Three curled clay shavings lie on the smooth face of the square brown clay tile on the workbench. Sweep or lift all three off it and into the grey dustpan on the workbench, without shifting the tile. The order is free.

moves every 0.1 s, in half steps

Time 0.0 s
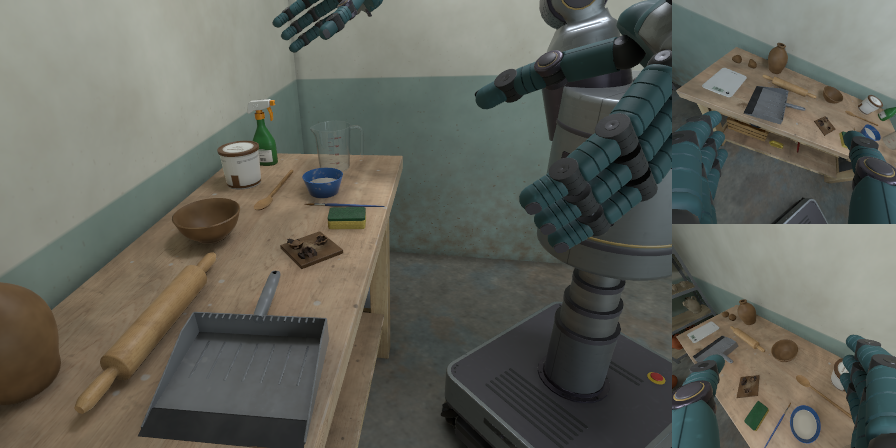C528 R479522539424548457454508589202t500381732i537616735m500616735r463616735e622400575 L551543376419557516499472596201t500620732i537383734m500383734r463383734e682409401

R502496501 L502496501
Li500497499r500497499
Li500483493r500483493
Li500472487r500472487
Li500463478r500463478
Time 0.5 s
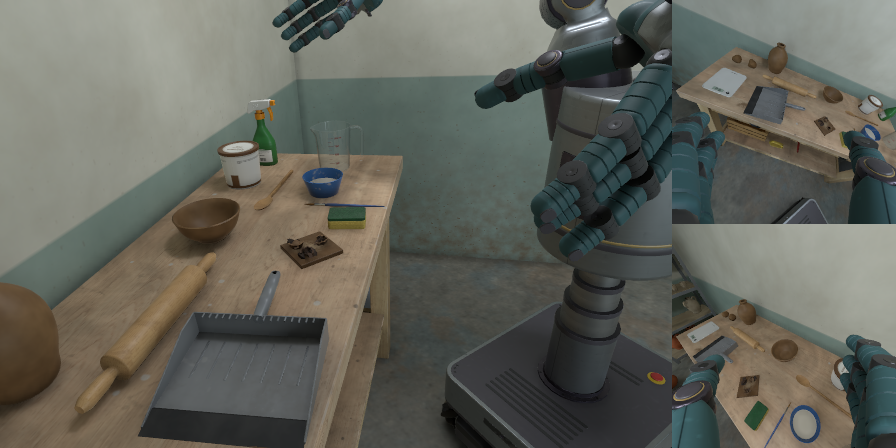C528 R479522539424548457454508589202t500381732i537616735m500616735r463616735e622400575 L551543376419557516499472596201t500620732i537361725m500383734r463361725e682409401

hold
Li500481485r500481485
Li500490492r500490492
hold
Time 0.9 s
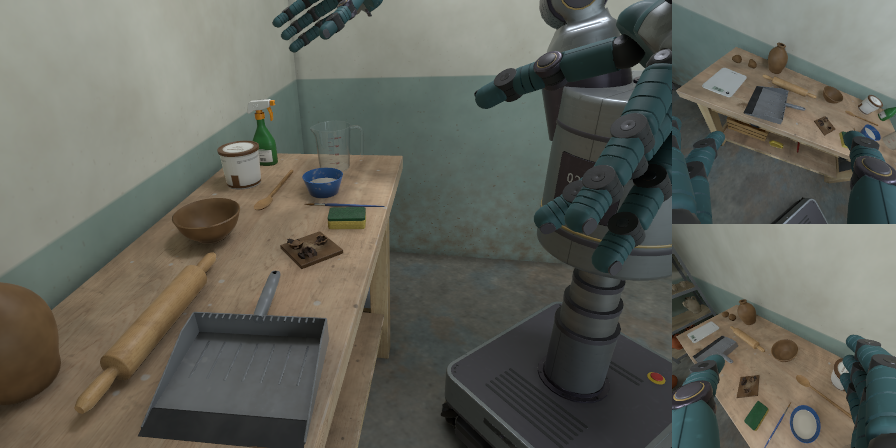C528 R479522539424548457454508589202t500381732i537616735m500616735r463616735e622400575 L551543376419557516499472596201t500620732i537337708m500383734r463337708e682409401

Lt500499500m500501500
L497500507500498498500t500494500m500506500
L490502519497496497500t500489500m500512500
L480506536497494495500t500489500m500512500
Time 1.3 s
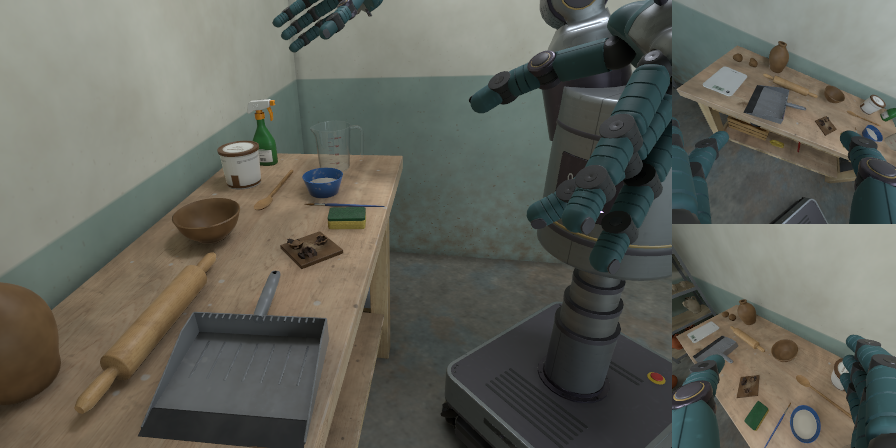C528 R479522539424548457454508589202t500381732i537616735m500616735r463616735e622400575 L550544378420558515498473596195t500613732i537336706m500390735r463336706e681409401

L472508548496492493500t500490500m500511500
L464512558496490493500t500493500m500511500
L460516567494490493500t500494500m500511500
L461520569494492493500t500494500m500511500
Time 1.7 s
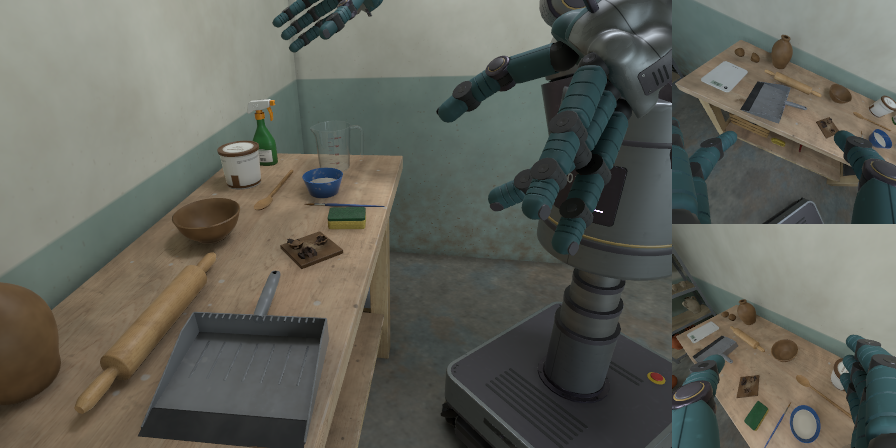C528 R479522539424548457455508589202t500381732i537616735m500616735r463616735e622400575 L541548390422563507489476597167t500602733i537336707m500407735r463336707e678408404

L464520564496492493500t500493499m500511500
L465520560497494495500t500492499m500511500
L466520557497494495500t500492499m500511500
L469518552497494495500t500491500m500512500
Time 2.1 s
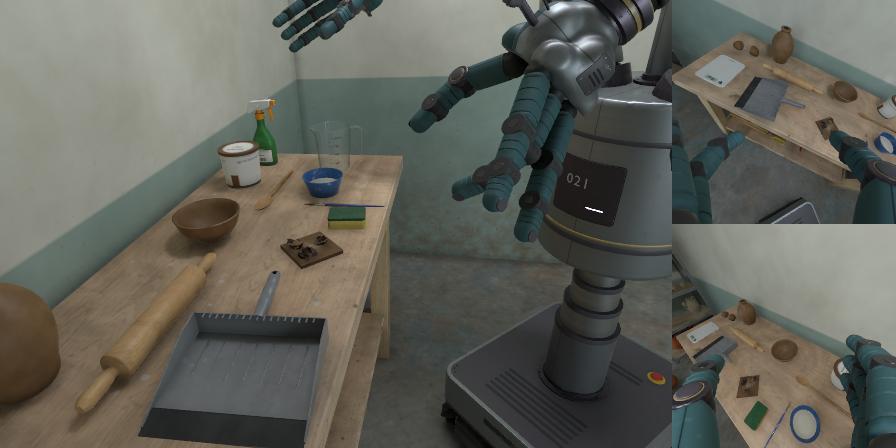C528 R479522539424548457455508589202t500381732i537616735m500616735r463616735e623400575 L533553402425566502484479596144t500593732i537336707m500420735r463336707e667407409

L471518550497494495500t500491500m500512500e437498539
L471520550497494497500t500491500m500512500
L472520546497494497500t500491500m500512500
L472518546497496497500t500490500m500512500
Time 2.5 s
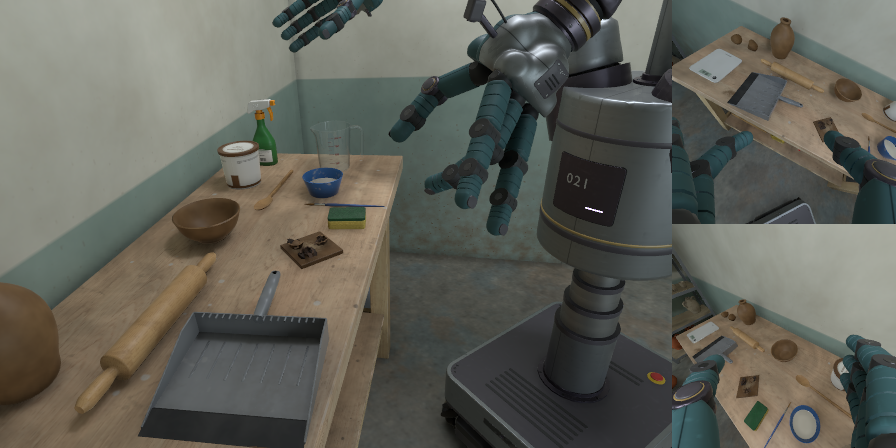C528 R479522539424548457455508589202t500381732i537616735m500616735r463616735e623400575 L527557410427568498479481596122t500584732i537336707m500433735r463336707e654406418

L472518546497496497500t500490500m500512500
L471520544497494497500t500489500m500512500
L471520544495494495500t500490500m500512497
L472520546495494495500t500490500m500512489
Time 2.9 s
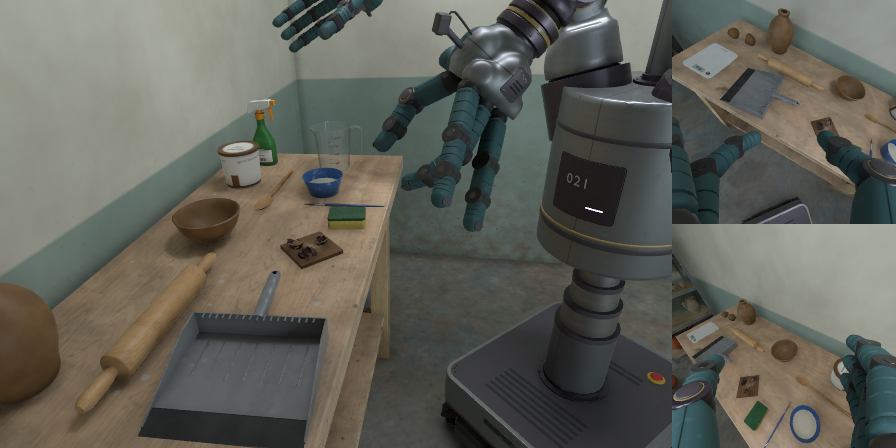C528 R479522539424548457455508589202t500381732i537616735m500616735r463616735e623400575 L520563421430571494475483596092t500571732i537336707m500451733r463336707e642407433

L472520546495494497500t500489500m500511484
L467526551495492497500t500488500m500510480
L459534563495492495500t500488500m500504490
L452540575494490493500t500488499m500503493
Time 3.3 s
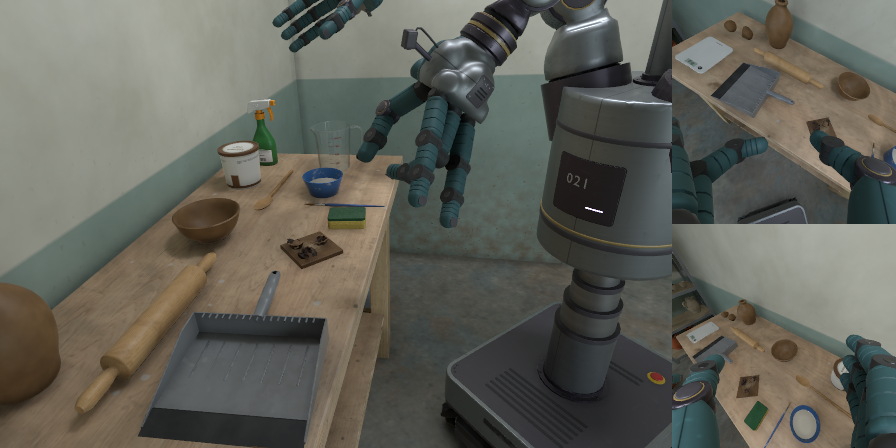C528 R479522539424548457455508589202t500381732i537616735m500616735r463616735e623400575 L512570432433574490470486595067t500558732i537336707m500462713r463336707e628410457

L449546580494490493500t500488492
L449548582492490494500t500488486
L451552579492490494500t500489482
L451552579494490493500t500490487m500502499e456584646
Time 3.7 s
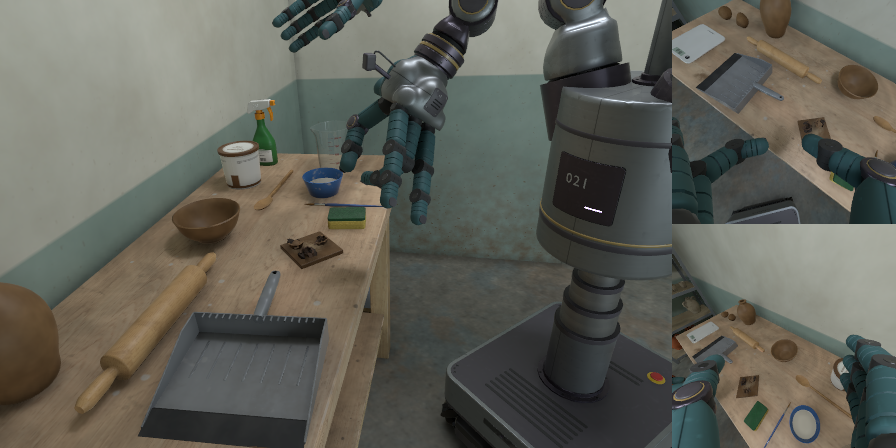C528 R479522539424548457455508589202t500381732i537616735m500616735r463616735e623400575 L501581448440578482462492592049t500542716i537336707m500464711r463336707e617422487

L450556577494490493500t500491499i500504503m500510496r500504503
L450558577494490493500t500502500i500501500m500499500r500501500
L452562577494490493500t500501495i500499499m500498501r500499499
L455562572495492495500t500503495m500494502e460578557
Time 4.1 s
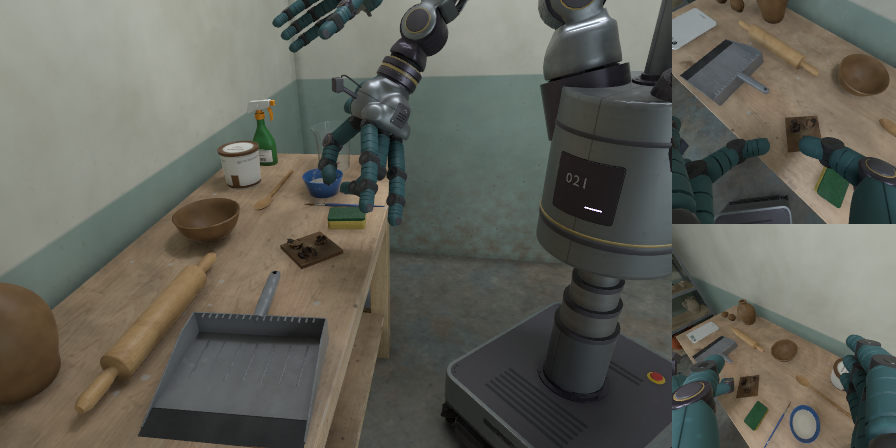C528 R479522539424548457455508589202t500381732i537616735m500616735r463616735e623400575 L491593464447581475455498589044t500538711i537336707m500465710r463336707e609438507

L457566570495494495500t500501497e454572531
L459566563496492493500t500501499e446568506
L464566558496490493500t500500499e445566492
L477554540499494494500e453552482
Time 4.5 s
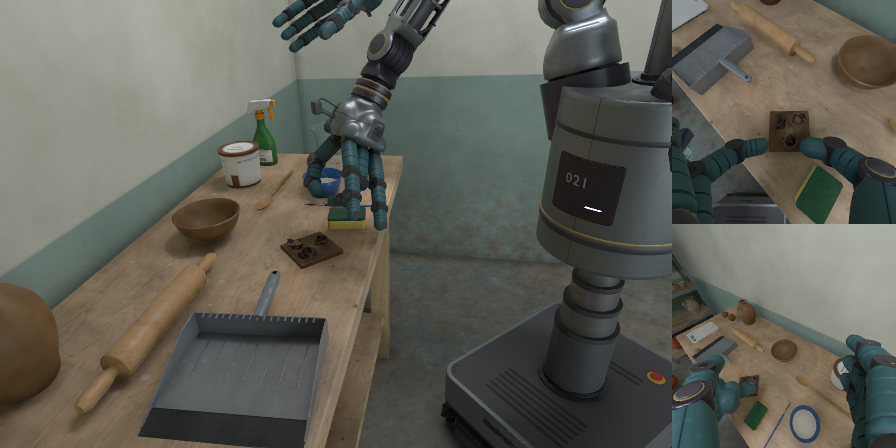C528 R478523539424548457455508589202t500381732i537616735m500616735r463616735e623400575 L483607476454582467448505585047t500539708i537336707m500464711r463336707e600451510

L482546529500498498500e461544484
L489534515502500500500e474536494
L497526507e484528500
L500516502
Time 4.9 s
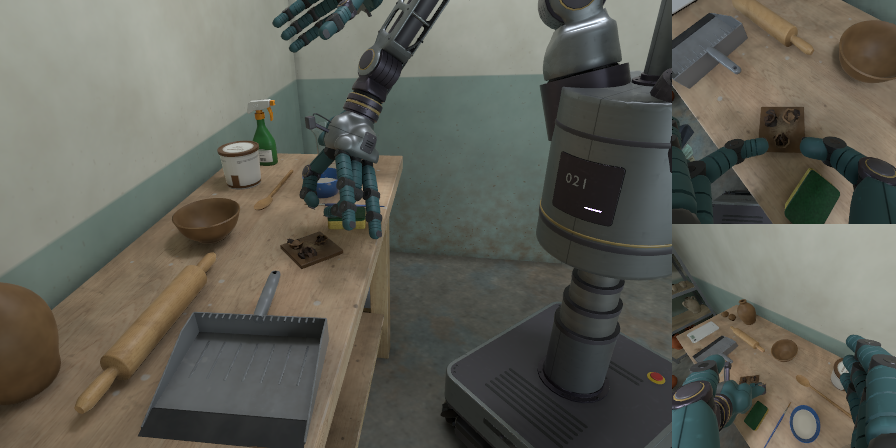C528 R479522539424548457454508589202t500381732i537616735m500616735r463616735e623400575 L480614479455583466447506585047t500539708i537336707m500464711r463336707e594458509

hold
hold
hold
hold
hold
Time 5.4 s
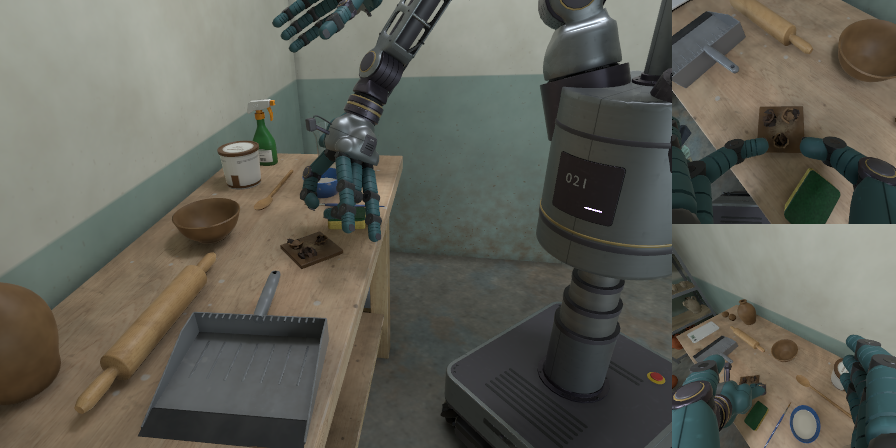C528 R479522539424548457454508589202t500381732i537616735m500616735r463616735e623400575 L480615479455583467448505585047t500539708i537336707m500464711r463336707e594459509

hold
L504492499
L506492499
hold
hold
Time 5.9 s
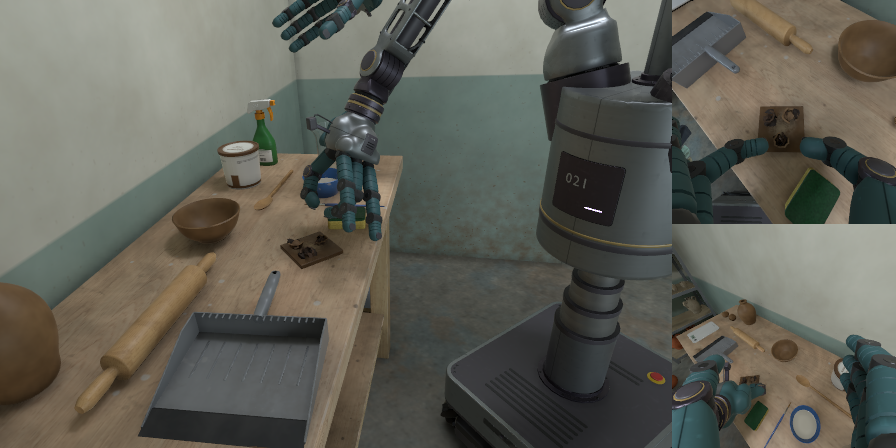C528 R479522539424548457454508589202t500381732i537616735m500616735r463616735e623400575 L481614479454583467448505585047t500539708i537336707m500464711r463336707e594458509

hold
L503510495500490500500
L504522491501480498500
L504538489503472497500
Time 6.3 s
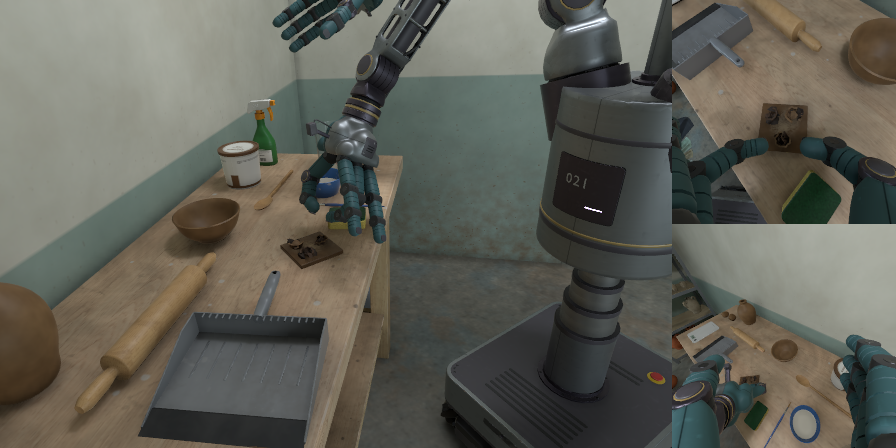C528 R479522539424548457454508589202t500381732i537616735m500616735r463616735e623400575 L481617477459583464440505580047t500539708i537336707m500464711r463336707e593461508

L501544487503470497500e458552471
L503546493503468497500e454556461
L501536494503470497500e459554464
L503524497504478499500e472540476
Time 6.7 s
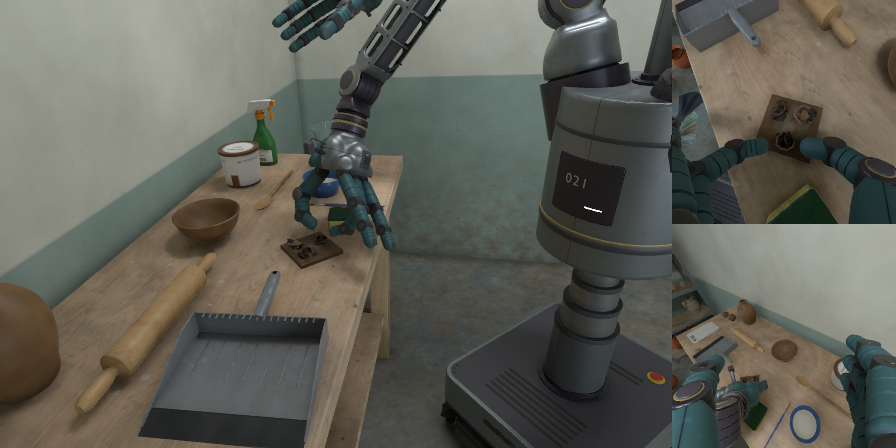C528 R478522539424548457454508589202t500381732i537616735m500616735r463616735e623400575 L481627476470585457424506564047t500539708i537336707m500464711r463336707e585471502

L504516499502490500500e485526487
L502504500500498502500e493514496
hold
hold
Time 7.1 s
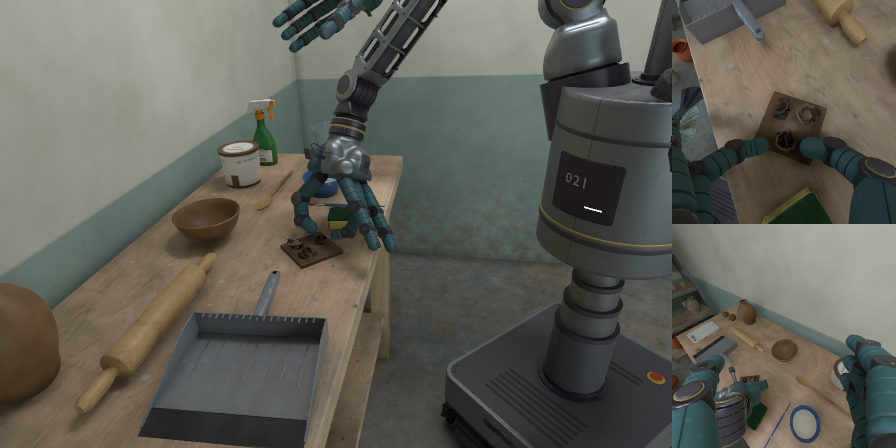C528 R479522539424548457454508589202t500381732i537616735m500616735r463616735e623400575 L481628476471585456422505562047t500539708i537336707m500464711r463336707e583474501

hold
hold
L502500500502502500500
L500504500
L500506498
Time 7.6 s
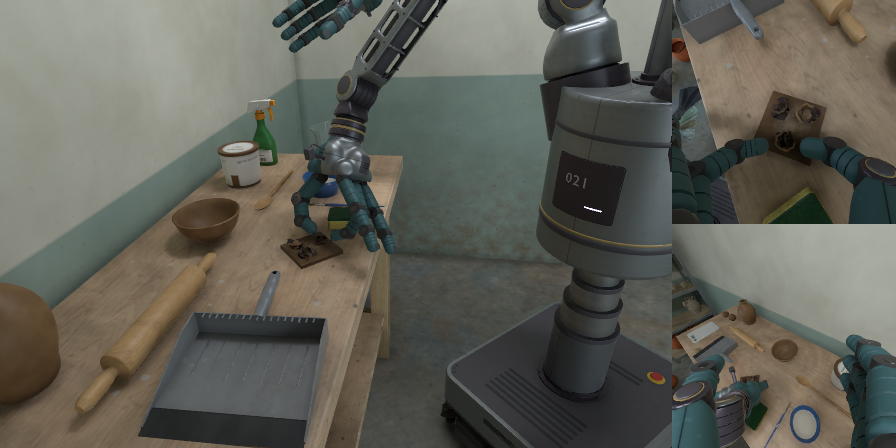C528 R479522539424548457454508589202t500381732i537616735m500616735r463616735e623400575 L481629476471586457423505563047t500539708i537336707m500464711r463336707e583474500

L500506498500500502500
L502506500
L504506499
L504506499
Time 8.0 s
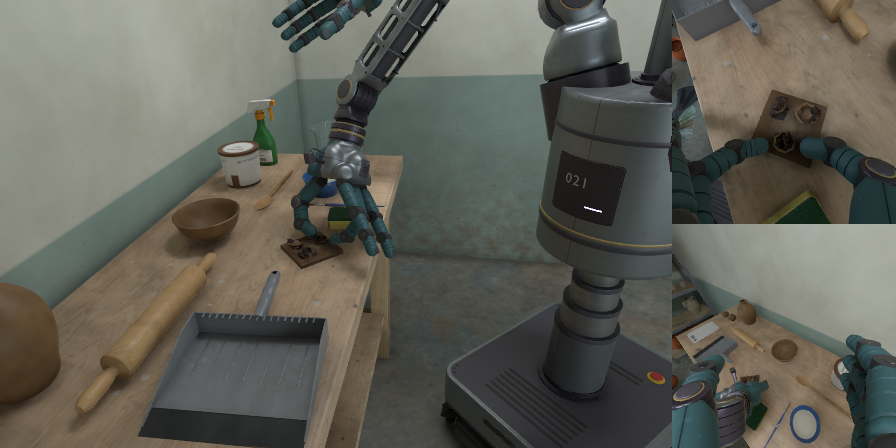C528 R479522539424548457454508589202t500381732i537616735m500616735r463616735e623400575 L480631476471586457422505563047t500539708i537336707m500464711r463336707e582475500

L504496499
L504494499
hold
hold
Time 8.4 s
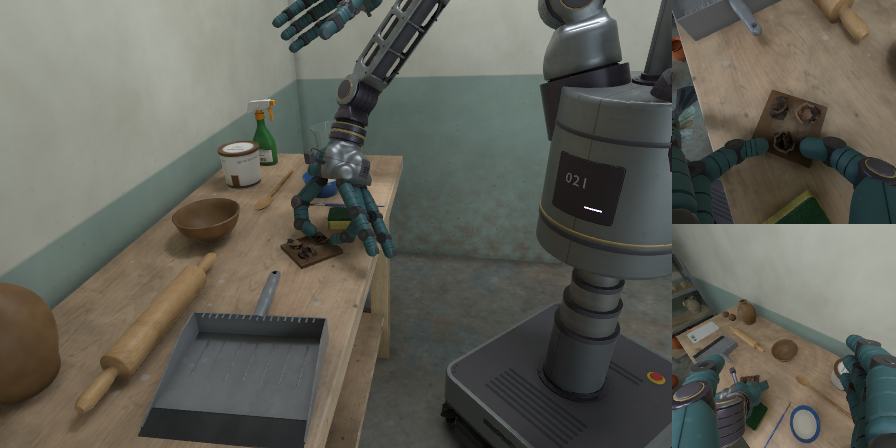C528 R479522539424548457454508589202t500381732i537616735m500616735r463616735e623400575 L480631476470586458422504563047t500539708i537336707m500464711r463336707e582475500

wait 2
Lt500498500m500503500
Lt500496500m500505500
L502494500t500496500m500505500
Lt500495500m500505500
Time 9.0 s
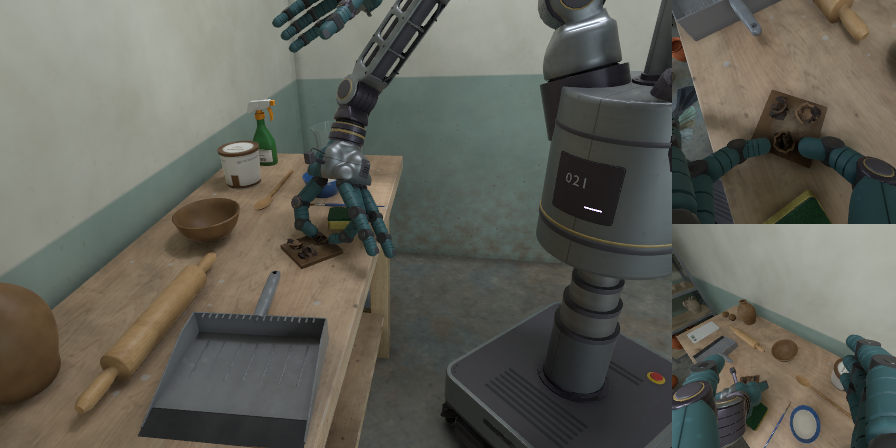C528 R479522539424548457454508589202t500381732i537616735m500616735r463616735e623400575 L480631476470586457422505563041t500537708i537336707m500467710r463336707e582475500

Lt500496500m500505500
Lm500505500
Lt500497500m500505500
Lt500497500m500505500
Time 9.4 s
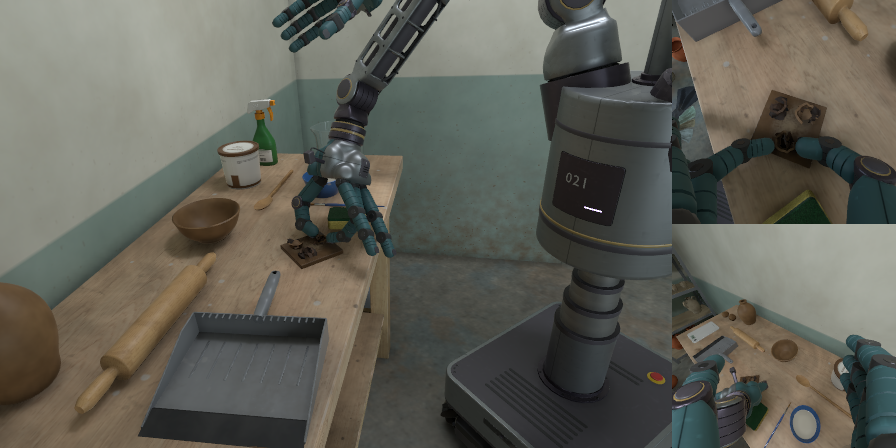C528 R479522539424548457454508589202t500381732i537616735m500616735r463616735e623400575 L480631476470586457422504563031t500533708i537336707m500473710r463336707e582475500

Lt500496500m500505500
Lt500500499m500501499
Lt500499498i500506505m500503498r500506505
Li500510508r500510508
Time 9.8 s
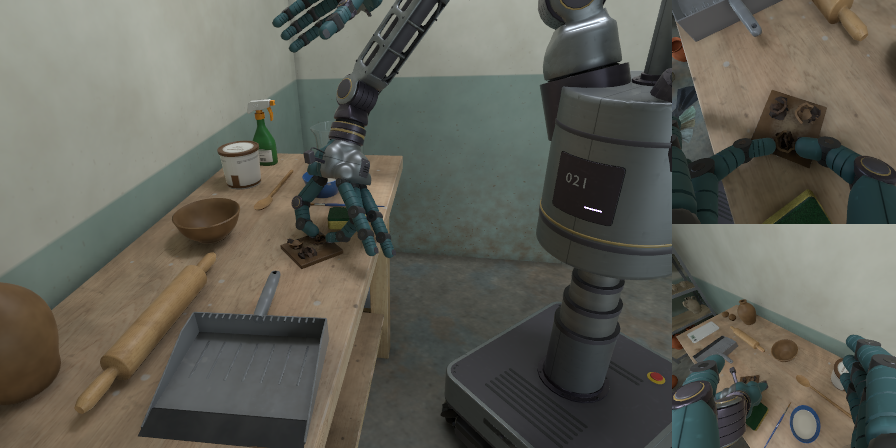C528 R479522539424548457454508589202t500381732i537616735m500616735r463616735e623400575 L480631476470586457422504563029t500532708i537337708m500475710r463337708e582475500

Lt500497499i500510508m500504499r500510508
Li500510508r500510508
Li500510507r500510507
Li500511507r500511507
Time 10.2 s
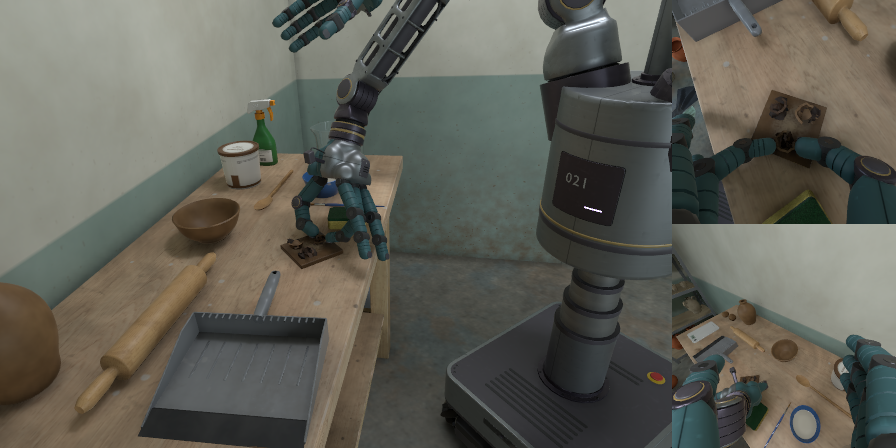C528 R479522539424548457454508589202t500381732i537616735m500616735r463616735e623400575 L480631476470586457423504563028t500532708i537352719m500475711r463352719e582475500

hold
Li500507504r500507504
L503488497
L503478497
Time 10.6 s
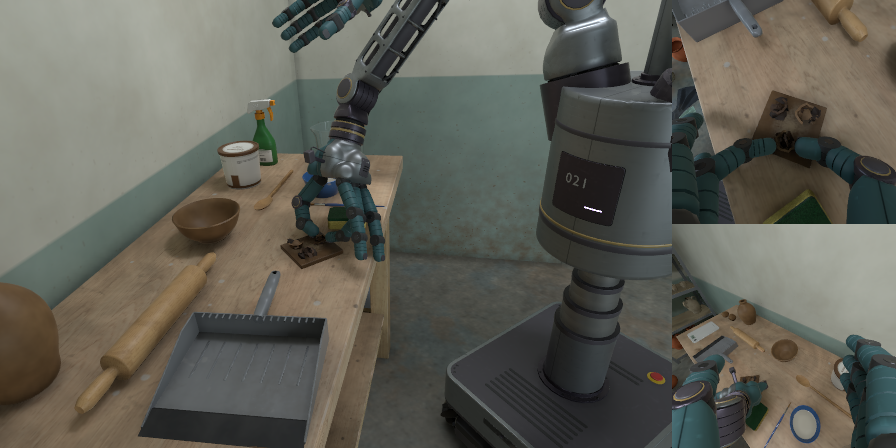C528 R479522539424548457454508589202t500381732i537616735m500616735r463616735e623400575 L480630475470585457423504563027t500531708i537360724m500476710r463360724e582475500

L503462493500504500500
L499450488498508499500t500497499i500501501m500503499r500501501
L494434473498520500500m500503499
L490428459496530501500t500498499e517438469
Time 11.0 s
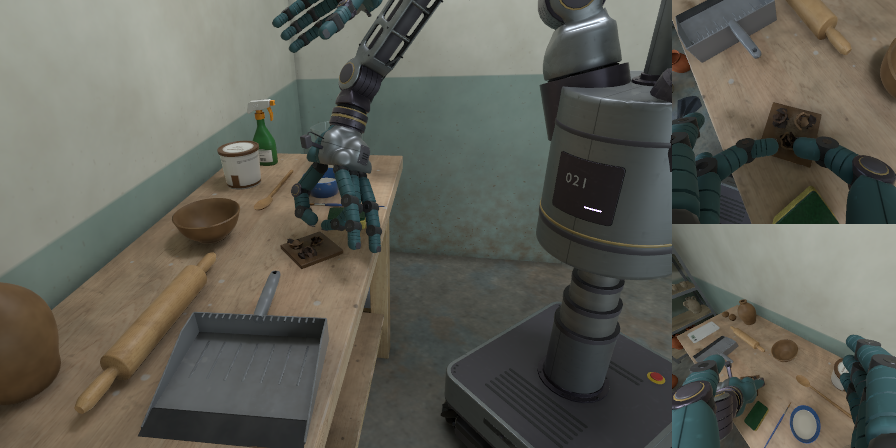C528 R479522539424548456454508589202t500381732i537616735m500616735r463616735e623400575 L479621473467585459427505568021t500529707i537361725m500479710r463361725e585467497

L489438451496530501500t500496500i500475482m500503501r500475482e515448468
L493466471t500495500m500503501e503478477
Lt500495501m500504501e495502489
Lt500496500m500505500
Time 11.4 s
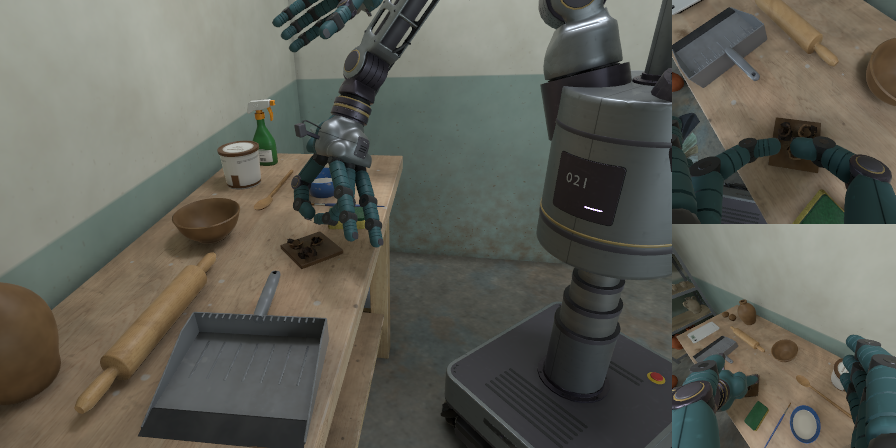C528 R479522539424548457454508589202t500381732i537616735m500616735r463616735e623400575 L477614467461584463437506578012t500524708i537337708m500483710r463337708e587458492

L503498503t500496500m500505500
Lt500496500m500505500
L504494499t500496500m500505500
Lt500495500m500504500
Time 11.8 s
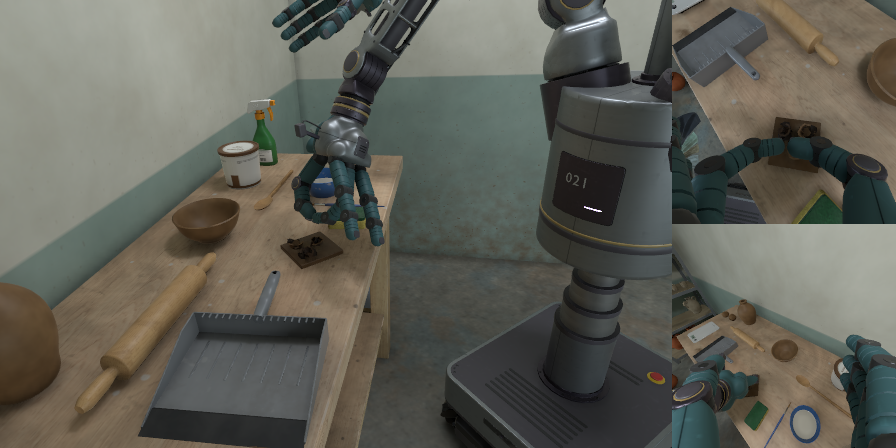C528 R479522539424548457454508589202t500381732i537616735m500616735r463616735e623400575 L477614467462584462437506577002t500520708i537336707m500489710r463336707e587459493

Lt500495500
L504496501t500502500m500492500
L506498509t500509500m500486500
L510502516500498500500t500515500m500482500
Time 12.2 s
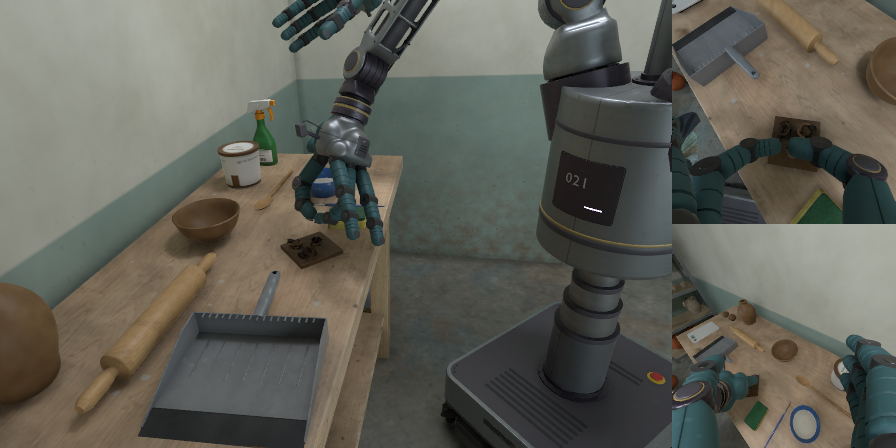C528 R479522539424548457454508589202t500381732i537616735m500616735r463616735e623400575 L478614468462584462437506577013t500522708i537336707m500481710r463336707e587459493

L517510527500492500500t500518500m500481500
L520518532499486502500t500515501m500486500
L519522537499480504500
L518522533497478503500t500504501
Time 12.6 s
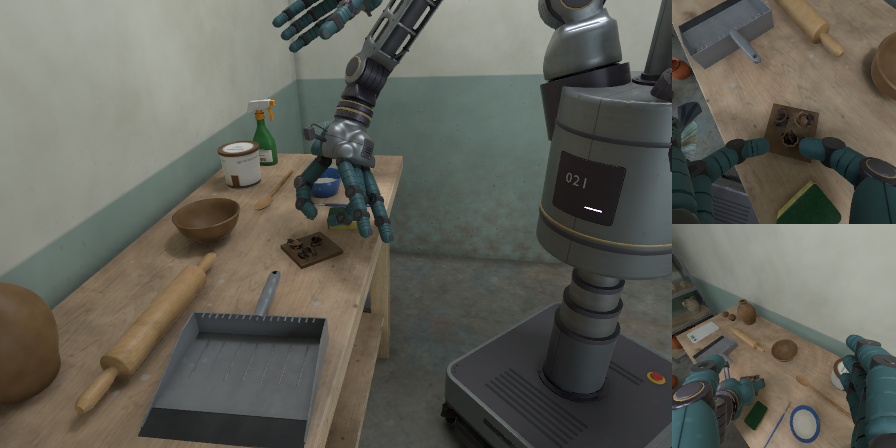C528 R479522539424548457454508589202t500381732i537616735m500616735r463616735e623400575 L481618474464584458430506571044t500538708i537336707m500465710r463336707e587463500

L512516524499480502500t500501499
L509512514499486502500
L505504505500492502500
hold
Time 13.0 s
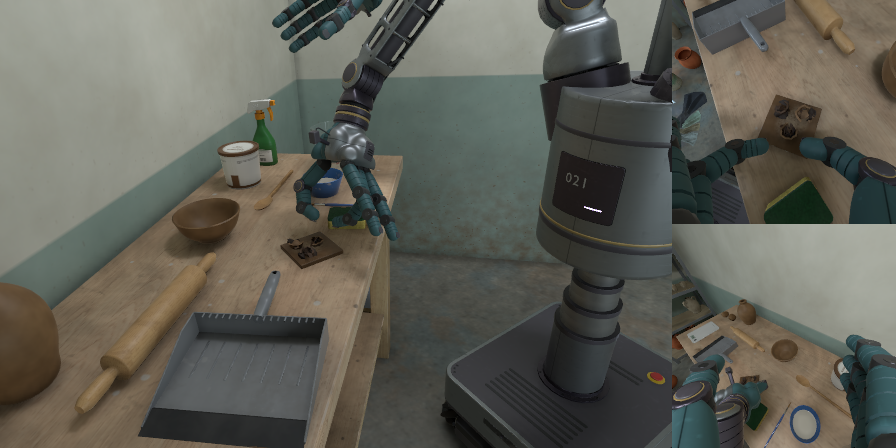C528 R479522539424548457454508589202t500381732i537616735m500616735r463616735e623400575 L482621478469583454422506563046t500539707i537336707m500464710r463336707e587469504

hold
hold
L491506490505506497500
L479518482512510491500e471510437
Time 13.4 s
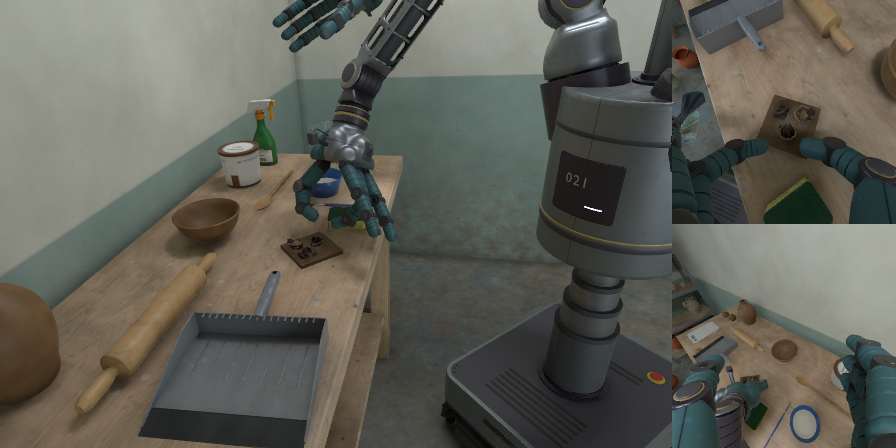C528 R479522539424548457454508589202t500381732i537616735m500616735r463616735e623400575 L481622477469584456424506564046t500539707i537336707m500464710r463336707e586468503

L478528476519516485500
L483532481521516485500
L491526488518514490500
L499518496513508495500
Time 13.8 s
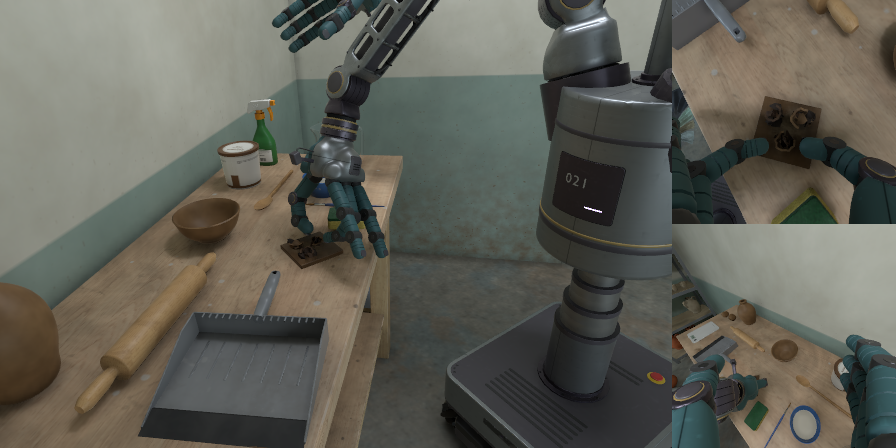C528 R478522539424548457454508589202t500381732i537616735m500616735r463616735e623400575 L478629474473591469431505572046t500539707i537336707m500464710r463336707e579471485

L502506501508504498500
hold
hold
hold
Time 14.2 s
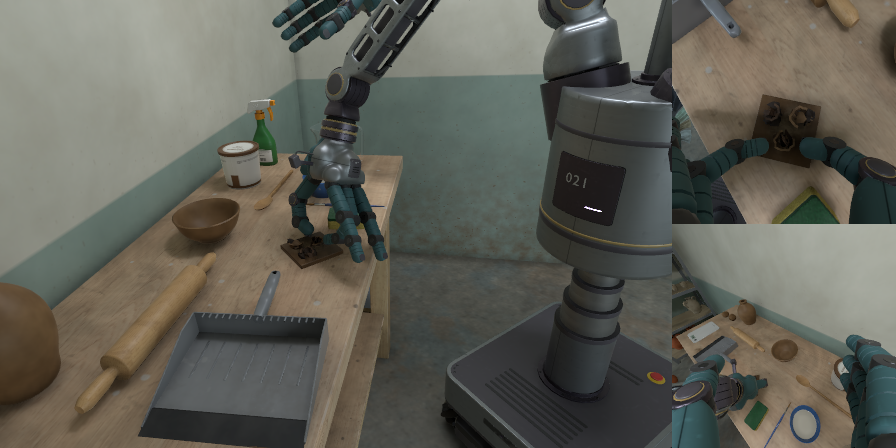C528 R479522539424548456454508589202t500381732i537616735m500616735r463616735e623400575 L478630474474592471431504573046t500539707i537336707m500464710r463336707e578471481

hold
L501500498
L501504498502500501500
L503506497
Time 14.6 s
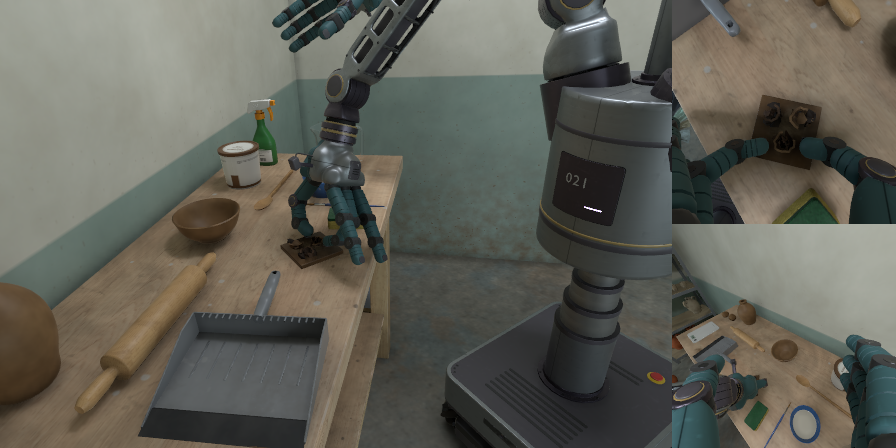C528 R479522539424548457454508589202t500381732i537616735m500616735r463616735e623400575 L477631474473592472431503573046t500539707i537336707m500464710r463336707e578471481

L503506497
L503506497
L504506499
L504494499
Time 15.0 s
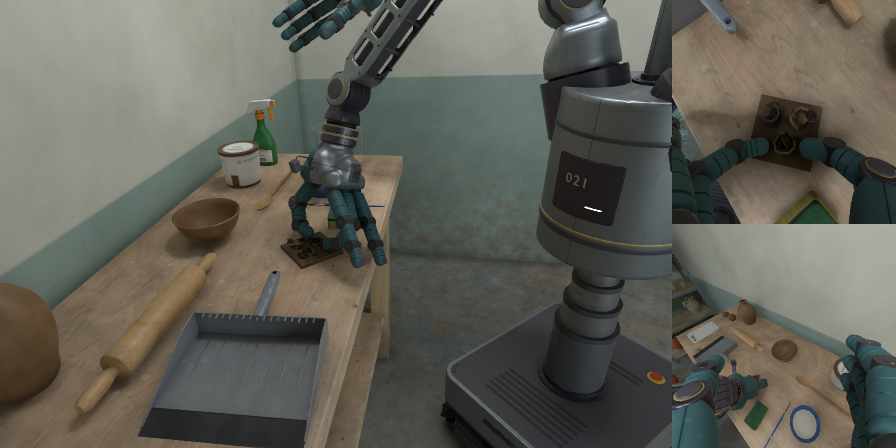C528 R479522539424548457454508589202t500381732i537616735m500616735r463616735e623400575 L477632474473592472431502573046t500538707i537336707m500464710r463336707e577472480

L504494499t500501501
Lt500501501
hold
Lt500500501
hold
Lt500497500m500504500
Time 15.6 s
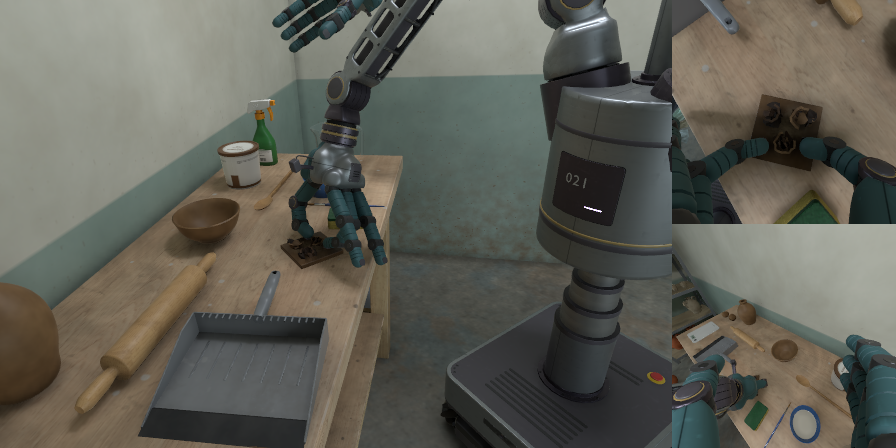C528 R479522539424548457454508589202t500381732i537616735m500616735r463616735e623400575 L478631474473592472431502573046t500539708i537336707m500464710r463336707e578472480

Lt500496500m500505500
Lt500495500
Lt500496500m500505500
Lt500496500m500505500
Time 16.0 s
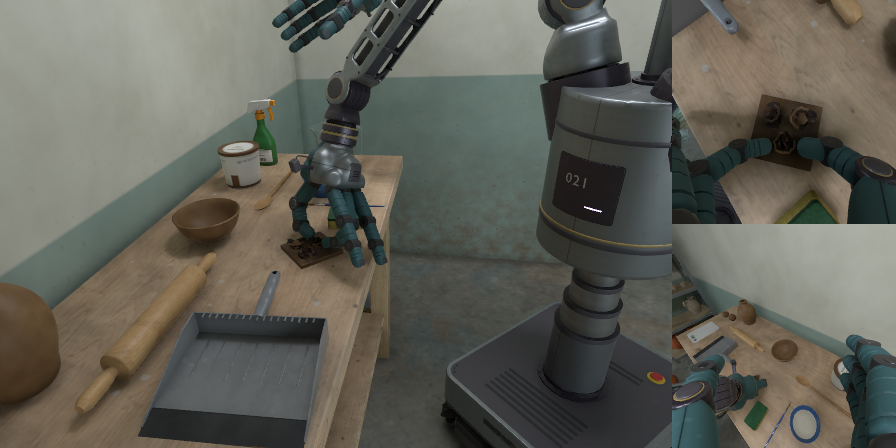C528 R479522539424548457454508589202t500381732i537616735m500616735r463616735e623400575 L477631474473592472431502573037t500535708i537336707m500469710r463336707e577472480

Lm500505500
Lt500497500m500505500
Lt500501500m500500501
Lt500500499i500502502m500502499r500502502
Lt500499499i500508507m500503498r500508507
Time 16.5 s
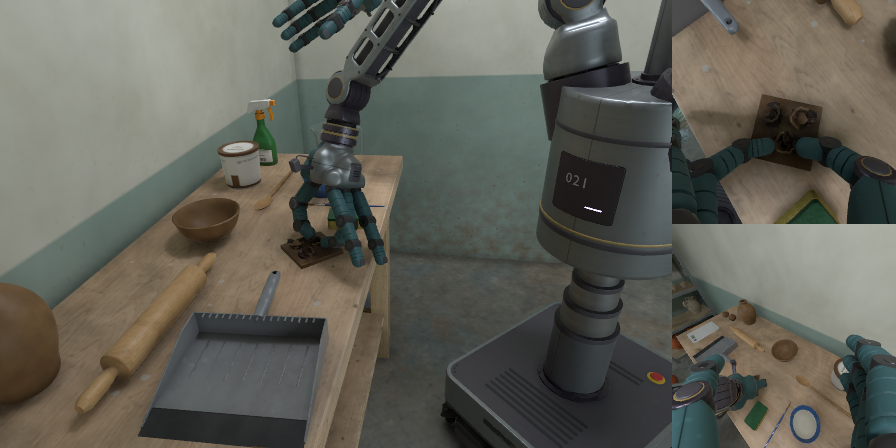C528 R479522539424548457454508589202t500381732i537616735m500616735r463616735e623400575 L478631474473592472431502573031t500533708i537336707m500473711r463336707e578472480

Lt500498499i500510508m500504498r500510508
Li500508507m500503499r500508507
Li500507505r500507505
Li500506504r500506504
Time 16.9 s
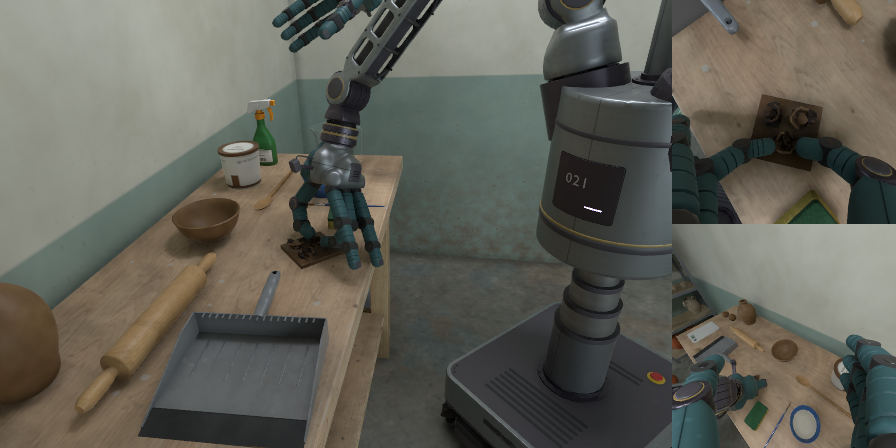C528 R479522539424548457454508589202t500381732i537616735m500616735r463616735e623400575 L478631474473592472431502573030t500533707i537345715m500474710r463345715e578472480

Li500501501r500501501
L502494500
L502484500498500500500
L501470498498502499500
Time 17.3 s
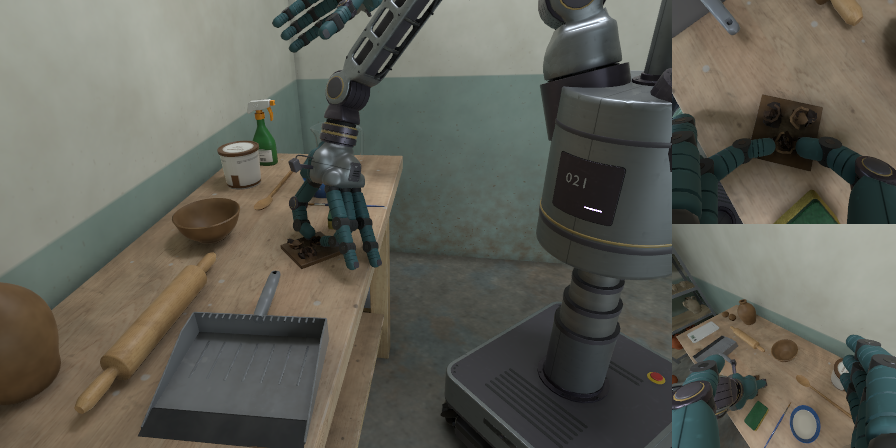C528 R479523539424548457454508589202t500381732i537616735m500616735r463616735e623400575 L478631474474592471431503573030t500533708i537349718m500474710r463349718e578471480

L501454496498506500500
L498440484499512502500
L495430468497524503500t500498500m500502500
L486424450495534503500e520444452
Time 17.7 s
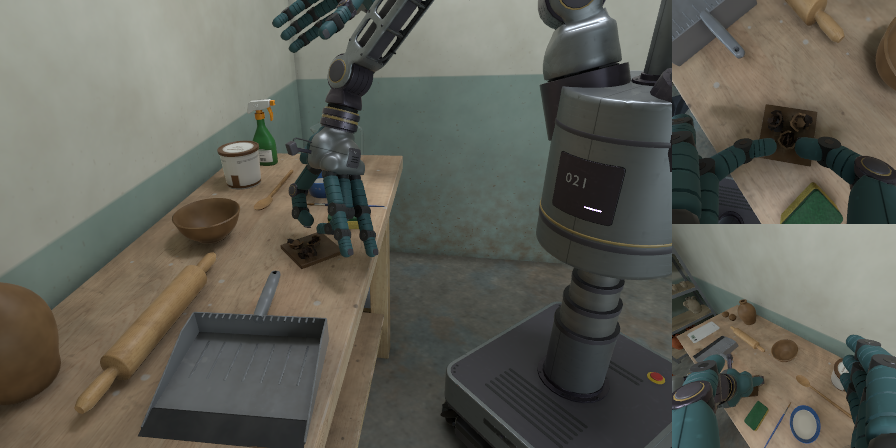C528 R479522539424548456454508589202t500381732i537616735m500616735r463616735e623400575 L477622472471591472436503577027t500532707i537348717m500476709r463348717e581462477

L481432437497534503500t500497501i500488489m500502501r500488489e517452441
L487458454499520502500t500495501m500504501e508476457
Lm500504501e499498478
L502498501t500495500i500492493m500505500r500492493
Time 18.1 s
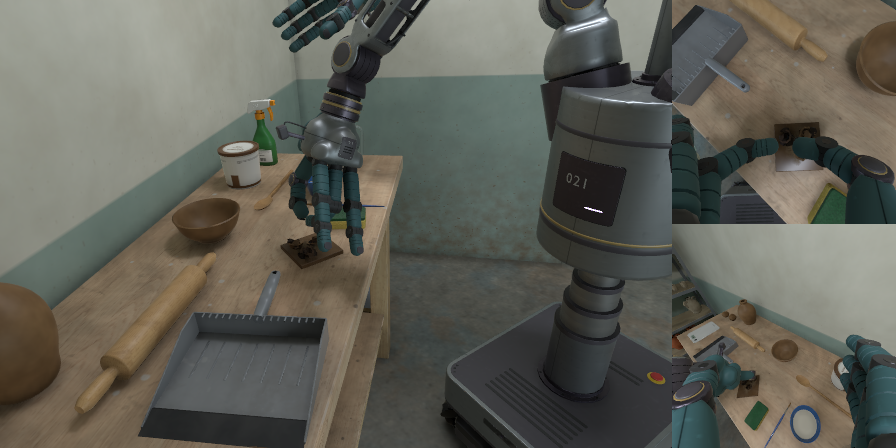C528 R479522539424548456454508589202t500381732i537616735m500616735r463616735e623400575 L474611463463590476453504588020t500528708i537343713m500479711r463343713e584455468

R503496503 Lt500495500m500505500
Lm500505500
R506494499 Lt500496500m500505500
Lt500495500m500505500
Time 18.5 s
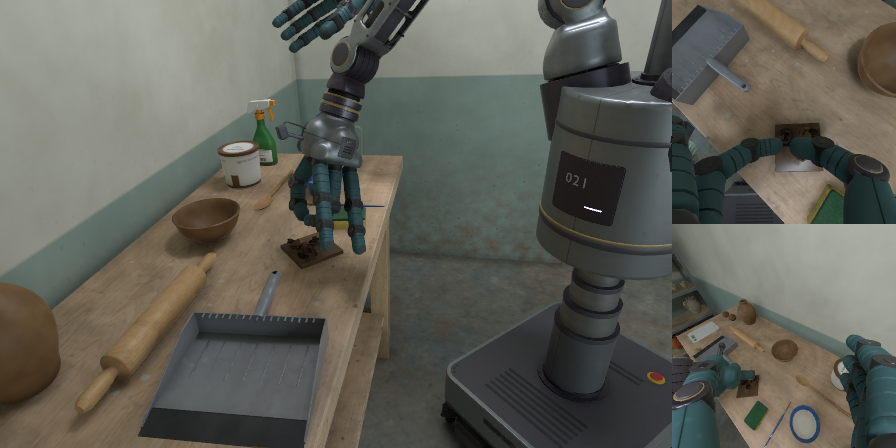C528 R479522539424548456454508589202t500381732i537616735m500616735r463616735e623400575 L473611462464590475452504588009t500523708i537339709m500486711r463339709e584455469

Lt500495499m500505500
Lt500495499m500504500
Lt500500499i500497497m500495500r500496496
L508500506t500507500m500488500
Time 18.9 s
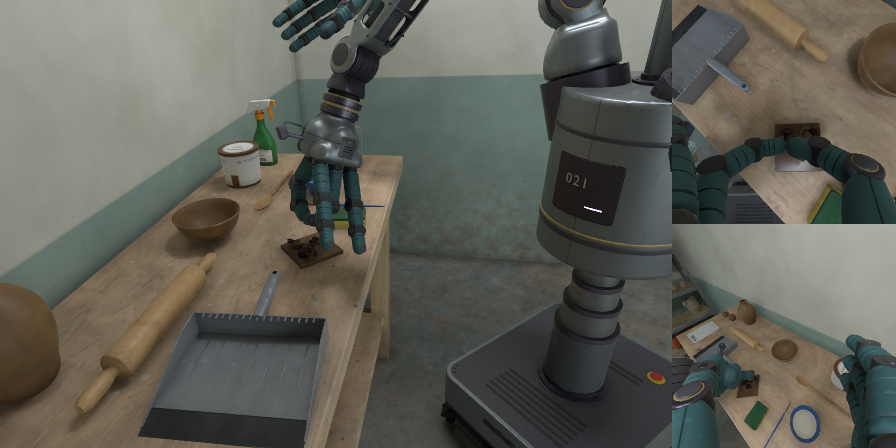C528 R479522539424548457454508589202t500381732i537616735m500616735r463616735e623400575 L473611463464590475452504588000t500518708i537338709m500489711r463338709e584455469

L512504516t500513500m500483500
R504496499 L518514533497492505500t500516500i500496496m500482500
L520522543494484508500t500516501m500484500
L523528554490478511500m500490500e508538630
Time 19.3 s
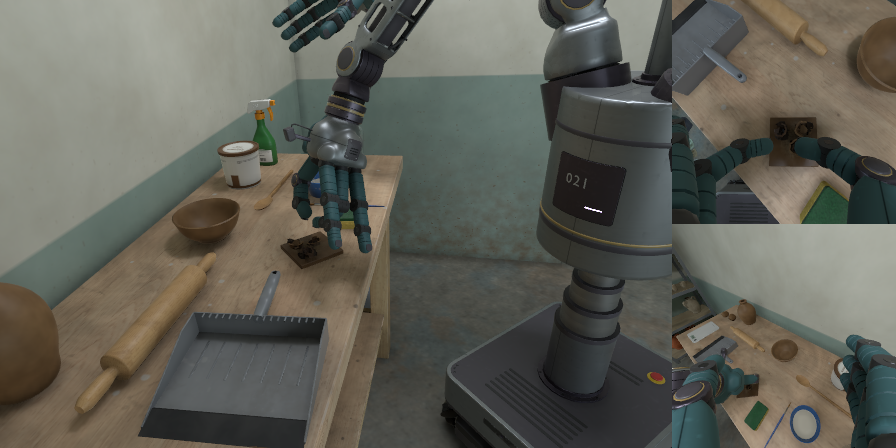C528 R479522539424548457454508589202t500381732i537616735m500616735r463616735e623400575 L476614467463589474449504586032t500531708i537339710m500471711r463339709e584457478

R502496501 L522528548489474513500t500506501i500495495e512550639
L518524541489474513500t500502500
L514518525488478511500
L509508512491488506500
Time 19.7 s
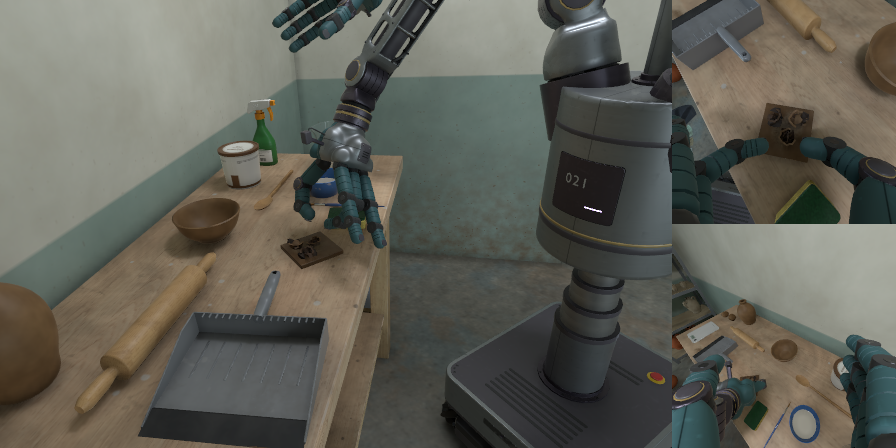C528 R479522539424548457454508589202t500381732i537616735m500616735r463616735e623400575 L479620476463584460432505574047t500539708i537339710m500464711r463339709e587465501

R505496495
hold
hold
L499502496507502494500
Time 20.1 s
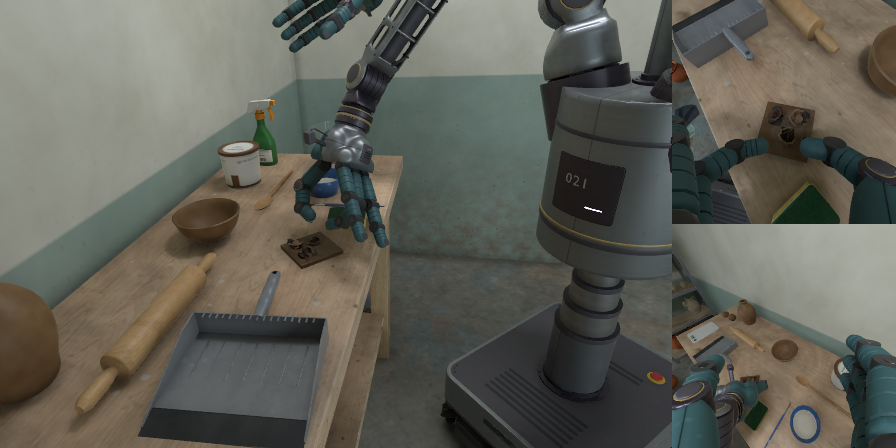C528 R479522539424548457454508589202t500381732i537616735m500616735r463616735e623400575 L480621476463583458431506572047t500539708i537339710m500464711r463339709e587467504

R502496501 L495508495515502486500
L489514488522504480500
L487518489528504477500
L491522490529504475500
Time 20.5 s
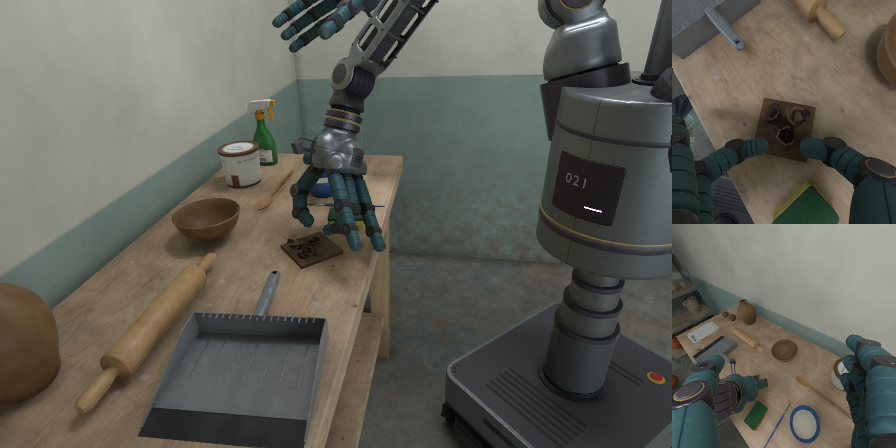C528 R478522539424548457454508589202t500381732i537616735m500616735r463616735e623400575 L478624475472591469433505574047t500539708i537339710m500464711r463339709e580468484

L494522493531506474500
L497520497531506476500e464562356
R504496501 L497514497528504479500e472570371
L499508496520502487500e483556409
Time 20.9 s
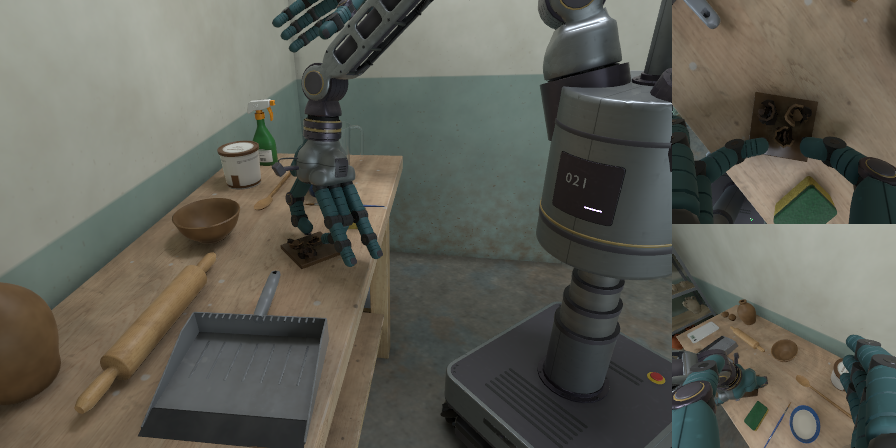C528 R479522539424548457454508589202t500381732i537616735m500616735r463616735e623400575 L477629475488598486436503577047t500539708i537340710m500464711r463339709e573478458

L499506496511502495500e491536451
L502502501
hold
hold
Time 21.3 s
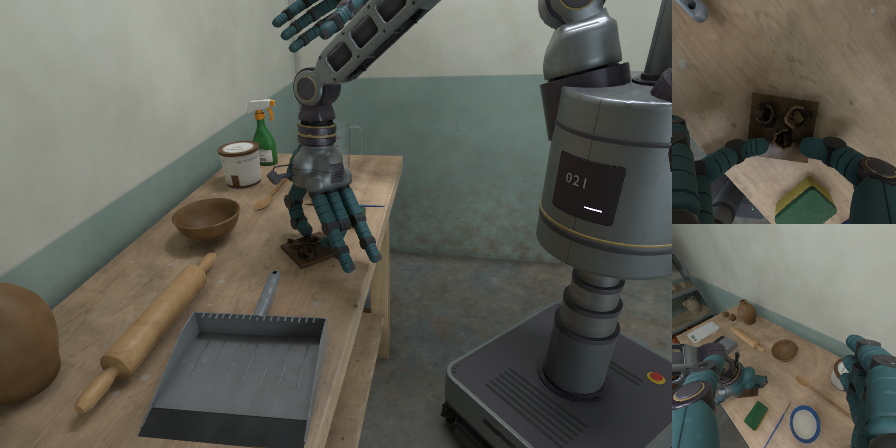C528 R479522539424548456454508589202t500381732i537616735m500616735r463616735e623400575 L477630475490599490437501578047t500539708i537340710m500464711r463339709e572481452

R504496499 L501496498
hold
hold
L504498499
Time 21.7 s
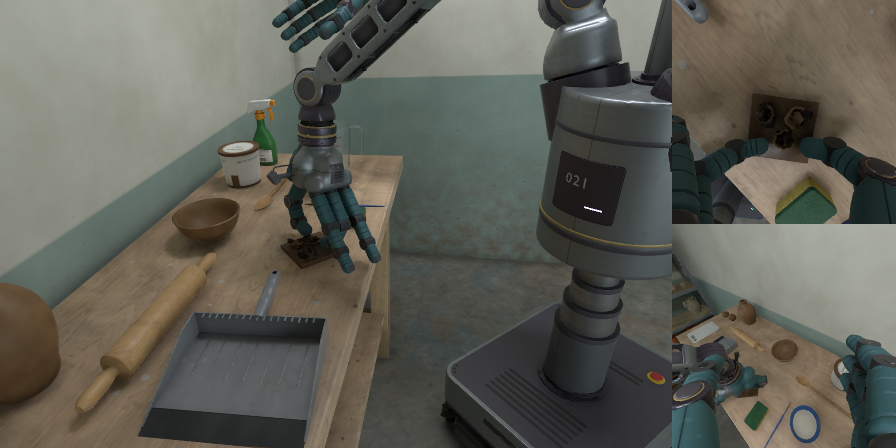C528 R479522539424548457454508589202t500381732i537616735m500616735r463616735e623400575 L476630474490599490437501578047t500539708i537340710m500464711r463339709e572481451

L501502498500498500500
L501504494
L501506494
L501506496
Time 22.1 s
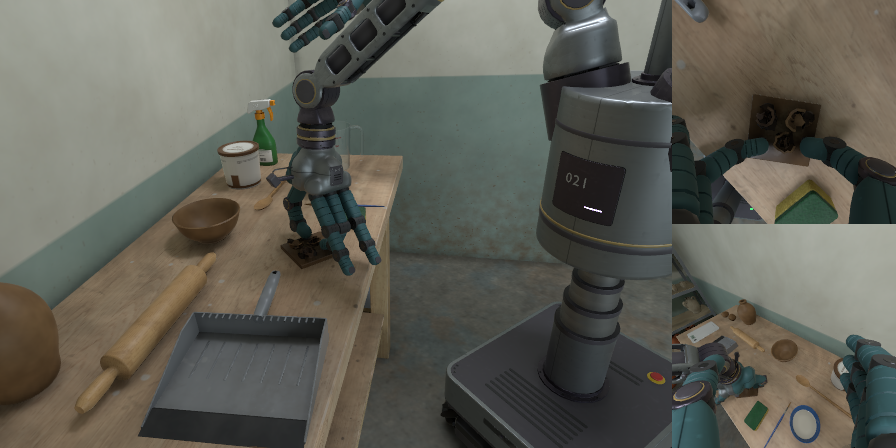C528 R479522539424548457454508589202t500381732i537616735m500616735r463616735e623400575 L476632474490599490436501577047t500539708i537340710m500464711r463339709e572483451

L504496499
L504494499
hold
hold
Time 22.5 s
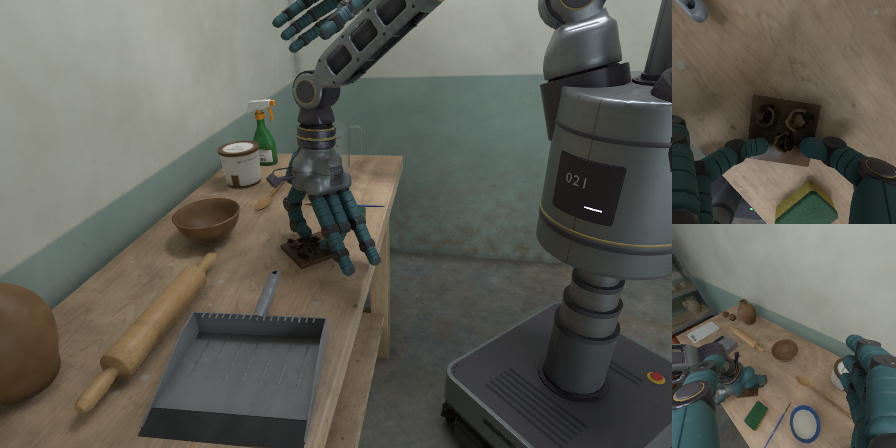C528 R479523539424548457454508589202t500381732i537616735m500616735r463616735e623400575 L476632474490599490436501577047t500539708i537340710m500464710r463339709e572483451

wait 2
Lt500498500i500496496m500502500r500497497
L503496497t500496500m500505500
Lt500496500i500496496
Lt500495500m500505500
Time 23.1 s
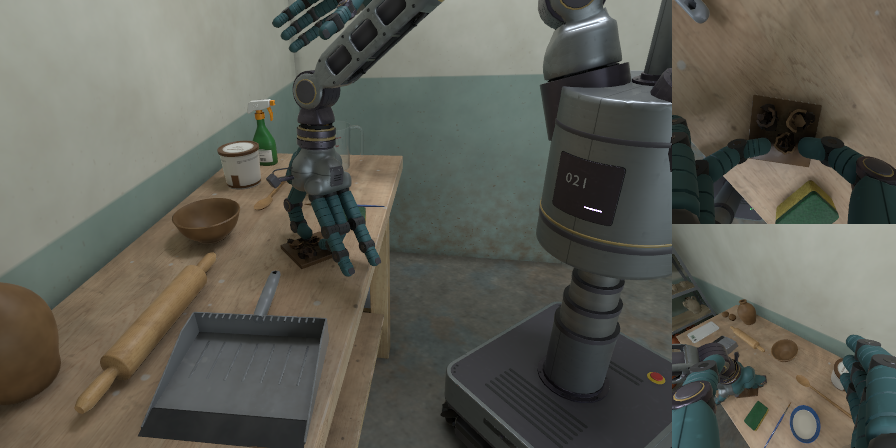C528 R479522539424548457454508589202t500381732i537616735m500616735r463616735e623400575 L476632473490599490436501577039t500536708i537341711m500468710r463340711e572483451

L502494500t500496500m500505500
Lm500505500
Lt500497500m500505500
Lt500497500m500505500
Lt500501499m500501499
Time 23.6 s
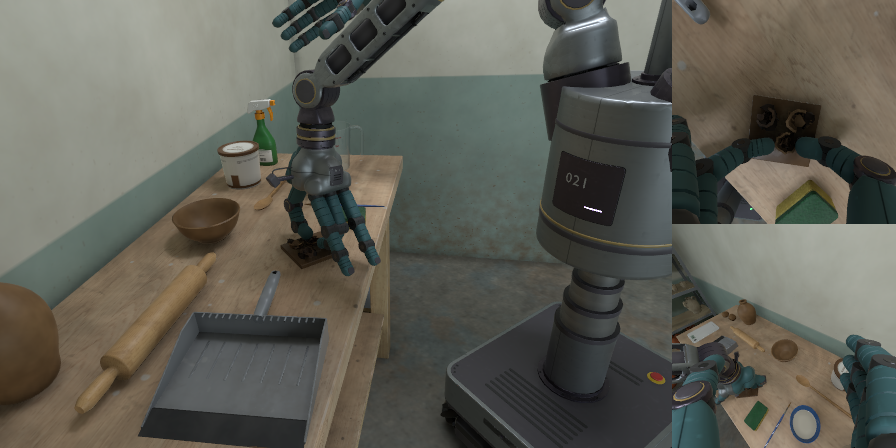C528 R479522539424548457454508589202t500381732i537616735m500616735r463616735e623400575 L476631473490599490436501577031t500532708i537341711m500473711r463340711e572483451

Lt500499498i500498498m500503498r500498498
Li500504503m500504498r500504503
Lt500497499i500507505r500508506
Li500507505m500504499r500507506
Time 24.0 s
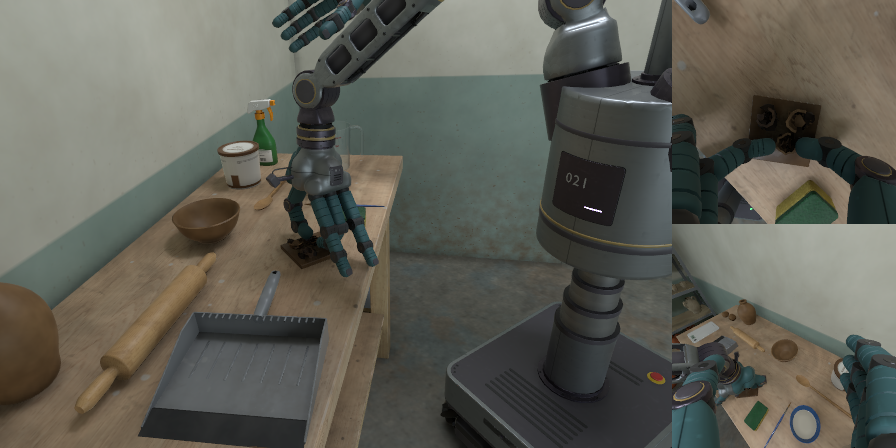C528 R479522539424548457454508589202t500381732i537616735m500616735r463616735e623400575 L476631473490599490436501577029t500532707i537349718m500475710r463349717e572483451

Li500503502r500504503
Lt500497499i500499499
Li500497498r500501501
L504492499m500504499r500502501
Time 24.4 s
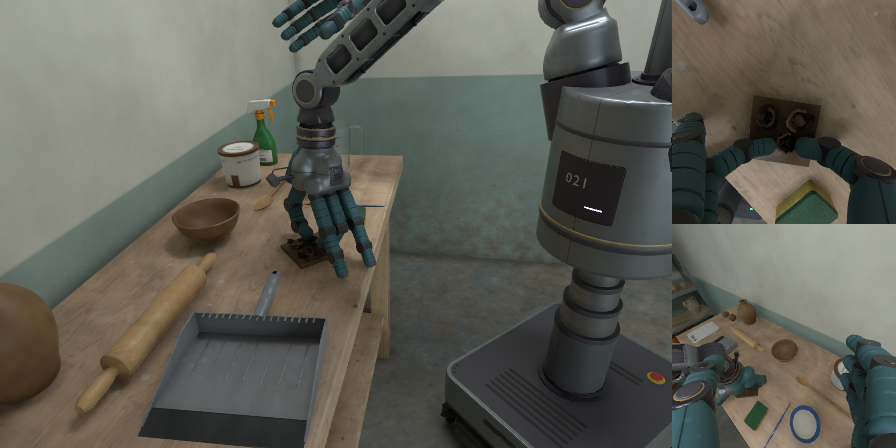C528 R479522539424548457454508589202t500381732i537616735m500616735r463616735e623400575 L476631473490599490436501577028t500532707i537358724m500475710r463352720e572483451

L504488499r500502501
L504482499
L502478500t500497499
L502472500i500498498
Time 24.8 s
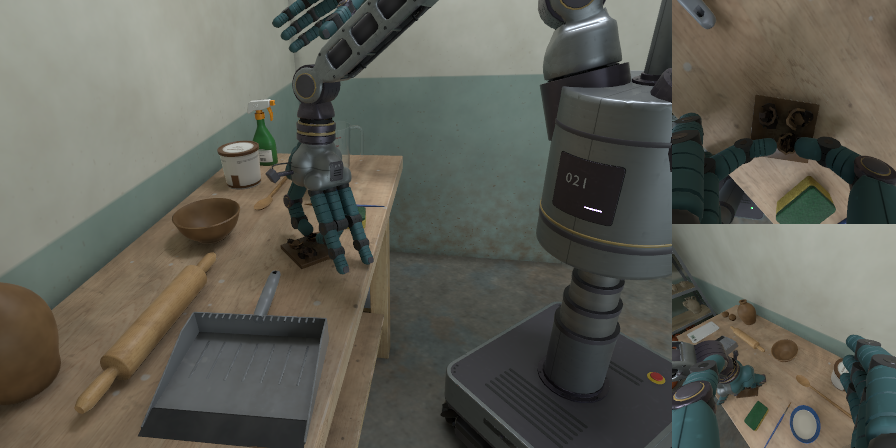C528 R479522539424548457454508589202t500381732i537616735m500616735r463616735e623400575 L476628473490599490436501577026t500531708i537356723m500477710r463360726e573481450

L502470500m500503499
L501468498t500496499
L501466496
L501460494
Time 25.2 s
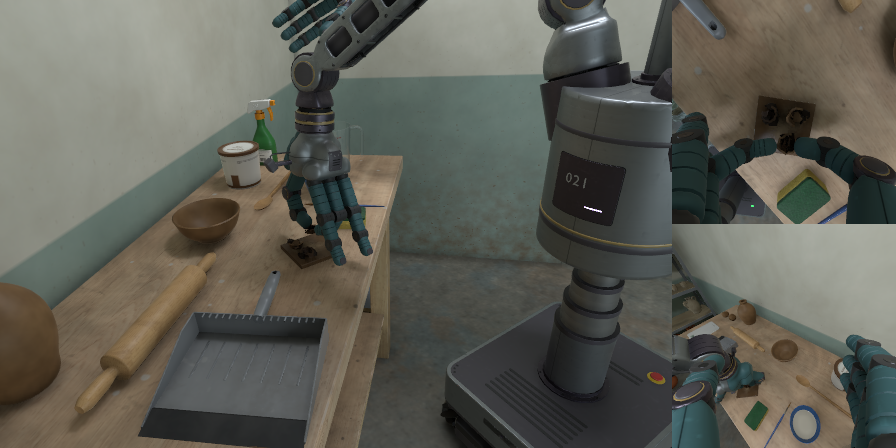C528 R479522539424548456454508589202t500381732i537616735m500616735r463616735e623400575 L476623473490599490436501577025t500530708i537362727m500477710r463361726e574477450

L500456492
L498448484t500497499i500492495m500503500
L494444473t500498499i500490493m500502500r500491494e507484488
L491442461i500489492r500489492e506488482
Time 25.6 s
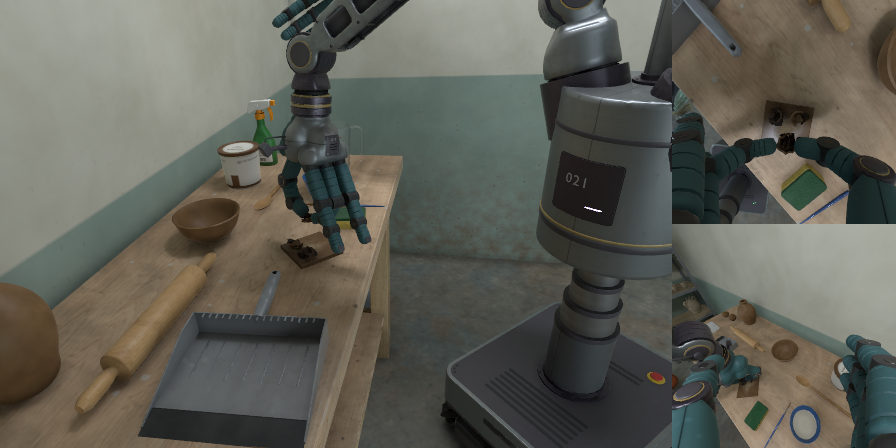C528 R479522539424548456454508589202t500381732i537616735m500616735r463616735e623400575 L475614470490599490436501577025t500530708i537358724m500476710r463359725e576472447

L485444454i500490493r500489492e507494476
L485452446500508502500i500491493r500492494e507492470
L482458441499518506500
L483464436496526509500
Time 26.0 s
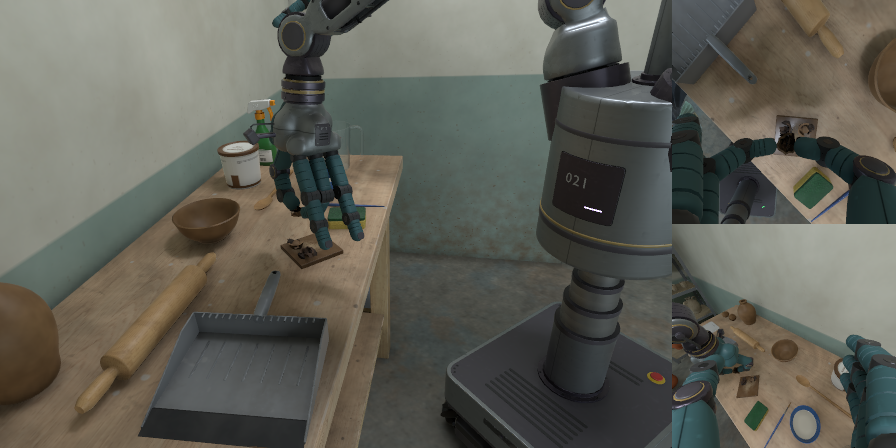C528 R479523539424548456454508589202t500381732i537616735m500616735r463616735e623400575 L471603458486599491443500582025t500530708i537354721m500476710r463351720e578468440

L483468436494532512500
L484474432495534514500i500493495
L482478430495534514500i500494495m500503499r500497498
L481482428495534514500t500497498i500496497r500499499
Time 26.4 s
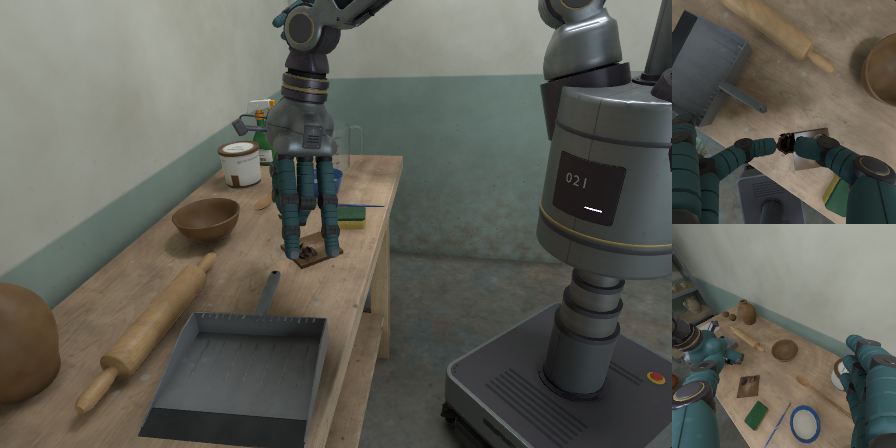C528 R479522539424548456454508589202t500381732i537616735m500616735r463616735e623400575 L467599446477597491462500593025t500530708i537350719m500476710r463350719e583463429

L481488428495534514500t500496498i500501500m500505499r500501500
L481490428497532513500i500507505r500503502
L482494430497532513500i500508505r500507504e519510440
L481494428497532513500i500508505r500509506
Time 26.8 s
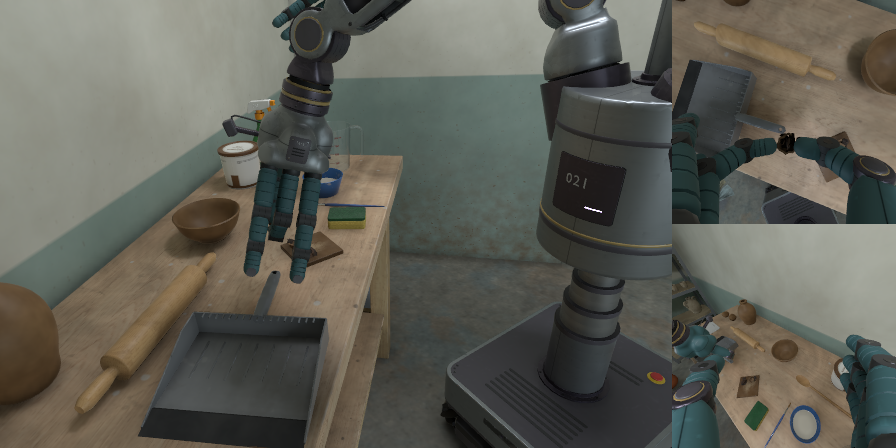C528 R479522539424548456454508589202t500381732i537616735m500616735r463616735e623400575 L462598431466594494486501599025t500530708i537355722m500477710r463353720e587463417

L482500430495534514500
L481502428495534515500i500506503r500507504
L481506428497534515500i500506503
L481510426497532515500i500506503r500504502
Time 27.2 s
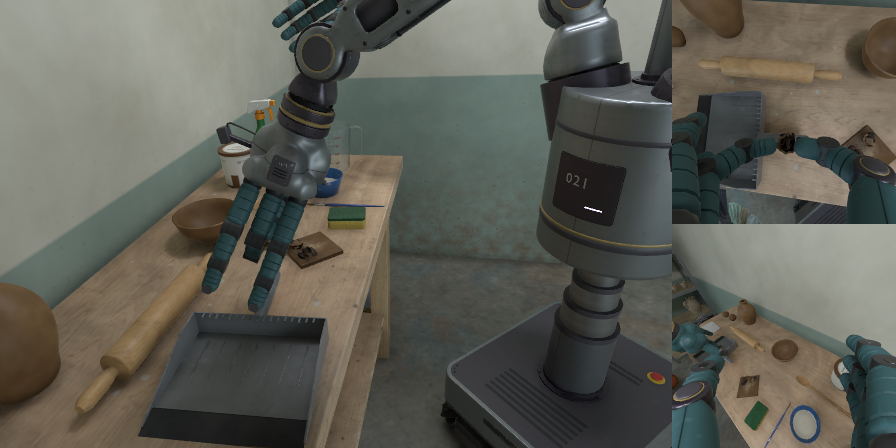C528 R479522539424548456454508589202t500381732i537616735m500616735r463616735e623400575 L456599415456590501515506599025t500530708i537364726m500477710r463364727e592468402

L481512428497534515500i500506503r500504502
L480516431497534515500
L480518431497534515500r500504502
L480524433497532515500e518590438
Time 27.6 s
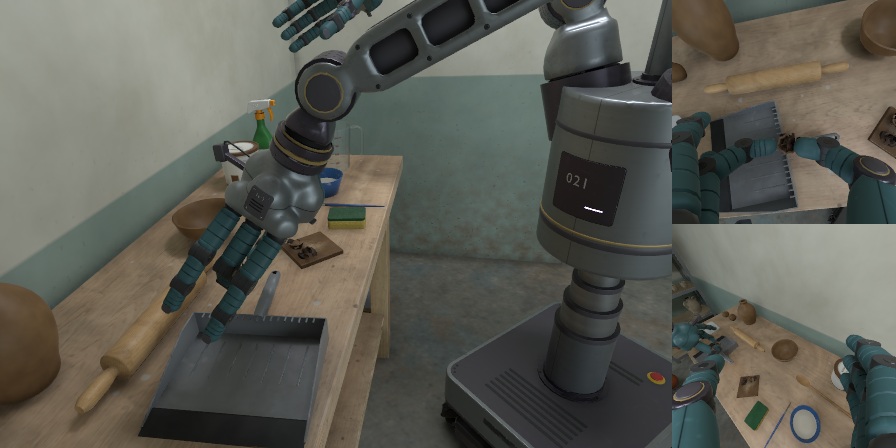C528 R479522539424548456454508589202t500381732i537616735m500616735r463616735e623400575 L452602403451587509536511593025t500530708i537368729m500477710r463367728e597482386

L481526435497532515500
R504496501 L481530437497534515500
L481534437495532515500
L482540441497528515500
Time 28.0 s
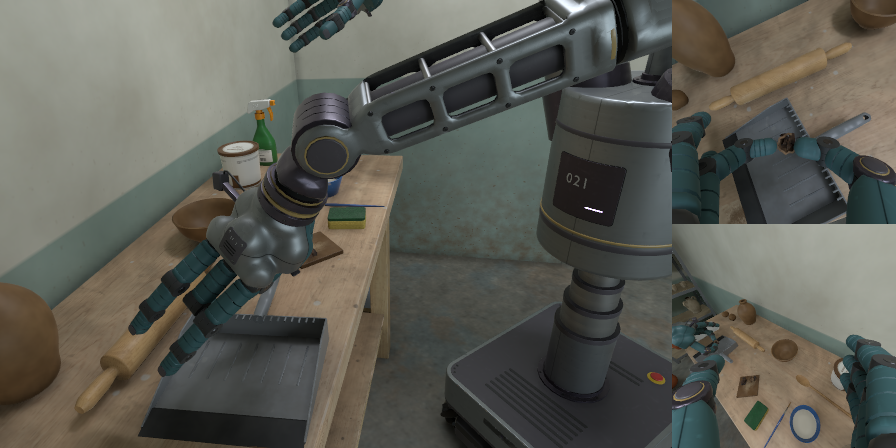C528 R479522539424548457454508589202t500381732i537616735m500616735r463616735e623400575 L447609389447582520558518579025t500530708i537369729m500477710r463368729e600503377

L483544446497522515500
L487552454498512511500
L489554461
L490552474499498502500
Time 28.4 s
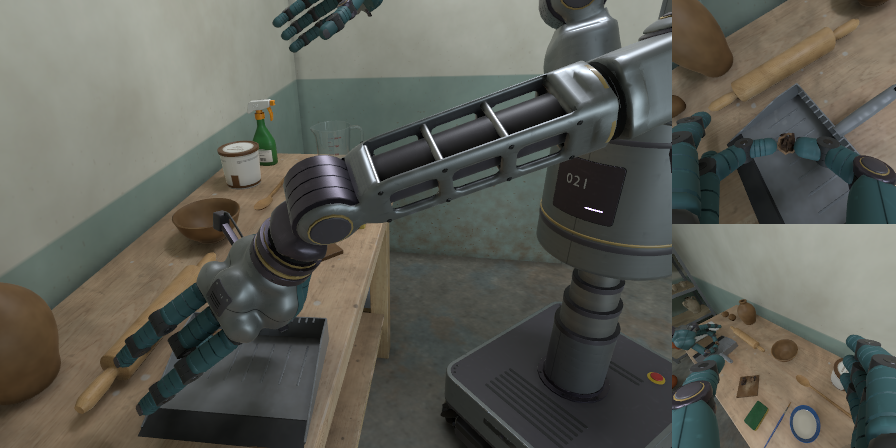C528 R479522539424548457454508589202t500381732i537616735m500616735r463616735e623400575 L444620379445580525565521573025t500530708i537369729m500477710r463368729e598522378

L494546483
L496538493
L499532494
L501522498i500499499m500503499r500499499
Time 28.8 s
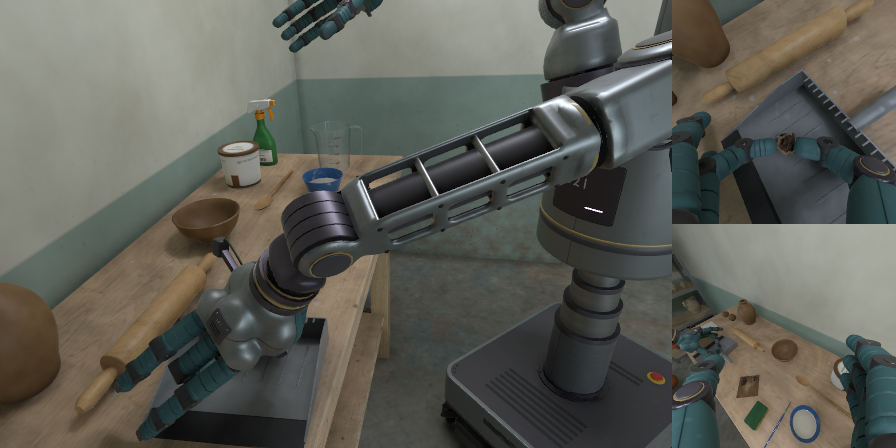C528 R479522539424548457454508589202t500381732i537616735m500616735r463616735e623400575 L443628377445580525564522573025t500530708i537369729m500477710r463368729e595530382

L502514500t500497498i500495498m500502499r500496498
Li500492496r500492495
Li500491495r500491495
Lt500498499i500493496r500492495
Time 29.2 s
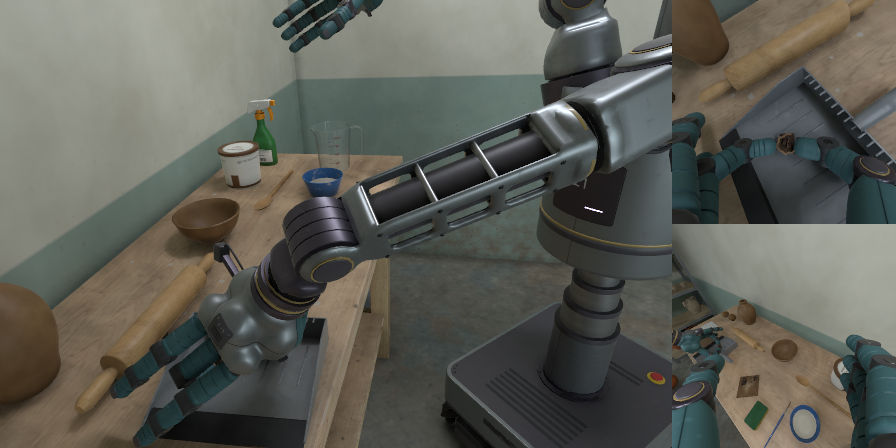C528 R479522539424548457454508589202t500381732i537616735m500616735r463616735e623400575 L443630377445580524564522574026t500530708i537360725m500476710r463360724e595531383

hold
Li500497498
L503496497t500499500i500501501m500501500r500501501
L503494493t500501500i500503502m500499500r500503502
L502494491
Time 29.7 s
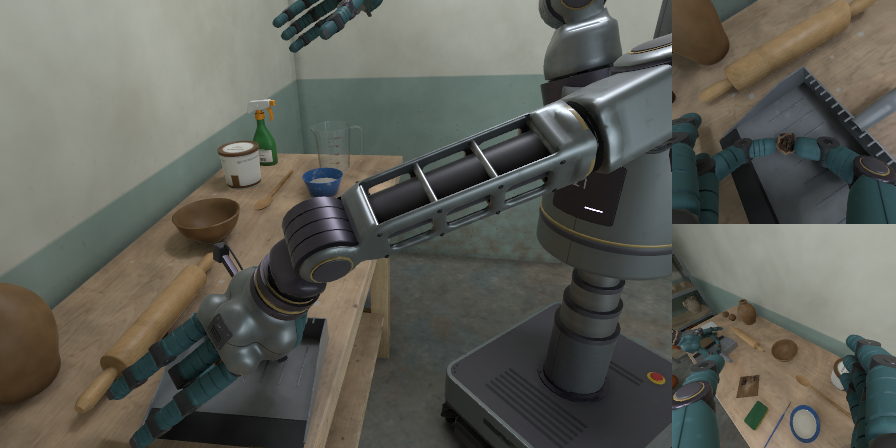C528 R479523539424548457454508589202t500381732i537616735m500616735r463616735e623400575 L443630376445580524564522574026t500530708i537358723m500475711r463358723e595531383

L502492491t500502500i500502501m500498500
L501486496t500503500m500497500
L502476500t500506500i500497498m500494500r500497498
L506462507t500508500i500487491m500490500r500487492
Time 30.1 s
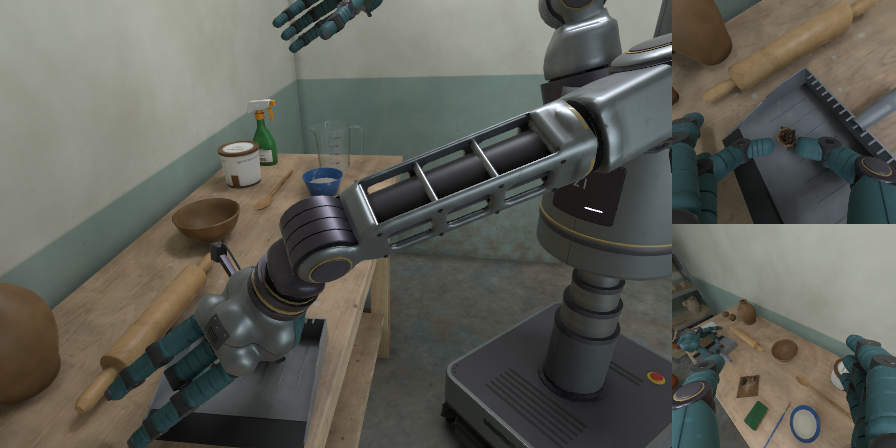C528 R479523539424548457454508589202t500381732i537616735m500616735r463616735e623400575 L442629375445580524564522574031t500533708i537360724m500473711r463359724e595531383

L509450510t500506500i500482487r500482488
L514438525502504500500i500483487r500484488e510454483
L519432539501510498500t500501500i500489491r500490492
L526432558503514495500i500493495r500494494
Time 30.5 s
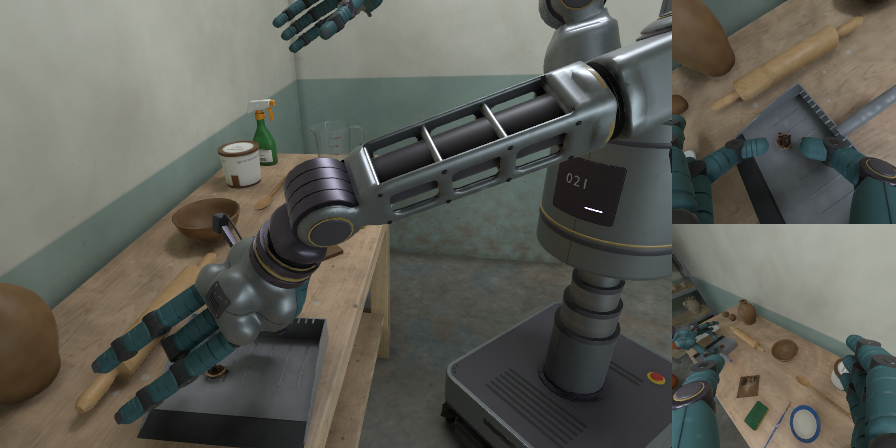C528 R479523539424548456454508589202t500381732i537616735m500616735r463616735e623400575 L444617380445580525565522573047t500539708i537340710m500464711r463340710e598520378

L532438575505514495500i500496497
L535448586505516495500r500496496
L538456592505516495500r500494494
L539466596504516493500r500494494
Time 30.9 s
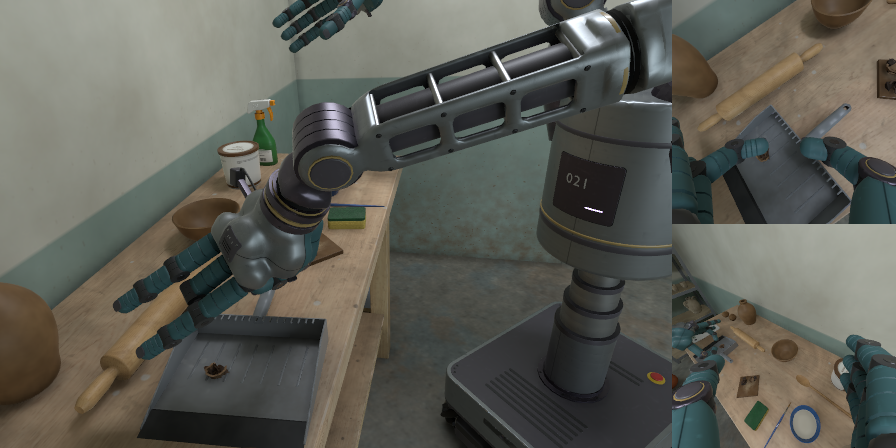C528 R479523539424548456454508589202t500381732i537616735m500616735r463616735e623400575 L450607397450581531572520566047t500539708i537336707m500464711r463341711e602509374

L539474598504516493500r500494494e496474507
L537482598505518495500r500494494
L538488600505518495500r500493494
L540494600504518493500i500500499
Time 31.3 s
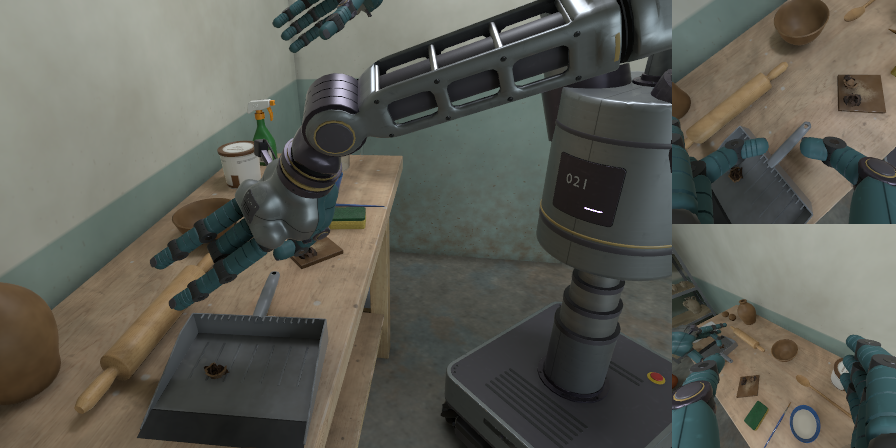C528 R479523539424548456454508589202t500381732i537616735m500616735r463616735e623400575 L458604417456582537579516559047t500539708i537336707m500464711r463341712e603503373

L540498600504516493500
L540504600505516495500i500499499r500498498
L537508598505516495500e483508516
L537516598505516495500e476510522
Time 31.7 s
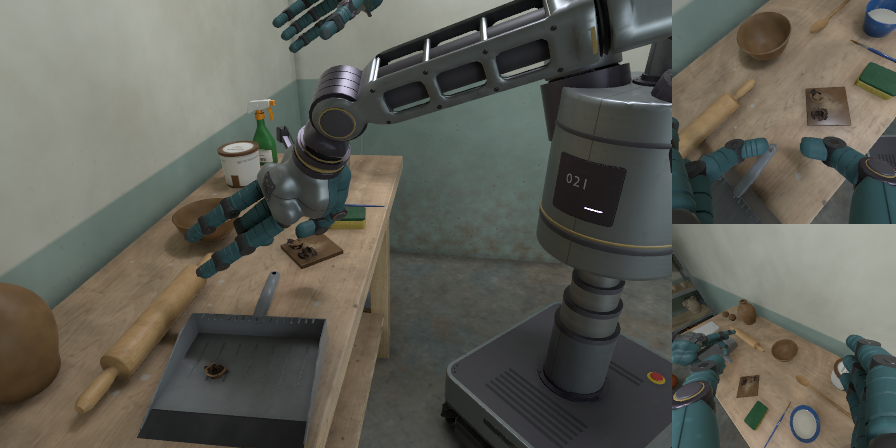C528 R479523539424548456454508589202t500381732i537616735m500616735r463616735e623400575 L465605435462583542585513552047t500539708i537335706m500464711r463336707e601501375

L536522594505516495500
L536534586504516493500
L531538573505516495500
L523540556503514495500
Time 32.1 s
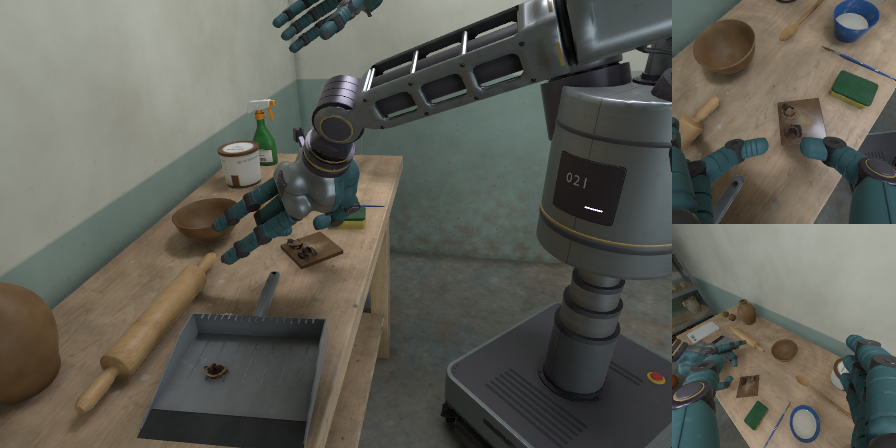C528 R479523539424548457454508589202t500381732i537616735m500616735r463616735e623400575 L472612455471583548591508541047t500539708i537336706m500464711r463336707e597505379

L517542539503514495500
L509534522503510497500
L506526509
L504512501
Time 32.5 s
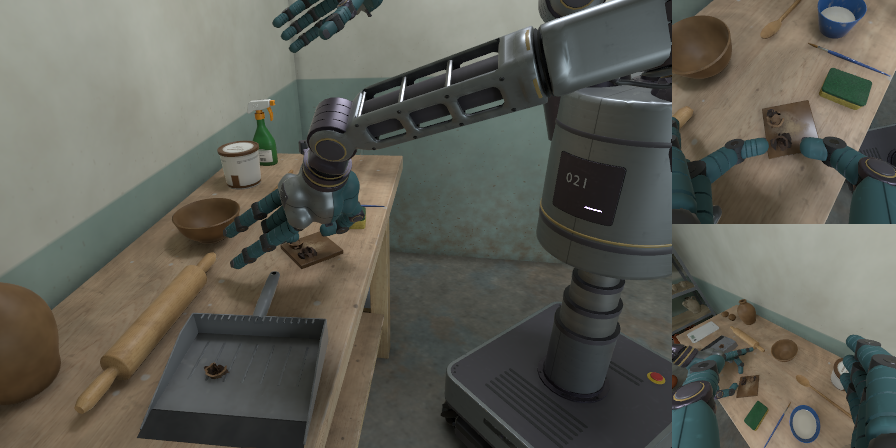C528 R479523539424548457454508589202t500381732i537616735m500616735r463616735e623400575 L474620461476583551594505535047t500539708i537336706m500464711r463336707e594513382

R504494499
L504496499
hold
L502498500
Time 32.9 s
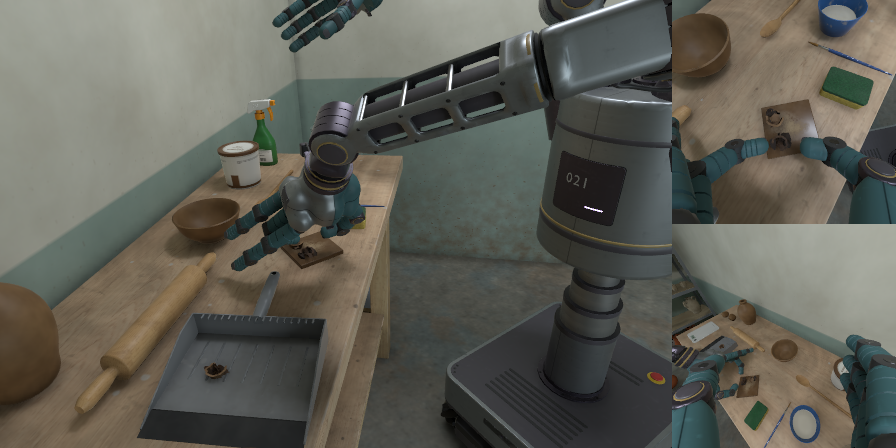C528 R479522539424548457454508589202t500381732i537616735m500616735r463616735e623400575 L474621461476583551593505535047t500539708i537336706m500464711r463336707e595513382

L496508499493498496500
R504496499 L491518498486494491500
L488526503479490489500
L492530502474488487500
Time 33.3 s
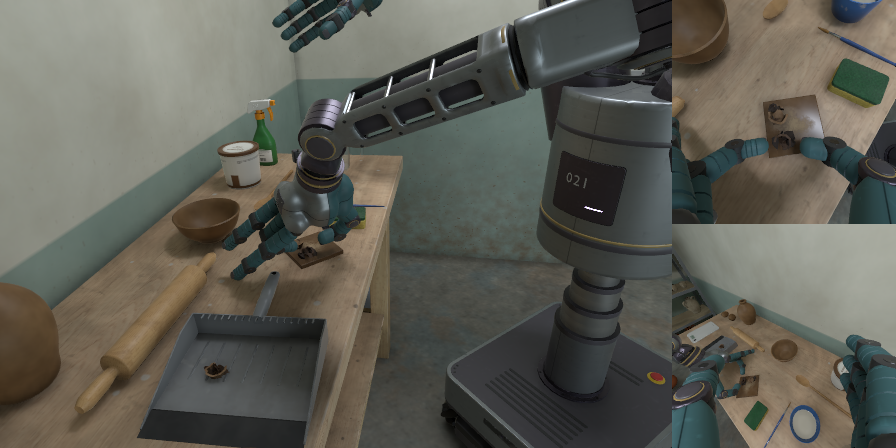C528 R479522539424548457455508589202t500381732i537616735m500616735r463616735e623400575 L472626461480588542592503539047t500539708i537336706m500464711r463336707e590510389

L497522503477490491500e458468565
L500512500483494496500
L501502498
hold
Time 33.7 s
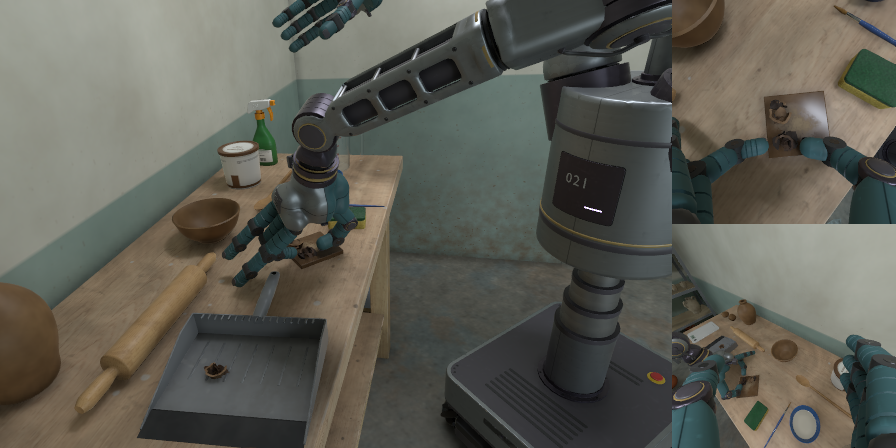C528 R479522539424548457454508589202t500381732i537616735m500616735r463616735e623400575 L472630461481593532590503543047t500539708i537336706m500464711r463336707e584505397

R503496497 L504498499
hold
hold
R504496501
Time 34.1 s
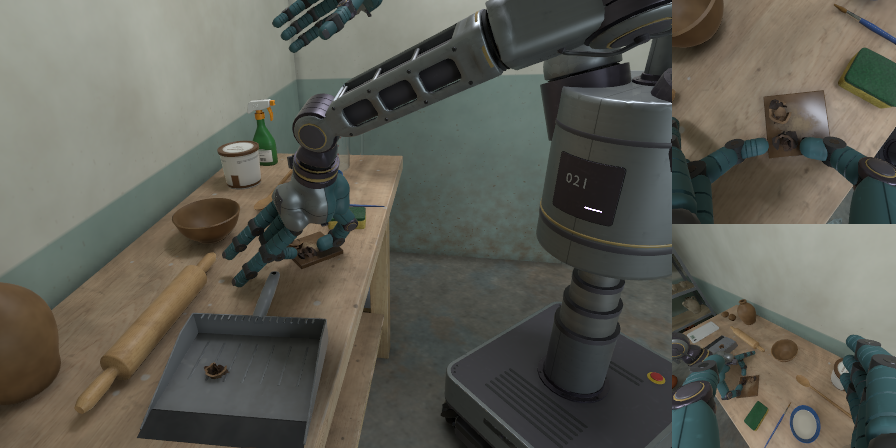C528 R479523539424548457454508589202t500381732i537616735m500616735r463616735e623400575 L472630461481593532590503543047t500539708i537336706m500464711r463336707e584505397

hold
L502500501500500498500
L503506503
L503508503
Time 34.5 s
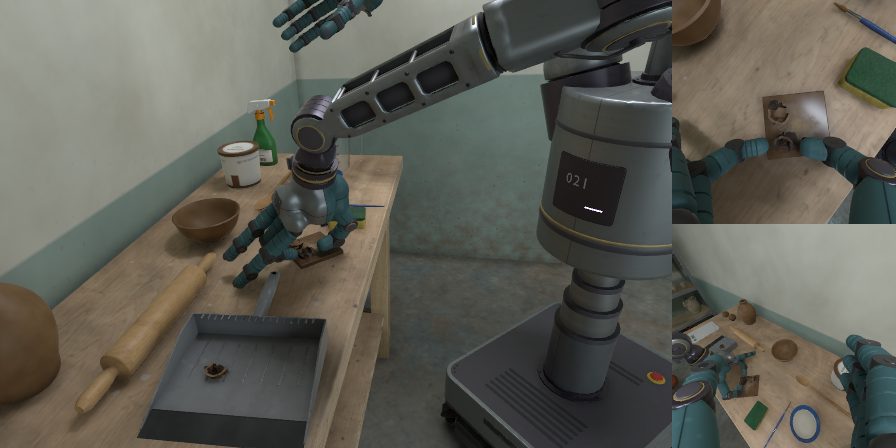C528 R479523539424548457454508589202t500381732i537616735m500616735r463616735e623400575 L472631461482593532590502543047t500539708i537336706m500464711r463336707e584506398

L502506501
L504496499
hold
L502496500
L502496500
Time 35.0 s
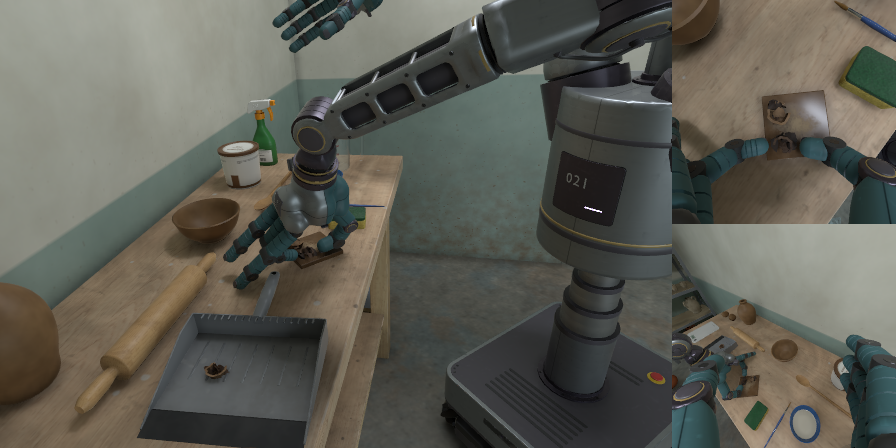C528 R479523539424548457454508589202t500381732i537616735m500616735r463616735e623400575 L472631461482593532590503543047t500539708i537336706m500464711r463336707e584506398

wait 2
Lt500499500m500502500
Lt500496500m500505500
hold
Lt500495500m500505500
Lt500496500m500505500
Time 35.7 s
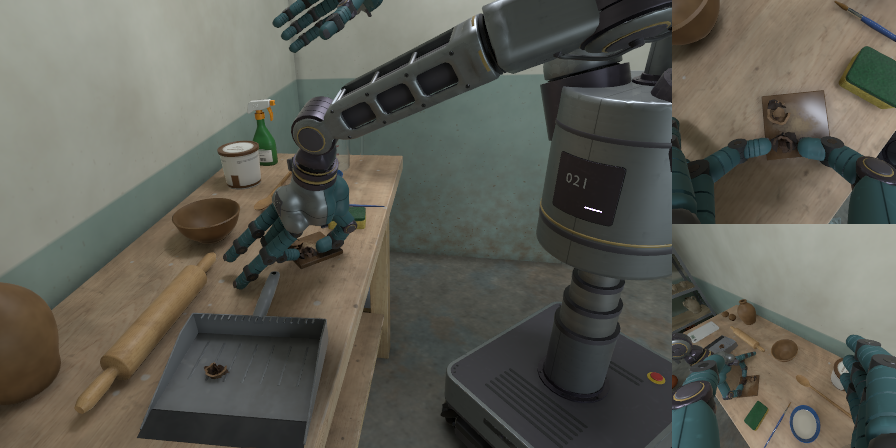C528 R479523539424548457454508589202t500381732i537616735m500616735r463616735e623400575 L472631461482593532590503543038t500535708i537336706m500469711r463336707e584506398

Lm500505500
Lt500497500m500505500
Lt500500499i500502502m500502499r500502501
Li500508507m500503498r500507506
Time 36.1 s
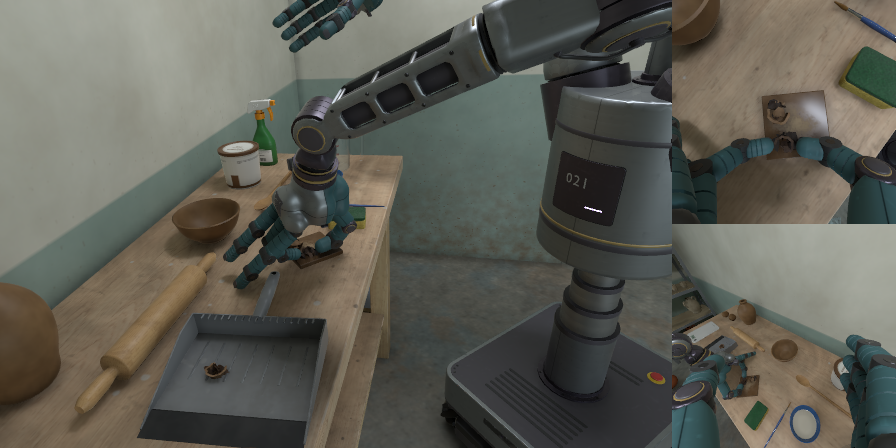C528 R479522539424548457454508589202t500381732i537616735m500616735r463616735e623400575 L472631461482593532590503543034t500534708i537336707m500472711r463338708e584506398

Li500510508r500510508
Lt500497499i500509508m500504498r500510508
Li500509507m500504499r500510508
Li500510507r500510507
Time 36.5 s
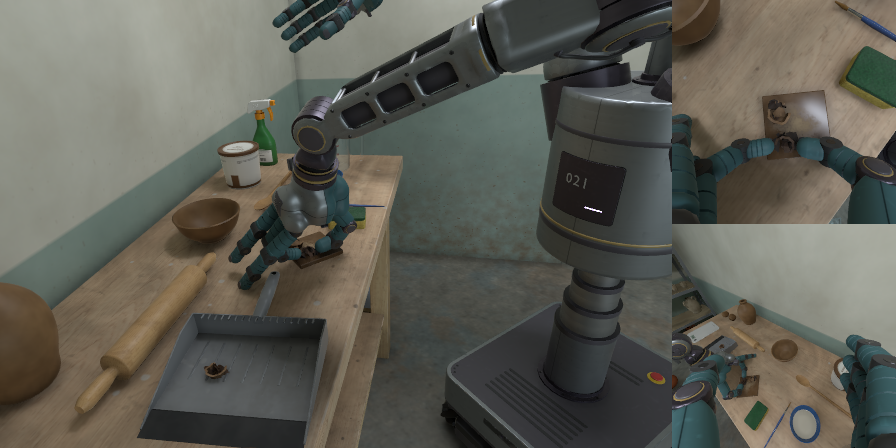C528 R479523539424548457454508589202t500381732i537616735m500616735r463616735e623400575 L472631461482593532590503543033t500534708i537349717m500472710r463347716e584506398

Li500506504r500510507
L504492501502500500500i500505503r500509506
L504488501i500505503r500510506
L502480500
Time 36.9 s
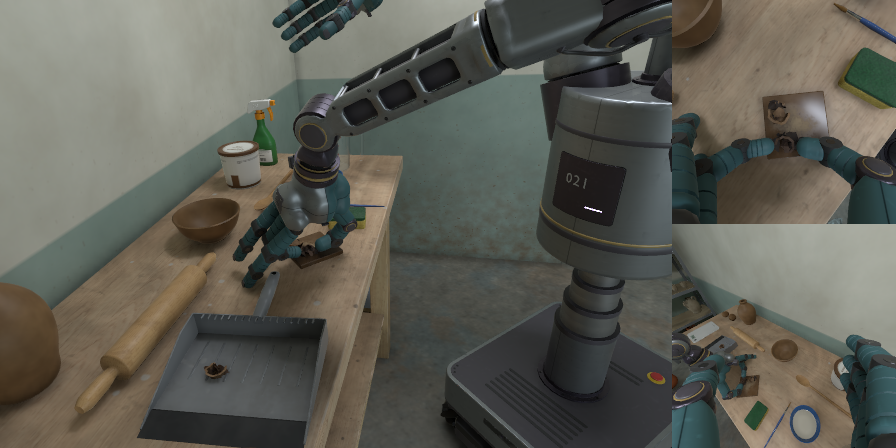C528 R479523539424548457454508589202t500381732i537616735m500616735r463616735e623400575 L472630461481593532590504543033t500534708i537357722m500472710r463356722e584505398

L502472500i500505503r500507504
L501464496
L502460489m500502499r500501501
L496458474500498500500i500498499r500498499
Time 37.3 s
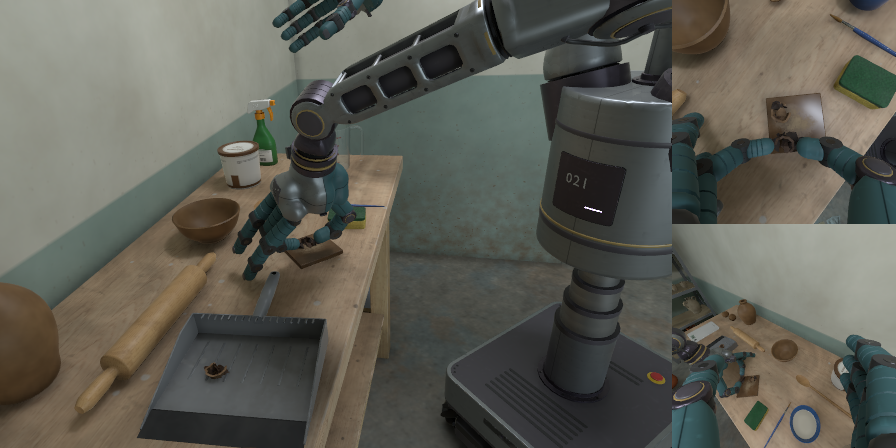C528 R479523539424548456454508589202t500381732i537616735m500616735r463616735e623400575 L472623460482593532590503543033t500534708i537360724m500472710r463360724e585502397

L493456461500496500500i500497498r500496498
L488456441499494502500i500496497r500496498
L485458427497490505500
L482462412496488507500
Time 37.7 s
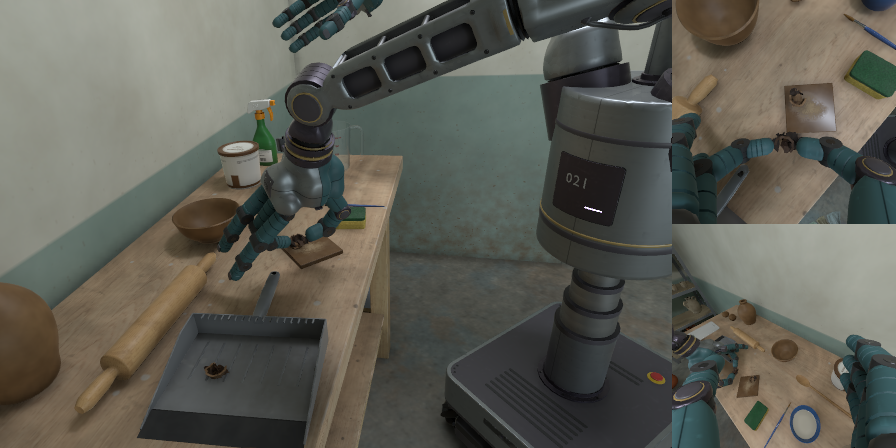C528 R479523539424548456454508589202t500381732i537616735m500616735r463616735e623400575 L469616449478593530588505547033t500534708i537356722m500472710r463356722e588498393

L480468406496488507500e518484479
L479474400496488507500i500499500m500503499r500499499
L479478400495488505500
L478484398493488506500
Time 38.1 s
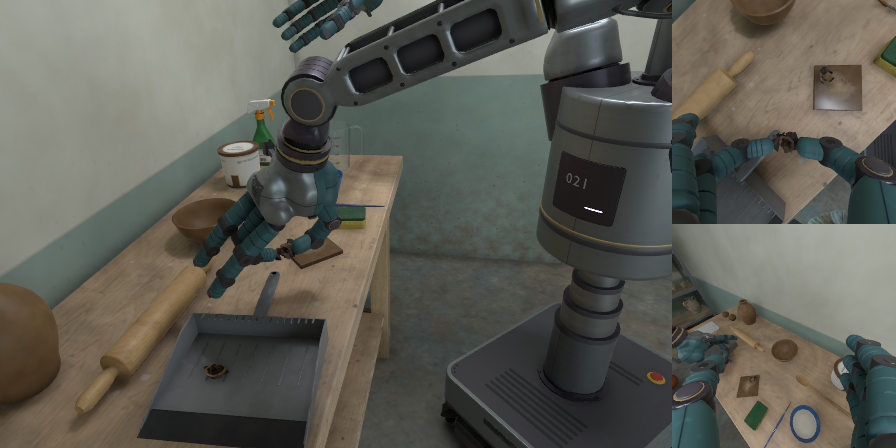C528 R479522539424548457454508589202t500381732i537616735m500616735r463616735e623400575 L464611427472593525583511555033t500534708i537355721m500472710r463355721e592495388

L478486398494488508500
L478492398494488508500
L478496398494488508500
L479500400494488508500
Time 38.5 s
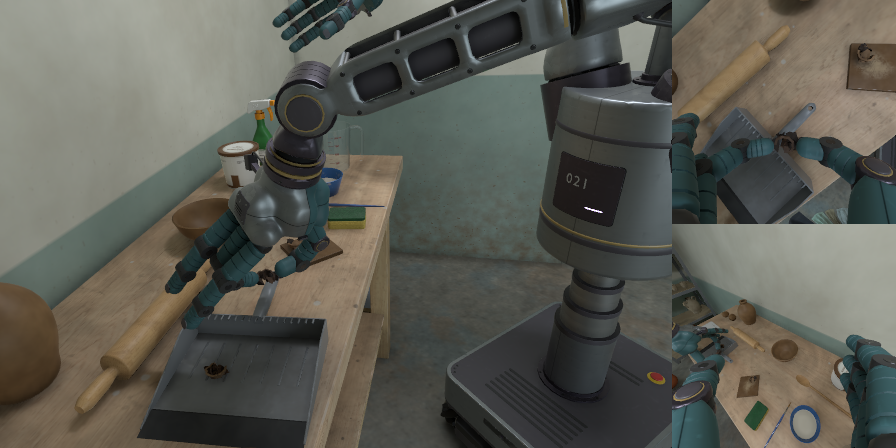C528 R479522539424548457454508589202t500381732i537616735m500616735r463616735e623400575 L458610406466592519578516561033t500534708i537355721m500472710r463355721e594497384

L479506400494486510500e500520492
L477512403494486510500i500501500r500501501
L477518403494486508500i500503501m500504499r500503502
L480526406494488508500i500504502r500504503
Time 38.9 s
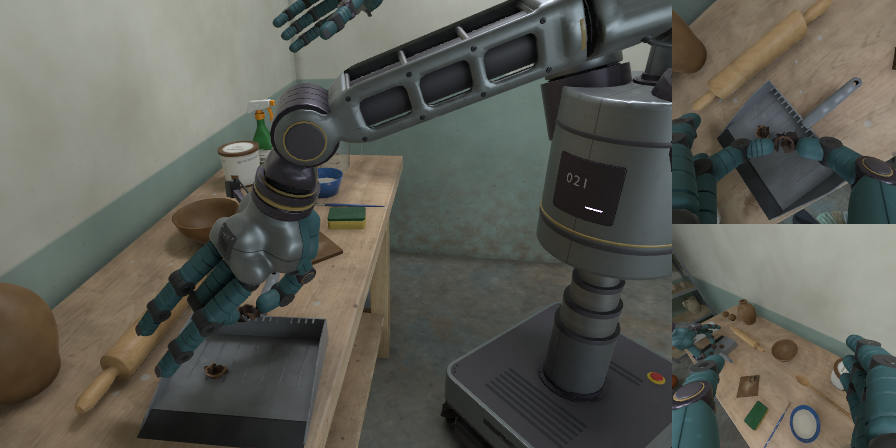C528 R479523539424548457454508589202t500381732i537616735m500616735r463616735e623400575 L453613385461591513572521567033t500534708i537357722m500472711r463356722e595503383

L482534412492488510500i500504502r500504503
L485544427492486510500i500503502r500504502
L489548443492486510500
L493546463494488508500
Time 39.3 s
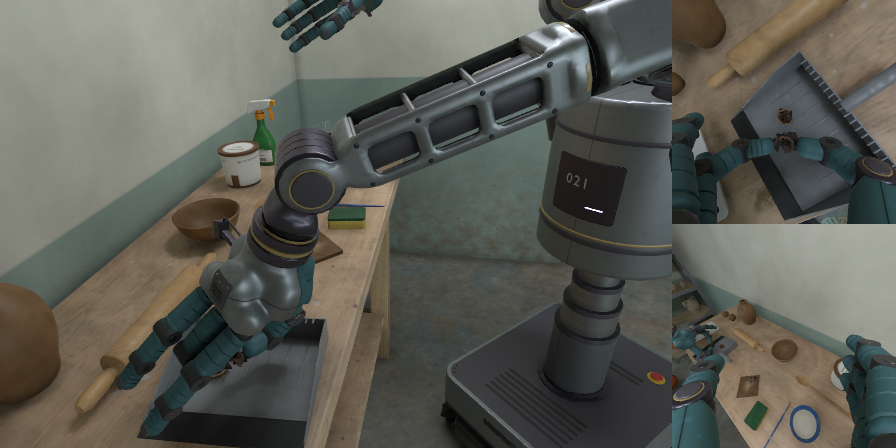C528 R479522539424548457454508589202t500381732i537616735m500616735r463616735e623400575 L450621372456590507565526571033t500534708i537360724m500472711r463361725e594512382

L497542478494490508500
L498532492
L502522500
L502510501m500503499
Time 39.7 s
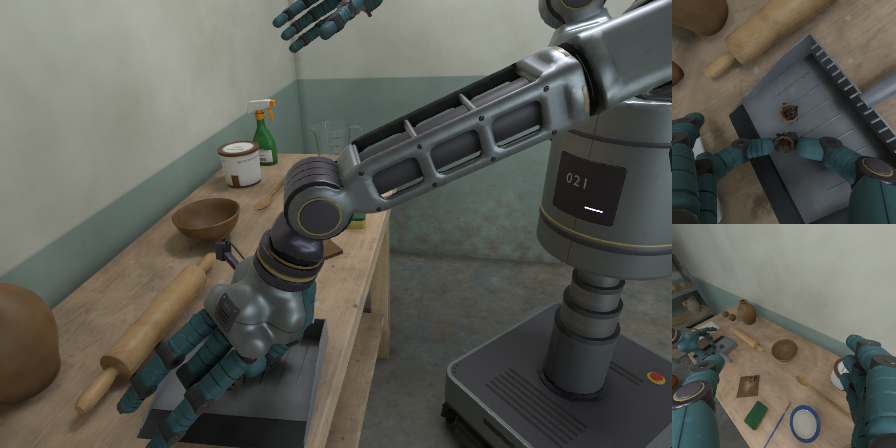C528 R479523539424548457454508589202t500381732i537616735m500616735r463616735e623400575 L449629369453588503562530573033t500534708i537361725m500472711r463361725e594516382

L504502501498498500500i500498499r500498499
Li500497498r500496498
Li500496498r500495497
Li500496498
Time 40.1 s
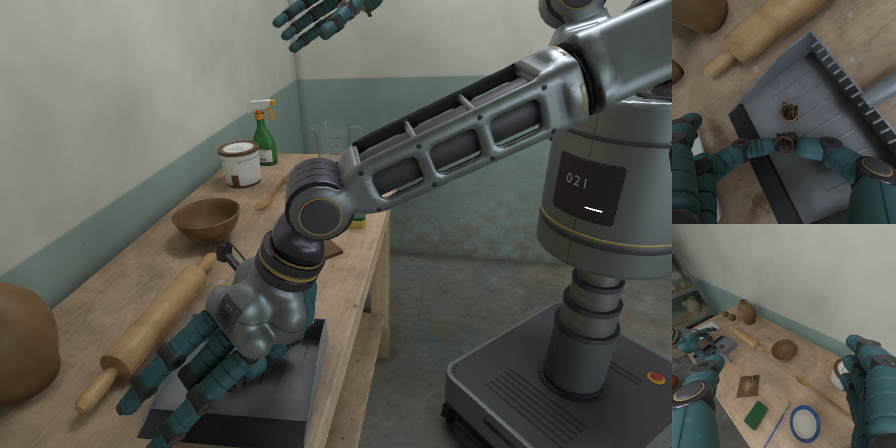C528 R479523539424548457454508589202t500381732i537616735m500616735r463616735e623400575 L449630369453588502561530573033t500534708i537357722m500472711r463357723e594515382

hold
hold
L502496501
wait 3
Lt500499499m500502499r500499500
L504494501t500499500m500501500r500499500
L504492501t500501500m500499500r500501500
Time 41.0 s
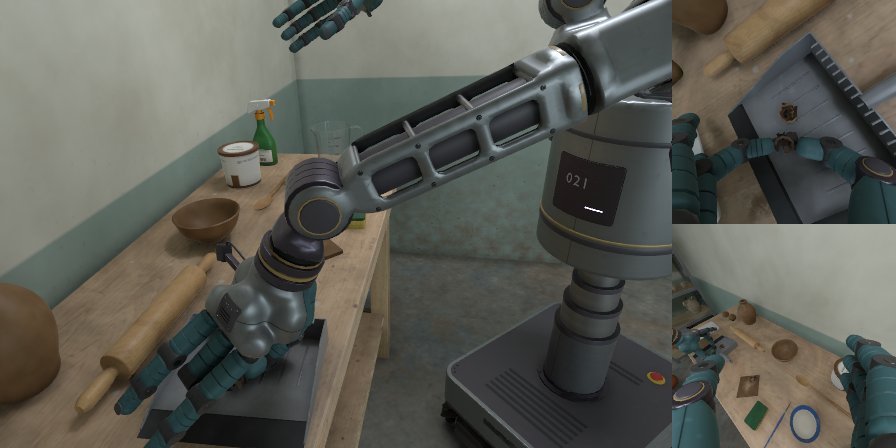C528 R479523539424548457454508589202t500381732i537616735m500616735r463616735e623400575 L449630369453588502561530573034t500534708i537355722m500472711r463355722e594515383

Lt500502500m500498500
L504488499t500503500m500497500
L502482501t500504500i500497498m500495500r500496497
L503470503t500504500i500489492m500493500r500488492
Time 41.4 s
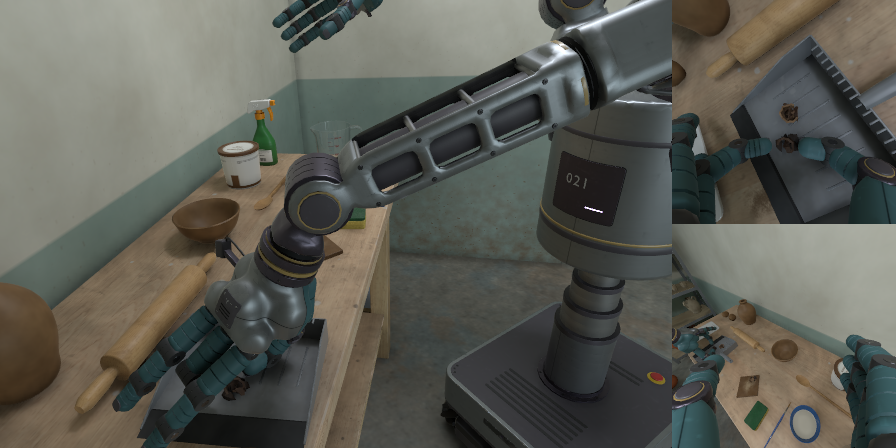C528 R479523539424548457454508589202t500381732i537616735m500616735r463616735e623400575 L449628369453588502561530573039t500537708i537355721m500469711r463356721e594514382

L504462509i500485489r500486491e501476504
L508454517t500501500i500487489r500487491e500464502
L509450531i500492493r500491493
L510450545i500495496r500495495
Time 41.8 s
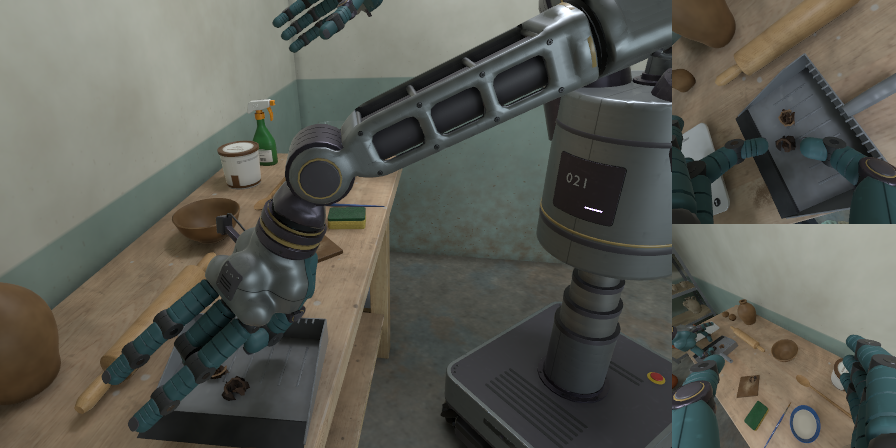C528 R479522539424548456454508589202t500381732i537616735m500616735r463616735e623400575 L450619374452588502560531573047t500539708i537339709m500463711r463339709e596505381

L513454556i500496497r500497497
L515464564r500497497
L516470568r500494494
L516478570502496500500
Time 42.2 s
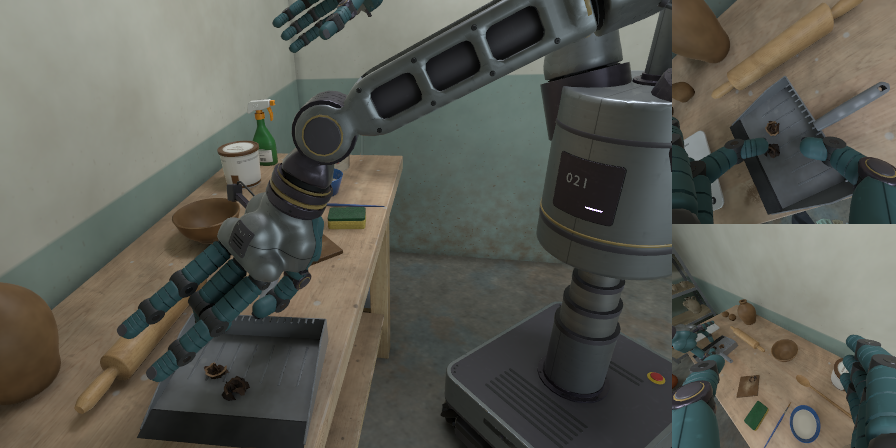C528 R479523539424548456454508589202t500381732i537616735m500616735r463616735e623400575 L453613387452588502560531574047t500539708i537336707m500463711r463340710e597494382

L515482573502490501500
L517486572504480501500r500496496
L517488574507470503500e472434566
L517492574507464504500r500496496e467428586
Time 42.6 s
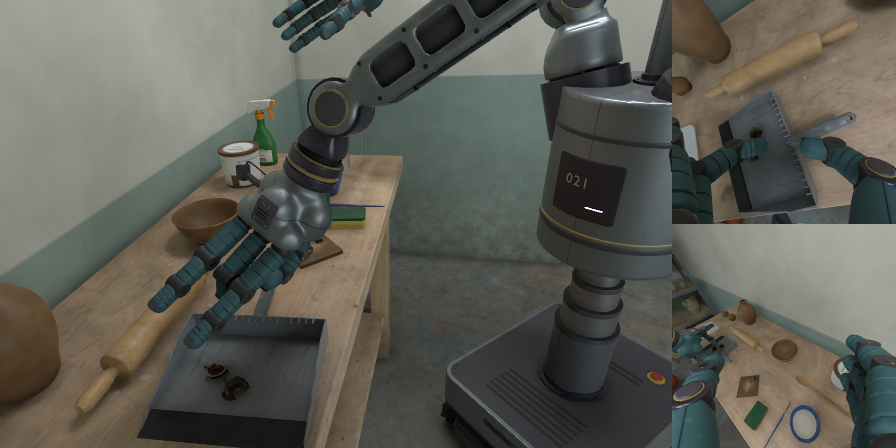C528 R479523539424548457454508589202t500381732i537616735m500616735r463616735e623400575 L455611402450586497546530584047t500539708i537336707m500463711r463341711e594480391

L518494576505464505500r500496496e464434599
L518496576505464503500r500496496e461446608
L515496574505464503500r500496496e462454618
L515500574505462503500r500496496e465464621
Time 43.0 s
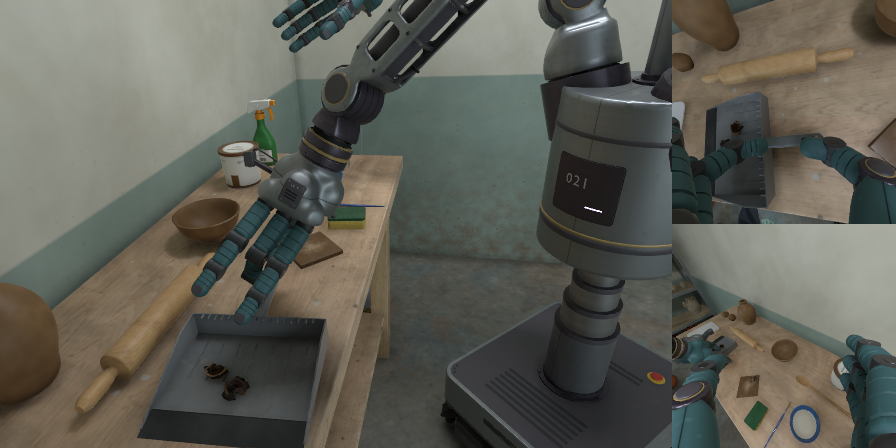C528 R479523539424548457454508589202t500381732i537616735m500616735r463616735e623400575 L458611418448585488521526594047t500539708i537336707m500463711r463343713e587466413

L517500574505462505500r500496496e469474620
L516502576503462505500r500492493
L516502576503464505500
L516504576503464505500
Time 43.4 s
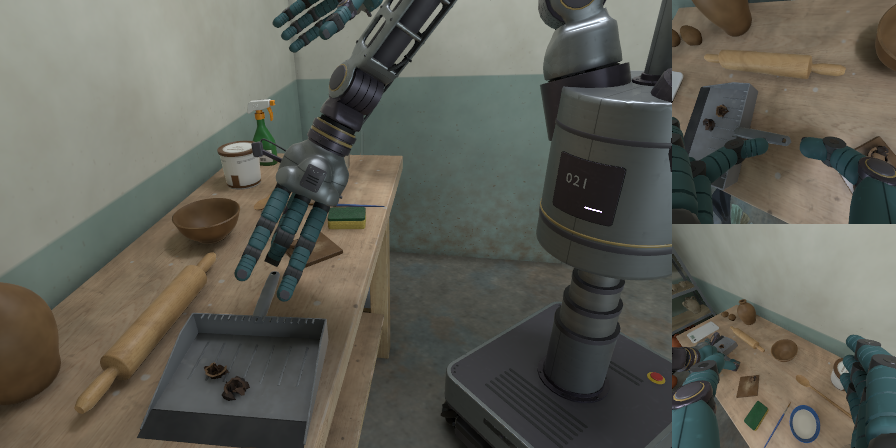C528 R479523539424548457455508589202t500381732i537616735m500616735r463616735e623400575 L460612433449583478494522597047t500539708i537336707m500463711r463340710e582460437

L517508574503462505500r500494494
R503496497 L516510576505462505500r500496496
L514508577505464505500r500496496
L515510574505464505500r500494495
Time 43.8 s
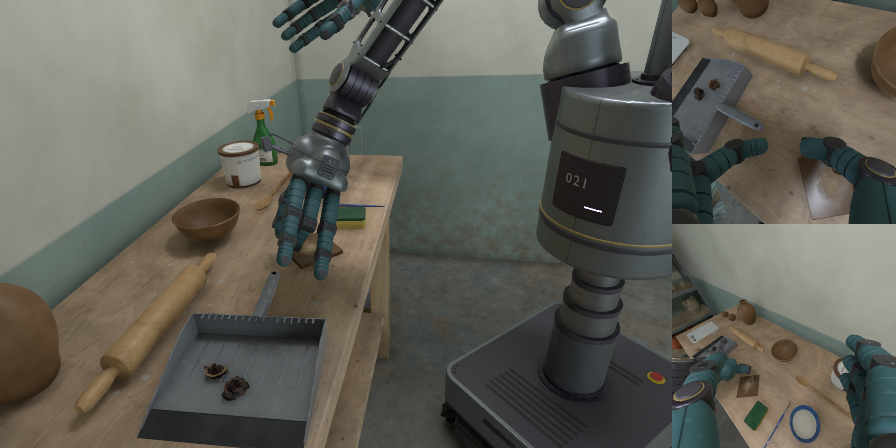C528 R479523539424548457455508589202t500381732i537616735m500616735r463616735e623400575 L463614448453583469467516593047t500539708i537336707m500463711r463339710e580462455

L515510574505464505500
L515512574506464507500r500497497
L513512575506466507500
L514512571506466507500
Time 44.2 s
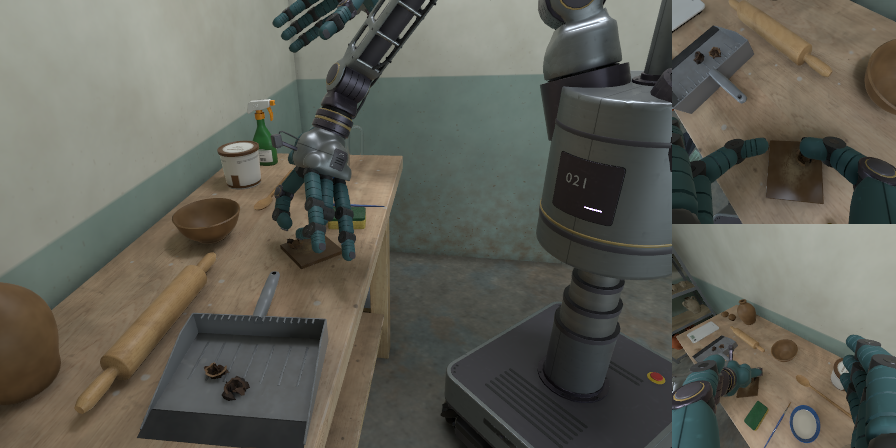C528 R479523539424548457455508589202t500381732i537616735m500616735r463616735e623400575 L465617463459583461443510581047t500539708i537336707m500463711r463336706e578467469

R504496499 L511510563504466507500e490546564
L510510553505468505500e490546556
L510510543505474505500e492540543
L506506527503484503500e493530524
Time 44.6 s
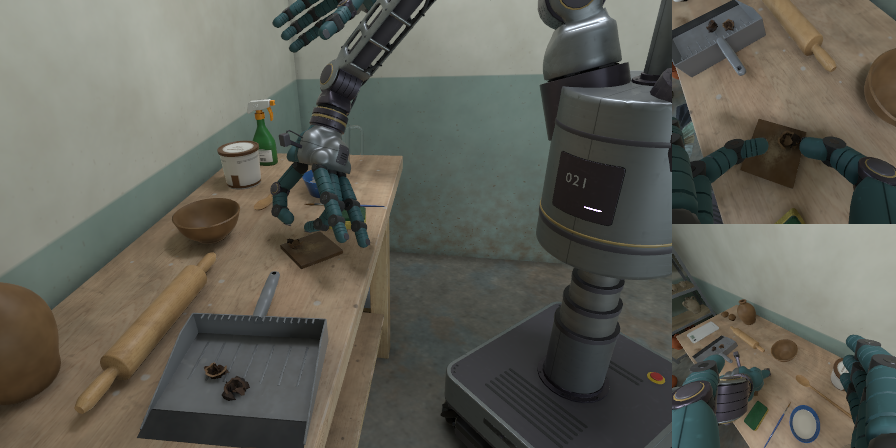C528 R479523539424548457455508589202t500381732i537616735m500616735r463616735e623400575 L467620473466583456426505567047t500539708i537336707m500463711r463336706e576475480

L504506518
L504502507
hold
hold
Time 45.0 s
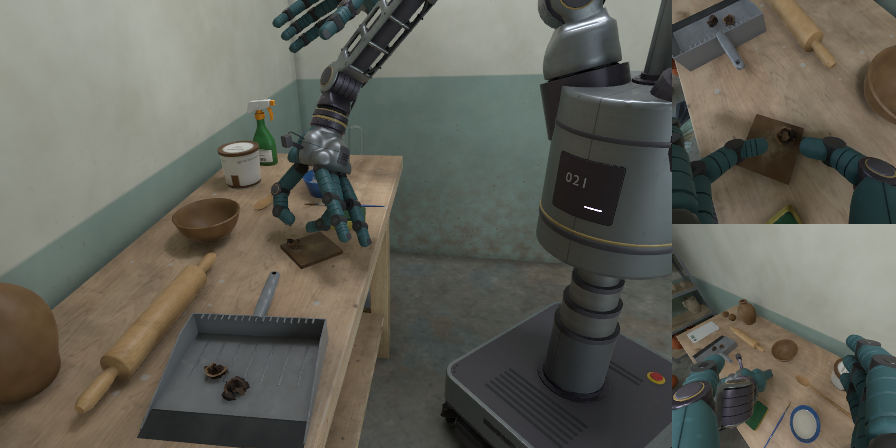C528 R479523539424548457454508589202t500381732i537616735m500616735r463616735e623400575 L467621475466583455425505566047t500539708i537336707m500463711r463336706e576477482

L502494500
hold
hold
L501496498
hold
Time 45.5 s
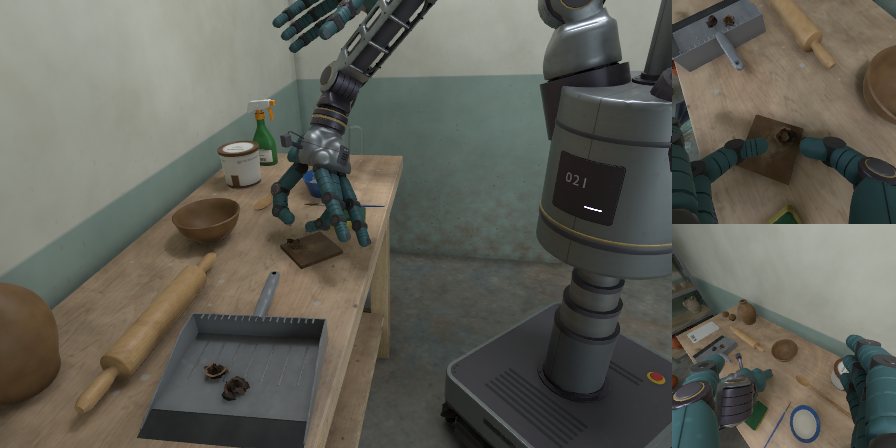C528 R479523539424548457454508589202t500381732i537616735m500616735r463616735e623400575 L467621475466583455426505567047t500539708i537336707m500463711r463336706e576477481

hold
hold
L499504494
L493512487502500500500
L491524486
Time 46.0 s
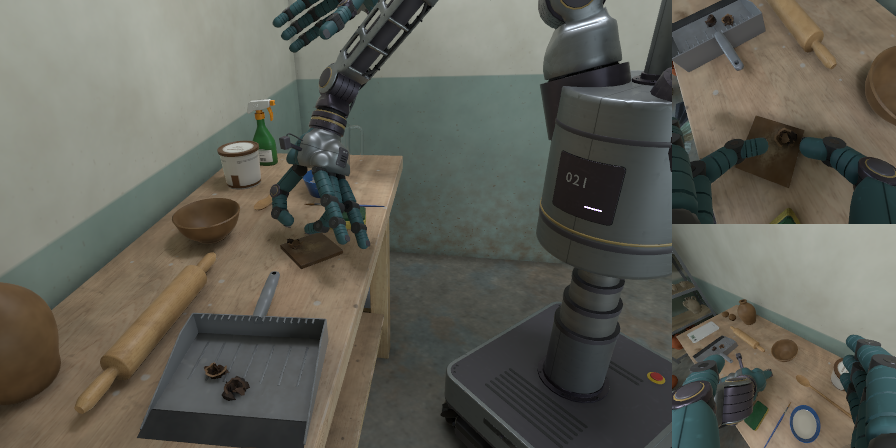C528 R479522539424548457454508589202t500381732i537616735m500616735r463616735e623400575 L466623474466583456425505566047t500539708i537336707m500463711r463336706e575478480

L489530488504500499500
L496532493503500497500
L499524494504502499500
L502512500
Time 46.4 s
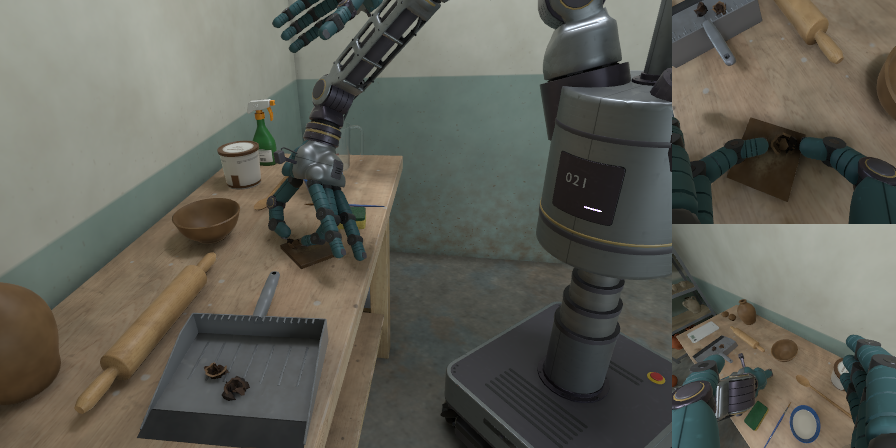C528 R479523539424548457454508589202t500381732i537616735m500616735r463616735e623400575 L464629472468585457426506567047t500539708i537336707m500463711r463336706e573485478

L504506499
hold
hold
hold
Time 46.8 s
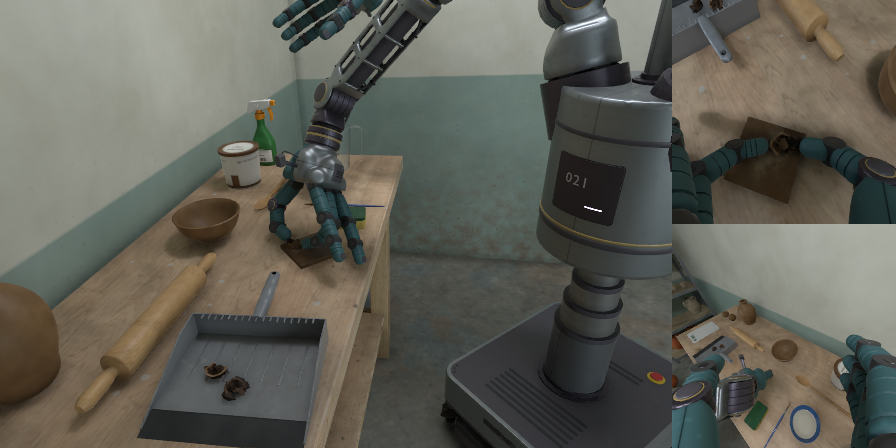C528 R479523539424548457454508589202t500381732i537616735m500616735r463616735e623400575 L464630472467585458426505567047t500539708i537336707m500463711r463336706e573485478

L503498497t500498500m500502500
L503498497t500496500m500505500
Lt500495500
Lt500495500m500505500
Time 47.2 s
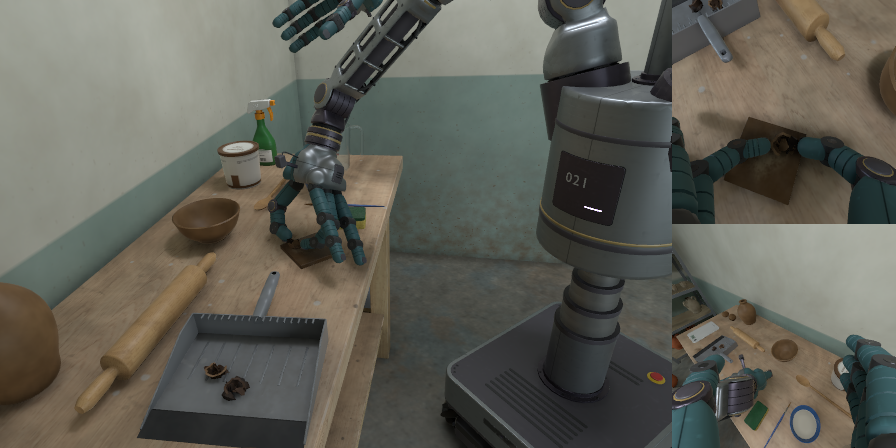C528 R479523539424548457454508589202t500381732i537616735m500616735r463616735e623400575 L464631472467585458426505567039t500535708i537336707m500467711r463336706e573485477

Lt500501500m500501500
Lt500500499i500502502m500504498r500504504
Li500507506r500510508
L501490498t500498499i500510508m500504498r500510508
L501484498i500509508r500510508
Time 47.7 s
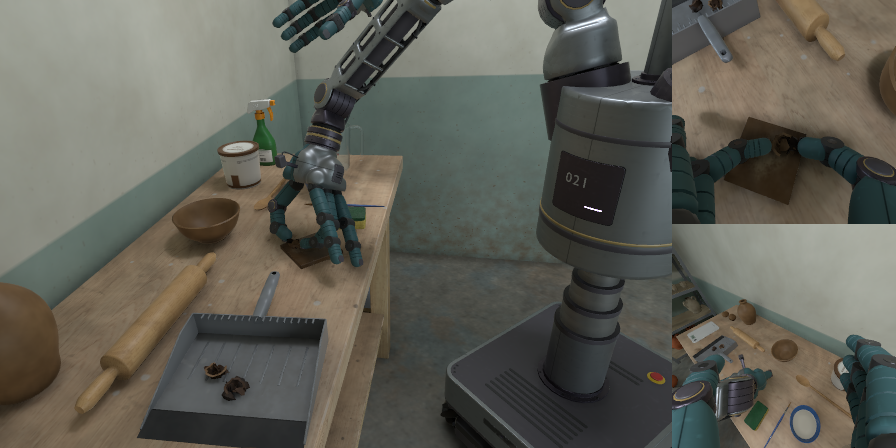C528 R479523539424548457454508589202t500381732i537616735m500616735r463616735e623400575 L464631472467585458426505567039t500536708i537340711m500469710r463342712e573485477

L502474500i500510507r500510507
L504470499t500497499i500509507r500510507
L504464491r500508505
L504462481500498498500i500506504r500508505
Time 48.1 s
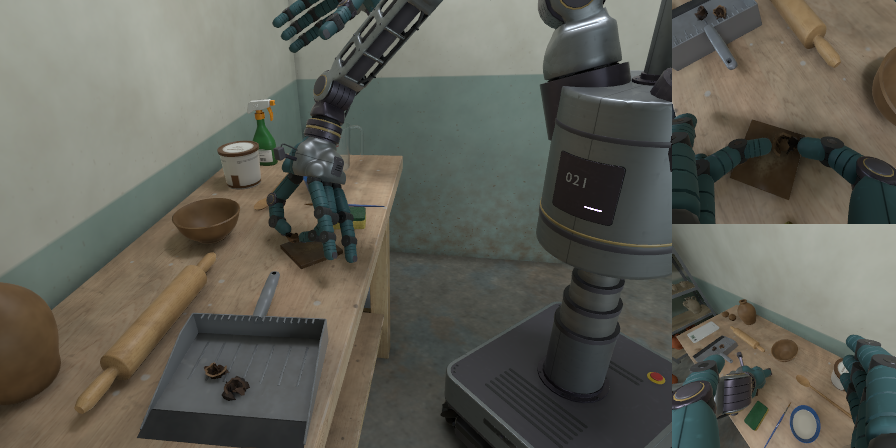C528 R479523539424548456454508589202t500381732i537616735m500616735r463616735e623400575 L464625471467585458426504567038t500536708i537353720m500469710r463355721e574481476

L504462462i500502501
L504464446501500498500e502480463
L503466425503502495500i500502501r500502501e502478446
L504468411503502493500e501482436
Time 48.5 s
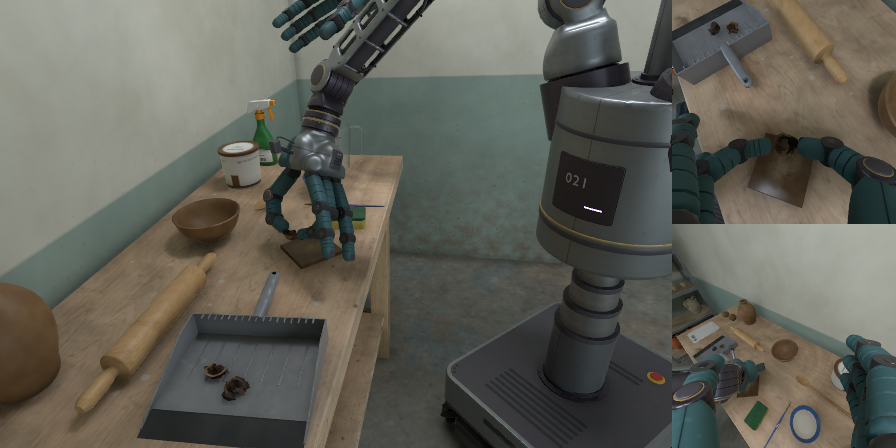C528 R479523539424548456454508589202t500381732i537616735m500616735r463616735e623400575 L465619461468585459426505567038t500536708i537356722m500469710r463361725e575475469

L503470399503502493500
L504474394503502493500i500503502
L503478390
L505480390501500494500
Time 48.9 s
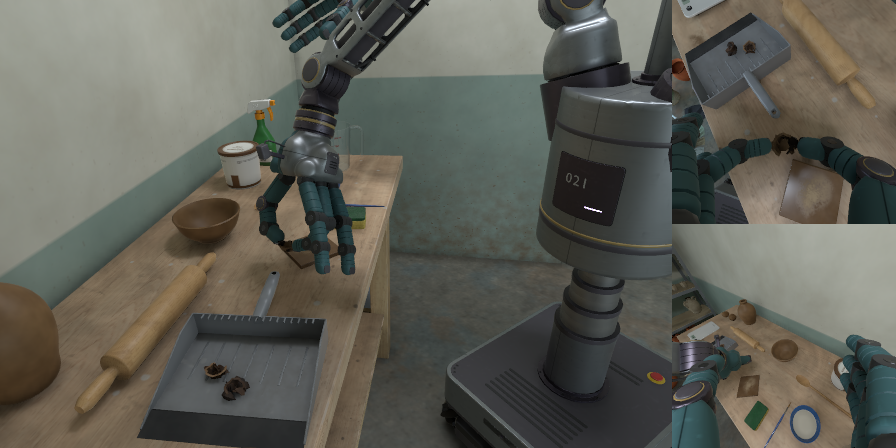C528 R479523539424548456454508589202t500381732i537616735m500616735r463616735e623400575 L465614440471587460428508569038t500536708i537359724m500469710r463362725e576470453

L505484390501500494500e504506429
L503488390503502493500e504510431
L503492388
L505494388501502496500
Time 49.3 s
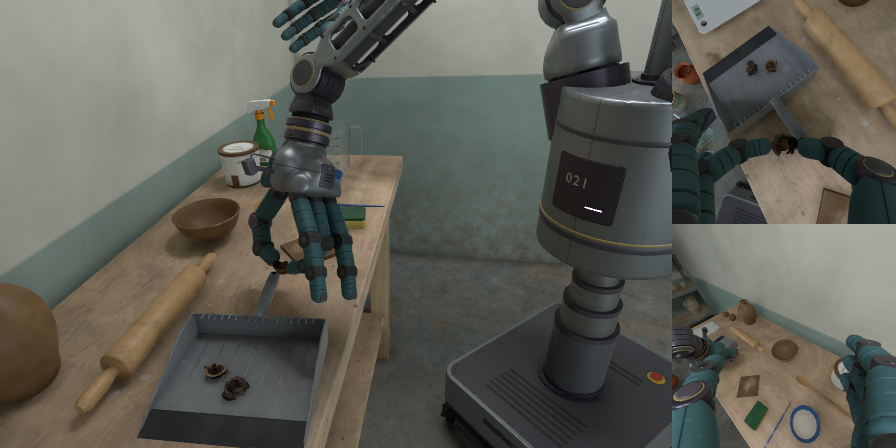C528 R479523539424548456454508589202t500381732i537616735m500616735r463616735e623400575 L465612417475589461429510570038t500536708i537360725m500469710r463362725e578470438

L505500390501502496500
L505504390501502496500
L503510390501502496500
L504516392501502496500
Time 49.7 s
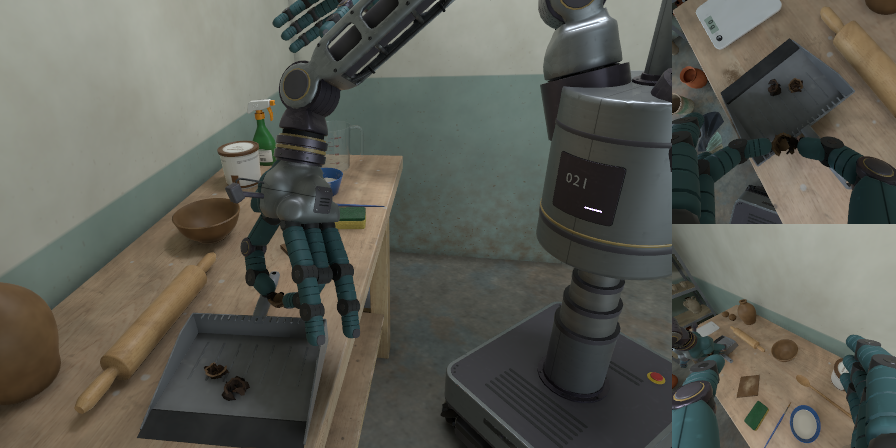C528 R479523539424548456454508589202t500381732i537616735m500616735r463616735e623400575 L466614394478590462431513571038t500536708i537360725m500469710r463362725e579475424

L505524396501502498500e502550446
L504532403501502498500e500556455
L504538419501502498500
L504544437500502498500
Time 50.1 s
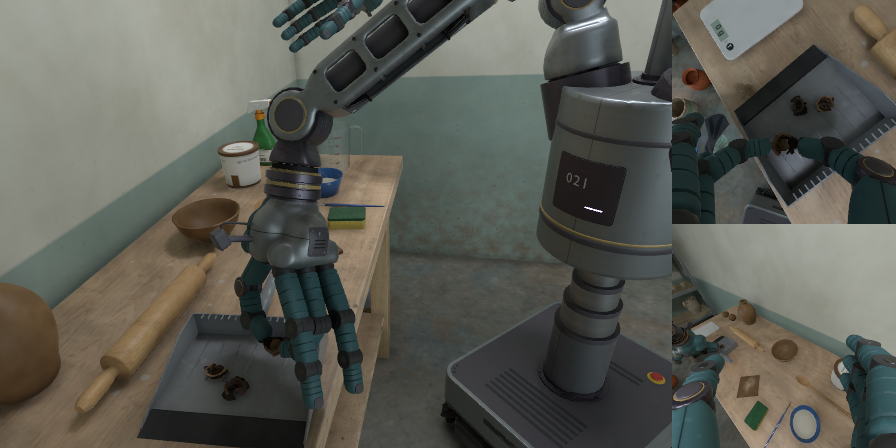C528 R479522539424548457454508589202t500381732i537616735m500616735r463616735e623400575 L466621374481592464433514572038t500536708i537360725m500469710r463362725e580486413

L503544460500502498500
L503542479500502498500
L502530491
L501520498
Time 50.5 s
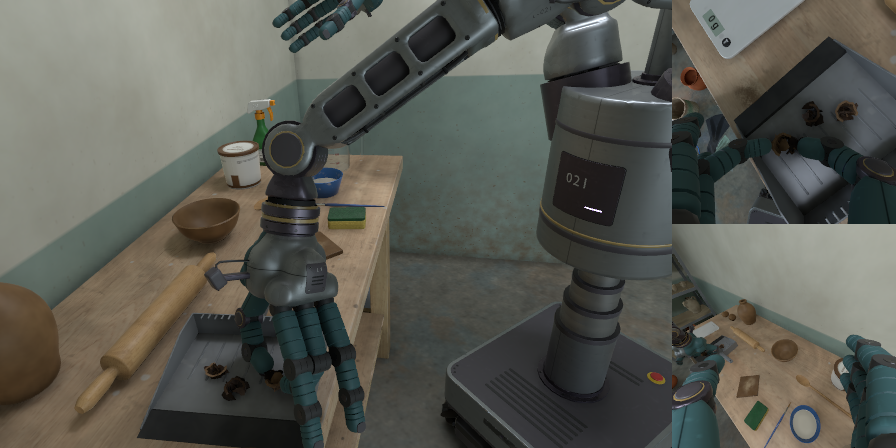C528 R479523539424548457454508589202t500381732i537616735m500616735r463616735e623400575 L467630368484592465434516573038t500536708i537360725m500469710r463362725e579496410

L502506500
hold
hold
hold
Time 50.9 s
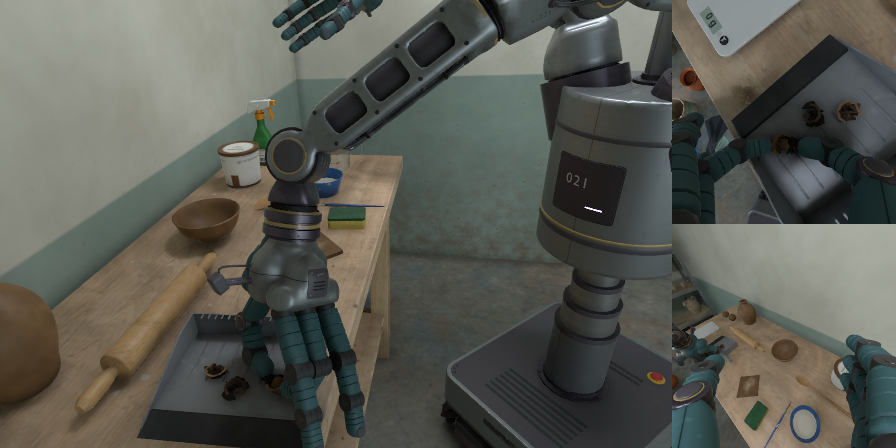C528 R479523539424548457454508589202t500381732i537616735m500616735r463616735e623400575 L466631368483592465434516573038t500536708i537360725m500469710r463362725e579497410

hold
Lt500499499m500501500
Lt500499500m500501500
L502494500t500501500m500499500
L502490500t500502500m500498500
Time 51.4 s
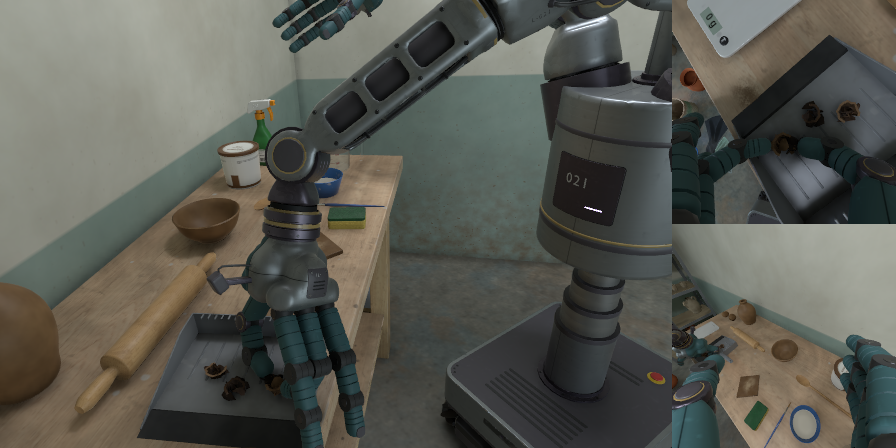C528 R479523539424548457454508589202t500381732i537616735m500616735r463616735e623400575 L466631368482592465434516573040t500536708i537360725m500467711r463362725e579497410

L504484501t500503500m500498500
L506476501t500503500m500497500
L509464502i500491494r500490494
L511454504t500501500i500484489r500483489
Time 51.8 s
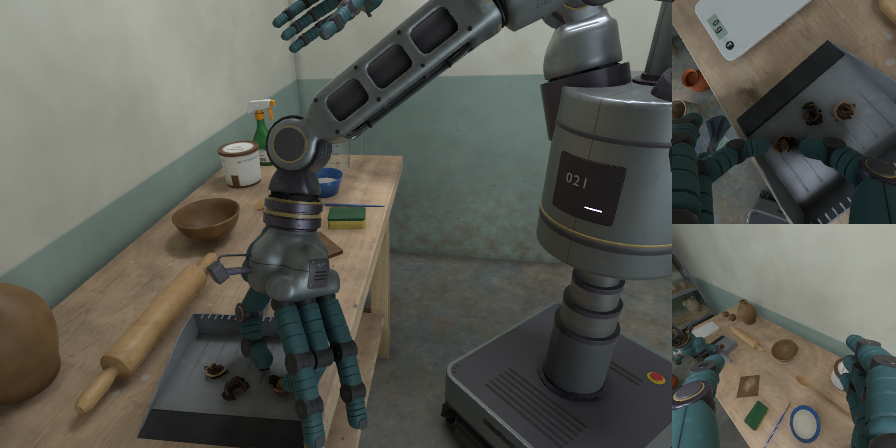C528 R479523539424548456454508589202t500381732i537616735m500616735r463616735e623400575 L467626368482592464434515573046t500539708i537356722m500465711r463356722e580493410

L520440506500502502500i500482487r500481487
L531430509499504504500i500486489r500486489e522422497
L546420514500506508500i500491492r500491492
L558418519500508510500
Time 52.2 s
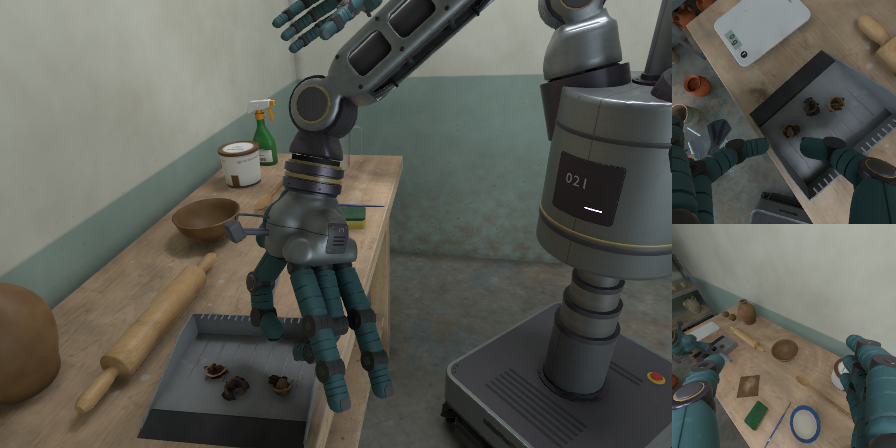C528 R479523539424548456454508589202t500381732i537616735m500616735r463616735e623400575 L472614371477591464435513575046t500539708i537339710m500464711r463340710e585474409

L569422521501510512500i500497497r500496497
L571428524501510512500
L573436522499508513500i500499499
L569440523499508513500e552410529
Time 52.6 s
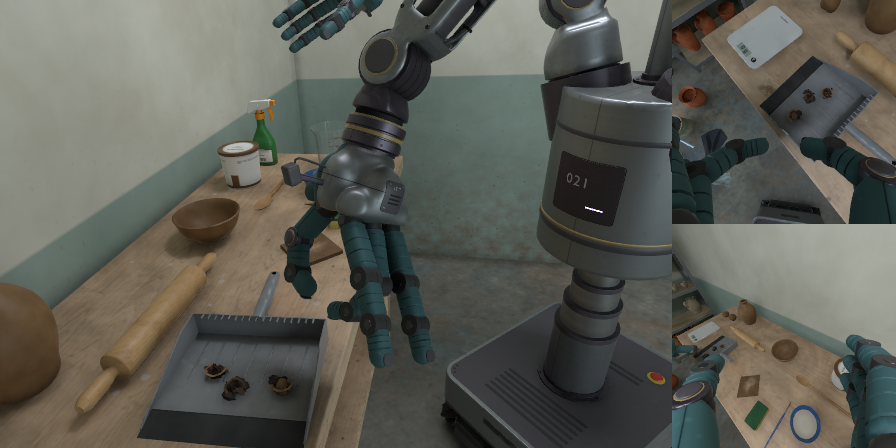C528 R479523539424548456454508589202t500381732i537616735m500616735r463616735e623400575 L485600376464587466440507580046t500539708i537336707m500464711r463336707e599449411

L562448520499510513500e543424535
L551454515498510511500e536438539
L537464510500508508500
L526472506500506508500
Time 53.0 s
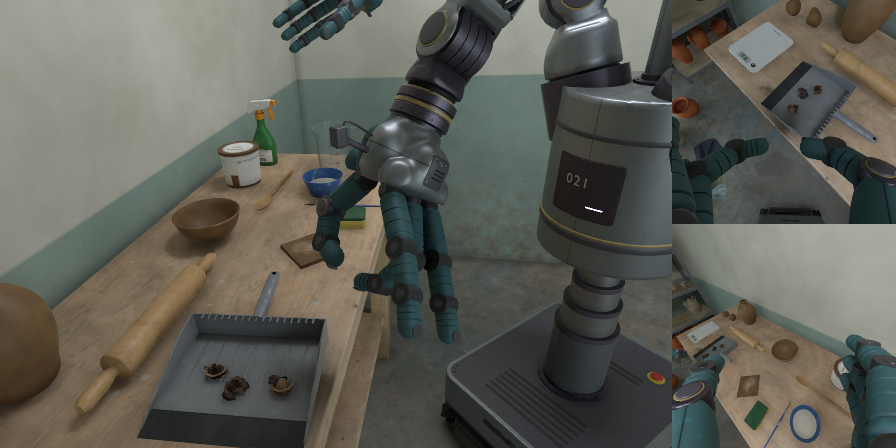C528 R479523539424548456454508589202t500381732i537616735m500616735r463616735e622400575 L496590380452582470447500585046t500539708i537336707m500464711r463336707e607434420

L516484500
hold
hold
hold
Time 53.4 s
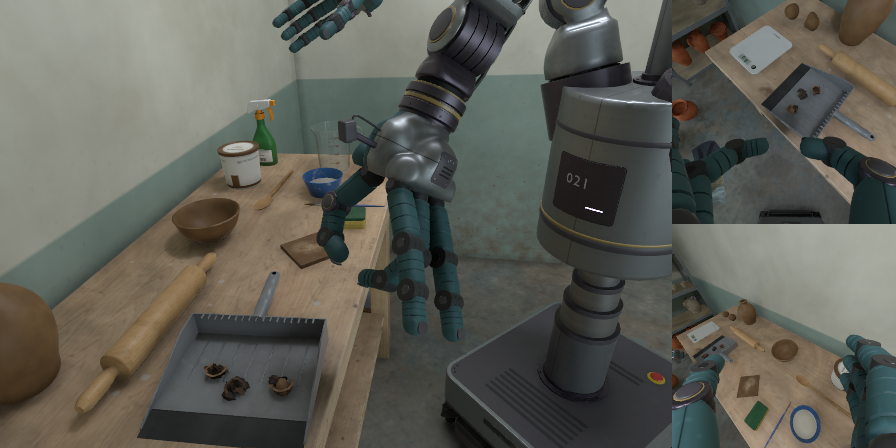C528 R479523539424548457454508589202t500381732i537616735m500616735r463616735e623400575 L497589380451582470447500585046t500539708i537336707m500464711r463336707e609432421

hold
hold
hold
L504498501
L504498501
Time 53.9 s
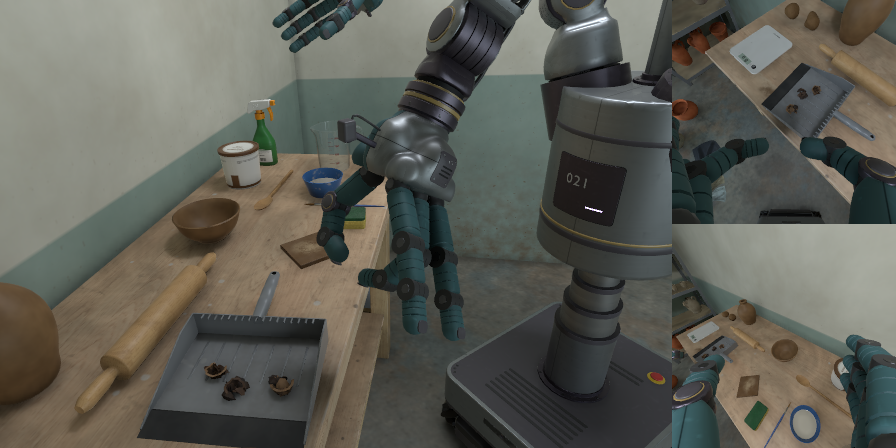C528 R479523539424548457454508589202t500381732i537616735m500616735r463616735e623400575 L497589381451582470447500585046t500539708i537336707m500464711r463336707e609432421

hold
hold
hold
hold
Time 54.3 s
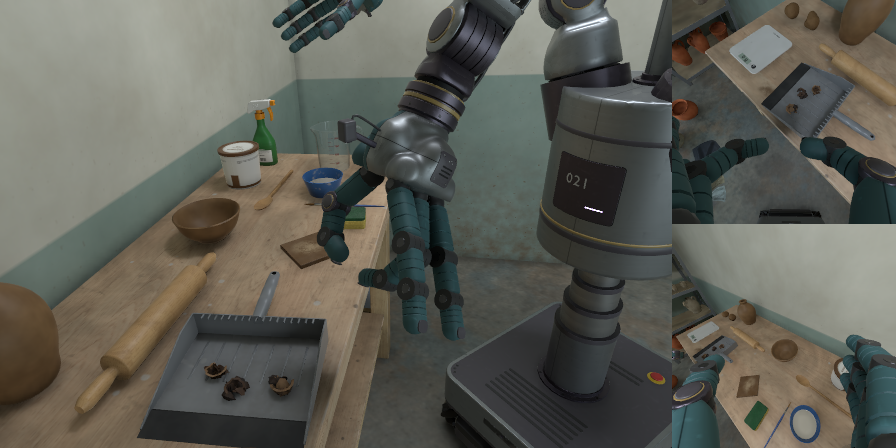C528 R479523539424548457454508589202t500381732i537616735m500616735r463616735e623400575 L497589381451582470447500585046t500539708i537336707m500464711r463336707e609431421

hold
hold
hold
hold
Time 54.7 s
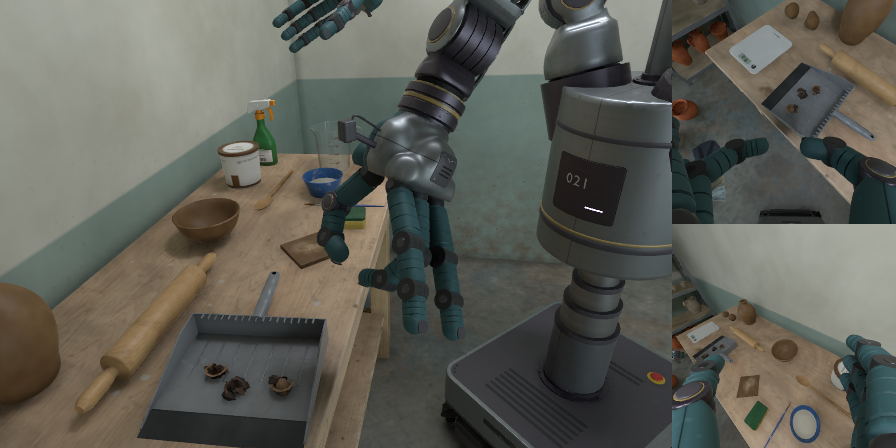C528 R479523539424548457454508589202t500381732i537616735m500616735r463616735e623400575 L497589381451582470447500585046t500539708i537336707m500464711r463336707e609431421

done
